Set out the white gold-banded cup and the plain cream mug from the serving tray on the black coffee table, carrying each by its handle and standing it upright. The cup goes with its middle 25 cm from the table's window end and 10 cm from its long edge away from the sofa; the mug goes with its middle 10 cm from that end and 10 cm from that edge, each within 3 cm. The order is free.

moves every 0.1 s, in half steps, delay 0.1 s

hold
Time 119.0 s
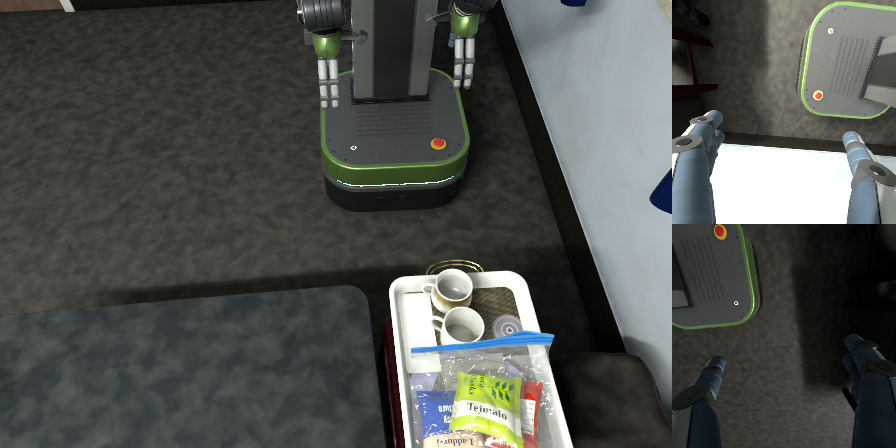C554 R486690491500600500502500400126t500425646i512574647m488574647e478602553 L559690504500600500498500600126t500575645i512426647m488426647e586603563

hold
R502498501
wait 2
L501498503
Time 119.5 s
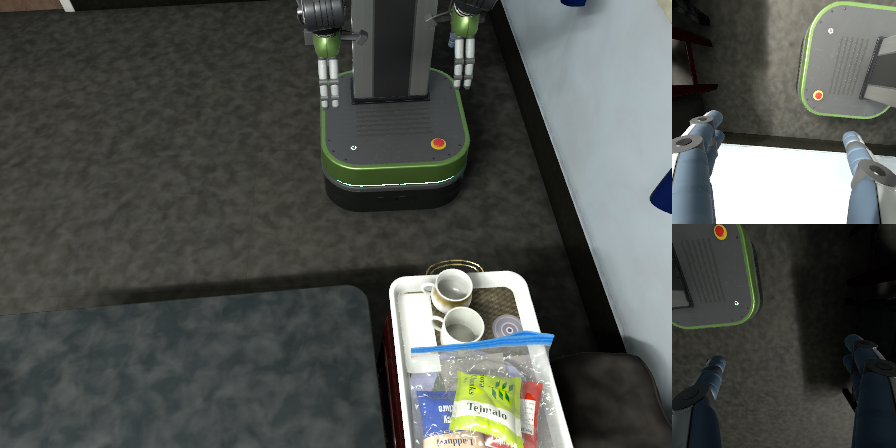C554 R486690491500600500502500400126t500425646i512574647m488574647e478602553 L559690504500600500498500600126t500575645i512426647m488426647e586603563

R499500502
hold
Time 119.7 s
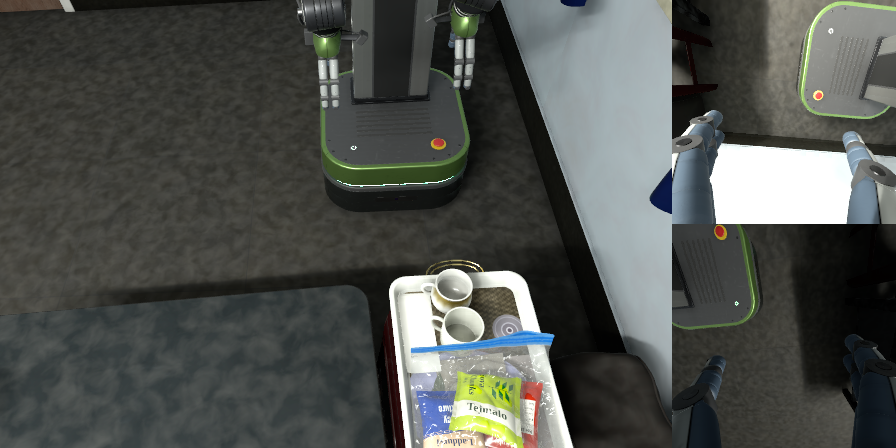C554 R486690491500600500502500400126t500425646i512574647m488574647e478602553 L559690504500600500498500600126t500575645i512426647m488426647e586603562

hold
R500498500t500501500i500499500m500499500
R504492491497502498500t500509500i500491500m500491500
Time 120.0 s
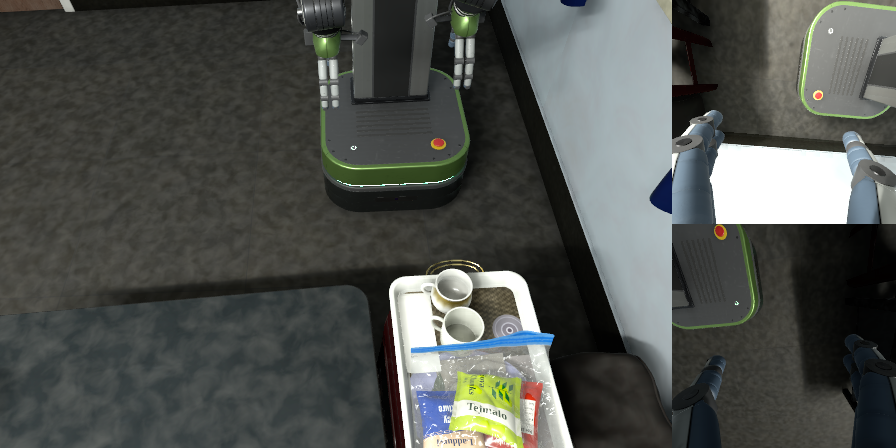C554 R486690491500600500502500400126t500425646i512574647m488574647e478602553 L559690504500600500498500600126t500575645i512426647m488426647e586603563

R510484478494504494500t500512500i500488500m500488500 L500498500
R518470457490510489500t500511500i500489500m500489500 L499496497
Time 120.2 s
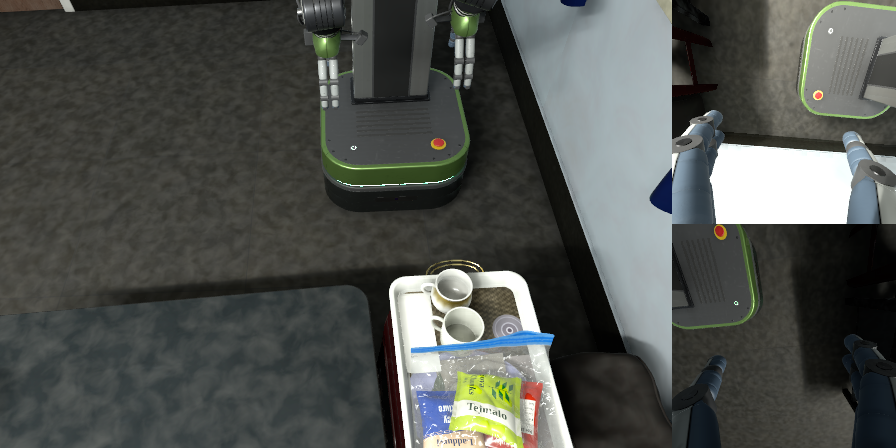C554 R486690491500600500502500400126t500427646i512571647m488571647e478602553 L559690505500600500498500600126t500575645i512426647m488426647e586603563

R524458437488514485500t500510499i500490499m500490499 L499494494497500501500
R531444418484516480500t500511500i500489500m500489500 L497492493
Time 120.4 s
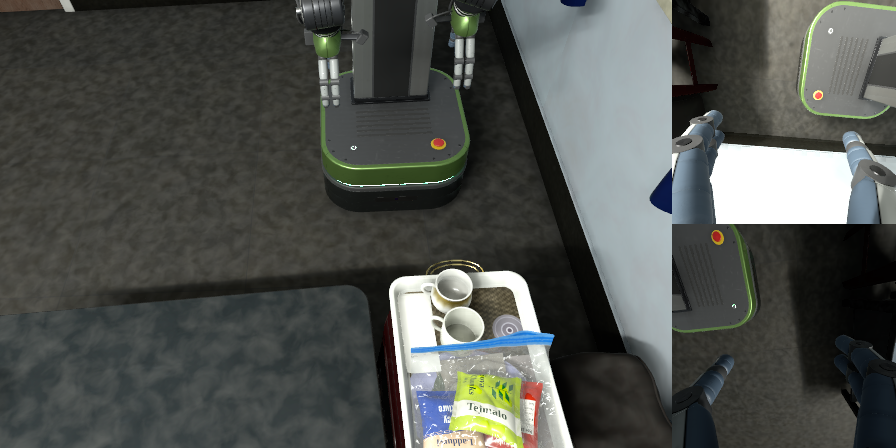C554 R487688488502600498500498400109t500436646i512562647m488562647e478602552 L559690504500600500498500600126t500575645i512426647m488426647e586603563

R536434407482518476500t500511500i500489500m500489500 L497492491494500501500
R540426397478520474500t500512500i500488500m500488500 L495490490
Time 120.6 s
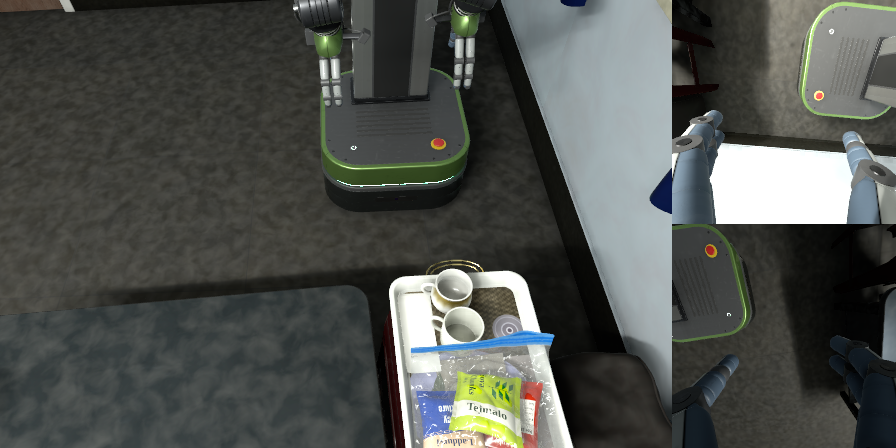C554 R490685482507600494495494400097t500442646i512556647m488556647e478602550 L559690504500600499498501600126t500575645i512426647m488426647e586603563

R542424394476522475500t500511497i500489496m500489496 L494488487494500501500
R542420394476522475500t500511493i500489492m500489492 L495486485493500503500
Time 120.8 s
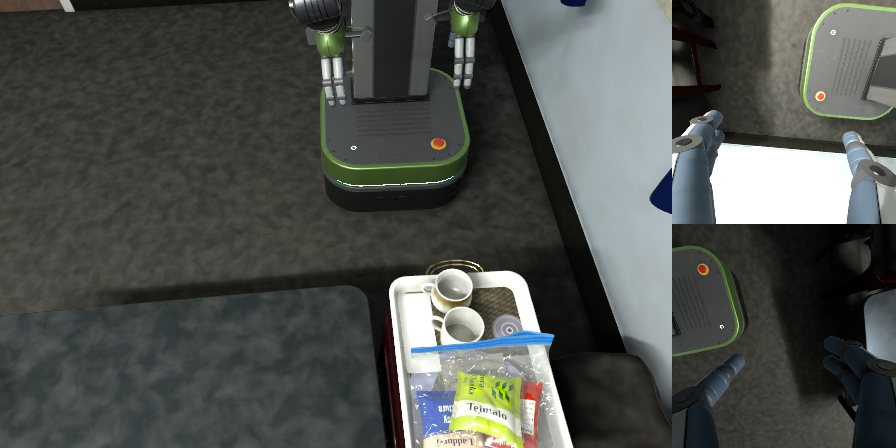C554 R493679474513599488490490401084t500449646i512550647m488550647e478601547 L559689503500600498498502600126t500575645i512426647m488426647e586603563

R542420394476520475500t500512487i500487486m500487486 L494484484493500503500
R540416393476520475500t500512486i500488487m500488487 L494482484493500503500
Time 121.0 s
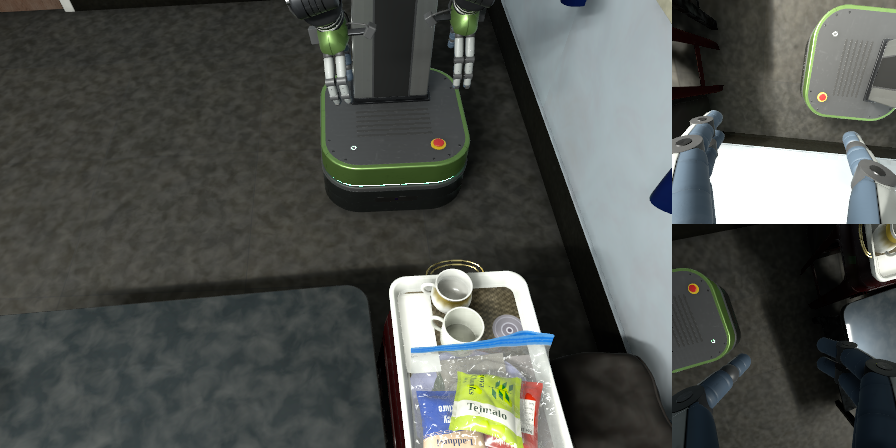C554 R496673466518597481483484403068t500456643i512542643m488542643e478601544 L558688502499600497498503600126t500575645i512426647m488426647e586603563

R541416396473520476500t500511490i500490491m500490491 L493482481493500503500
R541414396473520476500t500505498i500498499m500498499 L493480481492500502500
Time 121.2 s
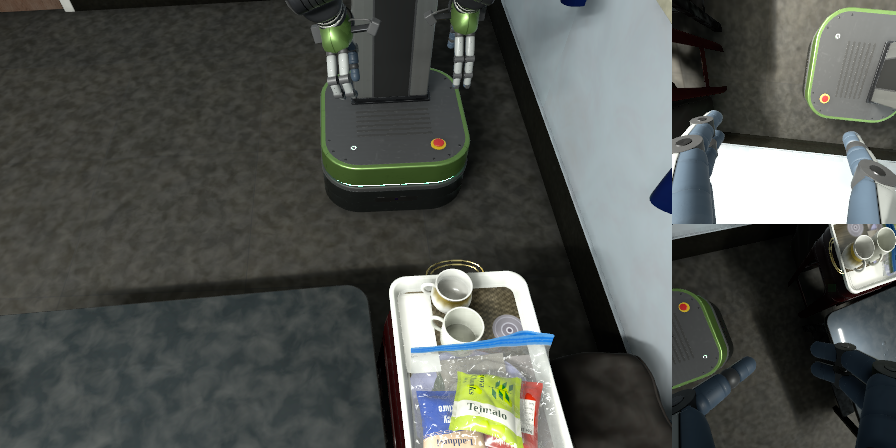C554 R499667457523594474477480405052t500464634i512533634m488533634e478600541 L558687500498600495498505600126t500575645i512426647m488426647e586603563

R541414398473518476500t500501499i500500499m500500499 L494480480492500502500
R541412398472518477500t500502499i500499499m500499499 L493478481492500502500
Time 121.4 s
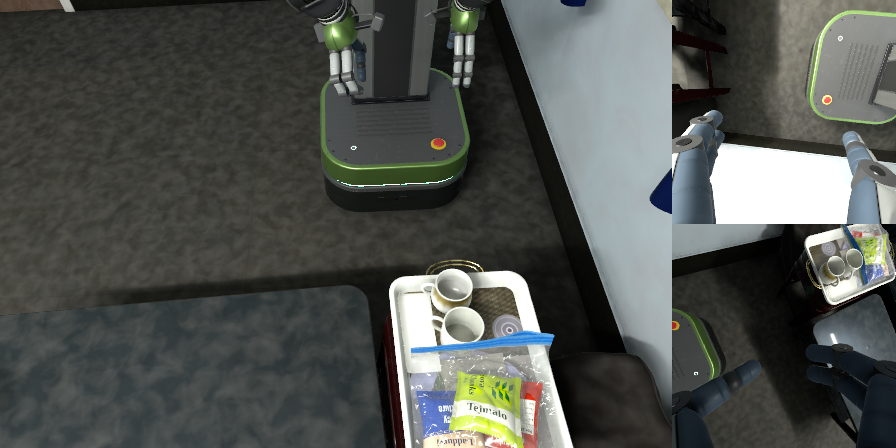C554 R503661449527590466470475408043t500469630i512529631m488529631e478599538 L557685499498600493498507600126t500575645i512426647m488426647e586603563

R540412400474518478500 L492478478491500503500
R539410402474518478500 L491478480
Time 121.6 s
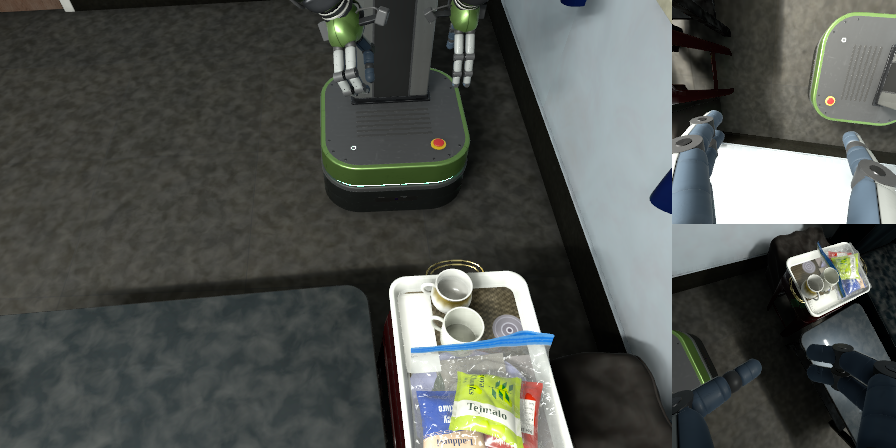C554 R506654441531586459464470411043t500469630i512530631m488530631e478598535 L557684497497600491498509600126t500575645i512426647m488426647e586603563

R539408402472518477500i500499500m500499500 L493478481492500505500
R538406403471518479500 L493478481493500503500
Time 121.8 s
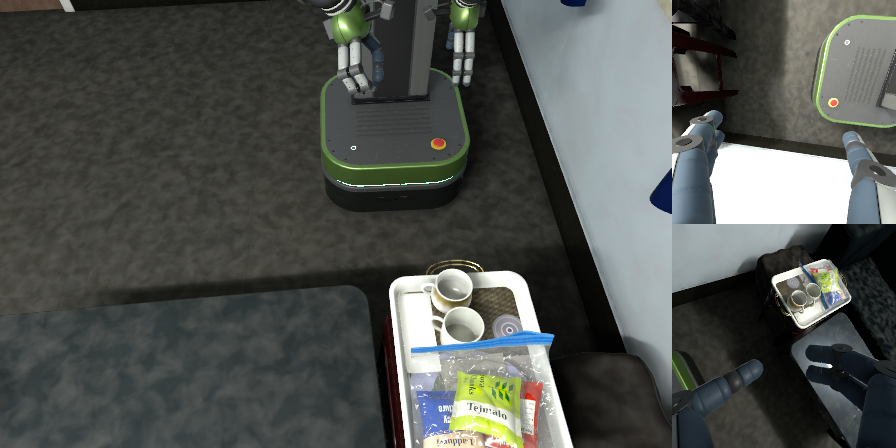C554 R509647433533581451458466416041t500471629i512529630m488529630e478597531 L556682495496599489498511599126t500575645i512426647m488426647e586603563

R540404404471518479500 L495478482492500502500
R539404406471516482500 L495478482492500502500
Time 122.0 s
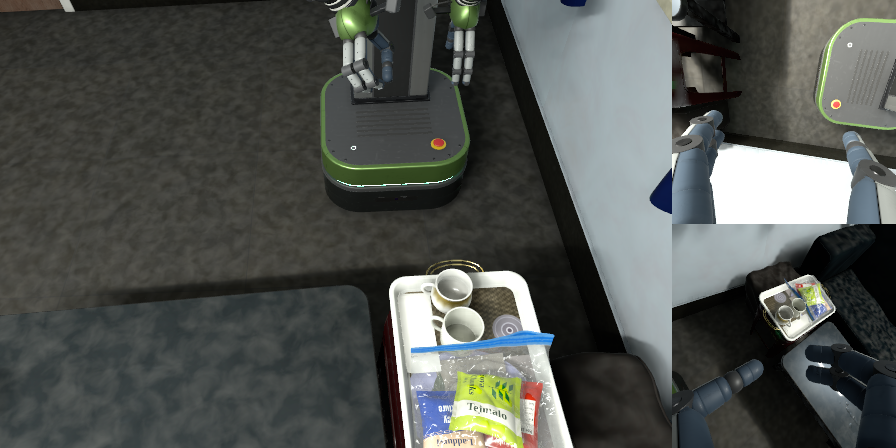C554 R512640425535575444452463420040t500471629i512528630m488528630e479596528 L556681493495599487498513599126t500575645i512426647m488426647e586603563

R539402406471516482500 L494478484492500502500
R538402408471516482500 L495480485493500503500
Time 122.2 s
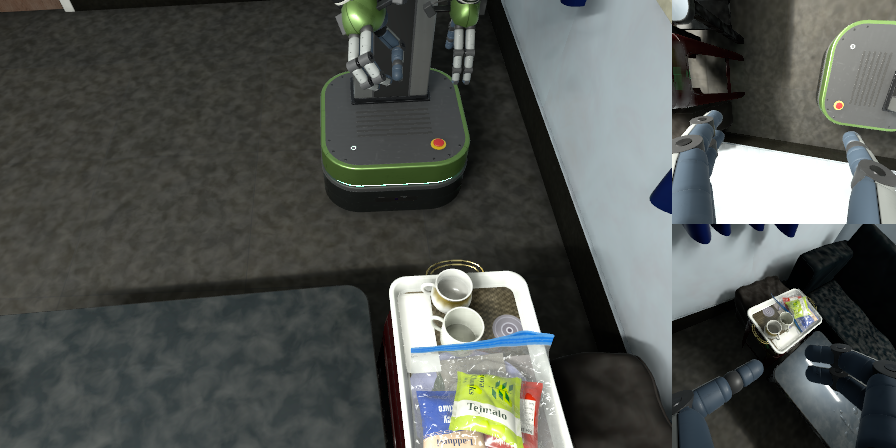C554 R515632417536569437447460426040t500471629i512528630m488528630e479594525 L555679492495599485498515599126t500575645i512426647m488426647e586603563

R538400408471516482500 L494482487493500503500
R537400409470514483500 L496484488
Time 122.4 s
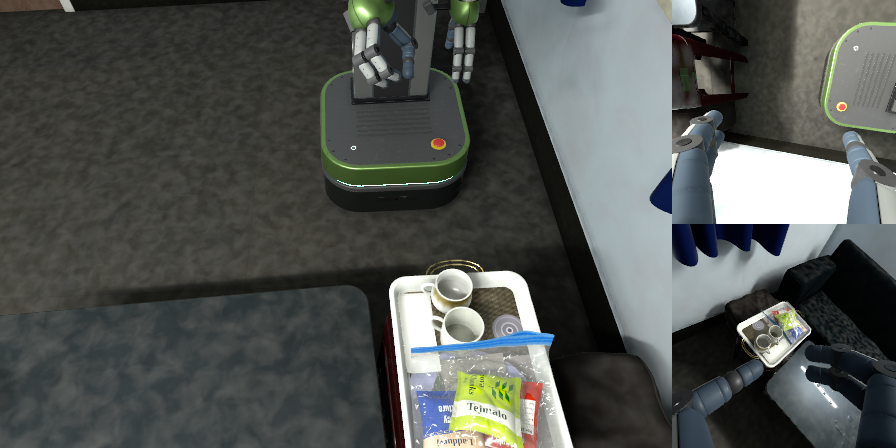C554 R518625410537562431442457431040t500471629i512528630m488528630e480593522 L555677491495598483498517599126t500575645i512426647m488426647e586603563

R537402412470514483500 L497486491494500501500
R535406420474512485500 L497488493
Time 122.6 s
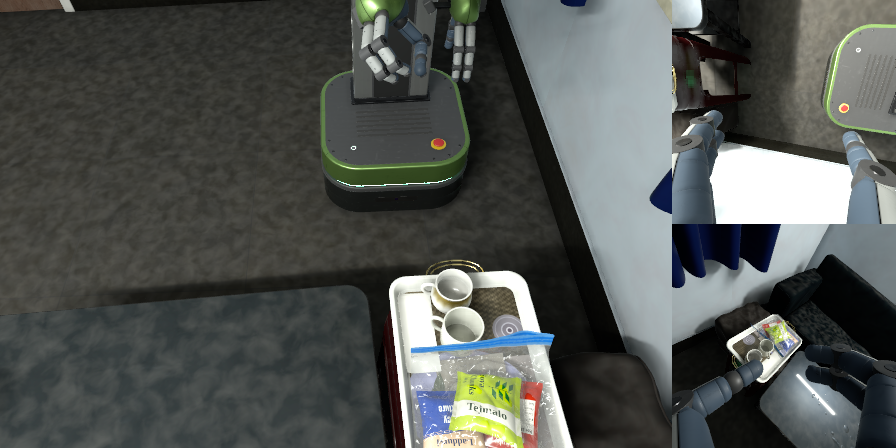C554 R521617402536555425437455437040t500471629i512528630m488528630e481591518 L554676489494598482497518598126t500575645i512426647m488426647e586603563

R531416430475512487500 L497490493496500502500
R524432444480508490500
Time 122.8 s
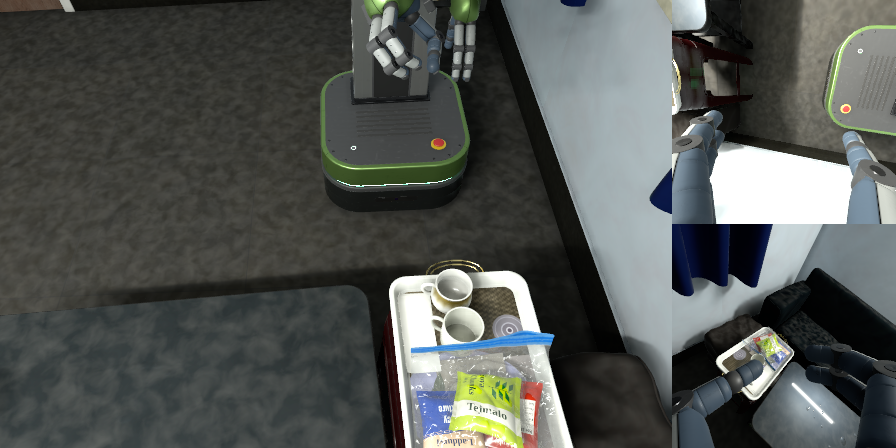C554 R524610395536548420433453442040t500471629i512528630m488528630e482589515 L554675489494598481497519598126t500575645i512426647m488426647e586603563

R517448459485506493500 L499494497
R509466475
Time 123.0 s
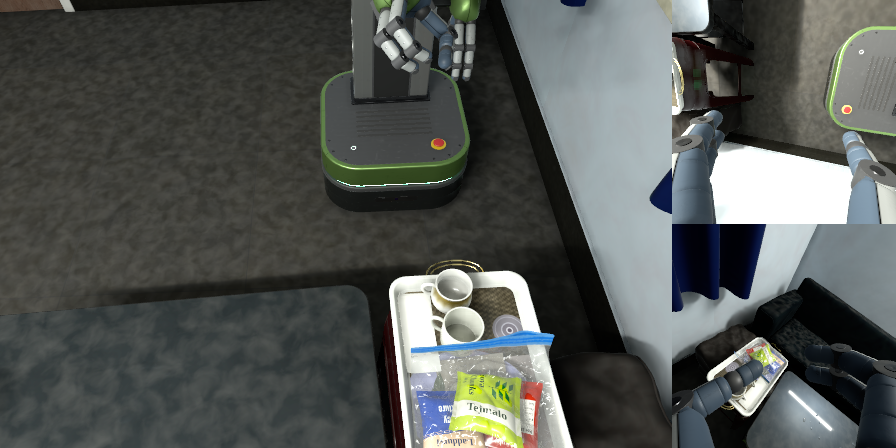C554 R526604390535542416430452447040t500471629i512528630m488528630e483587512 L554675488493598480497520598126t500575645i512426647m488426647e586603563

hold
R501492498 L499498502
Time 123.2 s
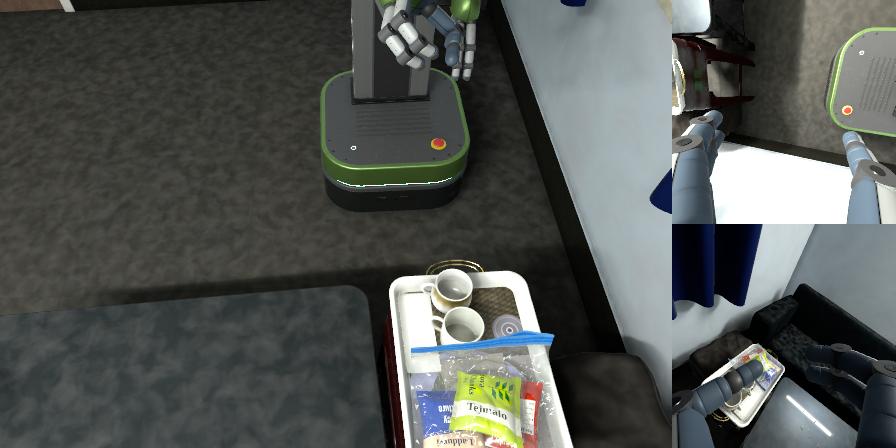C554 R527601387534539415429452449040t500471629i512528630m488528630e484586510 L554674488493598480497520598126t500575645i512426647m488426647e586603563

R501496503498500499500
hold
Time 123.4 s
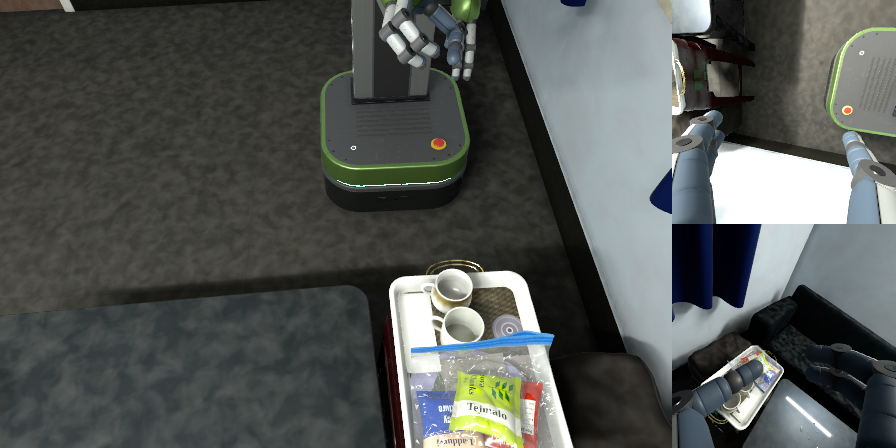C554 R527600386534538414429451450040t500471629i512528630m488528630e484585510 L554674488493598480497520598126t500575645i512426647m488426647e586603563

hold
hold
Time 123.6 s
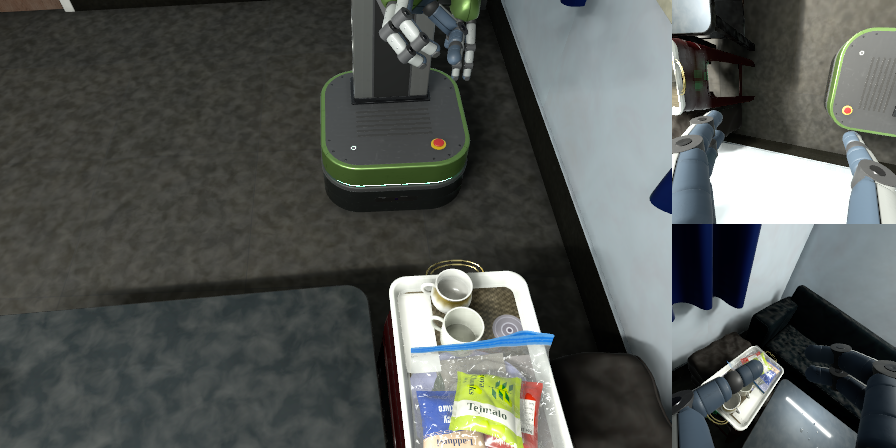C554 R527600387535538414428452450040t500471629i512528630m488528630e484586510 L554674488493598480497520598126t500575645i512426647m488426647e586603563

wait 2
R500498504
hold
L501498503
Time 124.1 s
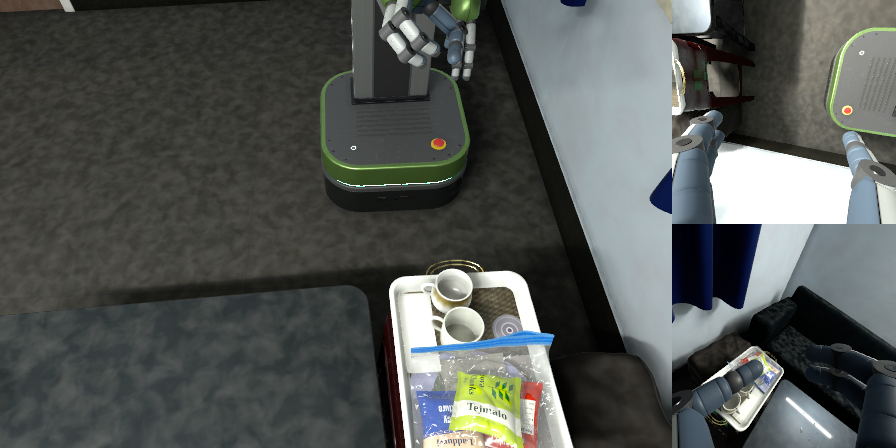C554 R527600387535538414428452450040t500471629i512528630m488528630e484586510 L554674488493598480497520598126t500575645i512426647m488426647e586603563

hold
hold
hold
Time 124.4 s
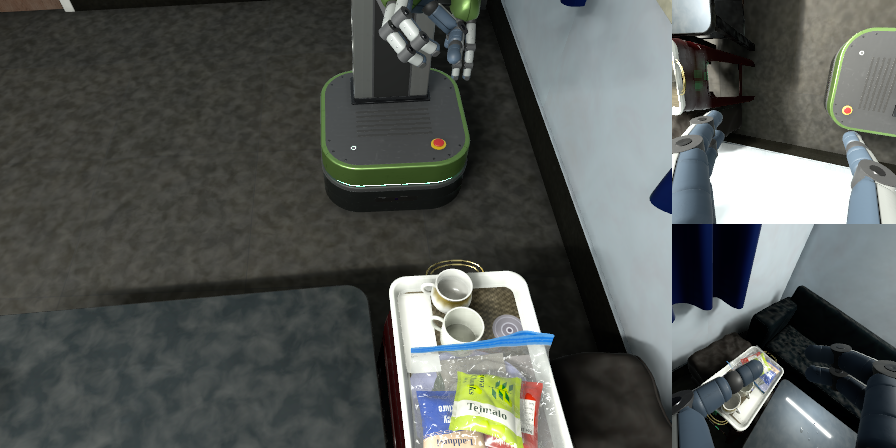C554 R527600387535538414428451450040t500471629i512528630m488528630e484586510 L554674488493598480497520598126t500575645i512426647m488426647e586603563

L499500502
R499502502 L499504502
R499512502e501514498 L499514502e499514497
R499526502e501526498 L499526502e498528499
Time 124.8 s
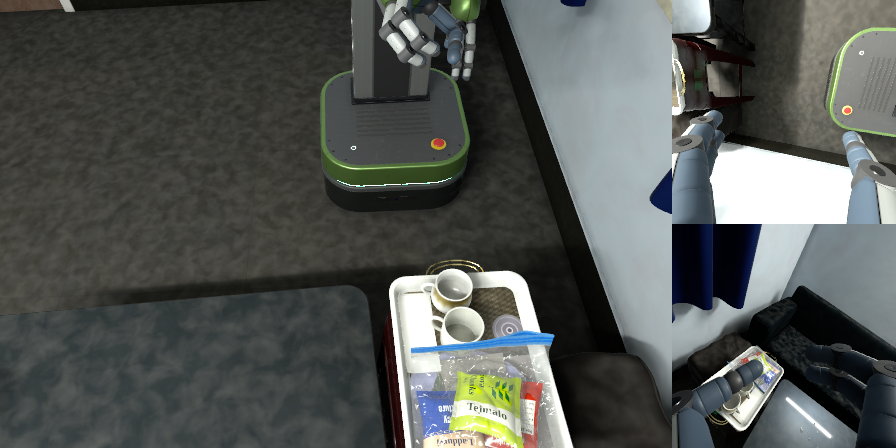C554 R527600387535538414428451450040t500471629i512528630m488528630e484586510 L554675488493598480497520598126t500575645i512426647m488426647e586603563

R501540503e501542498 L501540503e500544500
R501552503e501550498 L501552503e499552497
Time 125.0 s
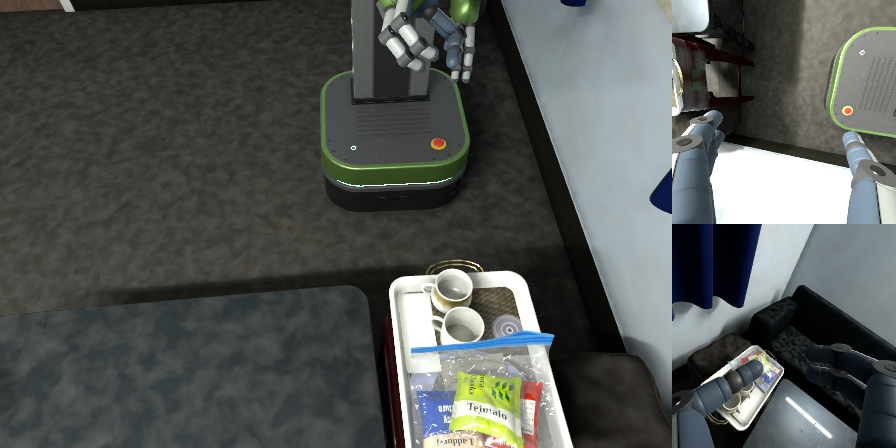C554 R527602387535538414428451450040t500471629i512528630m488528630e484587510 L554677488493598480497520598126t500575645i512426647m488426647e586604563

R501564503e500556500 L501566503e499556497
R501566503e500558500 L500568500e498558496
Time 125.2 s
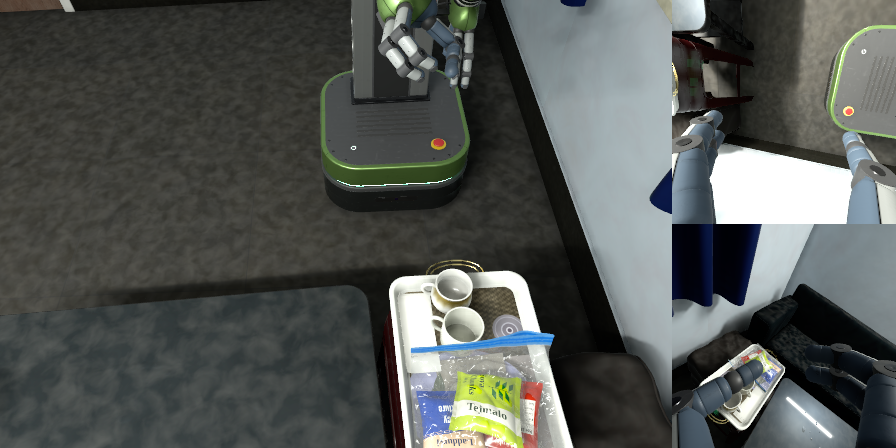C554 R527606387535538414428451450040t500471629i512528630m488528630e484591510 L554681488493598480497520598126t500575645i512426647m488426647e586608563

R499564502e501558498 L500564500e498558496
R499558502e501558498 L500558500e499558497
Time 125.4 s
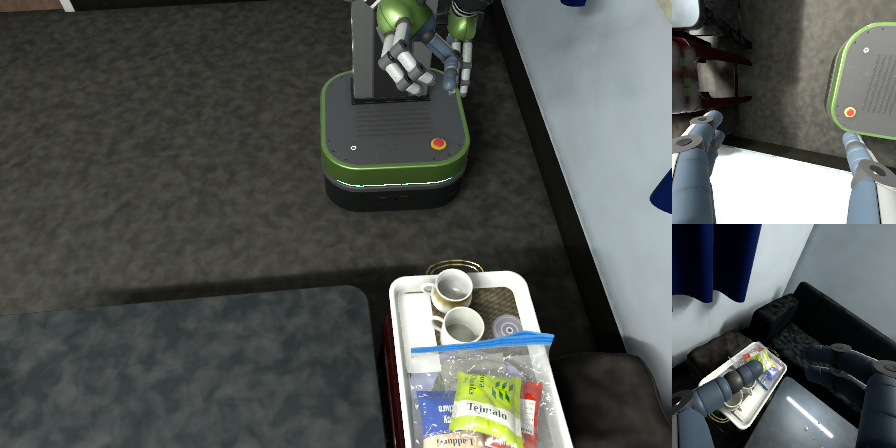C554 R527612387535538414428452450040t500471629i512528630m488528630e484596511 L554687488493598480497520598126t500575645i512426647m488426647e586612563

R499556502e501558498 L499558502e498558499
R501558503e501558498 L501558503e498558499
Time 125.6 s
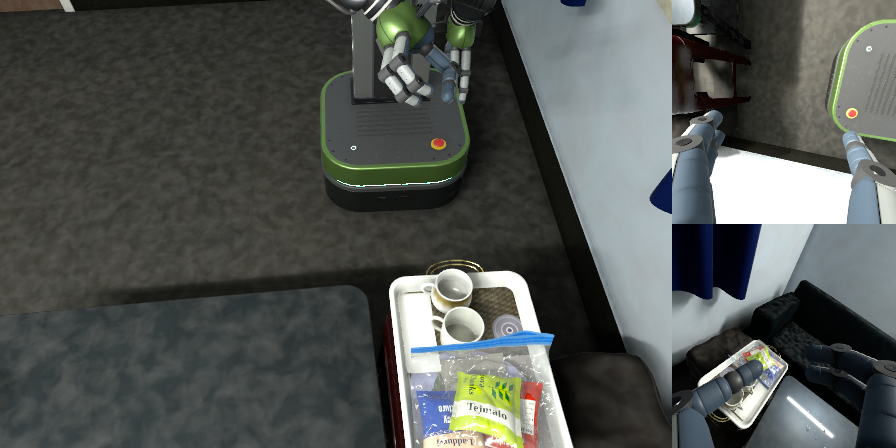C554 R527617387535538414428452450040t500471629i512528630m488528630e484600511 L554691488493598480497520598126t500575645i512426647m488426647e586617563

R501556503e501556498 L501556503e498558499
R501558503e501556498 L501558503e499558497
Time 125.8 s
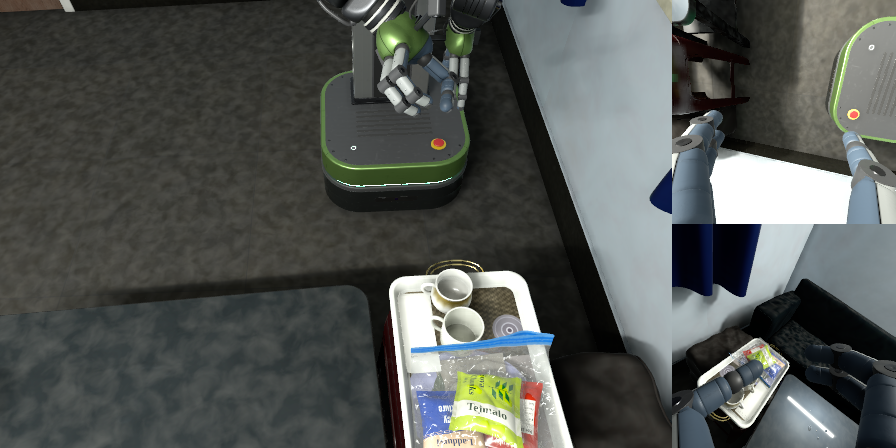C554 R527621387535538414428451450040t500471629i512528630m488528630e484605511 L554696488493598480497520598126t500575645i512426647m488426647e586621563

R501554503e501556498 L500556500e499558497
R499556502e501556498 L500558500e499558497
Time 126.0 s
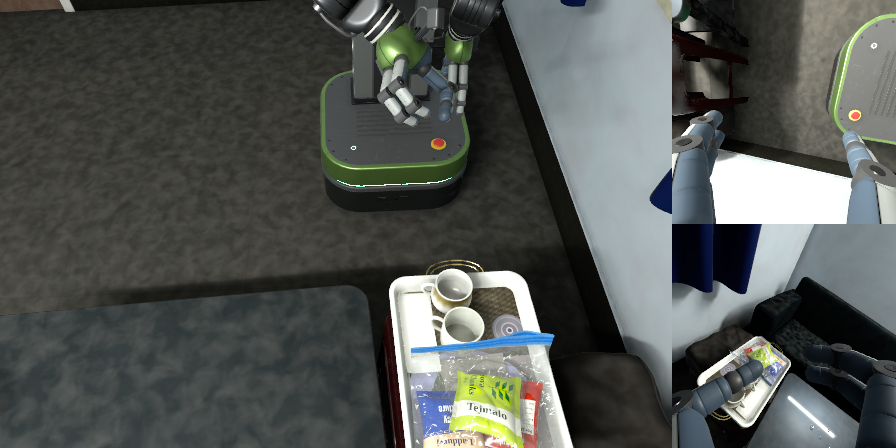C554 R527626387535538414428451450040t500471629i512528630m488528630e484609511 L554700488493598480497520598126t500575645i512426647m488426647e586626563

R499554502e501556498 L500554500e499558497
R499556502e501556498 L499556502e498558499
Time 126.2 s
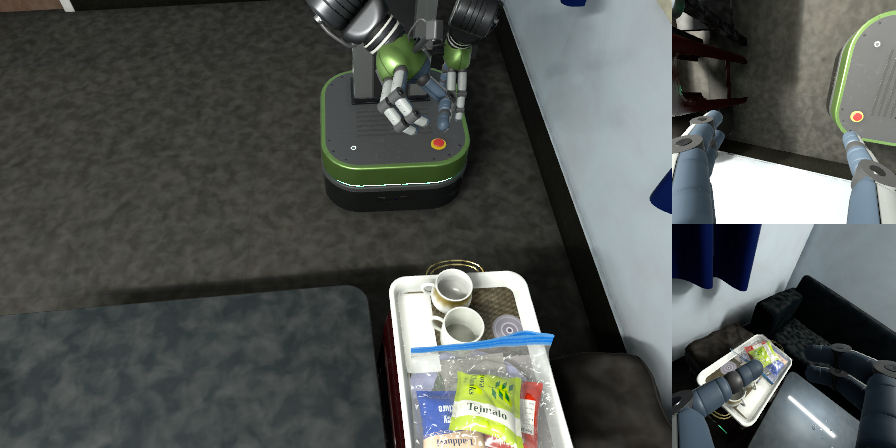C554 R527630387535538414428451450040t500471629i512528630m488528630e484614511 L554705488493598480497520598126t500575645i512426647m488426647e586630563

R499556502e501556498 L499556502e500558500
R501556503e501556498 L499556502e500558500
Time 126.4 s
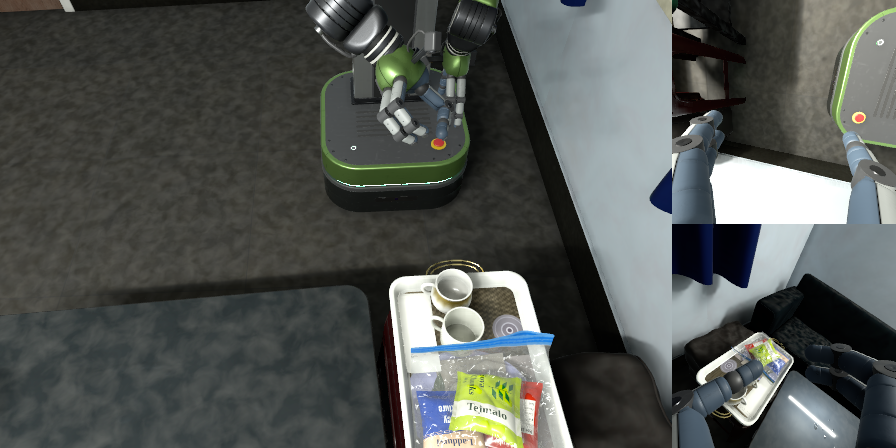C554 R527634387535538414428451450040t500471629i512528630m488528630e484618511 L554709488493598480497520598126t500575645i512426647m488426647e586635563

R501554503e501556498 L501556503e500558500
R502554501e501556498 L501556503e500558500
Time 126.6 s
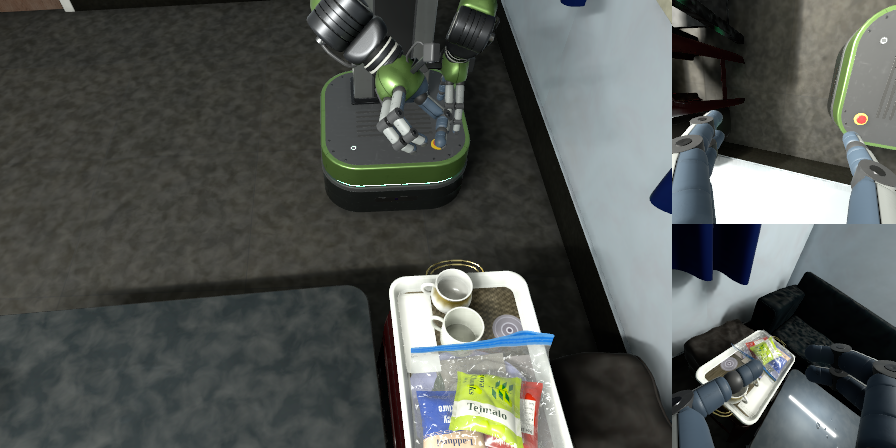C554 R527639387535538414428451450040t500471629i512528630m488528630e484622511 L554714488493598480497520598126t500575645i512426647m488426647e586639563

R502556501e501556498 L502558501e498558499
R500554500e501556498 L500556500e499558497
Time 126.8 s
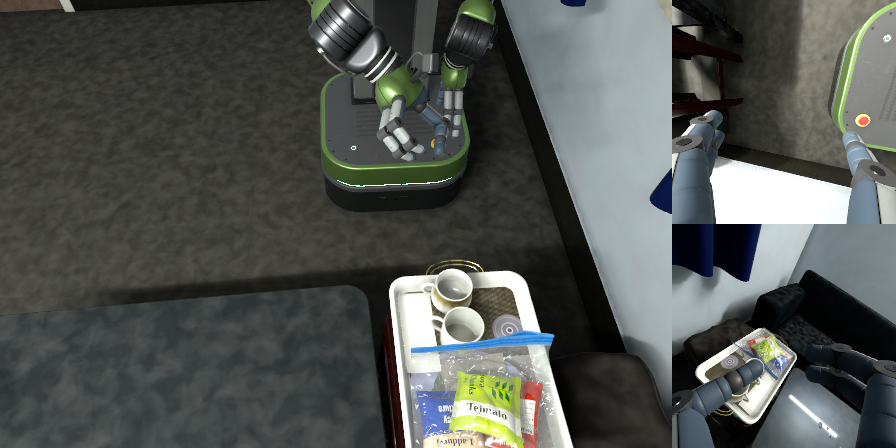C554 R527643387535538414428451450040t500471629i512528630m488528630e484627511 L554718488493598480497520598126t500575645i512426647m488426647e586643563

R499554502e501556498 L500556500e499558497
R499550502e501556498 L499550502e500558500
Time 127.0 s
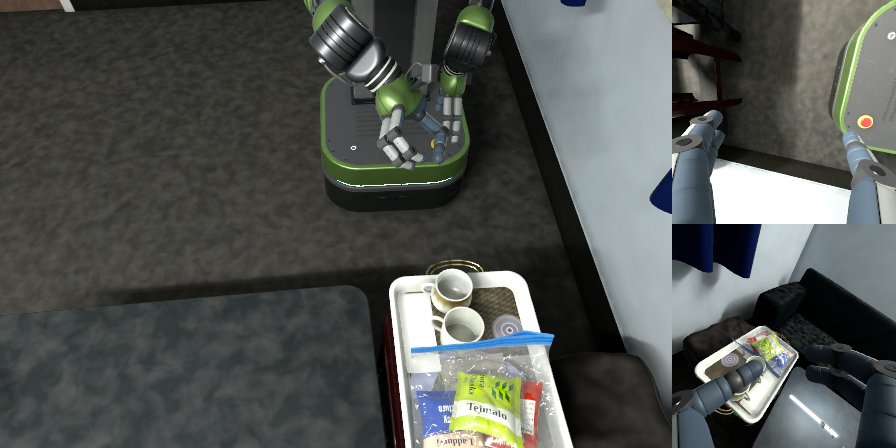C554 R527648387535538414428451450040t500471629i512528630m488528630e484631511 L554722488493598480497520598126t500575645i512426647m488426647e586648563

R499540502e500554496 L499542502e500556500
R501528503e500540496 L499528502e500542500
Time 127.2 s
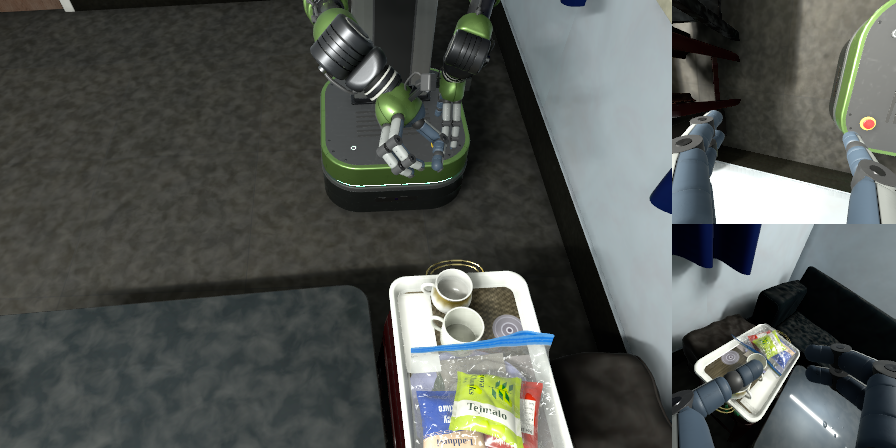C554 R527652387535538414428452450040t500471629i512528630m488528630e484636511 L554726488493598480497520598126t500575645i512426647m488426647e586652563

hold
hold
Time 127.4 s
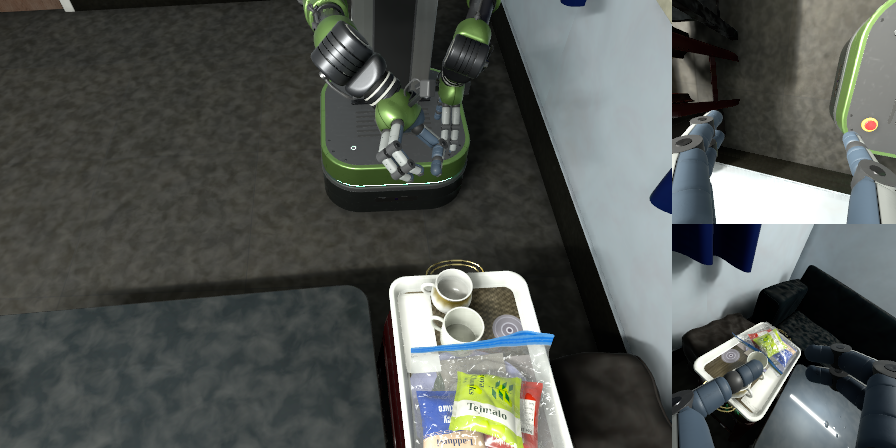C554 R527654387535538414428451450040t500471629i512528630m488528630e484640510 L554729488493598480497520598126t500575645i512426647m488426647e586656563

hold
hold
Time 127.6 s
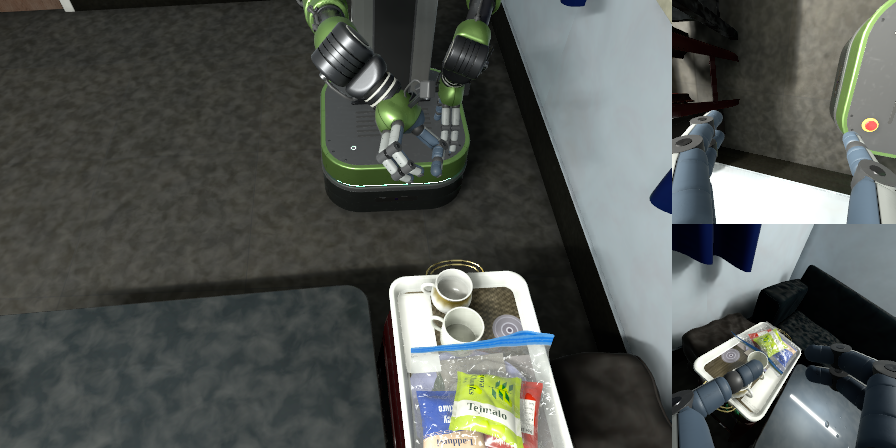C554 R527654387535538414428451450040t500471629i512528630m488528630e484641510 L553729488493598480497520598126t500575645i512426647m488426647e586658563

R499502502 L502502501
R499508502e501506498 L502508501e499506497
R499516502e501516498 L502518501e498518499
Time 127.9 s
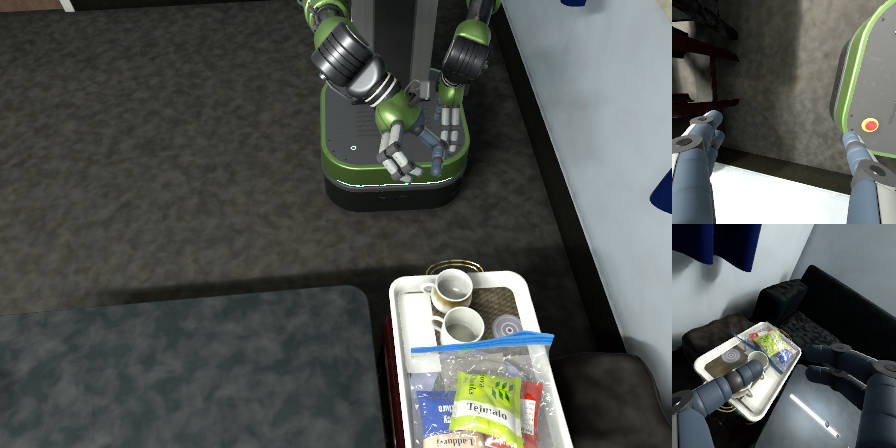C554 R527654387535538414428451450040t500471629i512528630m488528630e484641510 L553729488493598480497520598126t500575645i512426647m488426647e586658563

R499530502e501530498 L499530502e498532499
R499542502e501544498 L499544502e498544499
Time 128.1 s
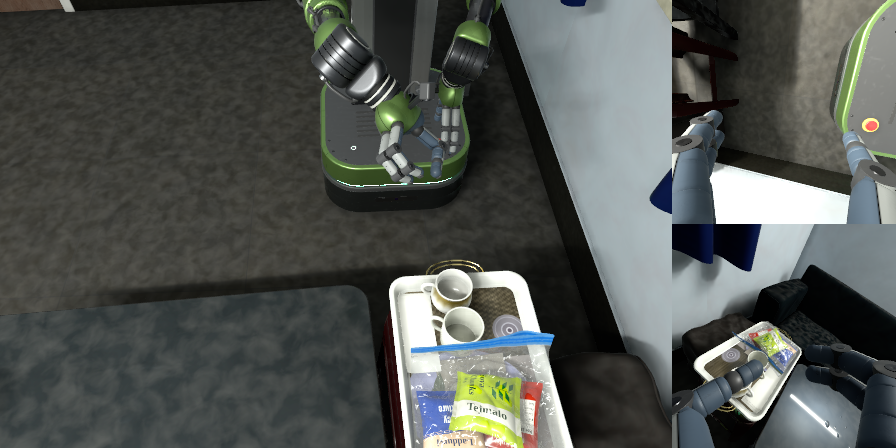C554 R527655387535538414428451450040t500471629i512528630m488528630e484641510 L554730488493598480497520598126t500575645i512426647m488426647e586658563

R499556502e500552500 L499556502e499552497
R501566503e500556500 L500568500e499556497
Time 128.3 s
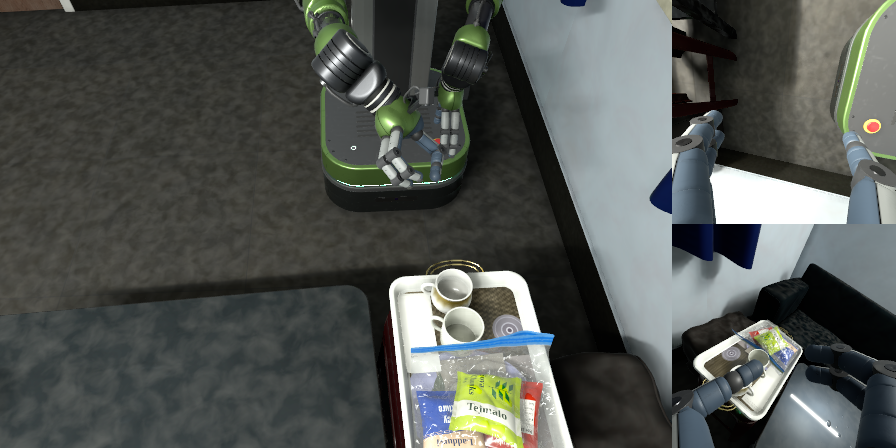C554 R527658387535538414428451450040t500471629i512528630m488528630e484644510 L554733488493598480497520598126t500575645i512426647m488426647e586661563

R501566503e500558500 L500566500e499558497
R502564501e500558500 L500566500e499558497
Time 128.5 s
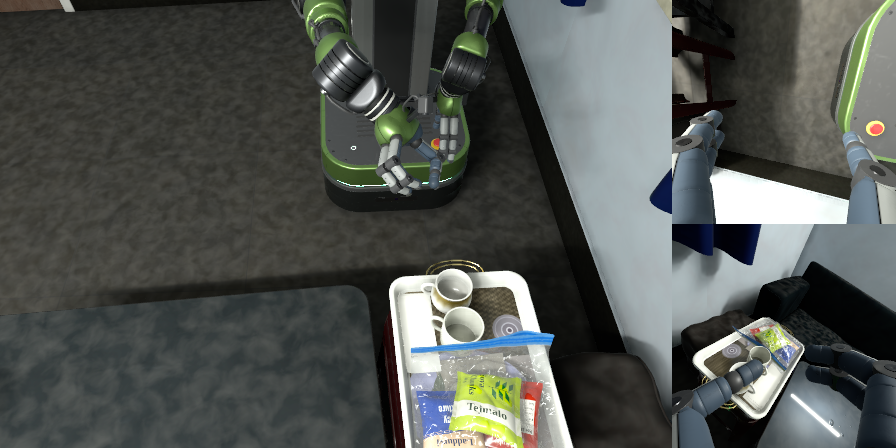C554 R527663387535538414428452450040t500471629i512528630m488528630e484649510 L554738488493598480497520598126t500575645i512426647m488426647e586665563

R502560501e501558498 L500560500e499558497
R500556500e501558498 L501558503e500558500
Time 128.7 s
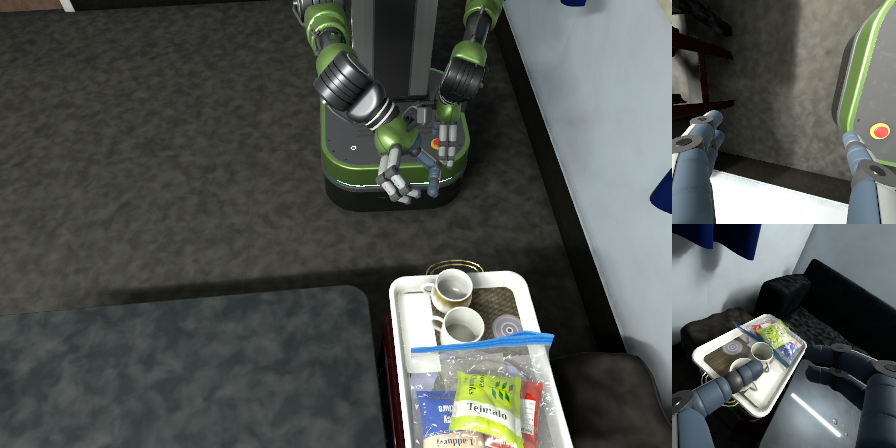C554 R527669387535538414428452450040t500471629i512528630m488528630e484653511 L554743488493598480497520598126t500575645i512426647m488426647e586670563

R499556502e501558498 L501556503e500558500
R499558502e501558498 L501558503e500558500
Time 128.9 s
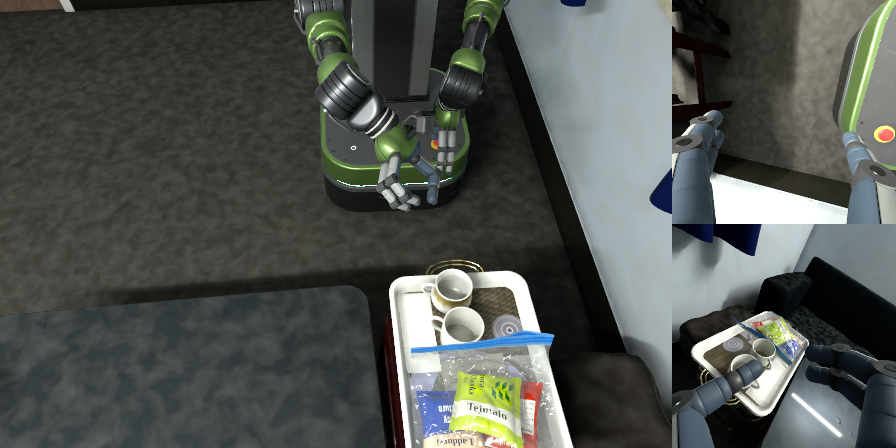C554 R527673387535538414428452450040t500471629i512528630m488528630e484658511 L554748488493598480497520598126t500575645i512426647m488426647e586674563

R499556502e500558500 L500556500e498558499
R501558503e501558498 L500558500e499558497
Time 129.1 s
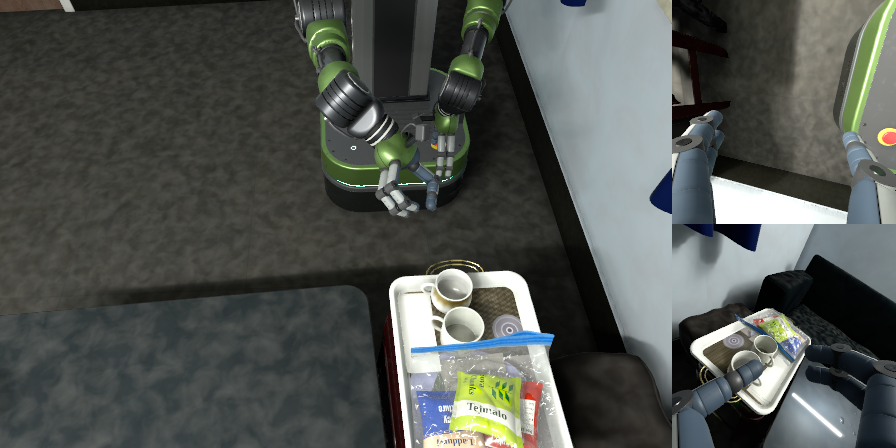C554 R527678387535538414428451450040t500471629i512528630m488528630e484662511 L554752488493598480497520598126t500575645i512426647m488426647e586679563

R501556503e501558498 L500556500e499558497
R501556503e501558498 L500558500e498558499
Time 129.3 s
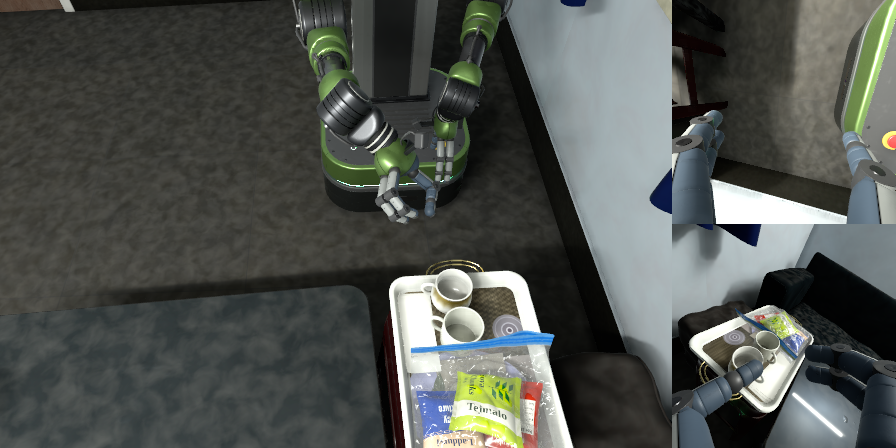C554 R527682387535538414428451450040t500471629i512528630m488528630e484667511 L554757488493598480497520598126t500575645i512426647m488426647e586683563

R499556502e501558498 L500558500e500558500
R500558500e501558498 L500558500e500558500
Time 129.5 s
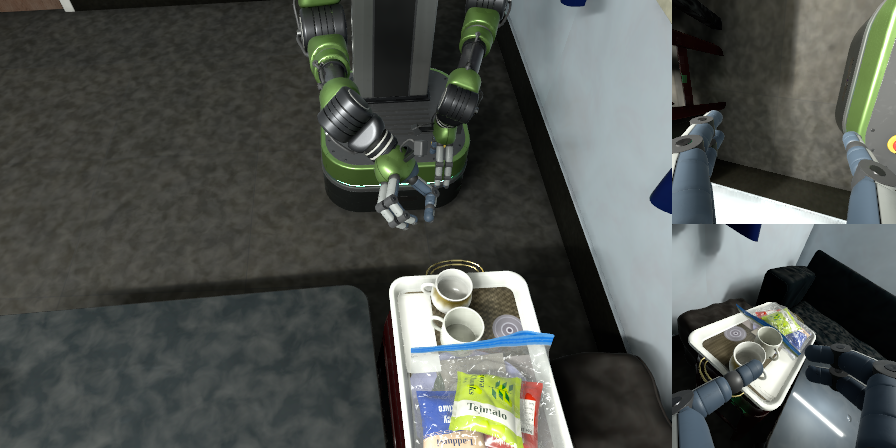C554 R527687387535538414428452450040t500471629i512528630m488528630e484671511 L554761488493598480497520598126t500575645i512426647m488426647e586688563

R500556500e501558498 L499556502e500560500
R500556500e501558498 L499558502e500560500
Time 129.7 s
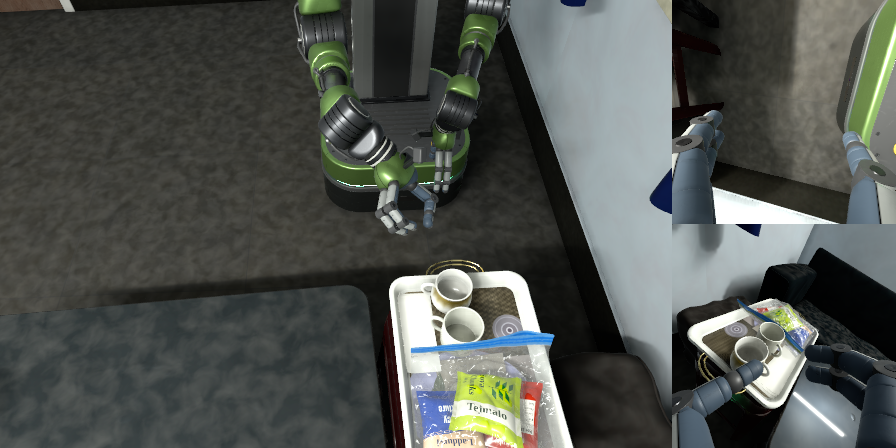C554 R527691387535538414428451450040t500471629i512528630m488528630e484676511 L554766488493598480497520598126t500575645i512426647m488426647e586692563

R501556503e501558498 L499556502e500560500
R501556503e500558500 L500558500e500558500
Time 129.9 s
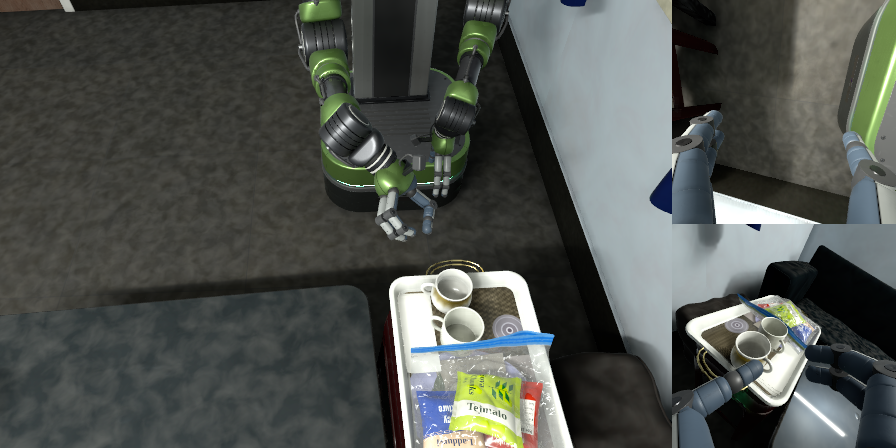C554 R527696387535538414428452450040t500471629i512528630m488528630e484680510 L554770488493598480497520598126t500575645i512426647m488426647e586697563

R499556502e500558500 L500556500e500558500
R499554502e501558498 L502554501e500558500
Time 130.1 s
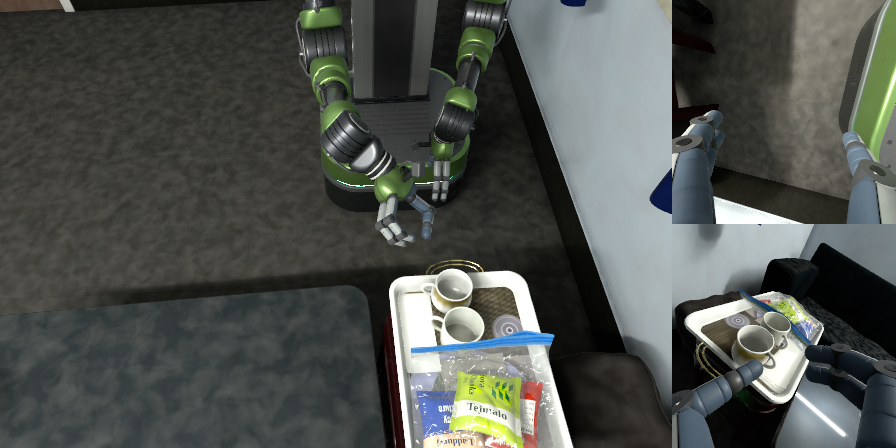C554 R527700387535538414428451450040t500471629i512528630m488528630e484685511 L554775488493598480497520598126t500575645i512426647m488426647e586702563

R499548502e501556498 L502548501e500558500
R500536500e502548497 L502538501e501550503
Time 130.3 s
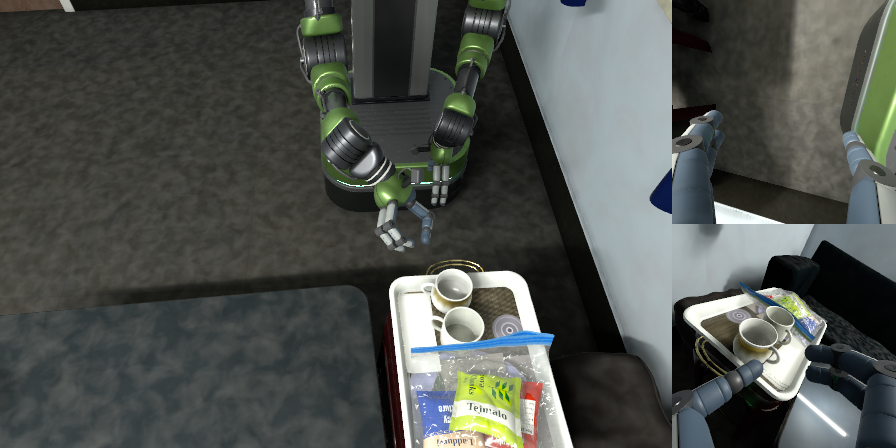C554 R527705387535538414428451450040t500471629i512528630m488528630e484689511 L554779488493598480497520598126t500575645i512426647m488426647e586706563

R500522500e502532497 L500524500e500534500
hold
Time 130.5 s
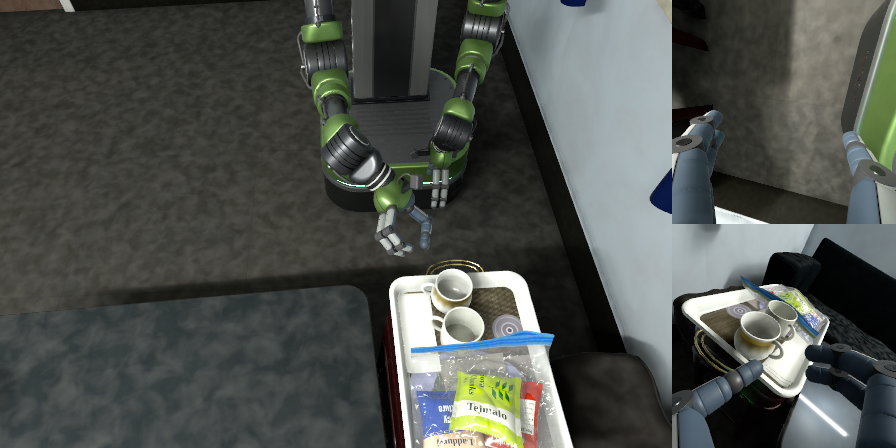C554 R527708387535538414428451450040t500471629i512528630m488528630e484694510 L554783488493598480497520598126t500575645i512426647m488426647e586710563

L499504502
R501500503
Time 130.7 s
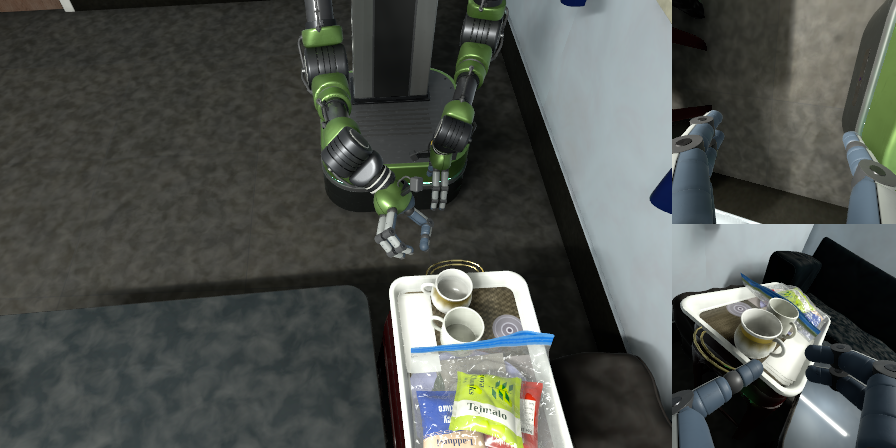C554 R527709387535538414428451450040t500471629i512528630m488528630e484696510 L554784488493598480497520598126t500575645i512426647m488426647e586713563

hold
hold
R500510488500498500500t500505500i500495500m500495500
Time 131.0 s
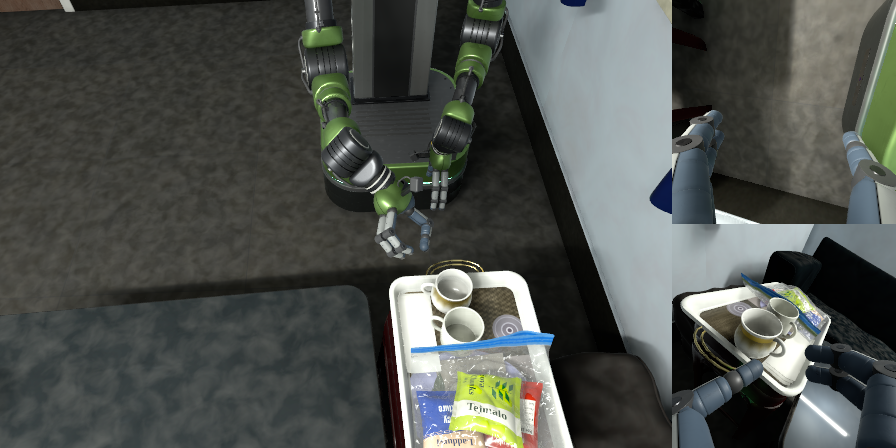C554 R527709387535538414428451450040t500471629i512528630m488528630e484696510 L554784488493598480497520598126t500575645i512426647m488426647e586713563

R502522475500496500500t500512500i500488500m500488500
R502534456500494500500t500503500i500499500m500499500
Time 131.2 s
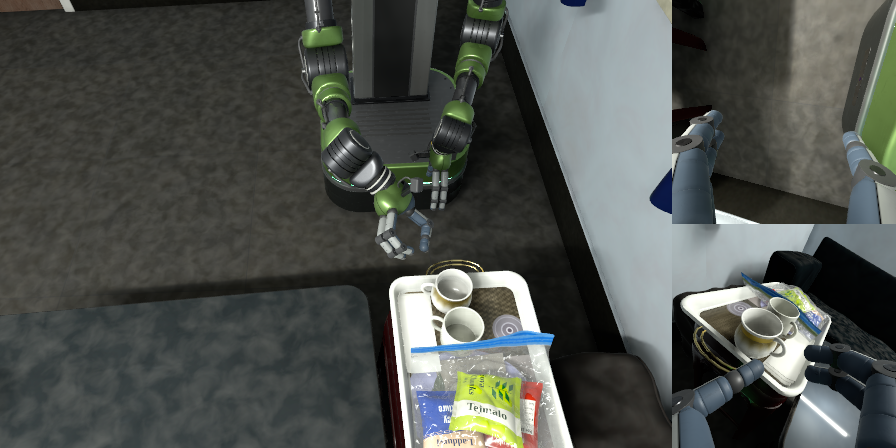C554 R527710386535538414429452449036t500473629i512526630m488526630e484696510 L554784488493598480497520598126t500575645i512426647m488426647e586713563

R504542446500492500500t500508496i500494498m500494498
R507540445500492500500t500504500i500495500m500495500
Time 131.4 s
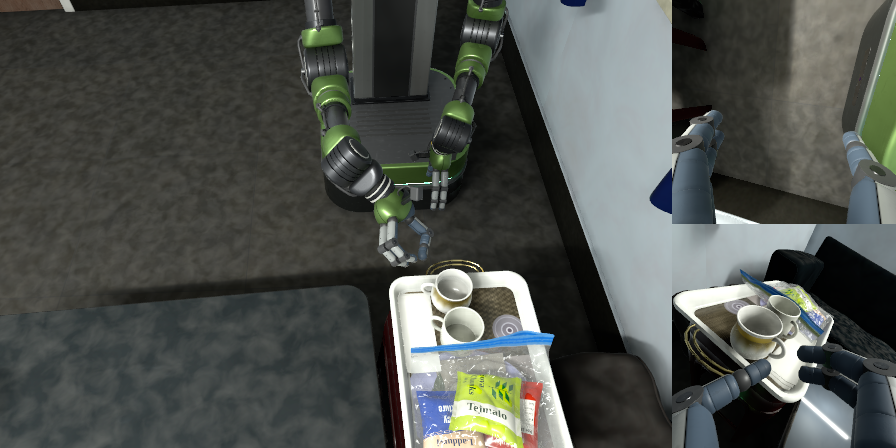C554 R527713383536538415429451448027t500478629i512522631m488522631e484694507 L554784488493598480497520598126t500575645i512426647m488426647e586713563

R511534450t500507497i500494498m500494498
R513524458t500500502i500499501m500499501
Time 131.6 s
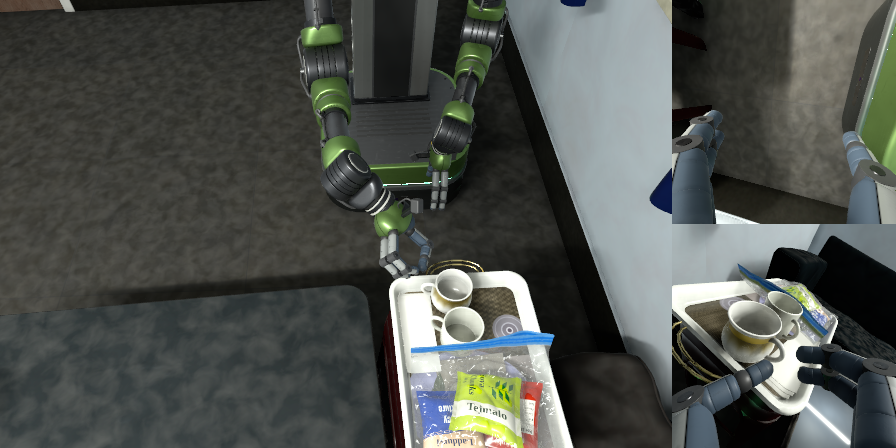C554 R528716378538538416431452447020t500482628i512519630m488519630e484690503 L554784488493598480497520598126t500575645i512426647m488426647e586713563

R514516466t500502499i500498499m500498499
R511510479t500507497i500494498m500494498
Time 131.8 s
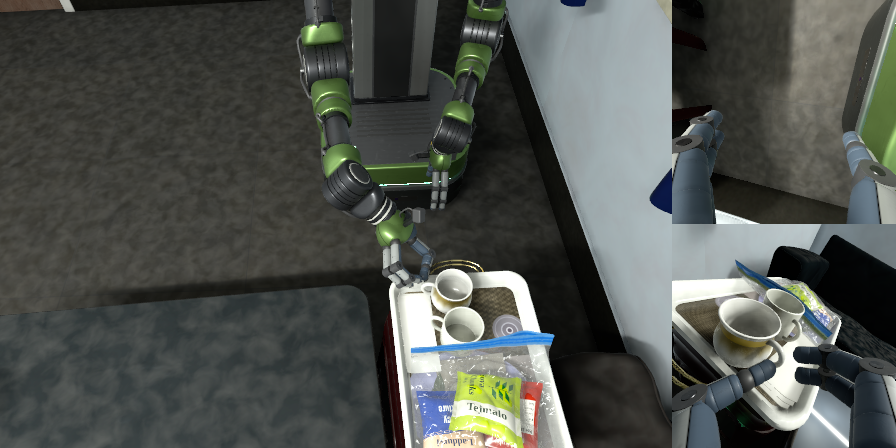C554 R529718375539538416431452446017t500483628i512517630m488517630e484686499 L554784488493598480497520598126t500575645i512426647m488426647e586713563

Rt500501500i500499500m500499500
R502500497t500504498i500497499m500497499
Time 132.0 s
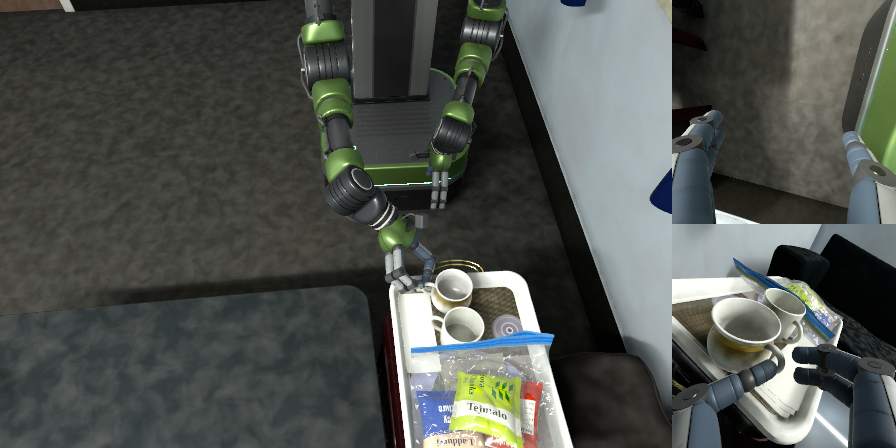C554 R530719373539538416431452446011t500487626i512515629m488515629e485684496 L554784488493598480497520598126t500575645i512426647m488426647e586713563

Rt500496503i500502502m500502502
hold
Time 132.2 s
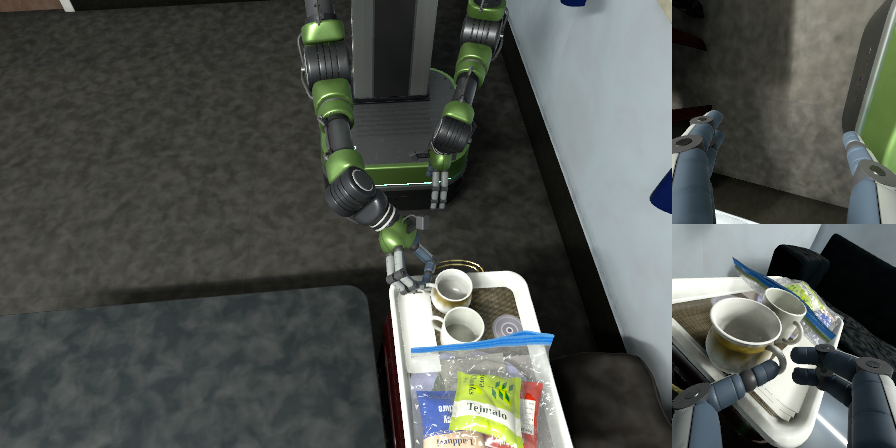C554 R530719373539538416431452446011t500487627i512514629m488514629e485683496 L554784488493598480497520598126t500575645i512426647m488426647e586713563

hold
Rt500503501i500496501m500496501
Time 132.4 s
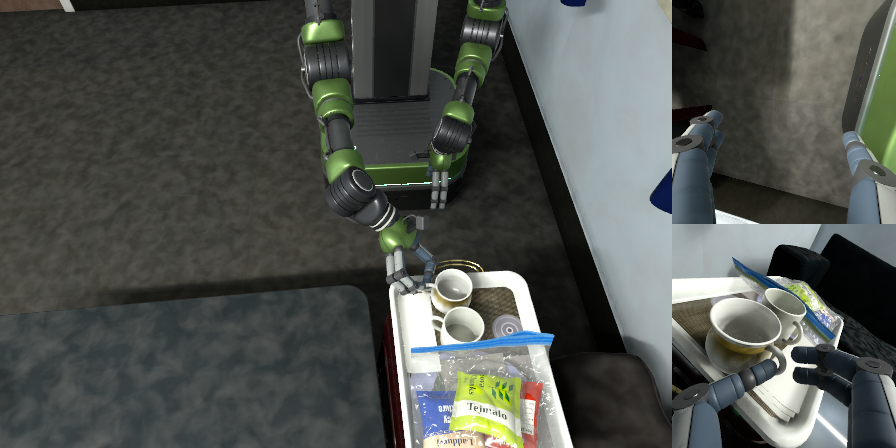C554 R530719372539538416431452446015t500484629i512516630m488516630e485683495 L554784488493598480497520598126t500575645i512426647m488426647e586713563

R502498501
R503498502t500505500i500495500m500495500
Rt500505500i500495500m500495500
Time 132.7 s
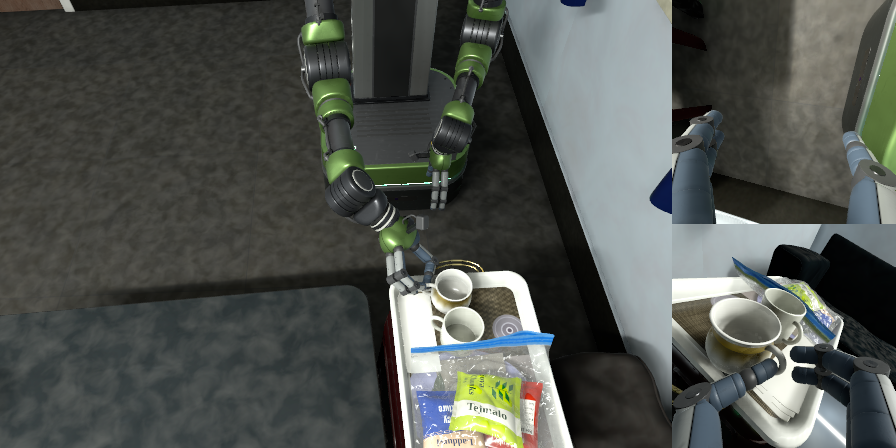C554 R530719372539538416431452446010t500486629i512513631m488513631e485683495 L554784488493598480497520598126t500575645i512426647m488426647e586713563

R502498504t500505500i500495500m500495500
Rt500505500i500495500m500495500
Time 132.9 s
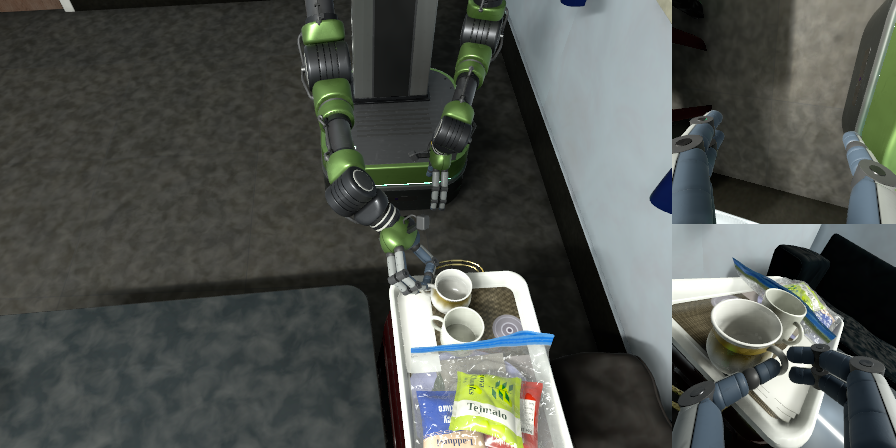C554 R530719372539538416431452446005t500489629i512511631m488511631e485683495 L554784488493598480497520598126t500575645i512426647m488426647e586713563

Rt500501500i500499500m500497500
R501500503t500504497i500496497m500497498
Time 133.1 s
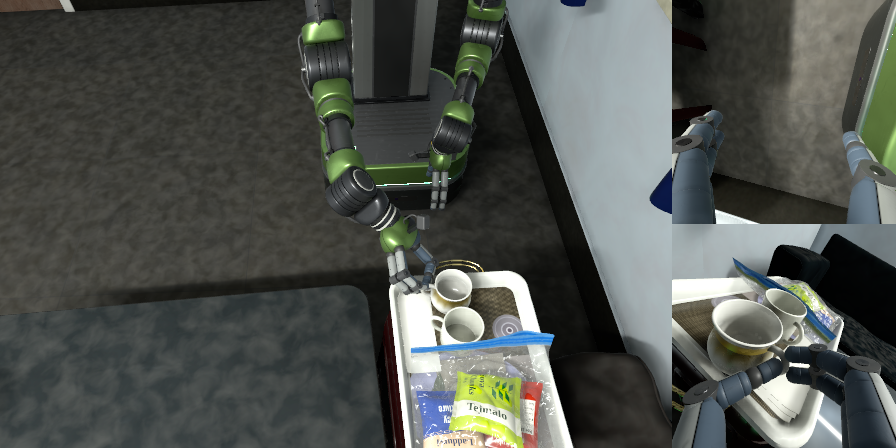C554 R531719373539538416431452446001t500490630i512509632m488508631e485683496 L554784488493598480497520598126t500575645i512426647m488426647e586713563

Rt500508493i500493495m500494495
Rt500511491i500491494m500492494
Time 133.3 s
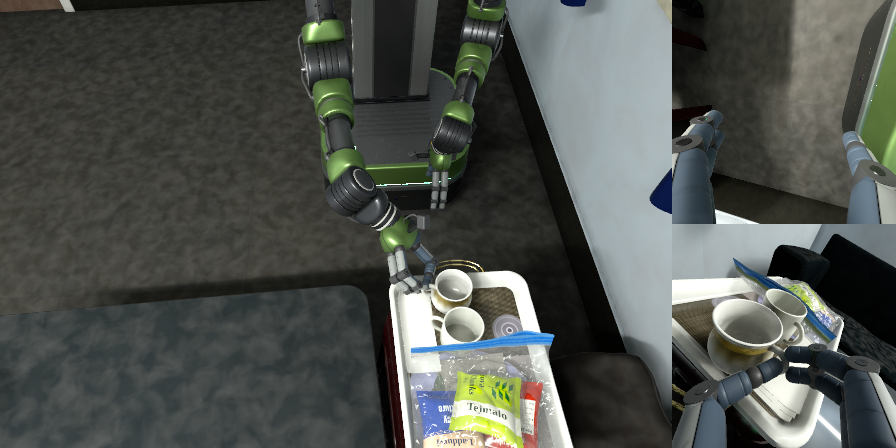C554 R531719373539538416431452446001t500490630i512509631m488508631e486683496 L554784488493598480497520598126t500575645i512426647m488426647e586713563

Rt500510493
Rm500493496
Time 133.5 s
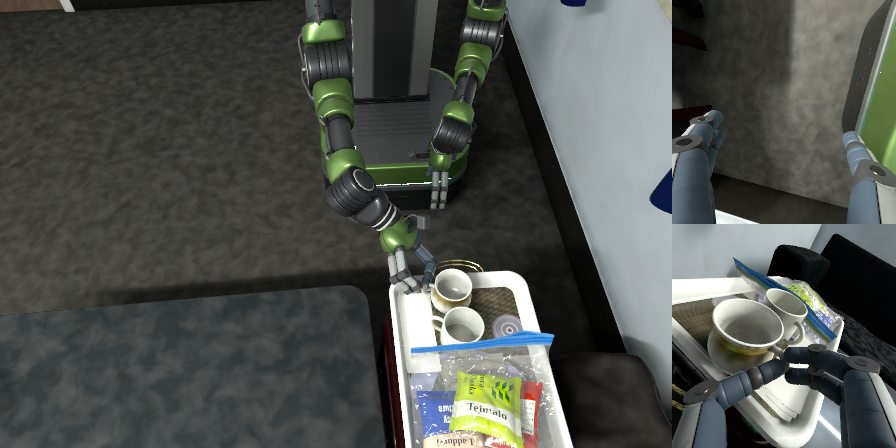C554 R531719373539538416431452446000t500492628i512508630m488507630e486683496 L554784488493598480497520598126t500575645i512426647m488426647e586713563

Rt500506497i500494497m500495498
R501492503499510494500
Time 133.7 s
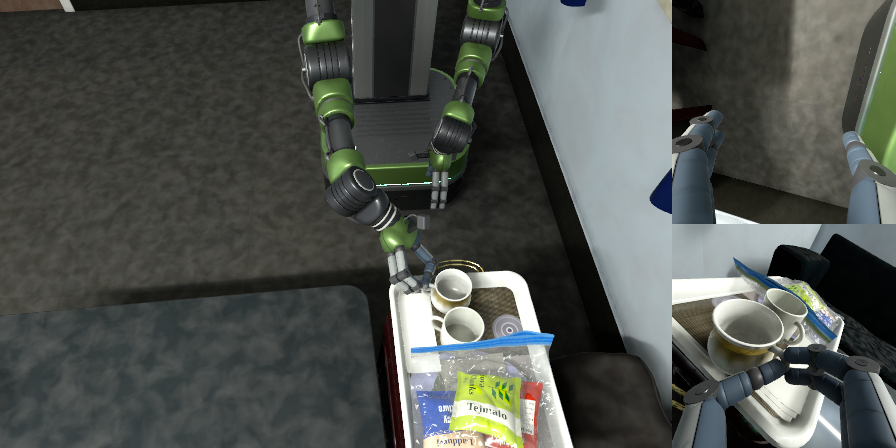C554 R531719373539538416431452446000t500492628i512508630m488507630e486683496 L554784488493598480497520598126t500575645i512426647m488426647e586713563

R501486503497518486500
R501478503496526481500
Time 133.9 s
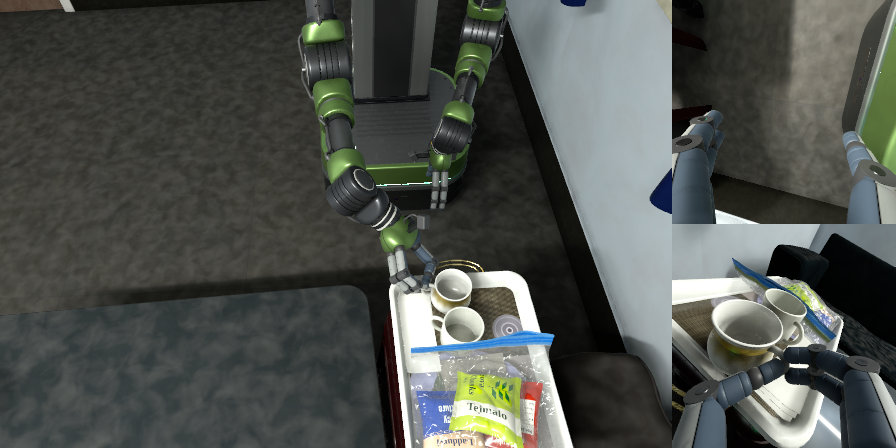C554 R531719373538537415429452448000t500492628i512508630m488507630e486683496 L554784488493598480497520598126t500575645i512426647m488426647e586713563

R502468501494526480500
R500456500494522484500
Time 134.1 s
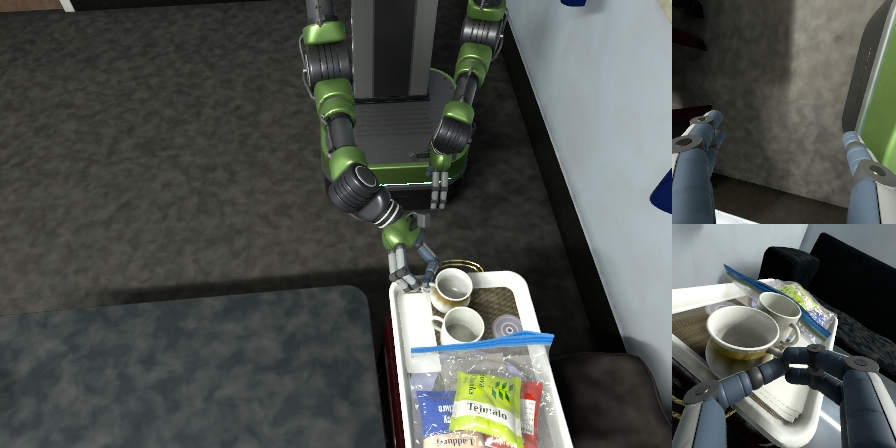C554 R531718373533535412424456453000t500492628i512507630m488508630e486686498 L554784488493598480497520598126t500575645i512426647m488426647e586713563

R499444502496516488500
R499438502497510493500t500508495m500493496
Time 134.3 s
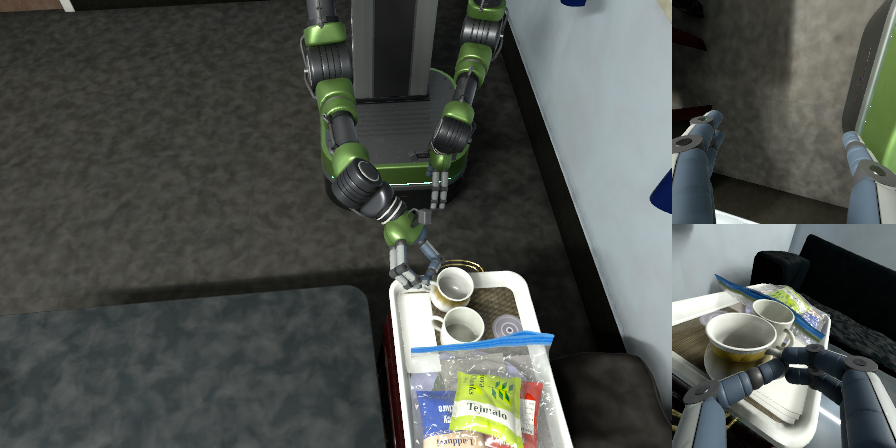C554 R531715373530532410419458459000t500492628i512507630m488508630e486688501 L554784488493598480497520598126t500575645i512426647m488426647e586713563

R499444502498506496500t500509495i500495497
R501460503499504497500t500510494i500494496m500492495
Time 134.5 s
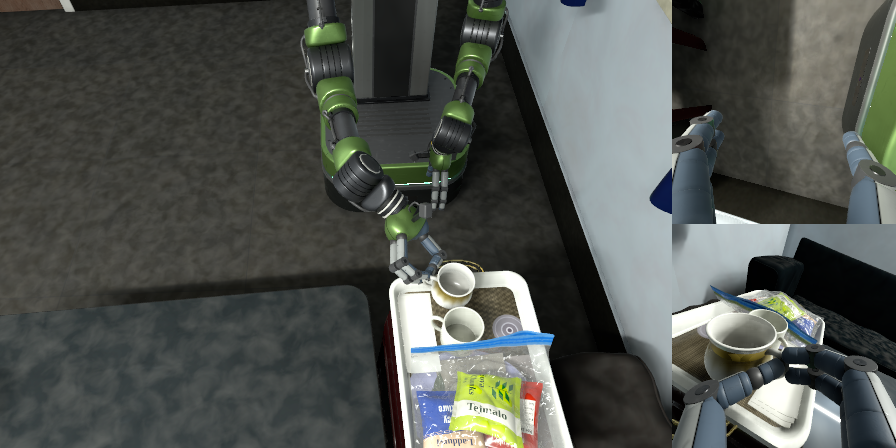C554 R530710373528531409417460461000t500492628i512507630m488508630e487689502 L554784488493598480497520598126t500575645i512426647m488426647e586713563

hold
Ri500493496m500491495
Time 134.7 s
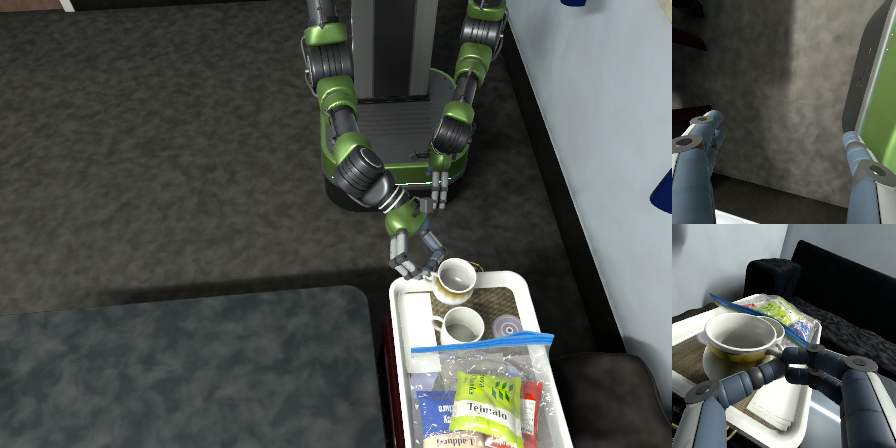C554 R530707373527531409417460462000t500493628i512507630m488508630e487689502 L554784488493598480497520598126t500575645i512426647m488426647e586713563

hold
hold
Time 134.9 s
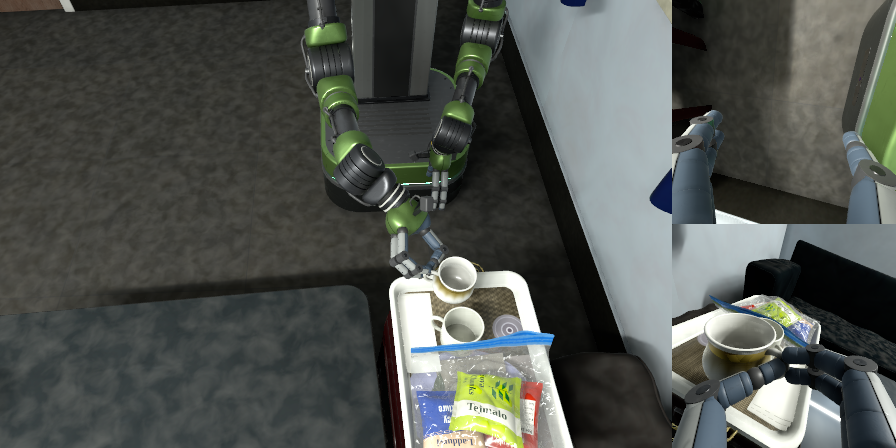C554 R530706373527531409416460462000t500493628i512507630m488508630e487689502 L554784488493598480497520598126t500575645i512426647m488426647e586713563

hold
R483496501498504499500
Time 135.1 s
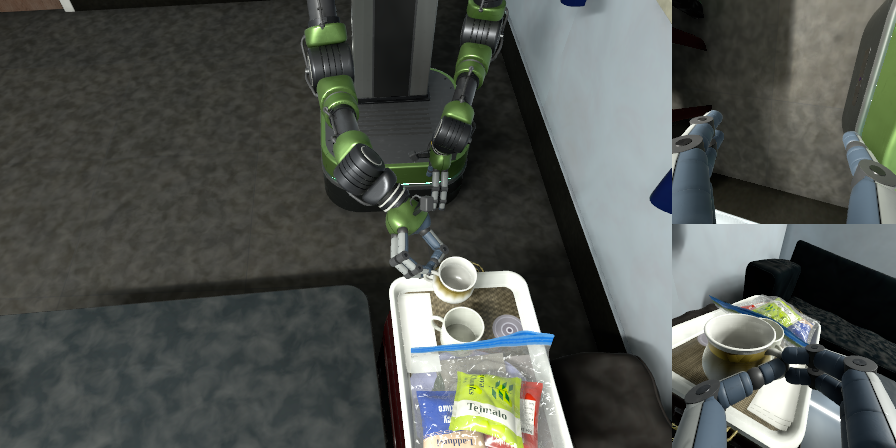C554 R531706373527531409416460462000t500493628i512507630m488508630e487689502 L554784488493598480497520598126t500575645i512426647m488426647e586713563

R463496502497506498500
R430496502495512497500
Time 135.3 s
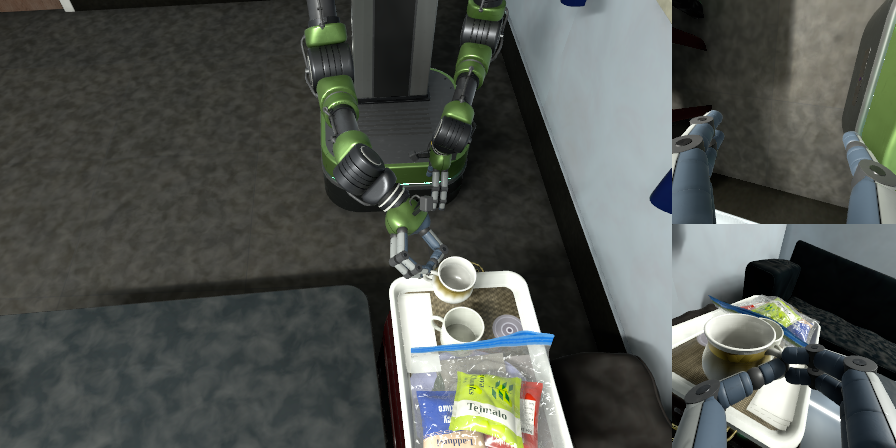C554 R530706373526531408416460463000t500493628i512507630m488508630e487689502 L554784488493598480497520598126t500575645i512426647m488426647e586713563

R401496506493518496500
R375494506492522495500
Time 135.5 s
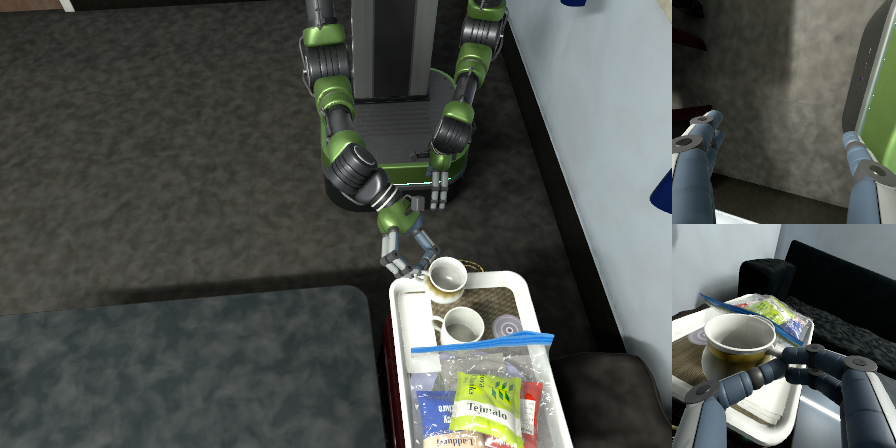C554 R524706373524529407415461466000t500493628i512507630m488508630e485690503 L554784488493598480497520598126t500575645i512426647m488426647e586713563

R360496507492526495500
R351500507492528495500
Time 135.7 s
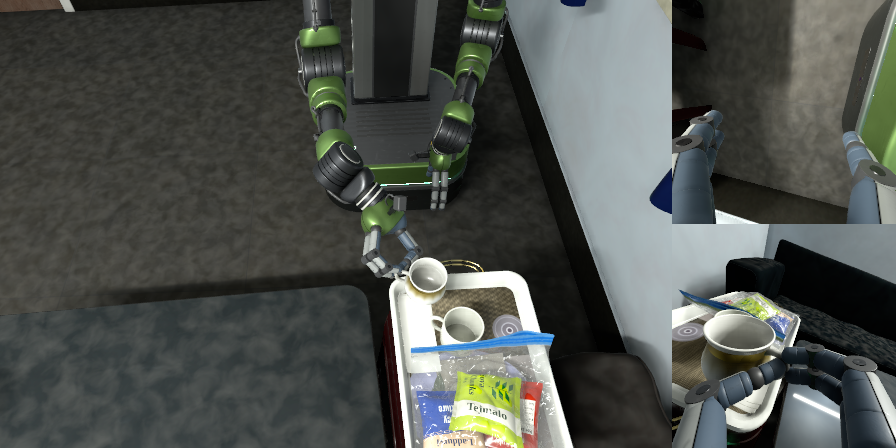C554 R515706373518527406412461472000t500493628i512506630m488508630e482693506 L554784488493598480497520598126t500575645i512426647m488426647e586713563

R346508506491528496500
R346518506492528497500
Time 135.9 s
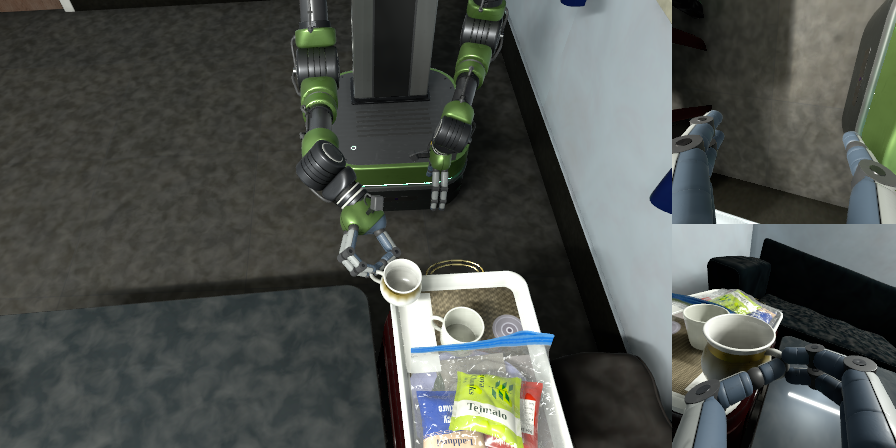C554 R503706373512525404410462479000t500493628i512506630m488508630e479695509 L554784488493598480497520598126t500575645i512426647m488426647e586713563

R348526504494528498500
R350538504496528500500
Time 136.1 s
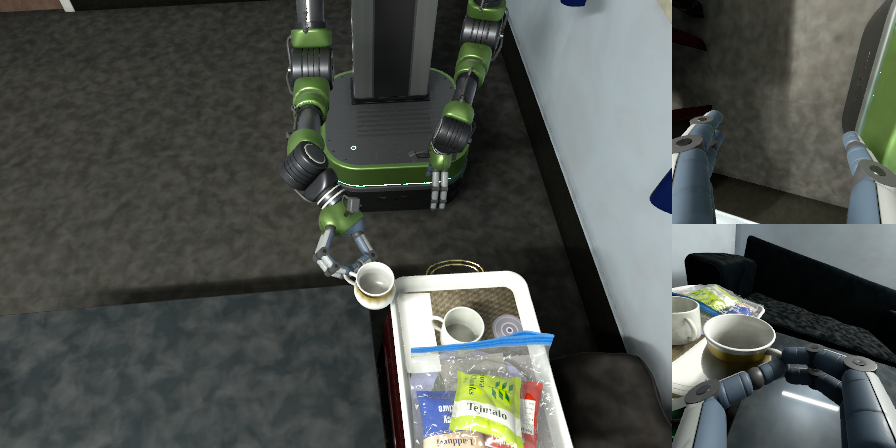C554 R491707374505523403408462486000t500493628i512506630m488508630e476697511 L554784488493598480497520598126t500575645i512426647m488426647e586713563

R354546501498528499500
R356556503498528499500
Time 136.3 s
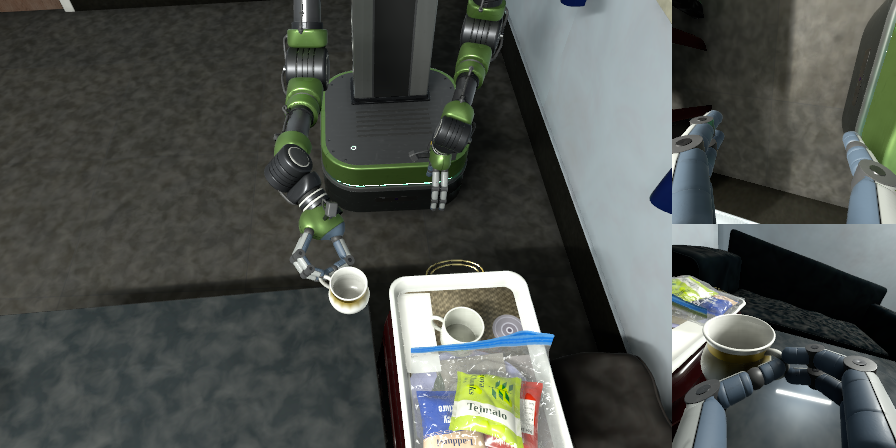C554 R479710374498522402408462494000t500493628i512506630m488508630e473698513 L554784488493598480497520598126t500575645i512426647m488426647e586713563

R359558502498528499500
R359562502500528500500
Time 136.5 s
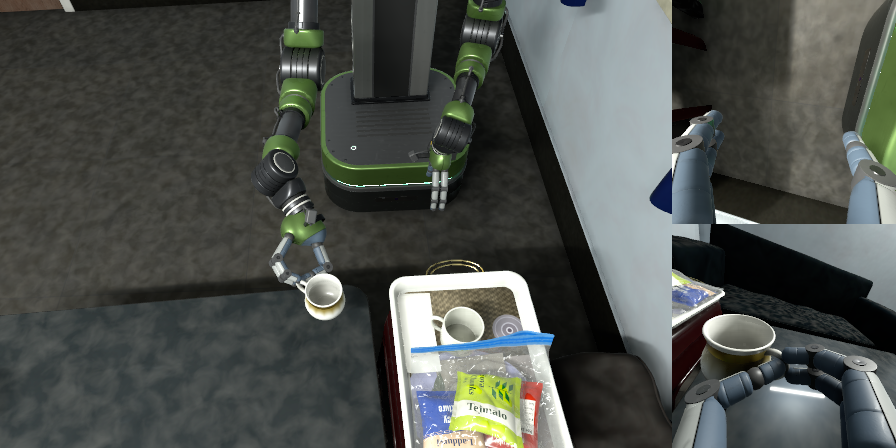C554 R468715374491522403407462500000t500493628i512506630m488508630e470698513 L554784488493598480497520598126t500575645i512426647m488426647e586713563

R361560501500528500500
R369558501500526500500
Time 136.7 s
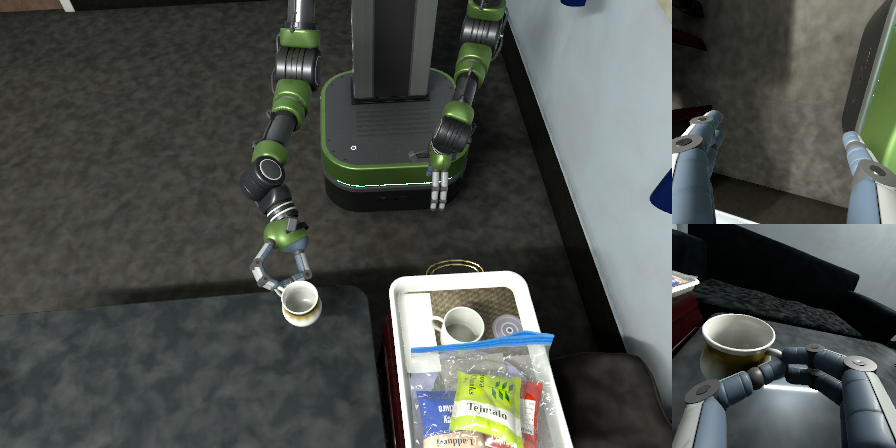C554 R457719374484521404408463507000t500493628i512506630m488508630e467698514 L554784488493598480497520598126t500575645i512426647m488426647e586713563

R383556501500522500500
R405556501500518500500
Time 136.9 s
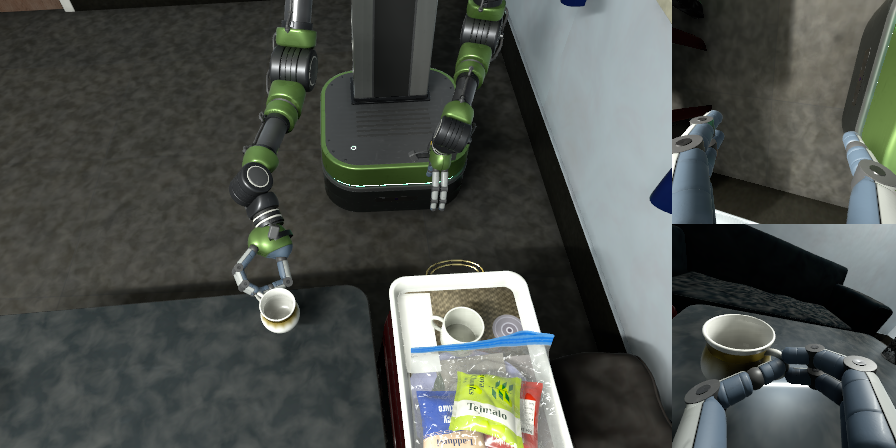C554 R446724374477521405408463513000t500493628i512506630m488508630e464697513 L554784488493598480497520598126t500575645i512426647m488426647e586713563

R430560502500514500500
R457560504
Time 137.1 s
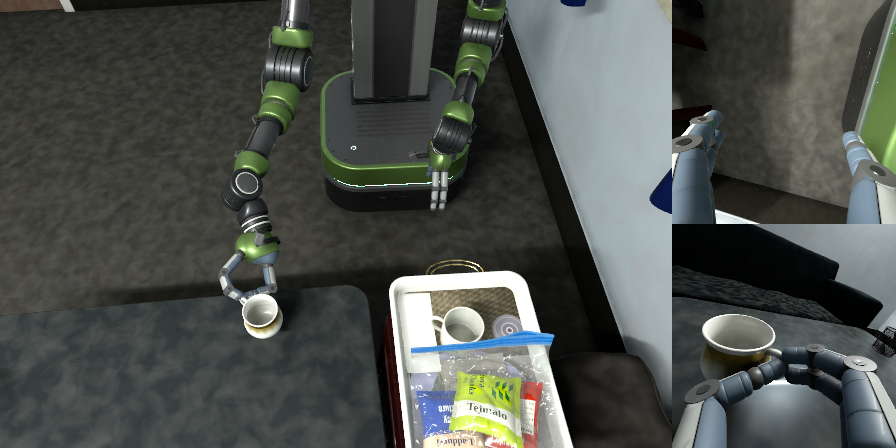C554 R439729374473521406409463518000t500493628i512506630m488508630e462696511 L554784488493598480497520598126t500575645i512426647m488426647e586713563

R477556502
R492548502
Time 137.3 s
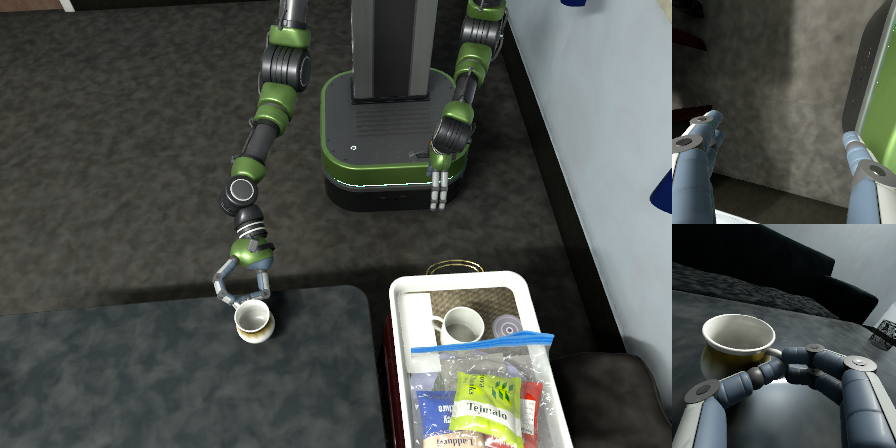C554 R435734374471521407409463520000t500493628i512506630m488508630e460694510 L554784488493598480497520598126t500575645i512426647m488426647e586713563

R499538502t500509495m500490494
hold
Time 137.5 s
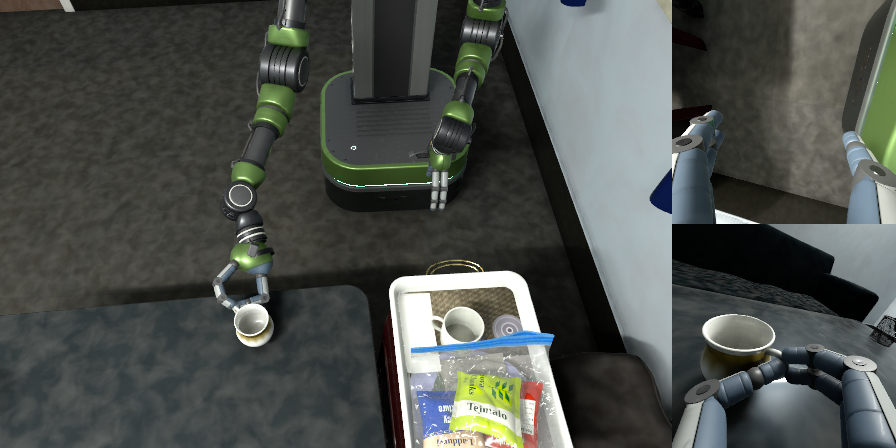C554 R435738374470521407410463520000t500493628i512506630m488508630e460693508 L554784488493598480497520598126t500575645i512426647m488426647e586713563

R501512503
R502502501
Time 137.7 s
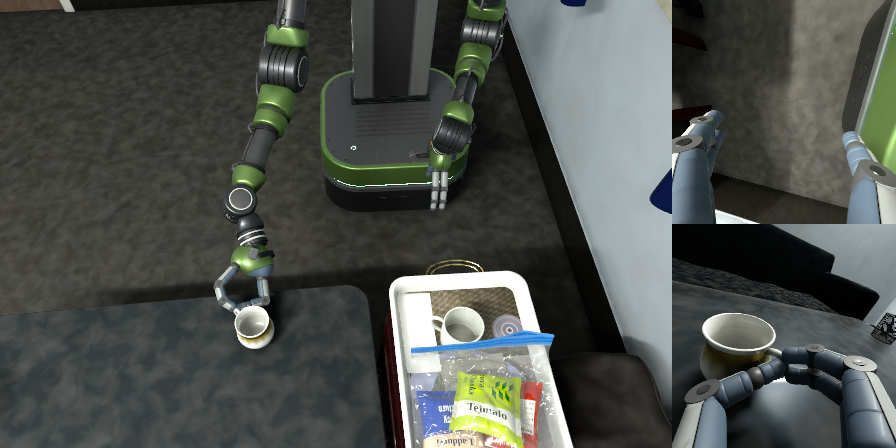C554 R435740374470521407410462520000t500493628i512507630m488508630e459692507 L554784488493598480497520598126t500575645i512426647m488426647e586713563

hold
hold
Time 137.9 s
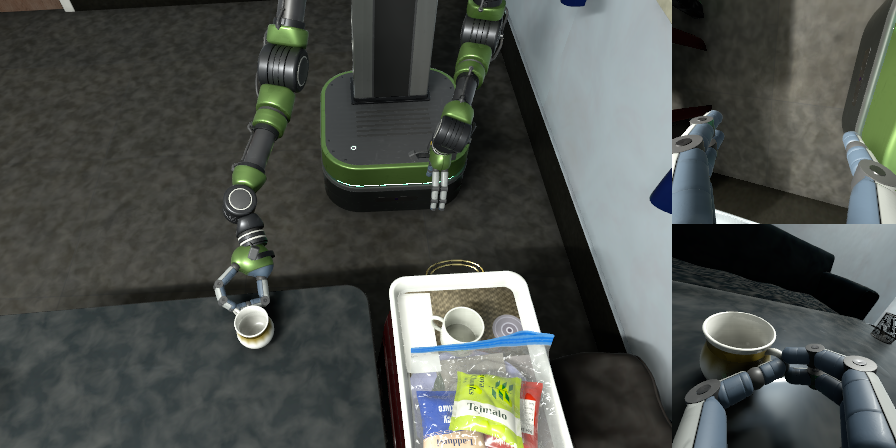C554 R434740374470521407410463520000t500493628i512507630m488508630e459692507 L554784488493598480497520598126t500575645i512426647m488426647e586713563

hold
R502500501t500504498i500496498m500495497
R499498502t500499500i500499500m500499500
Rt500498500i500501500m500501500
R496498502t500497500i500503500m500503500
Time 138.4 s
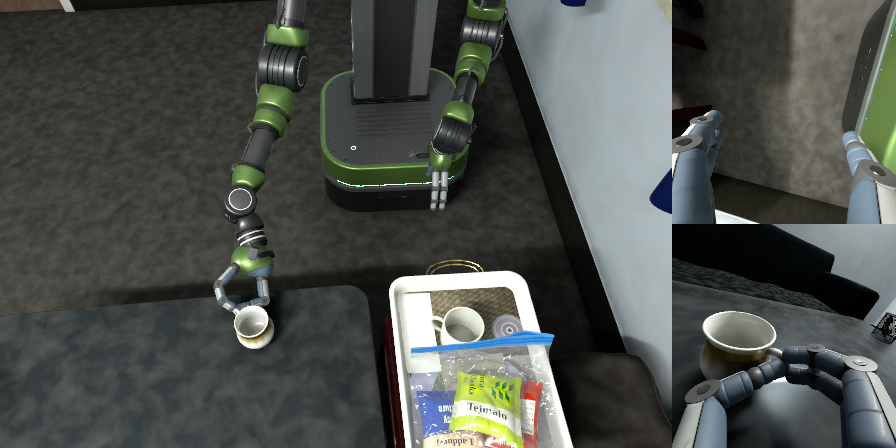C554 R434740374470521407410463520000t500492629i512507630m488508630e459692507 L554784488493598480497520598126t500575645i512426647m488426647e586713563

Rt500497500i500504500m500504500
Rt500493500i500508500m500507500
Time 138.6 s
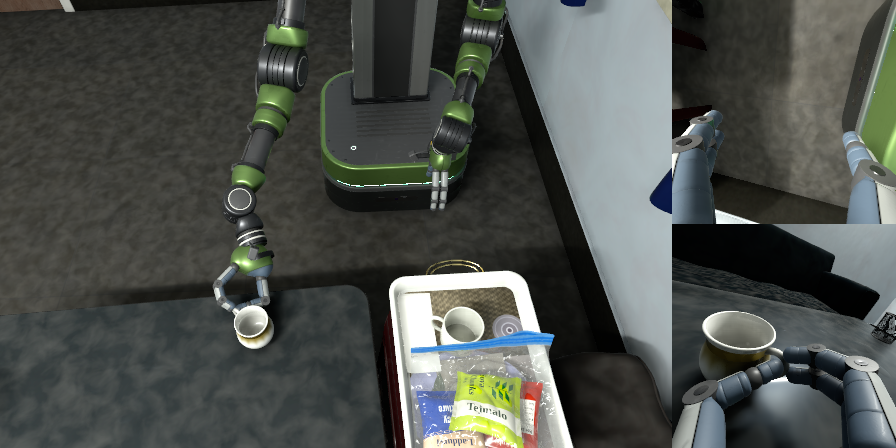C554 R434740374470521407409463520001t500490629i512508630m488509631e459692507 L554784488493598480497520598126t500575645i512426647m488426647e586713563

Ri500508500
Rt500495501i500505500m500504500
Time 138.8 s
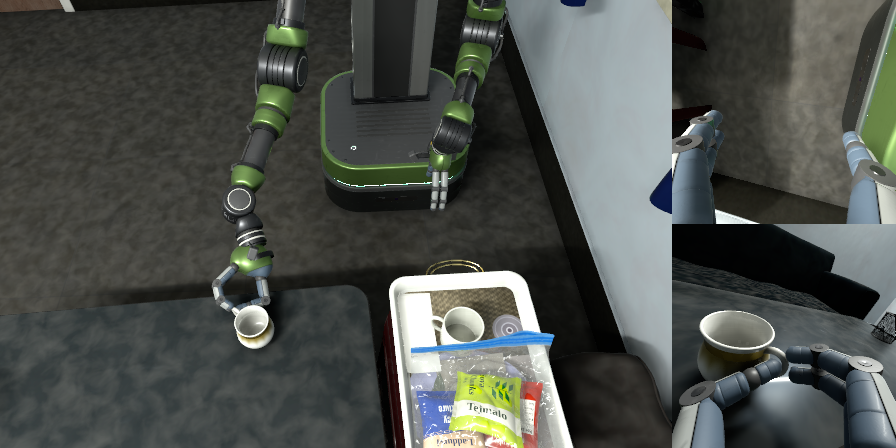C554 R434740374470521407409463520007t500488629i512511630m488512631e459692507 L554784488493598480497520598126t500575645i512426647m488426647e586713563

hold
hold
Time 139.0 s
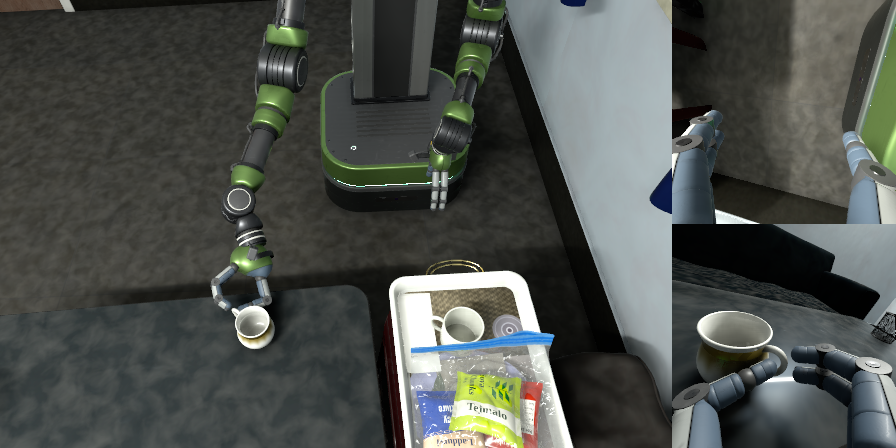C554 R434740374470521407409463520015t500484629i512516630m488516631e459692507 L554784488493598480497520598126t500575645i512426647m488426647e586713563

hold
hold
R502496501
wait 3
R504494512
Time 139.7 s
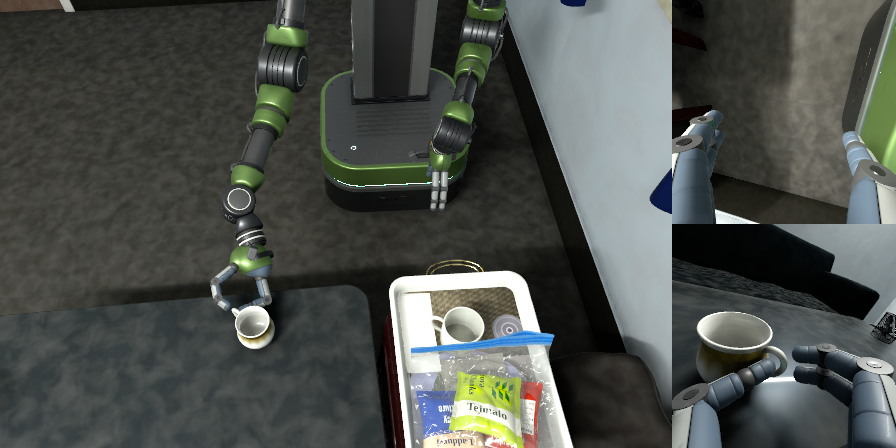C554 R434740374470521407409463520016t500483630i512516630m488516631e459692507 L554784488493598480497520598126t500575645i512426647m488426647e586713563

R508490524
R513484539
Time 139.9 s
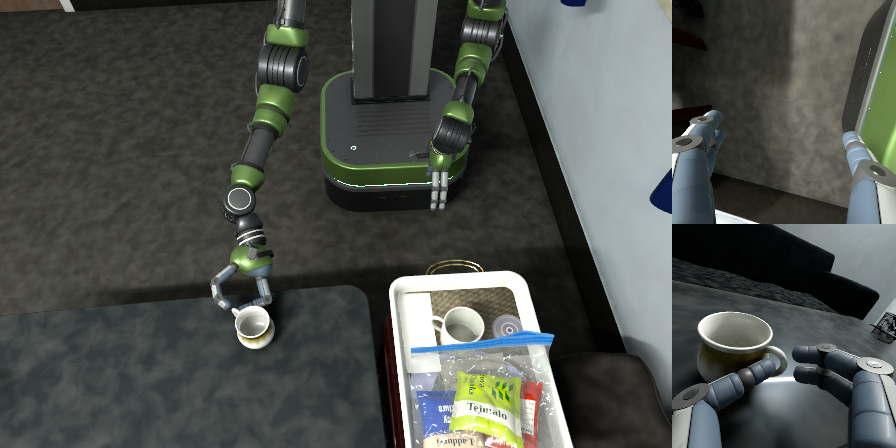C554 R434740374470521407409463520016t500483630i512516630m488516631e459692507 L554784488493598480497520598126t500575645i512426647m488426647e586713563

R518478550
R535466546502498501500
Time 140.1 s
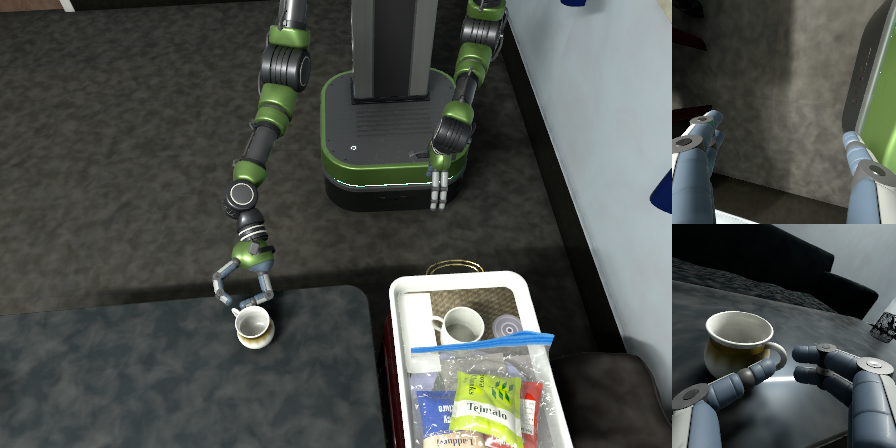C554 R435739377470522407409463520016t500483630i512516630m488516631e460695511 L554784488493598480497520598126t500575645i512426647m488426647e586713563

R553454536503494502500
R577436516503490502500
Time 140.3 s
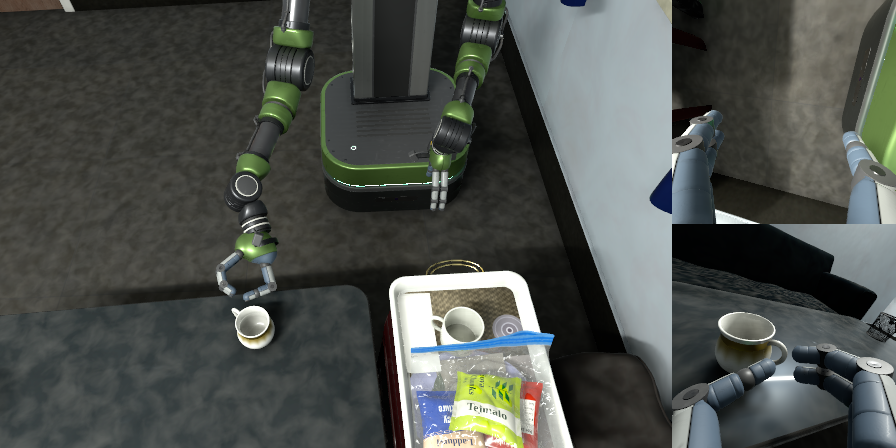C554 R437736381471522407409462520016t500483630i512516630m488516631e462698516 L554784488493598480497520598126t500575645i512426647m488426647e586713563

R596424502505486503500
R611414490507484504500
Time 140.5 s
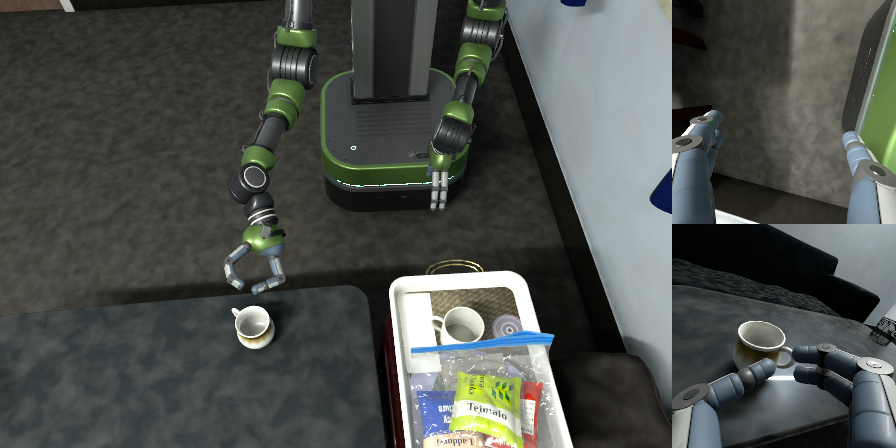C554 R443732382473523406409462517016t500483630i512516630m488516631e464701520 L554784488493598480497520598126t500575645i512426647m488426647e586713563

R618410486507482504500
R622412483507482504500
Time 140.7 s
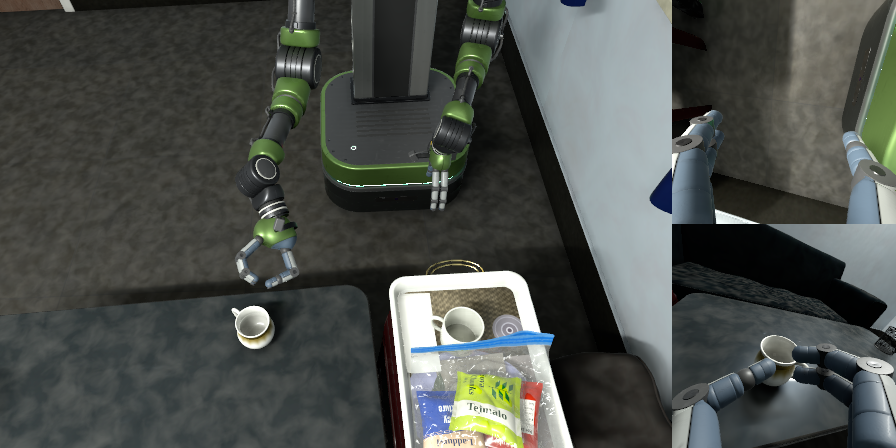C554 R452725381477525406409460512016t500483630i512516630m488516631e466702521 L554784488493598480497520598126t500575645i512426647m488426647e586713563

R628416482507480504500
R633426481508480505500
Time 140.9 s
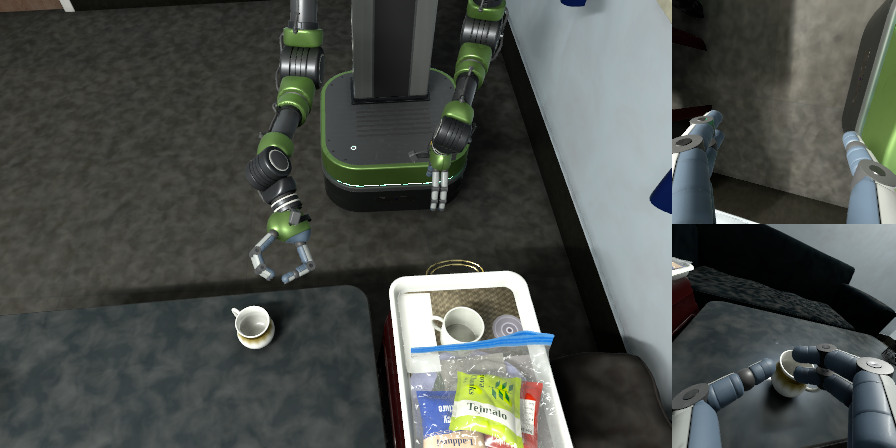C554 R462719380481526405409459507016t500483630i512516630m488516631e469701520 L554784488493598480497520598126t500575645i512426647m488426647e586713563

R639436480508478505500
R643452480508478505500
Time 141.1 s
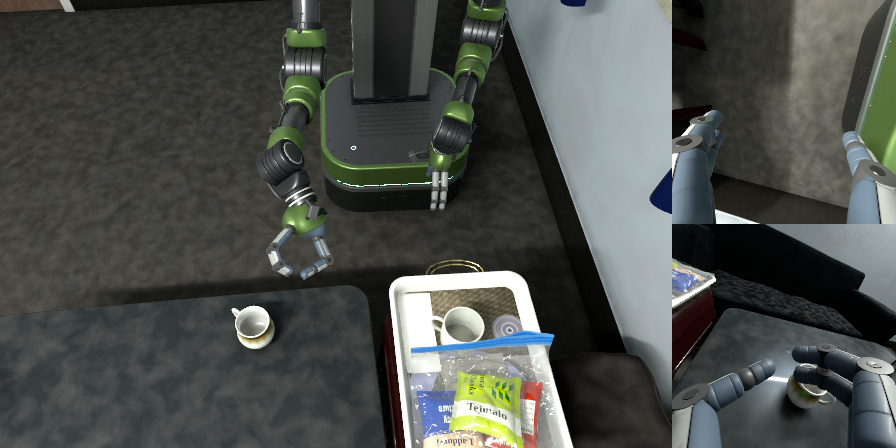C554 R472713378486528405409458501016t500483630i512516630m488516631e471700518 L554784488493598480497520598126t500575645i512426647m488426647e586713563

R646462480508478505500
R649478479508478505500
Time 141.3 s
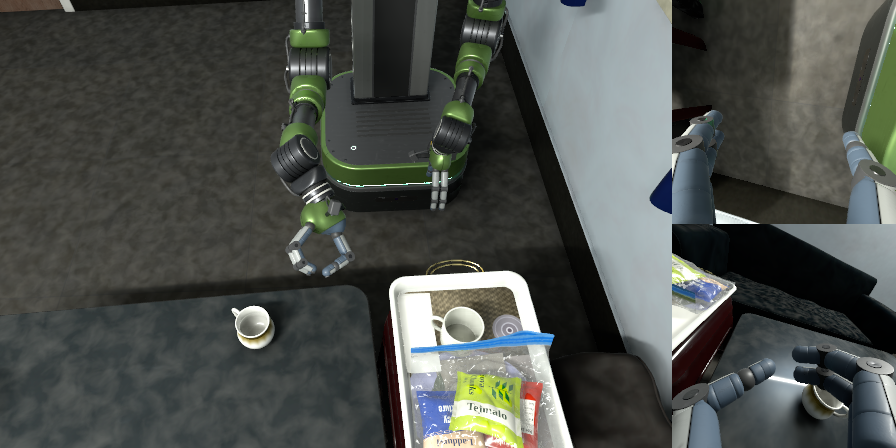C554 R483710377491530405410457495016t500483630i512516630m488516631e474699515 L554784488493598480497520598126t500575645i512426647m488426647e586713563

R650488477507476507500
R650500477507476507500
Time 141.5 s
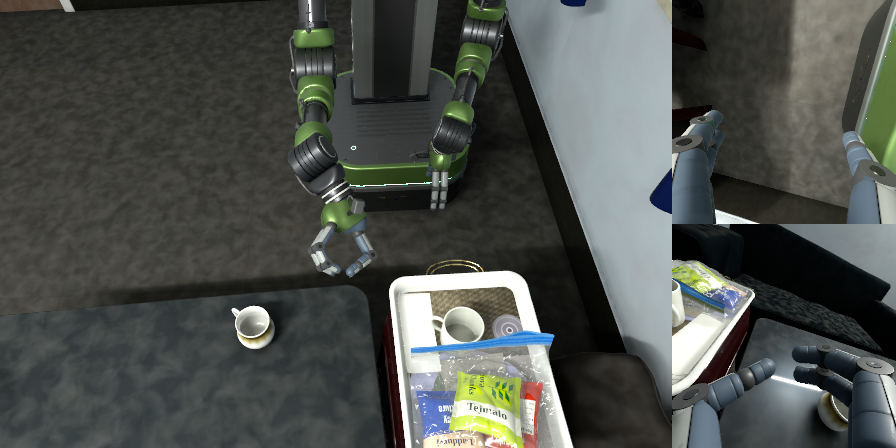C554 R494708375496532405411455489016t500483630i512516630m488516631e477697512 L554784488493598480497520598126t500575645i512426647m488426647e586713563

R649506479507476507500
R643510480507478507500
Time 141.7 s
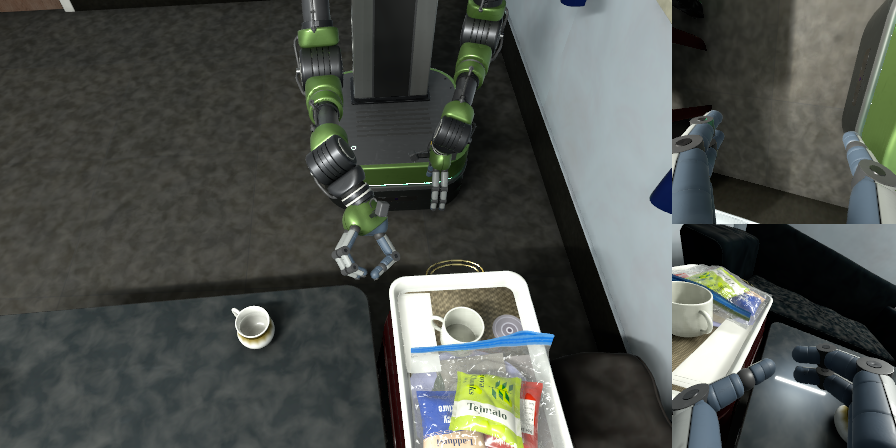C554 R506708373501534406413454482016t500483630i512516630m488516631e481695508 L554784488493598480497520598126t500575645i512426647m488426647e586713563

R632510483507480507500
R608510486506484506500
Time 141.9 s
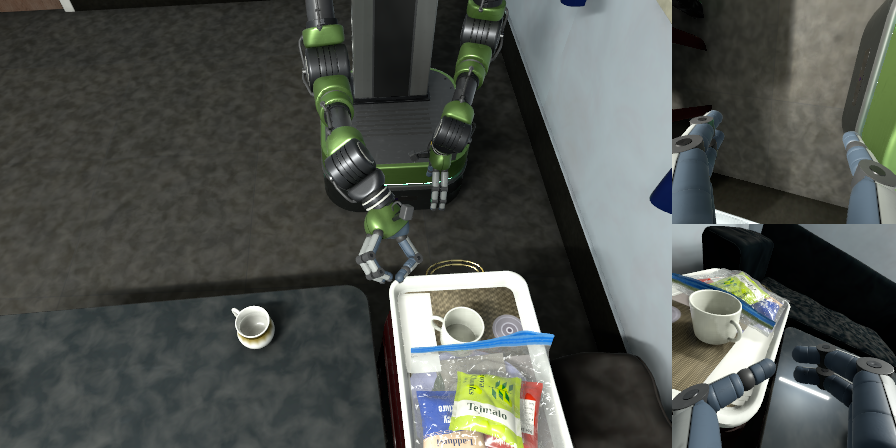C554 R517709371506536407415453476016t500483630i512516630m488516631e485692505 L554784488493598480497520598126t500575645i512426647m488426647e586713563

R580506490504488505500
R549504494
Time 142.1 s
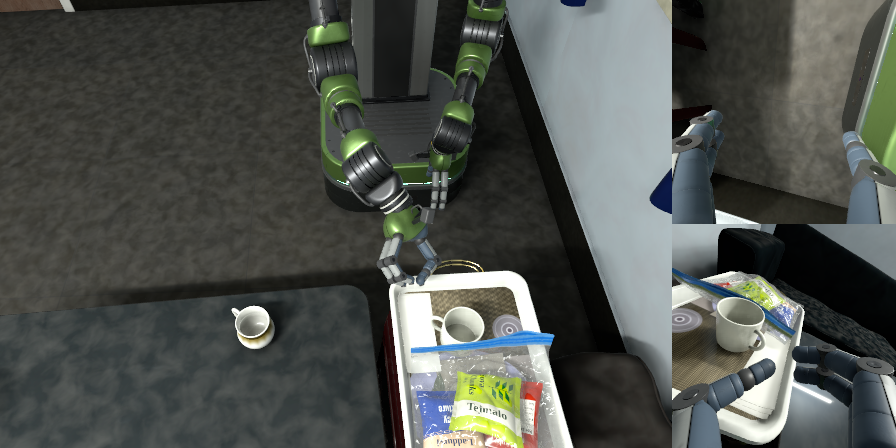C554 R526710370509537408417452472016t500483630i512516630m488516631e488688502 L554784488493598480497520598126t500575645i512426647m488426647e586713563

hold
hold
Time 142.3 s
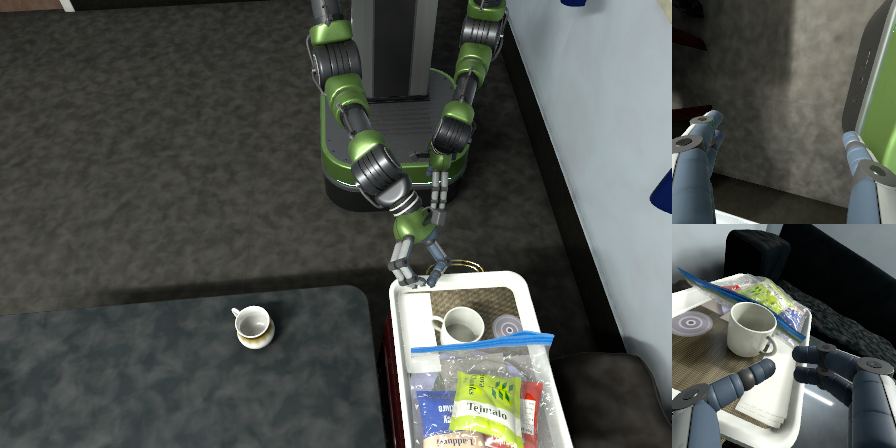C554 R530711369511538408418451470016t500483630i512516630m488516631e491686500 L554784488493598480497520598126t500575645i512426647m488426647e586713563

R502498501500498500500
hold
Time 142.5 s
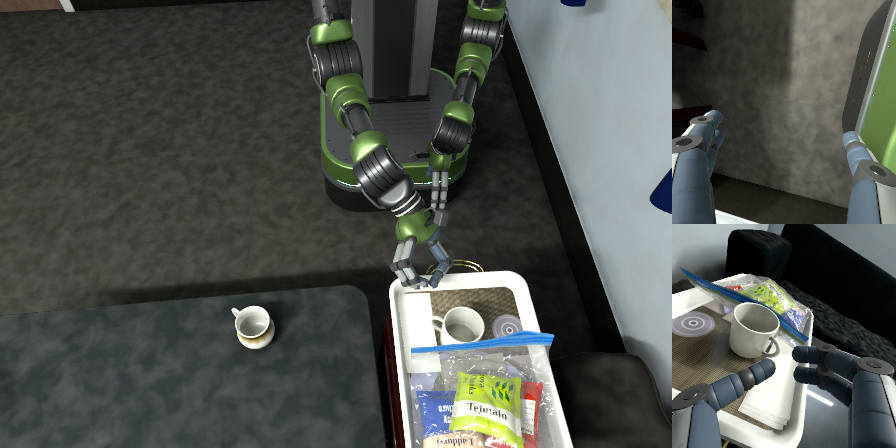C554 R531711369511538408418451470016t500483630i512516630m488516631e491686499 L554784488493598480497520598126t500575645i512426647m488426647e586713563

hold
hold
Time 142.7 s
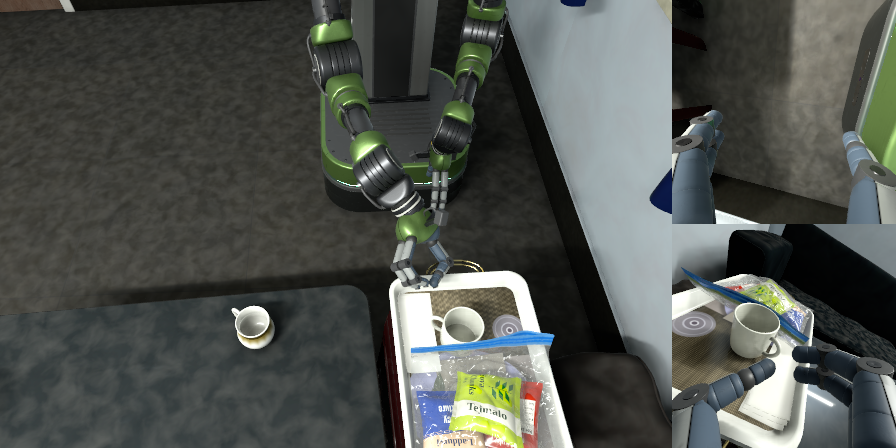C554 R531711369512538408418451469016t500483630i512516630m488516631e491686499 L554784488493598480497520598126t500575645i512426647m488426647e586713563

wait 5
R501508491
R501518479500502500500
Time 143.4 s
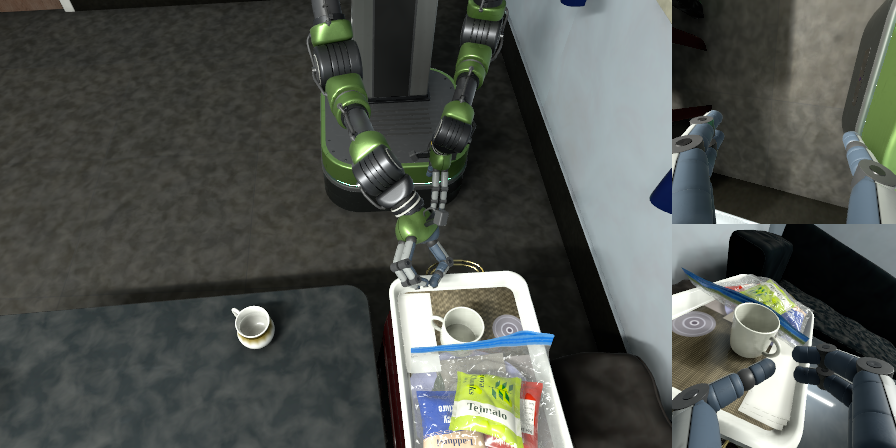C554 R531711369512538408418451469016t500483630i512516630m488516631e491686499 L554784488493598480497520598126t500575645i512426647m488426647e586713563

R504532464
R505538456499502497500
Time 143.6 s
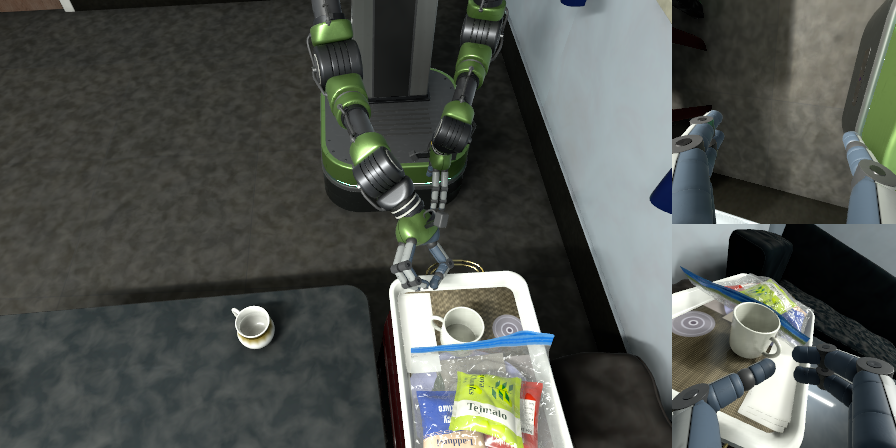C554 R531712368512538408418451469016t500483630i512516630m488516631e491685498 L554784488493598480497520598126t500575645i512426647m488426647e586713563

R505536451499502497500
R503530454
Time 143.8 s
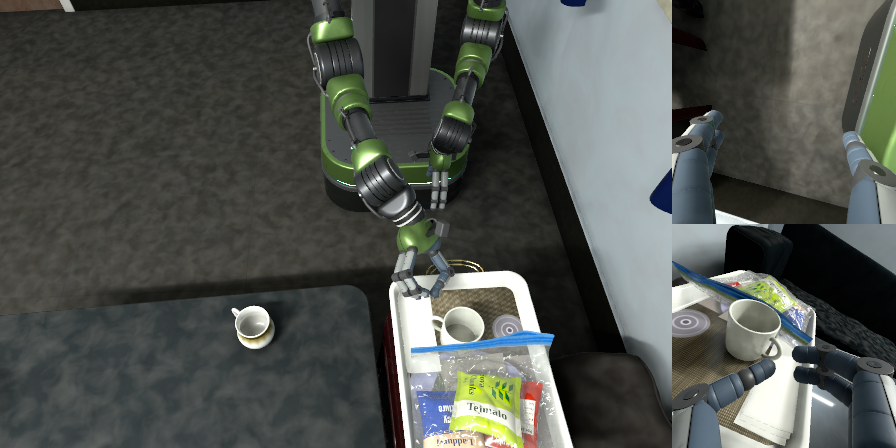C554 R531715365511538408418451470016t500483630i512516630m488516631e492681495 L554784488493598480497520598126t500575645i512426647m488426647e586713563

R504520460
R503514469
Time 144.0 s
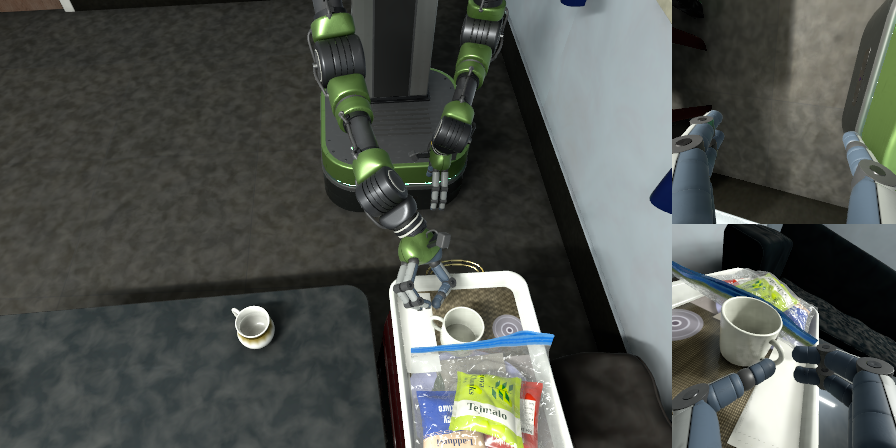C554 R532718361511538408417452470016t500483630i512516630m488516631e493675490 L554784488493598480497520598126t500575645i512426647m488426647e586713563

hold
R500502493
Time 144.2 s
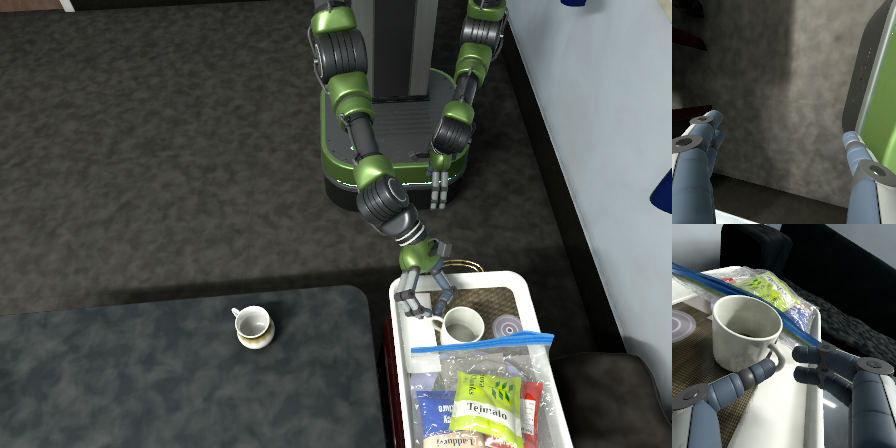C554 R532719357511538408417452471016t500483630i512516630m488516631e494669486 L554784488493598480497520598126t500575645i512426647m488426647e586713563

hold
hold
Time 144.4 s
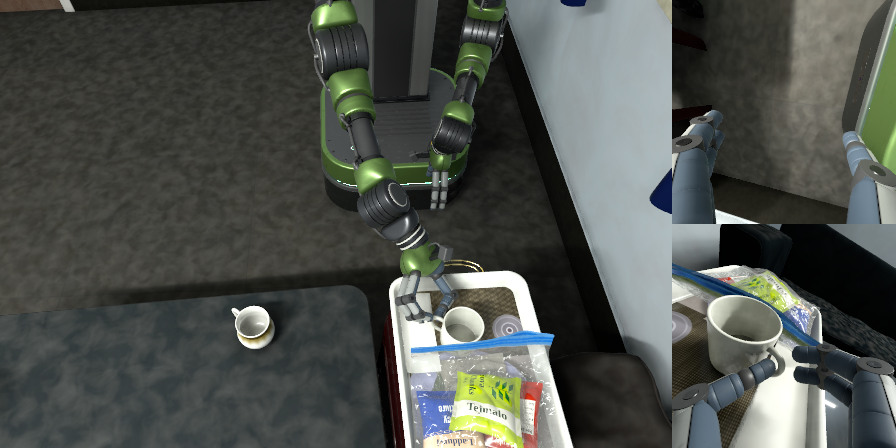C554 R532720356511538408417452471016t500483630i512516630m488516631e494664483 L554784488493598480497520598126t500575645i512426647m488426647e586713563

hold
hold
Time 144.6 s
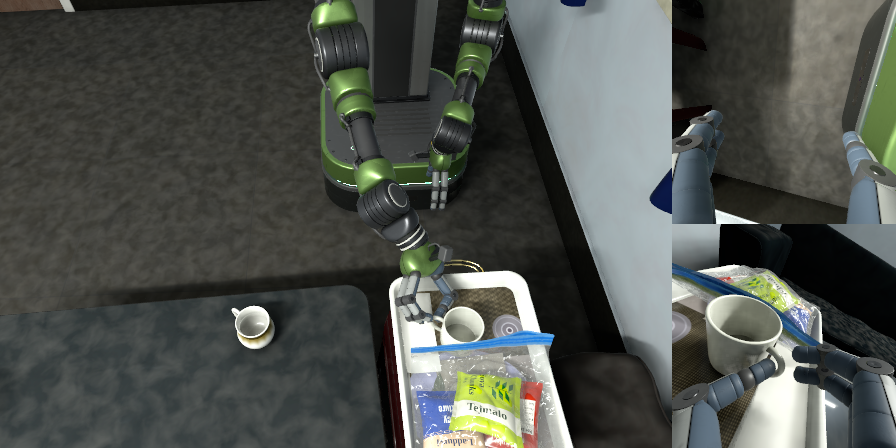C554 R532720356511538408417452471016t500483630i512516630m488516631e494664483 L554784488493598480497520598126t500575645i512426647m488426647e586713563

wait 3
R500496504
hold
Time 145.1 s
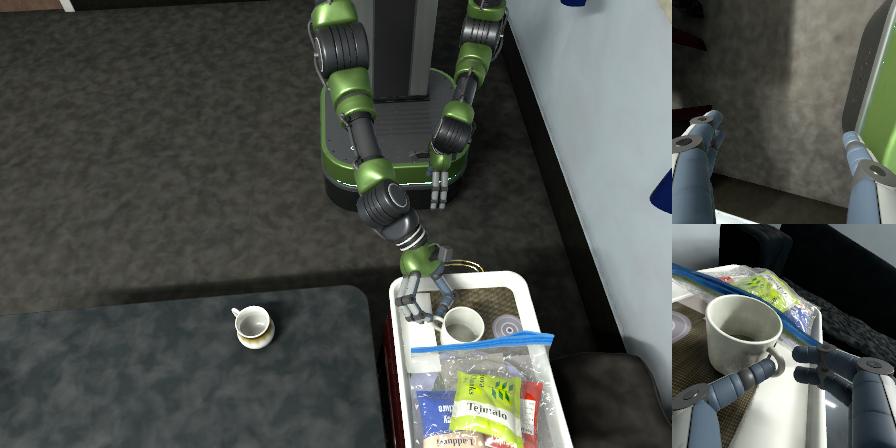C554 R532720356511538408417452471016t500483630i512516630m488516631e494664483 L554784488493598480497520598126t500575645i512426647m488426647e586713563

hold
hold
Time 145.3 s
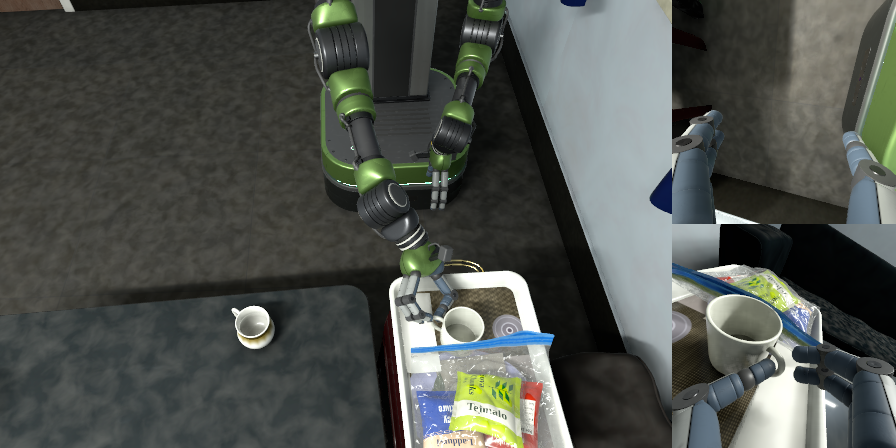C554 R532720356511538408417452471016t500483630i512516630m488516631e494664483 L554784488493598480497520598126t500575645i512426647m488426647e586713563

hold
R501498506t500505500i500495500m500495500
R503498507
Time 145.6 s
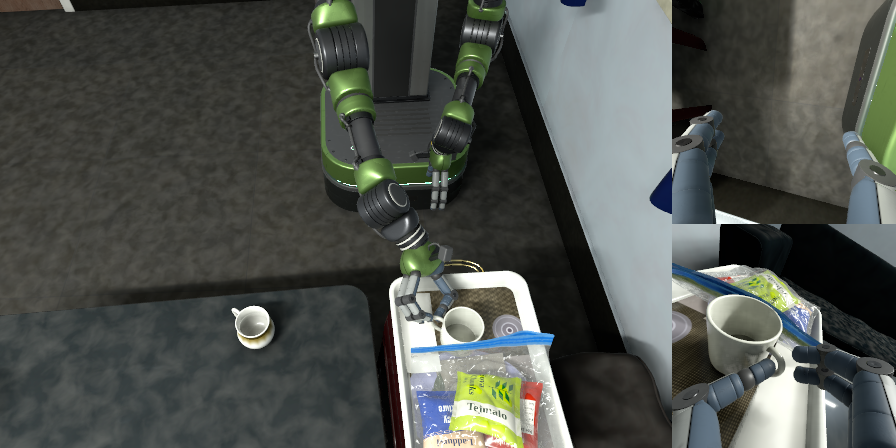C554 R532720356511538408417452470016t500483630i512516630m488516631e494664483 L554784488493598480497520598126t500575645i512426647m488426647e586713563

R505500508t500505500i500495500m500495500
Rt500505500i500495500m500495500
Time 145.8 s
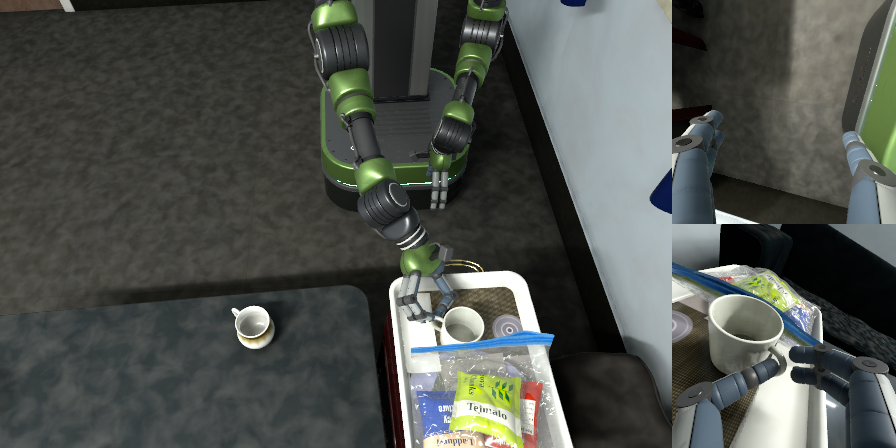C554 R532720357511538408417452470008t500487630i512512631m488512631e494665484 L554784488493598480497520598126t500575645i512426647m488426647e586713563

Rt500505500i500495500m500495500
Rt500505500i500495500m500495500
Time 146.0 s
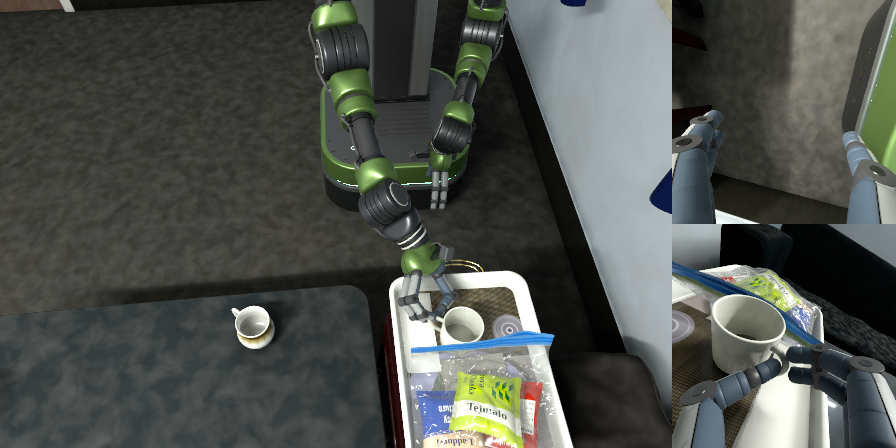C554 R533720357511538408417452470004t500489630i512510631m488510631e494665484 L554784488493598480497520598126t500575645i512426647m488426647e586713563

Rt500501500i500499500m500497500
Rt500504496i500497497m500498498
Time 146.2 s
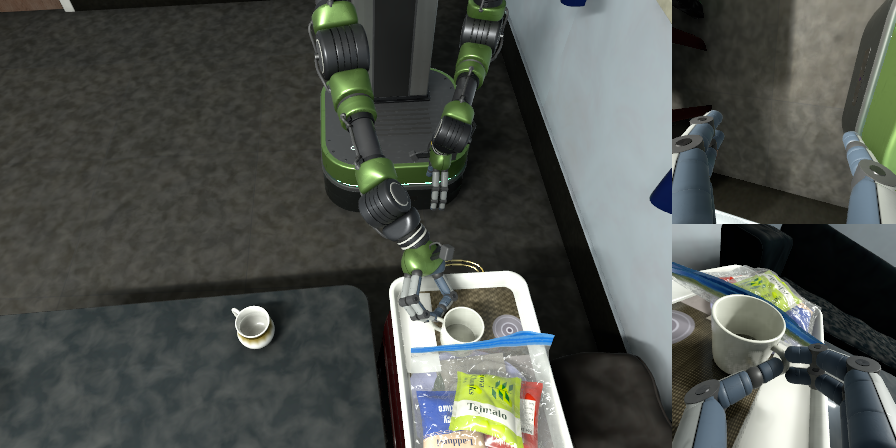C554 R533720357511538408417452471001t500491631i512509632m488508631e494665484 L554784488493598480497520598126t500575645i512426647m488426647e586713563

Rt500508493i500493495m500495496
R501498503
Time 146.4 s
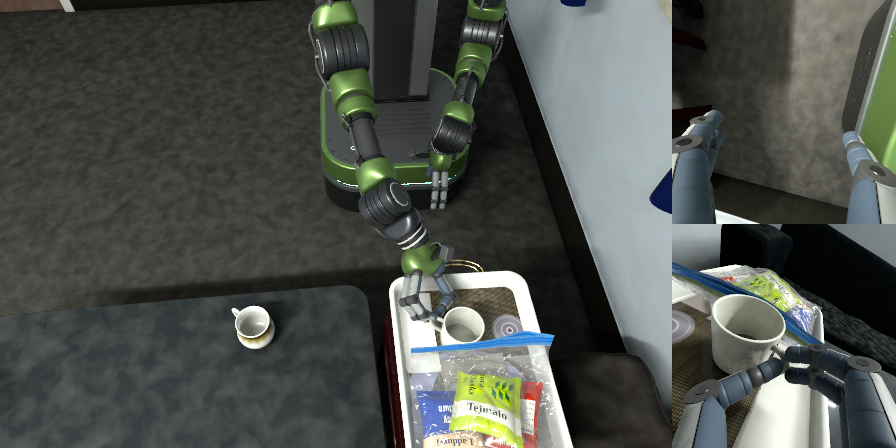C554 R533720357511538408417452471000t500491629i512509631m488507631e494665484 L554784488493598480497520598126t500575645i512426647m488426647e586713563

Rt500507495
Rt500507496i500494497
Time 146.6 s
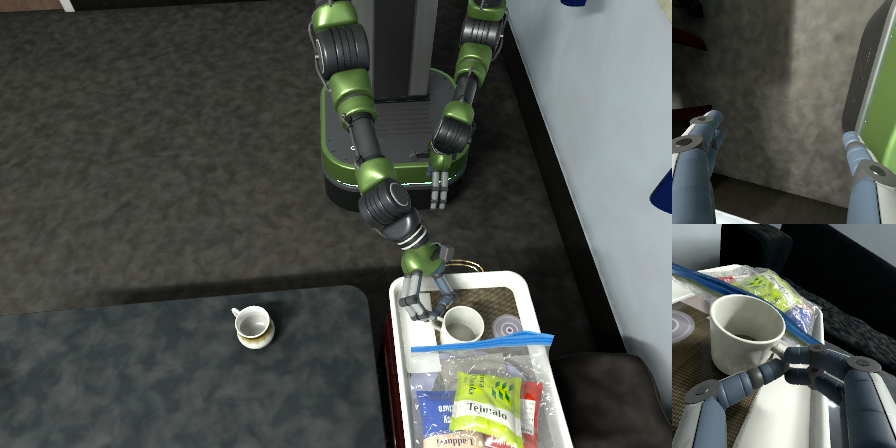C554 R533720357511538408417452471000t500492628i512509630m488507630e494665484 L554784488493598480497520598126t500575645i512426647m488426647e586713563

hold
R500496504498502499500
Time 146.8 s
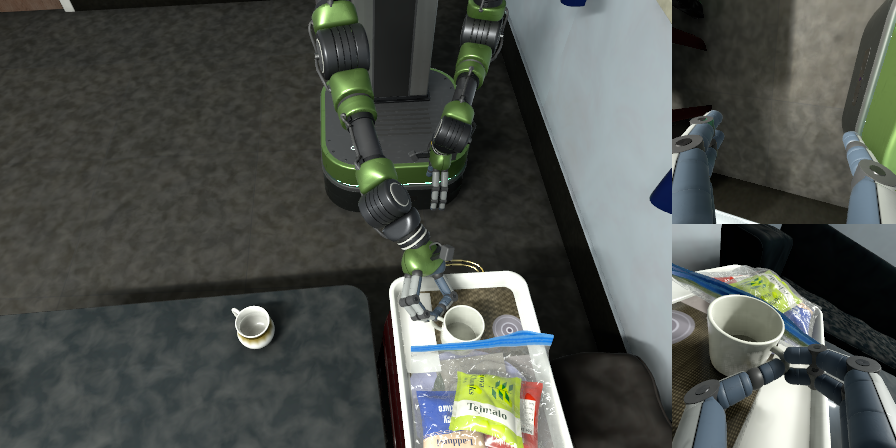C554 R533720357511538408417452471000t500492628i512509630m488507630e494665484 L554784488493598480497520598126t500575645i512426647m488426647e586713563

R500492504492510495500
R500488504482520491500
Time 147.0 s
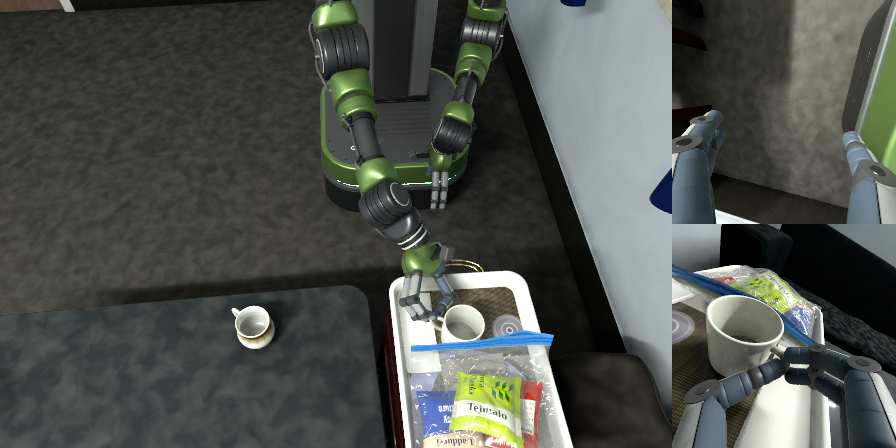C554 R533720357510537408417452471000t500492628i512509630m488507630e494665484 L554784488493598480497520598126t500575645i512426647m488426647e586713563

R501482503475530487500
R501474503471532486500
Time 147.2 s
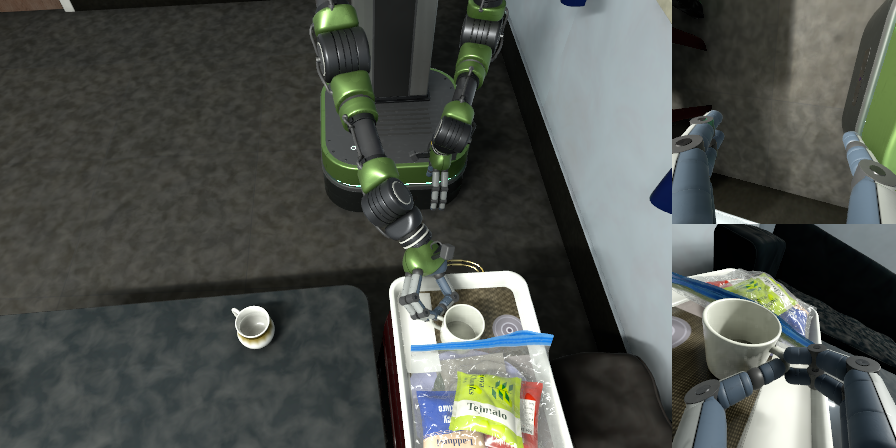C554 R533719357506533406415453478000t500493628i512508630m488507630e495668486 L554784488493598480497520598126t500575645i512426647m488426647e586713563

R501460503474528488500
R498446503479522491500t500506497m500493497
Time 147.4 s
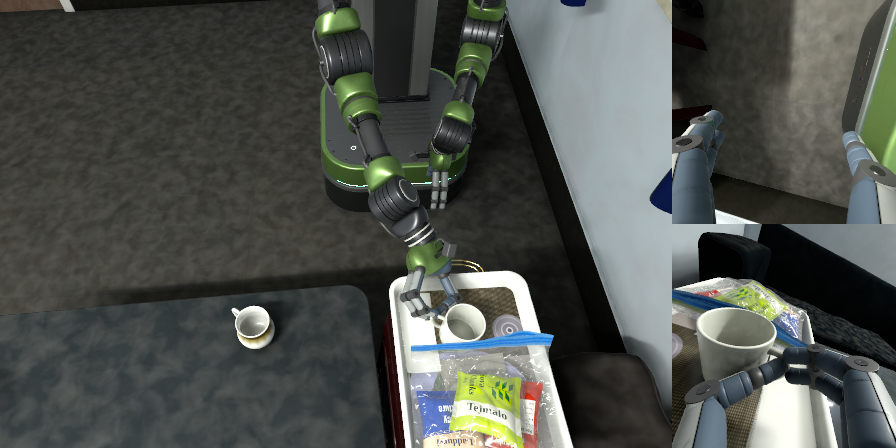C554 R533718357499526403411455489000t500493628i512507630m488508630e496673489 L554784488493598480497520598126t500575645i512426647m488426647e586713563

R500438504485516493500t500507496i500495497m500492496
R500436504t500508495i500494496m500491495
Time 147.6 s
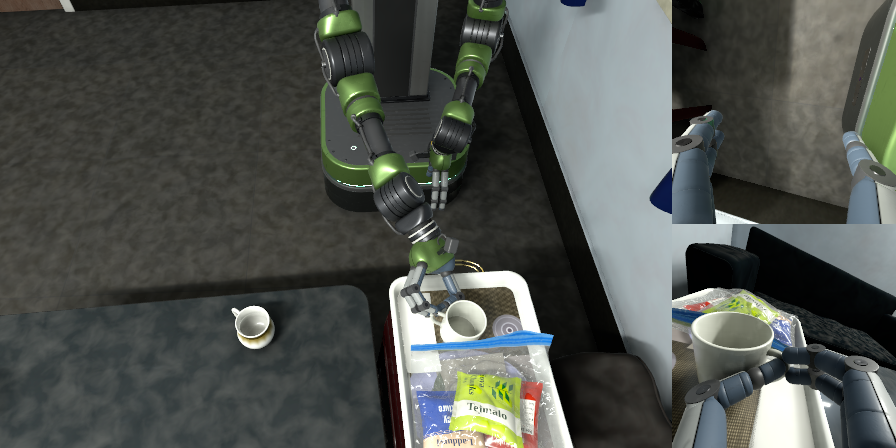C554 R533714357494521402410456496000t500493628i512507630m488508630e497676492 L554784488493598480497520598126t500575645i512426647m488426647e586713563

R500454504495506497500t500509495i500493496
R499470502
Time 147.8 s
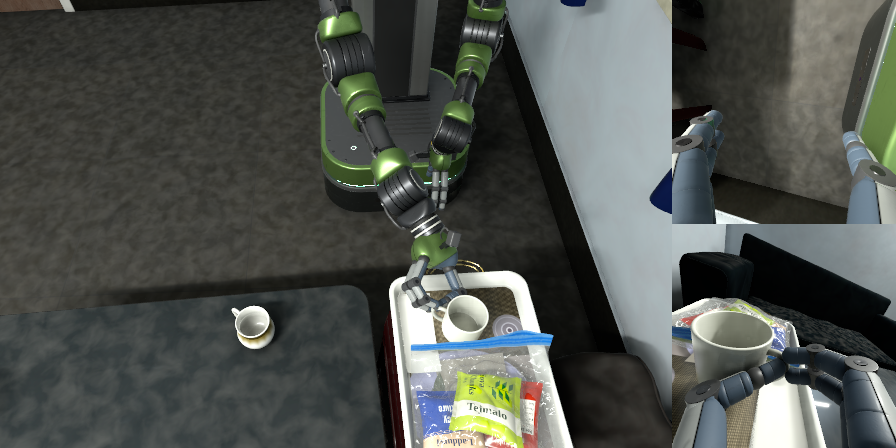C554 R533709357492519402409458500000t500493628i512507630m488508630e497678493 L554784488493598480497520598126t500575645i512426647m488426647e586713563

hold
hold
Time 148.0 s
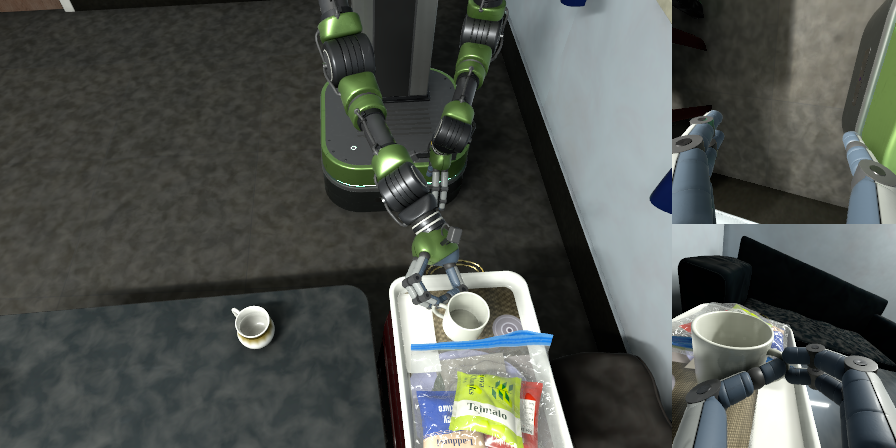C554 R532707357491519402409458501000t500493628i512507630m488508630e497678494 L554784488493598480497520598126t500575645i512426647m488426647e586713563

R499496502498500499500
hold
hold
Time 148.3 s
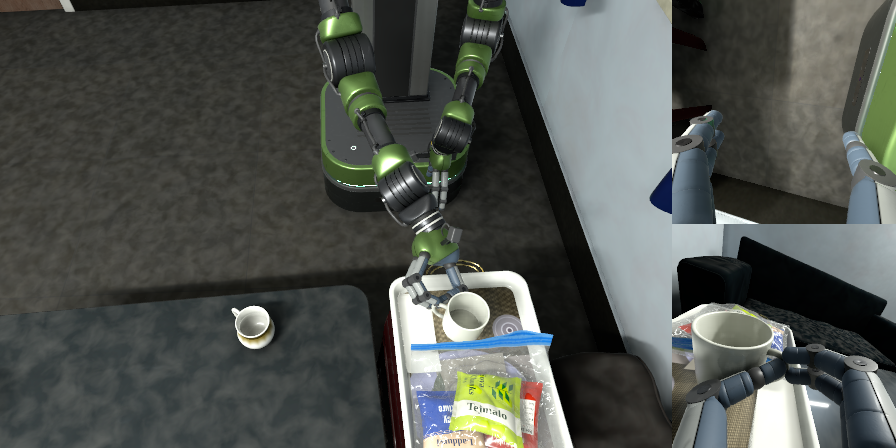C554 R532707357491518402409458501000t500493628i512507630m488508630e497678494 L554784488493598480497520598126t500575645i512426647m488426647e586713563

hold
hold
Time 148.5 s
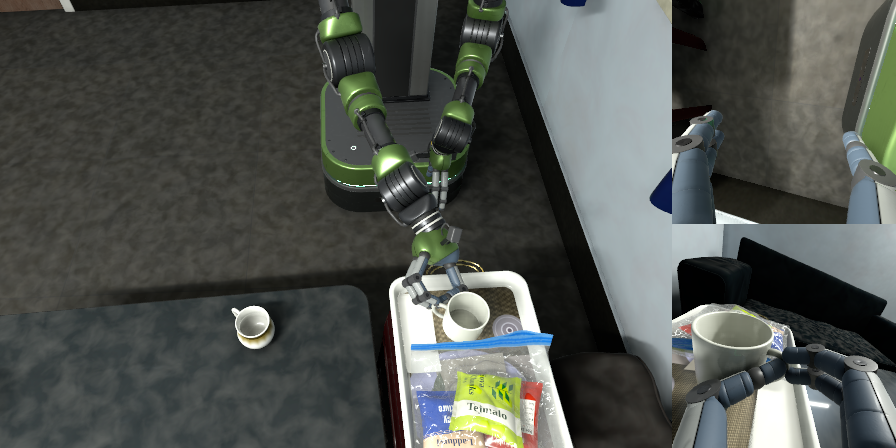C554 R532707357491518402409458501000t500493628i512507630m488508630e497679494 L554784488493598480497520598126t500575645i512426647m488426647e586713563

hold
R484496506m500490494
R466496512498500499500
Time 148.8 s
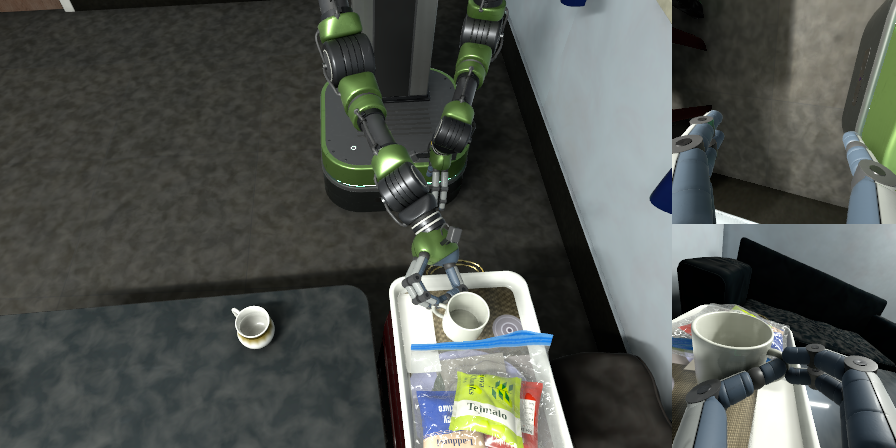C554 R532707357491518402409458501000t500493628i512507630m488508630e497679494 L554784488493598480497520598126t500575645i512426647m488426647e586713563

R433494519
R407494526498502496500
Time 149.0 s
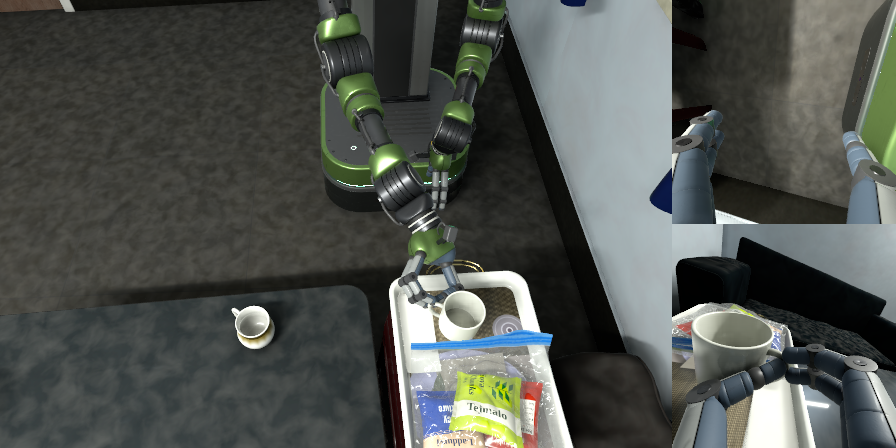C554 R530707358491518402409458501000t500493628i512507630m488508630e496680495 L554784488493598480497520598126t500575645i512426647m488426647e586713563

R381494533498502496500
R364494538496502495500
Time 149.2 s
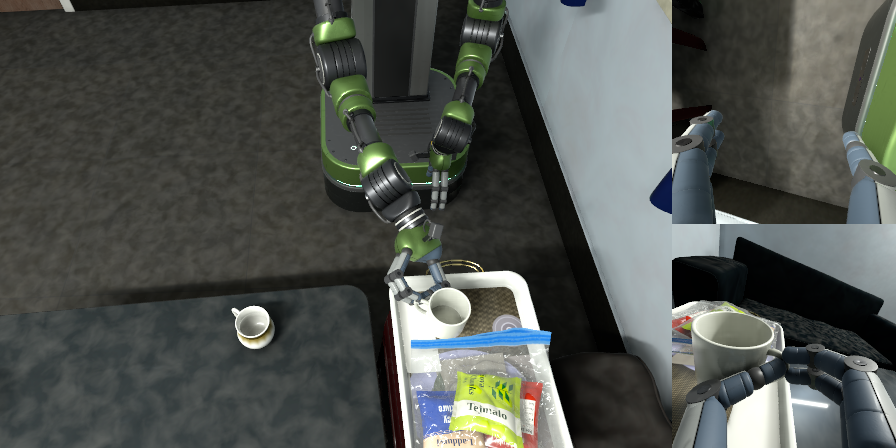C554 R522707359491518402409459501000t500493628i512507630m488508630e493684498 L554784488493598480497520598126t500575645i512426647m488426647e586713563

R355498540
R353508541495502497500
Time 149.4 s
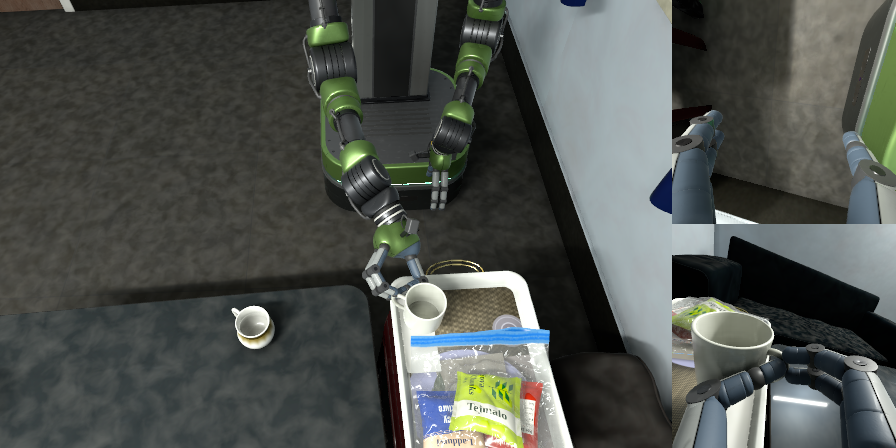C554 R512706362490517402408460502000t500493628i512507630m488508630e488688502 L554784488493598480497520598126t500575645i512426647m488426647e586713563

R355524540t500507496i500492495
R361544539497502498500
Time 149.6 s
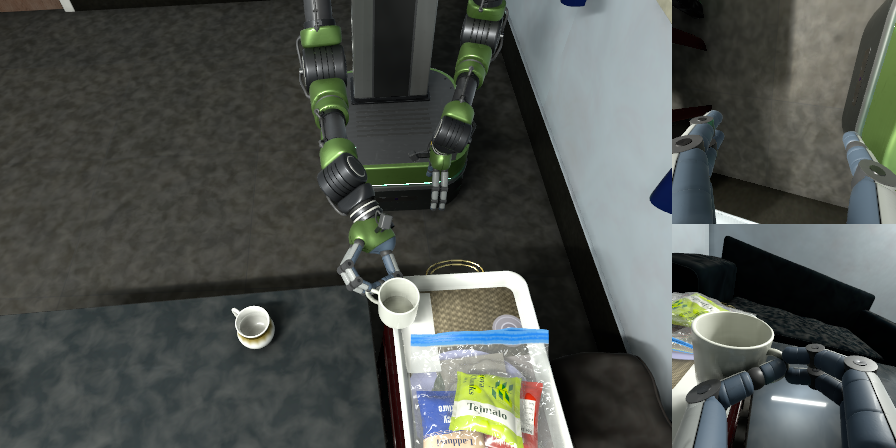C554 R501707365490516402408461503000t500493628i512507630m488508630e483692506 L554784488493598480497520598126t500575645i512426647m488426647e586713563

R373566535
R387586532
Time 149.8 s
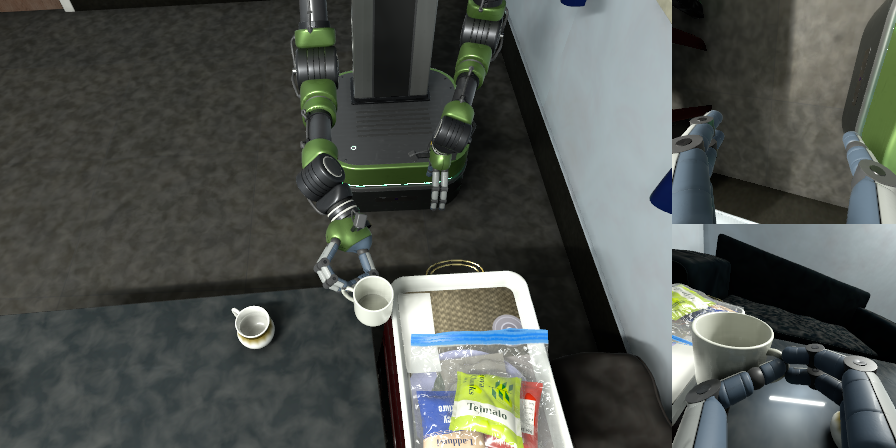C554 R490711368490516402408461503000t500493628i512507630m488508630e479695509 L554784488493598480497520598126t500575645i512426647m488426647e586713563

R402596527498502499500
R416596524
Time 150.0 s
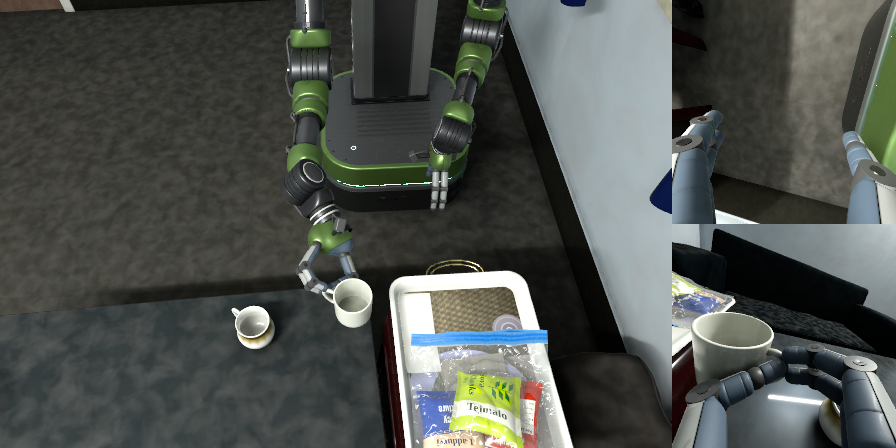C554 R481717370490515402408461503000t500493628i512507630m488508630e475697512 L554784488493598480497520598126t500575645i512426647m488426647e586713563

R438592519
R455586514
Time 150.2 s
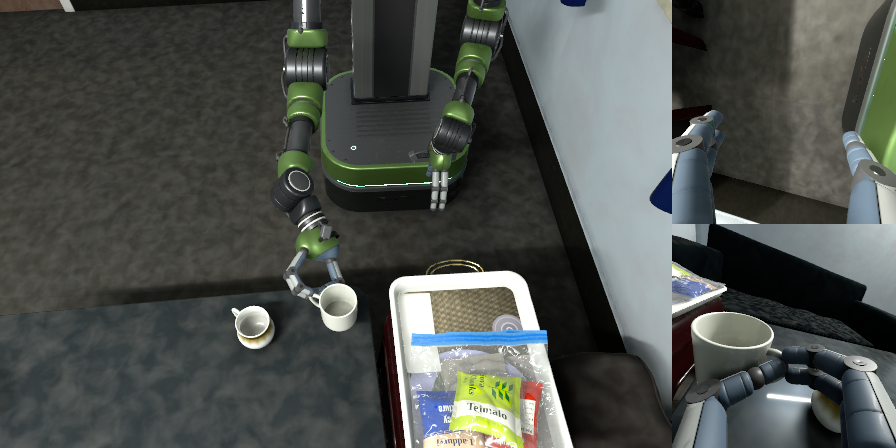C554 R475725372490515402408461504000t500493628i512507630m488508630e472698513 L554784488493598480497520598126t500575645i512426647m488426647e586713563

R475574510
R487562506
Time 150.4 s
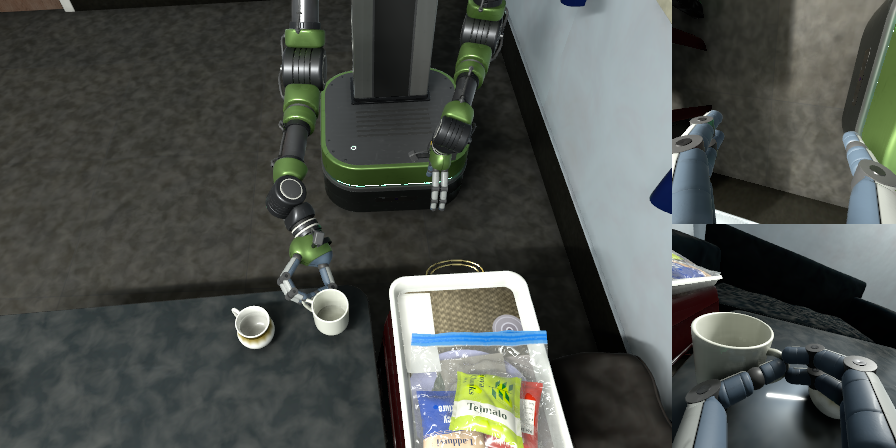C554 R471732373489515402408461504000t500493628i512507630m488508630e471698513 L554784488493598480497520598126t500575645i512426647m488426647e586713563

R496548502
R499536502
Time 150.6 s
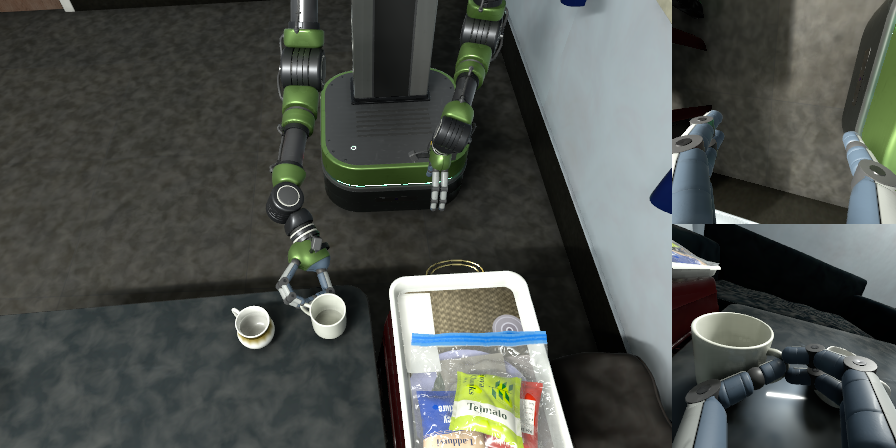C554 R470737373489515402408461504000t500493628i512507630m488508630e470697512 L554784488493598480497520598126t500575645i512426647m488426647e586713563

R499524502
R501512503
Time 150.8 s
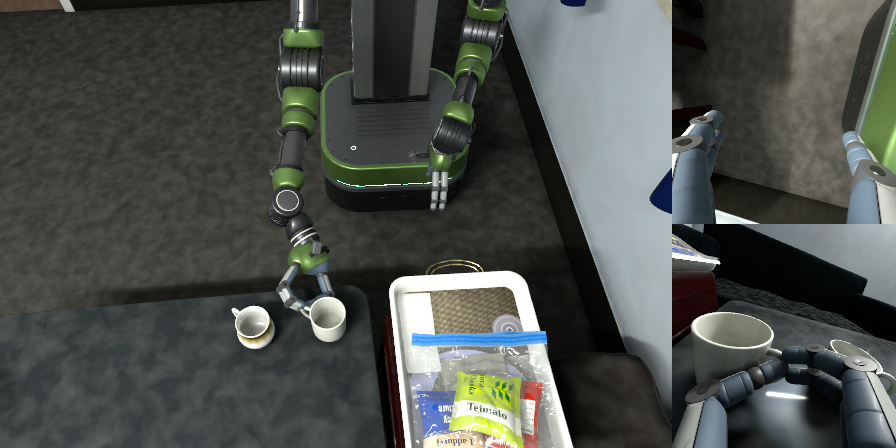C554 R470740373489515402408461504000t500493628i512507630m488508630e470696510 L554784488493598480497520598126t500575645i512426647m488426647e586713563

hold
hold
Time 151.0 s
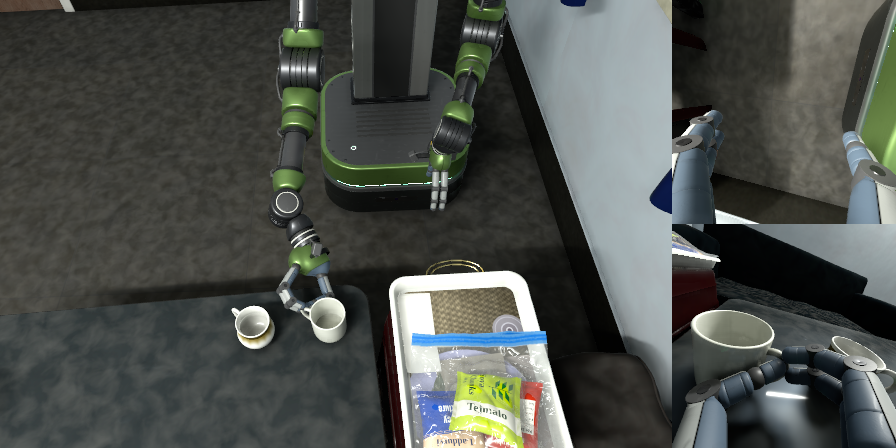C554 R470741373489515402408461504000t500493628i512507630m488507630e470695509 L554784488493598480497520598126t500575645i512426647m488426647e586713563

hold
R499498502t500505498i500494496m500493495
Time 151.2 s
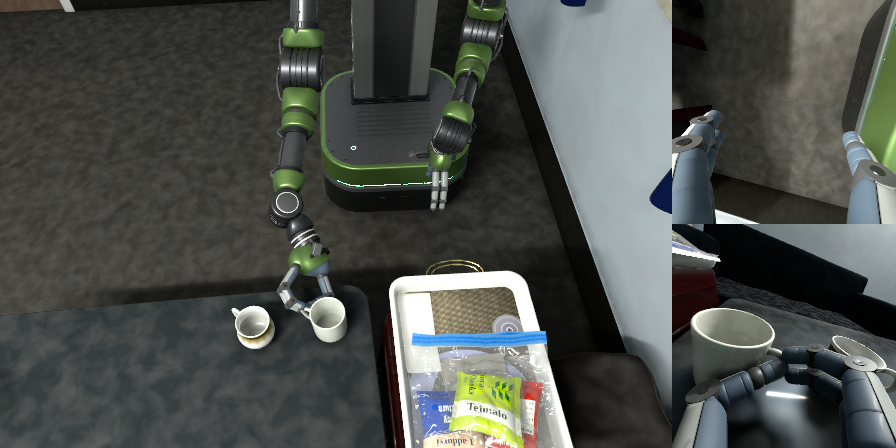C554 R470741373489515402408461504000t500493628i512507630m488507630e470695509 L554784488493598480497520598126t500575645i512426647m488426647e586713563

R497498501t500502499i500498498m500497498
R494496501t500499500i500501500m500501500
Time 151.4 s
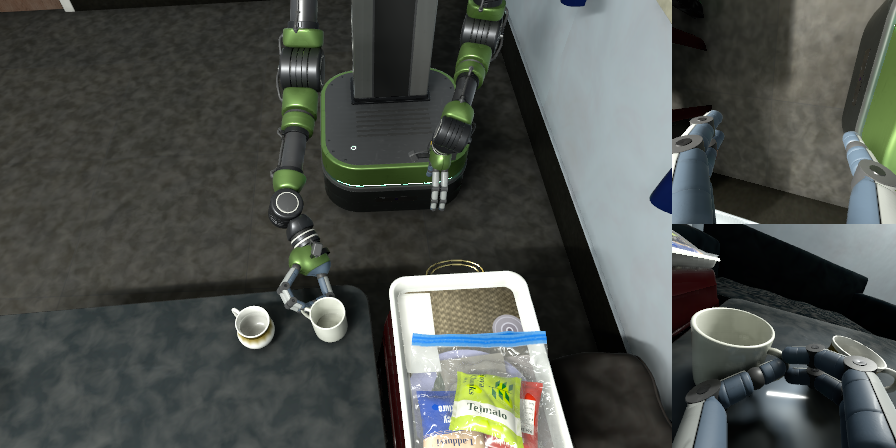C554 R470741373489515402408462504000t500493629i512507630m488507630e470695509 L554784488493598480497520598126t500575645i512426647m488426647e586713563

Rt500498500i500502500m500502500
Rt500497500i500503500m500504500
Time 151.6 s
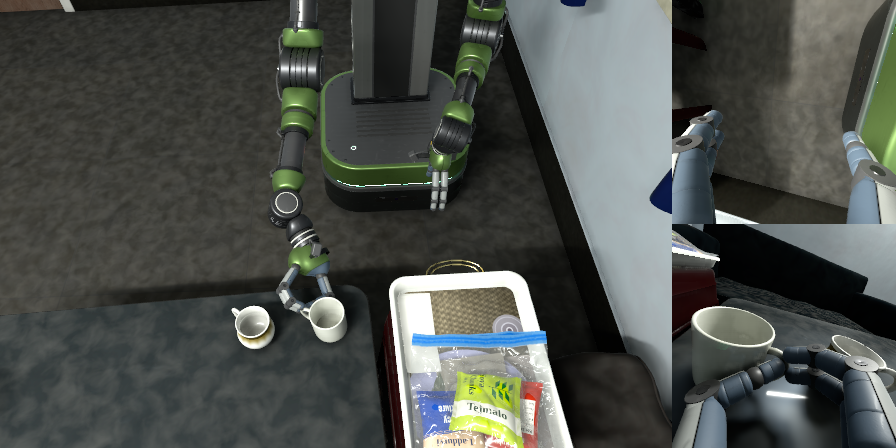C554 R470741373489515402408462504000t500492629i512508630m488508631e470695509 L554784488493598480497520598126t500575645i512426647m488426647e586713563

R498496503t500496500i500504500m500505500
R500494514t500493500i500507500m500507500
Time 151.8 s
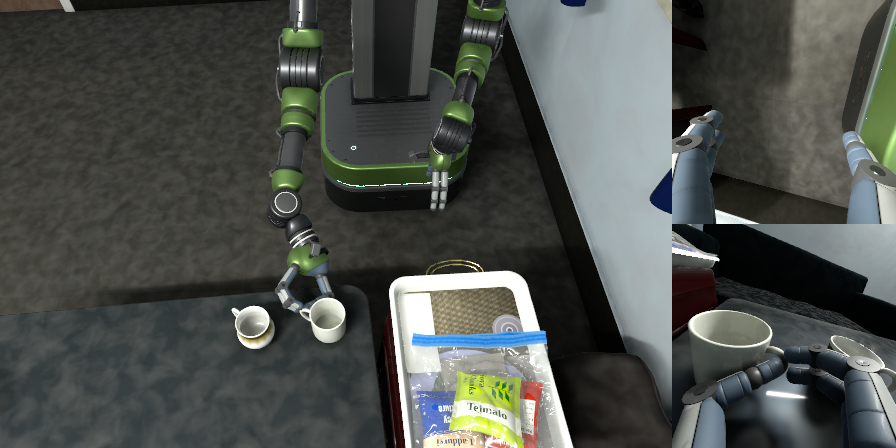C554 R469741373489515402408462504002t500490629i512509630m488510630e470695509 L554784488493598480497520598126t500575645i512426647m488426647e586713563

R502492527
R506486546
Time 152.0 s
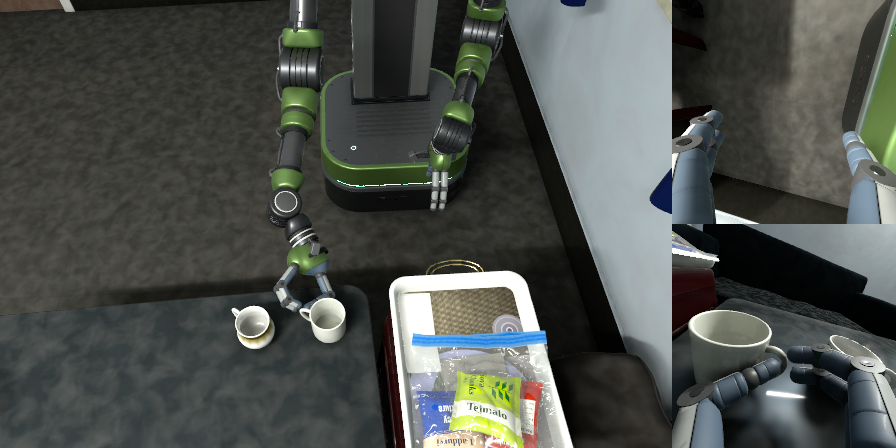C554 R469741374489515402408462504010t500486629i512513630m488514630e470696510 L554784488493598480497520598126t500575645i512426647m488426647e586713563

R507478559
R508456569t500499501
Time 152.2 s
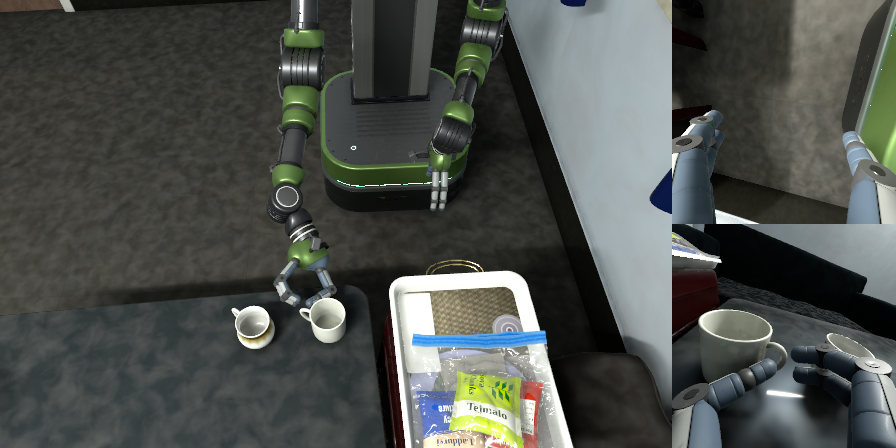C554 R470740378489515402408462504014t500484629i512515630m488516631e470698514 L554784488493598480497520598126t500575645i512426647m488426647e586713563

R509434575
R509410579
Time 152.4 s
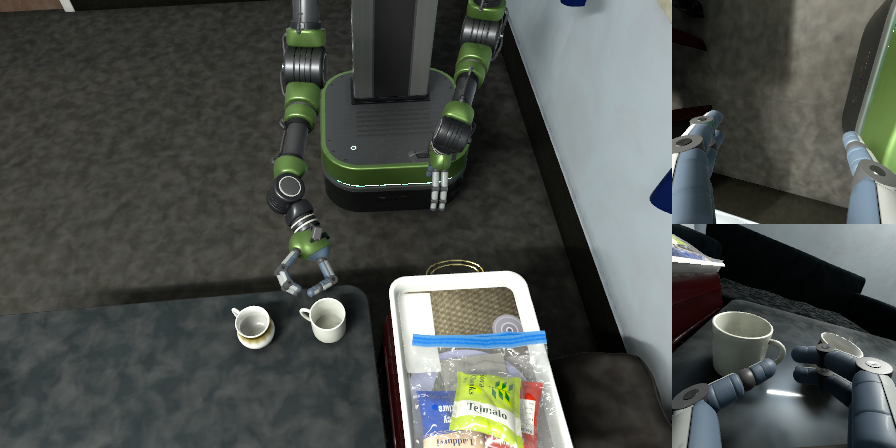C554 R470737383489515402408462504015t500484629i512516630m488516631e471702520 L554784488493598480497520598126t500575645i512426647m488426647e586713563

R508398576
R507406566
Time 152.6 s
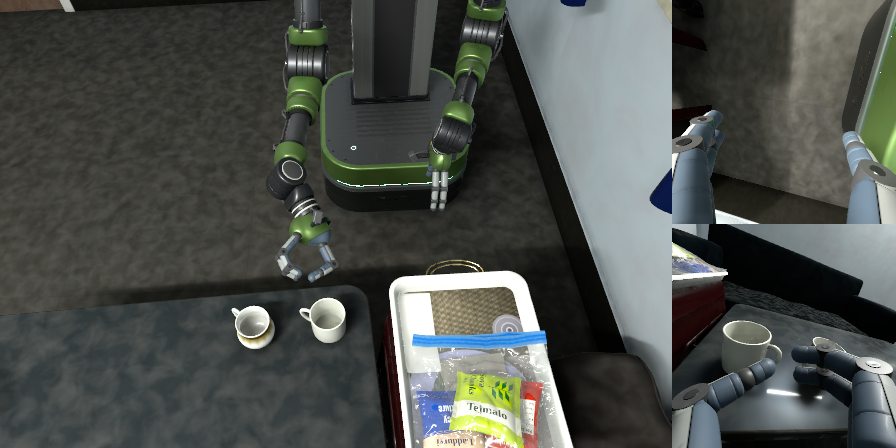C554 R471730389489515402408462504016t500483630i512516630m488516631e472705528 L554784488493598480497520598126t500575645i512426647m488426647e586713563

R505424551
R503452533
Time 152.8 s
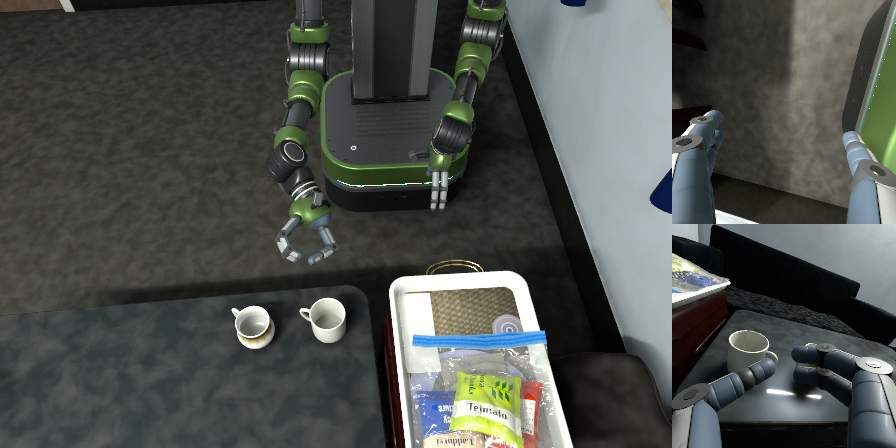C554 R472723394489515402408462504016t500483630i512516630m488516631e473708534 L554784488493598480497520598126t500575645i512426647m488426647e586713563

hold
R500488507
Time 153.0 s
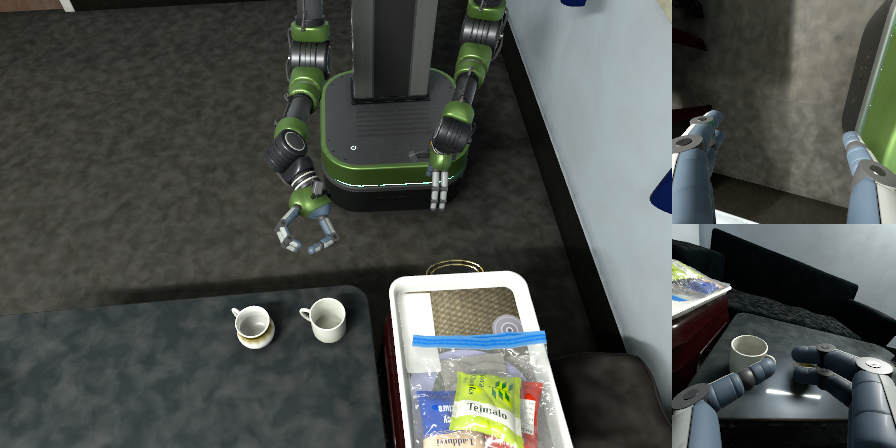C554 R472719396489515402408462504016t500483630i512516630m488516631e473709537 L554784488493598480497520598126t500575645i512426647m488426647e586713563

hold
hold
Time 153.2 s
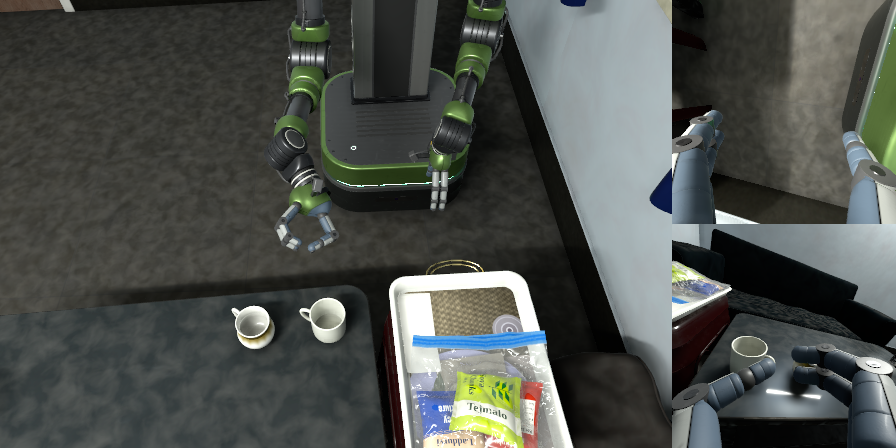C554 R472719397489515402408462504016t500483630i512516630m488516631e473709538 L554784488493598480497520598126t500575645i512426647m488426647e586713563

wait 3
R501498498
hold
hold
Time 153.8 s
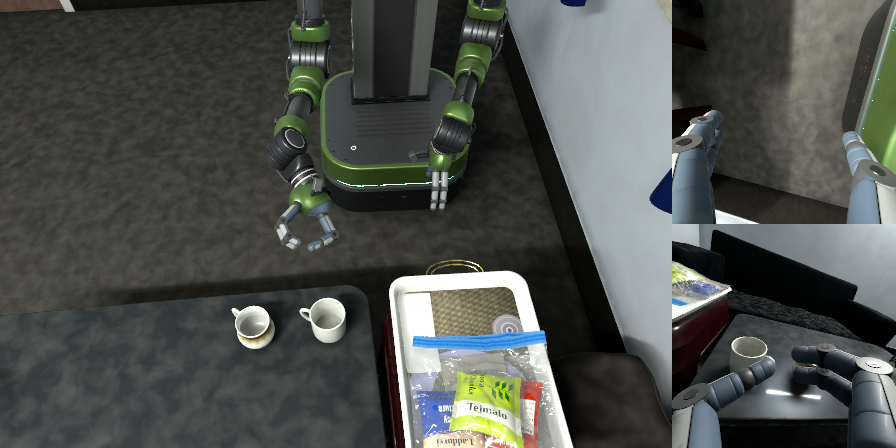C554 R472718397489515402408462504016t500483630i512516630m488516631e473709538 L554784488493598480497520598126t500575645i512426647m488426647e586713563

hold
hold
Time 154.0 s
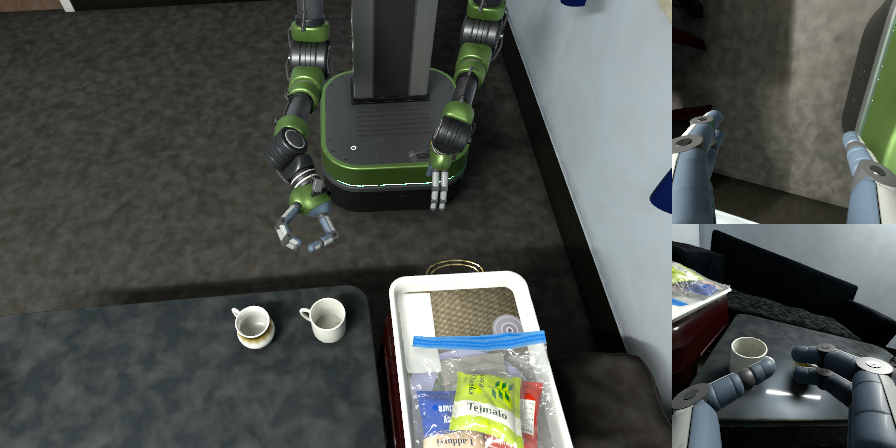C554 R472718396489515402408462504016t500483630i512516630m488516631e473709538 L554784488493598480497520598126t500575645i512426647m488426647e586713563

hold
hold
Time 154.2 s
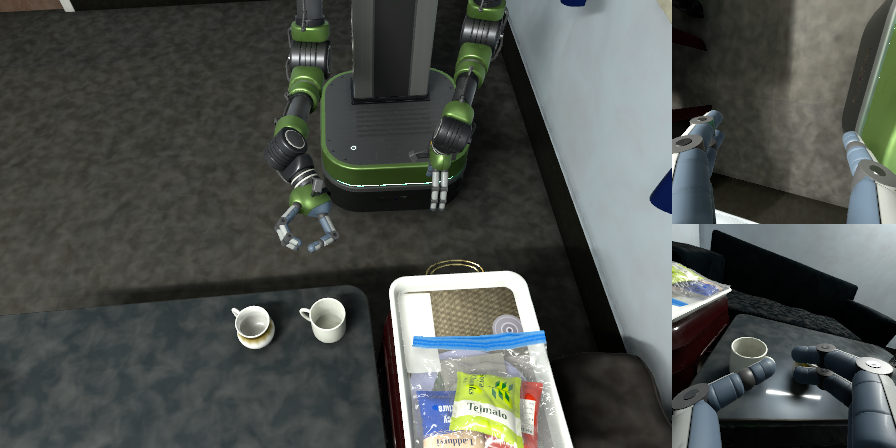C554 R472718396489515402408462504016t500483630i512516630m488516631e473709538 L554784488493598480497520598126t500575645i512426647m488426647e586713563

hold
hold
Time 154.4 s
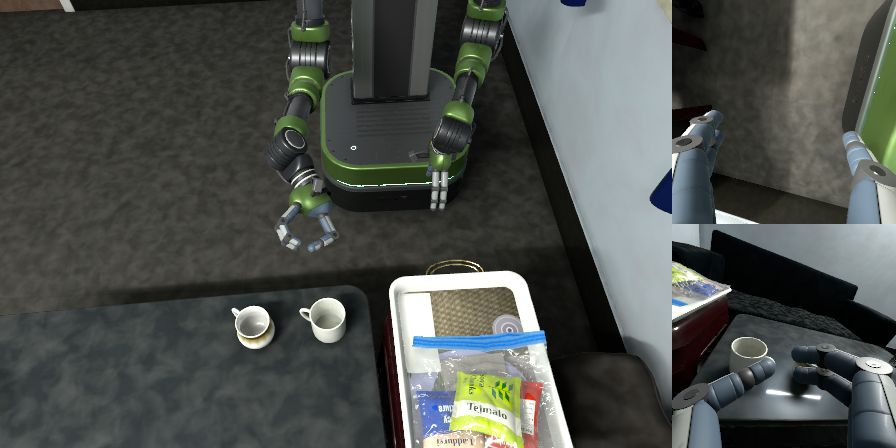C554 R472718396489515402408462504016t500483630i512516630m488516631e473709538 L554784488493598480497520598126t500575645i512426647m488426647e586713563

hold
hold
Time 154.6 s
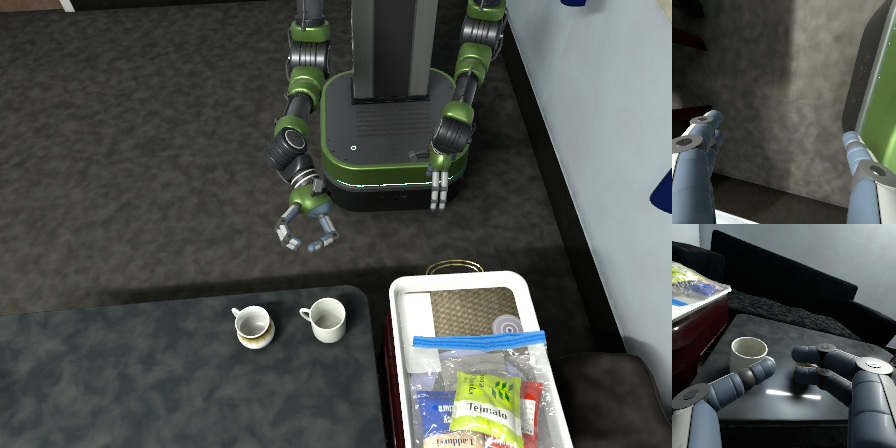C554 R472718396489515402408462504016t500483630i512516630m488516631e473709538 L554784488493598480497520598126t500575645i512426647m488426647e586713563

done
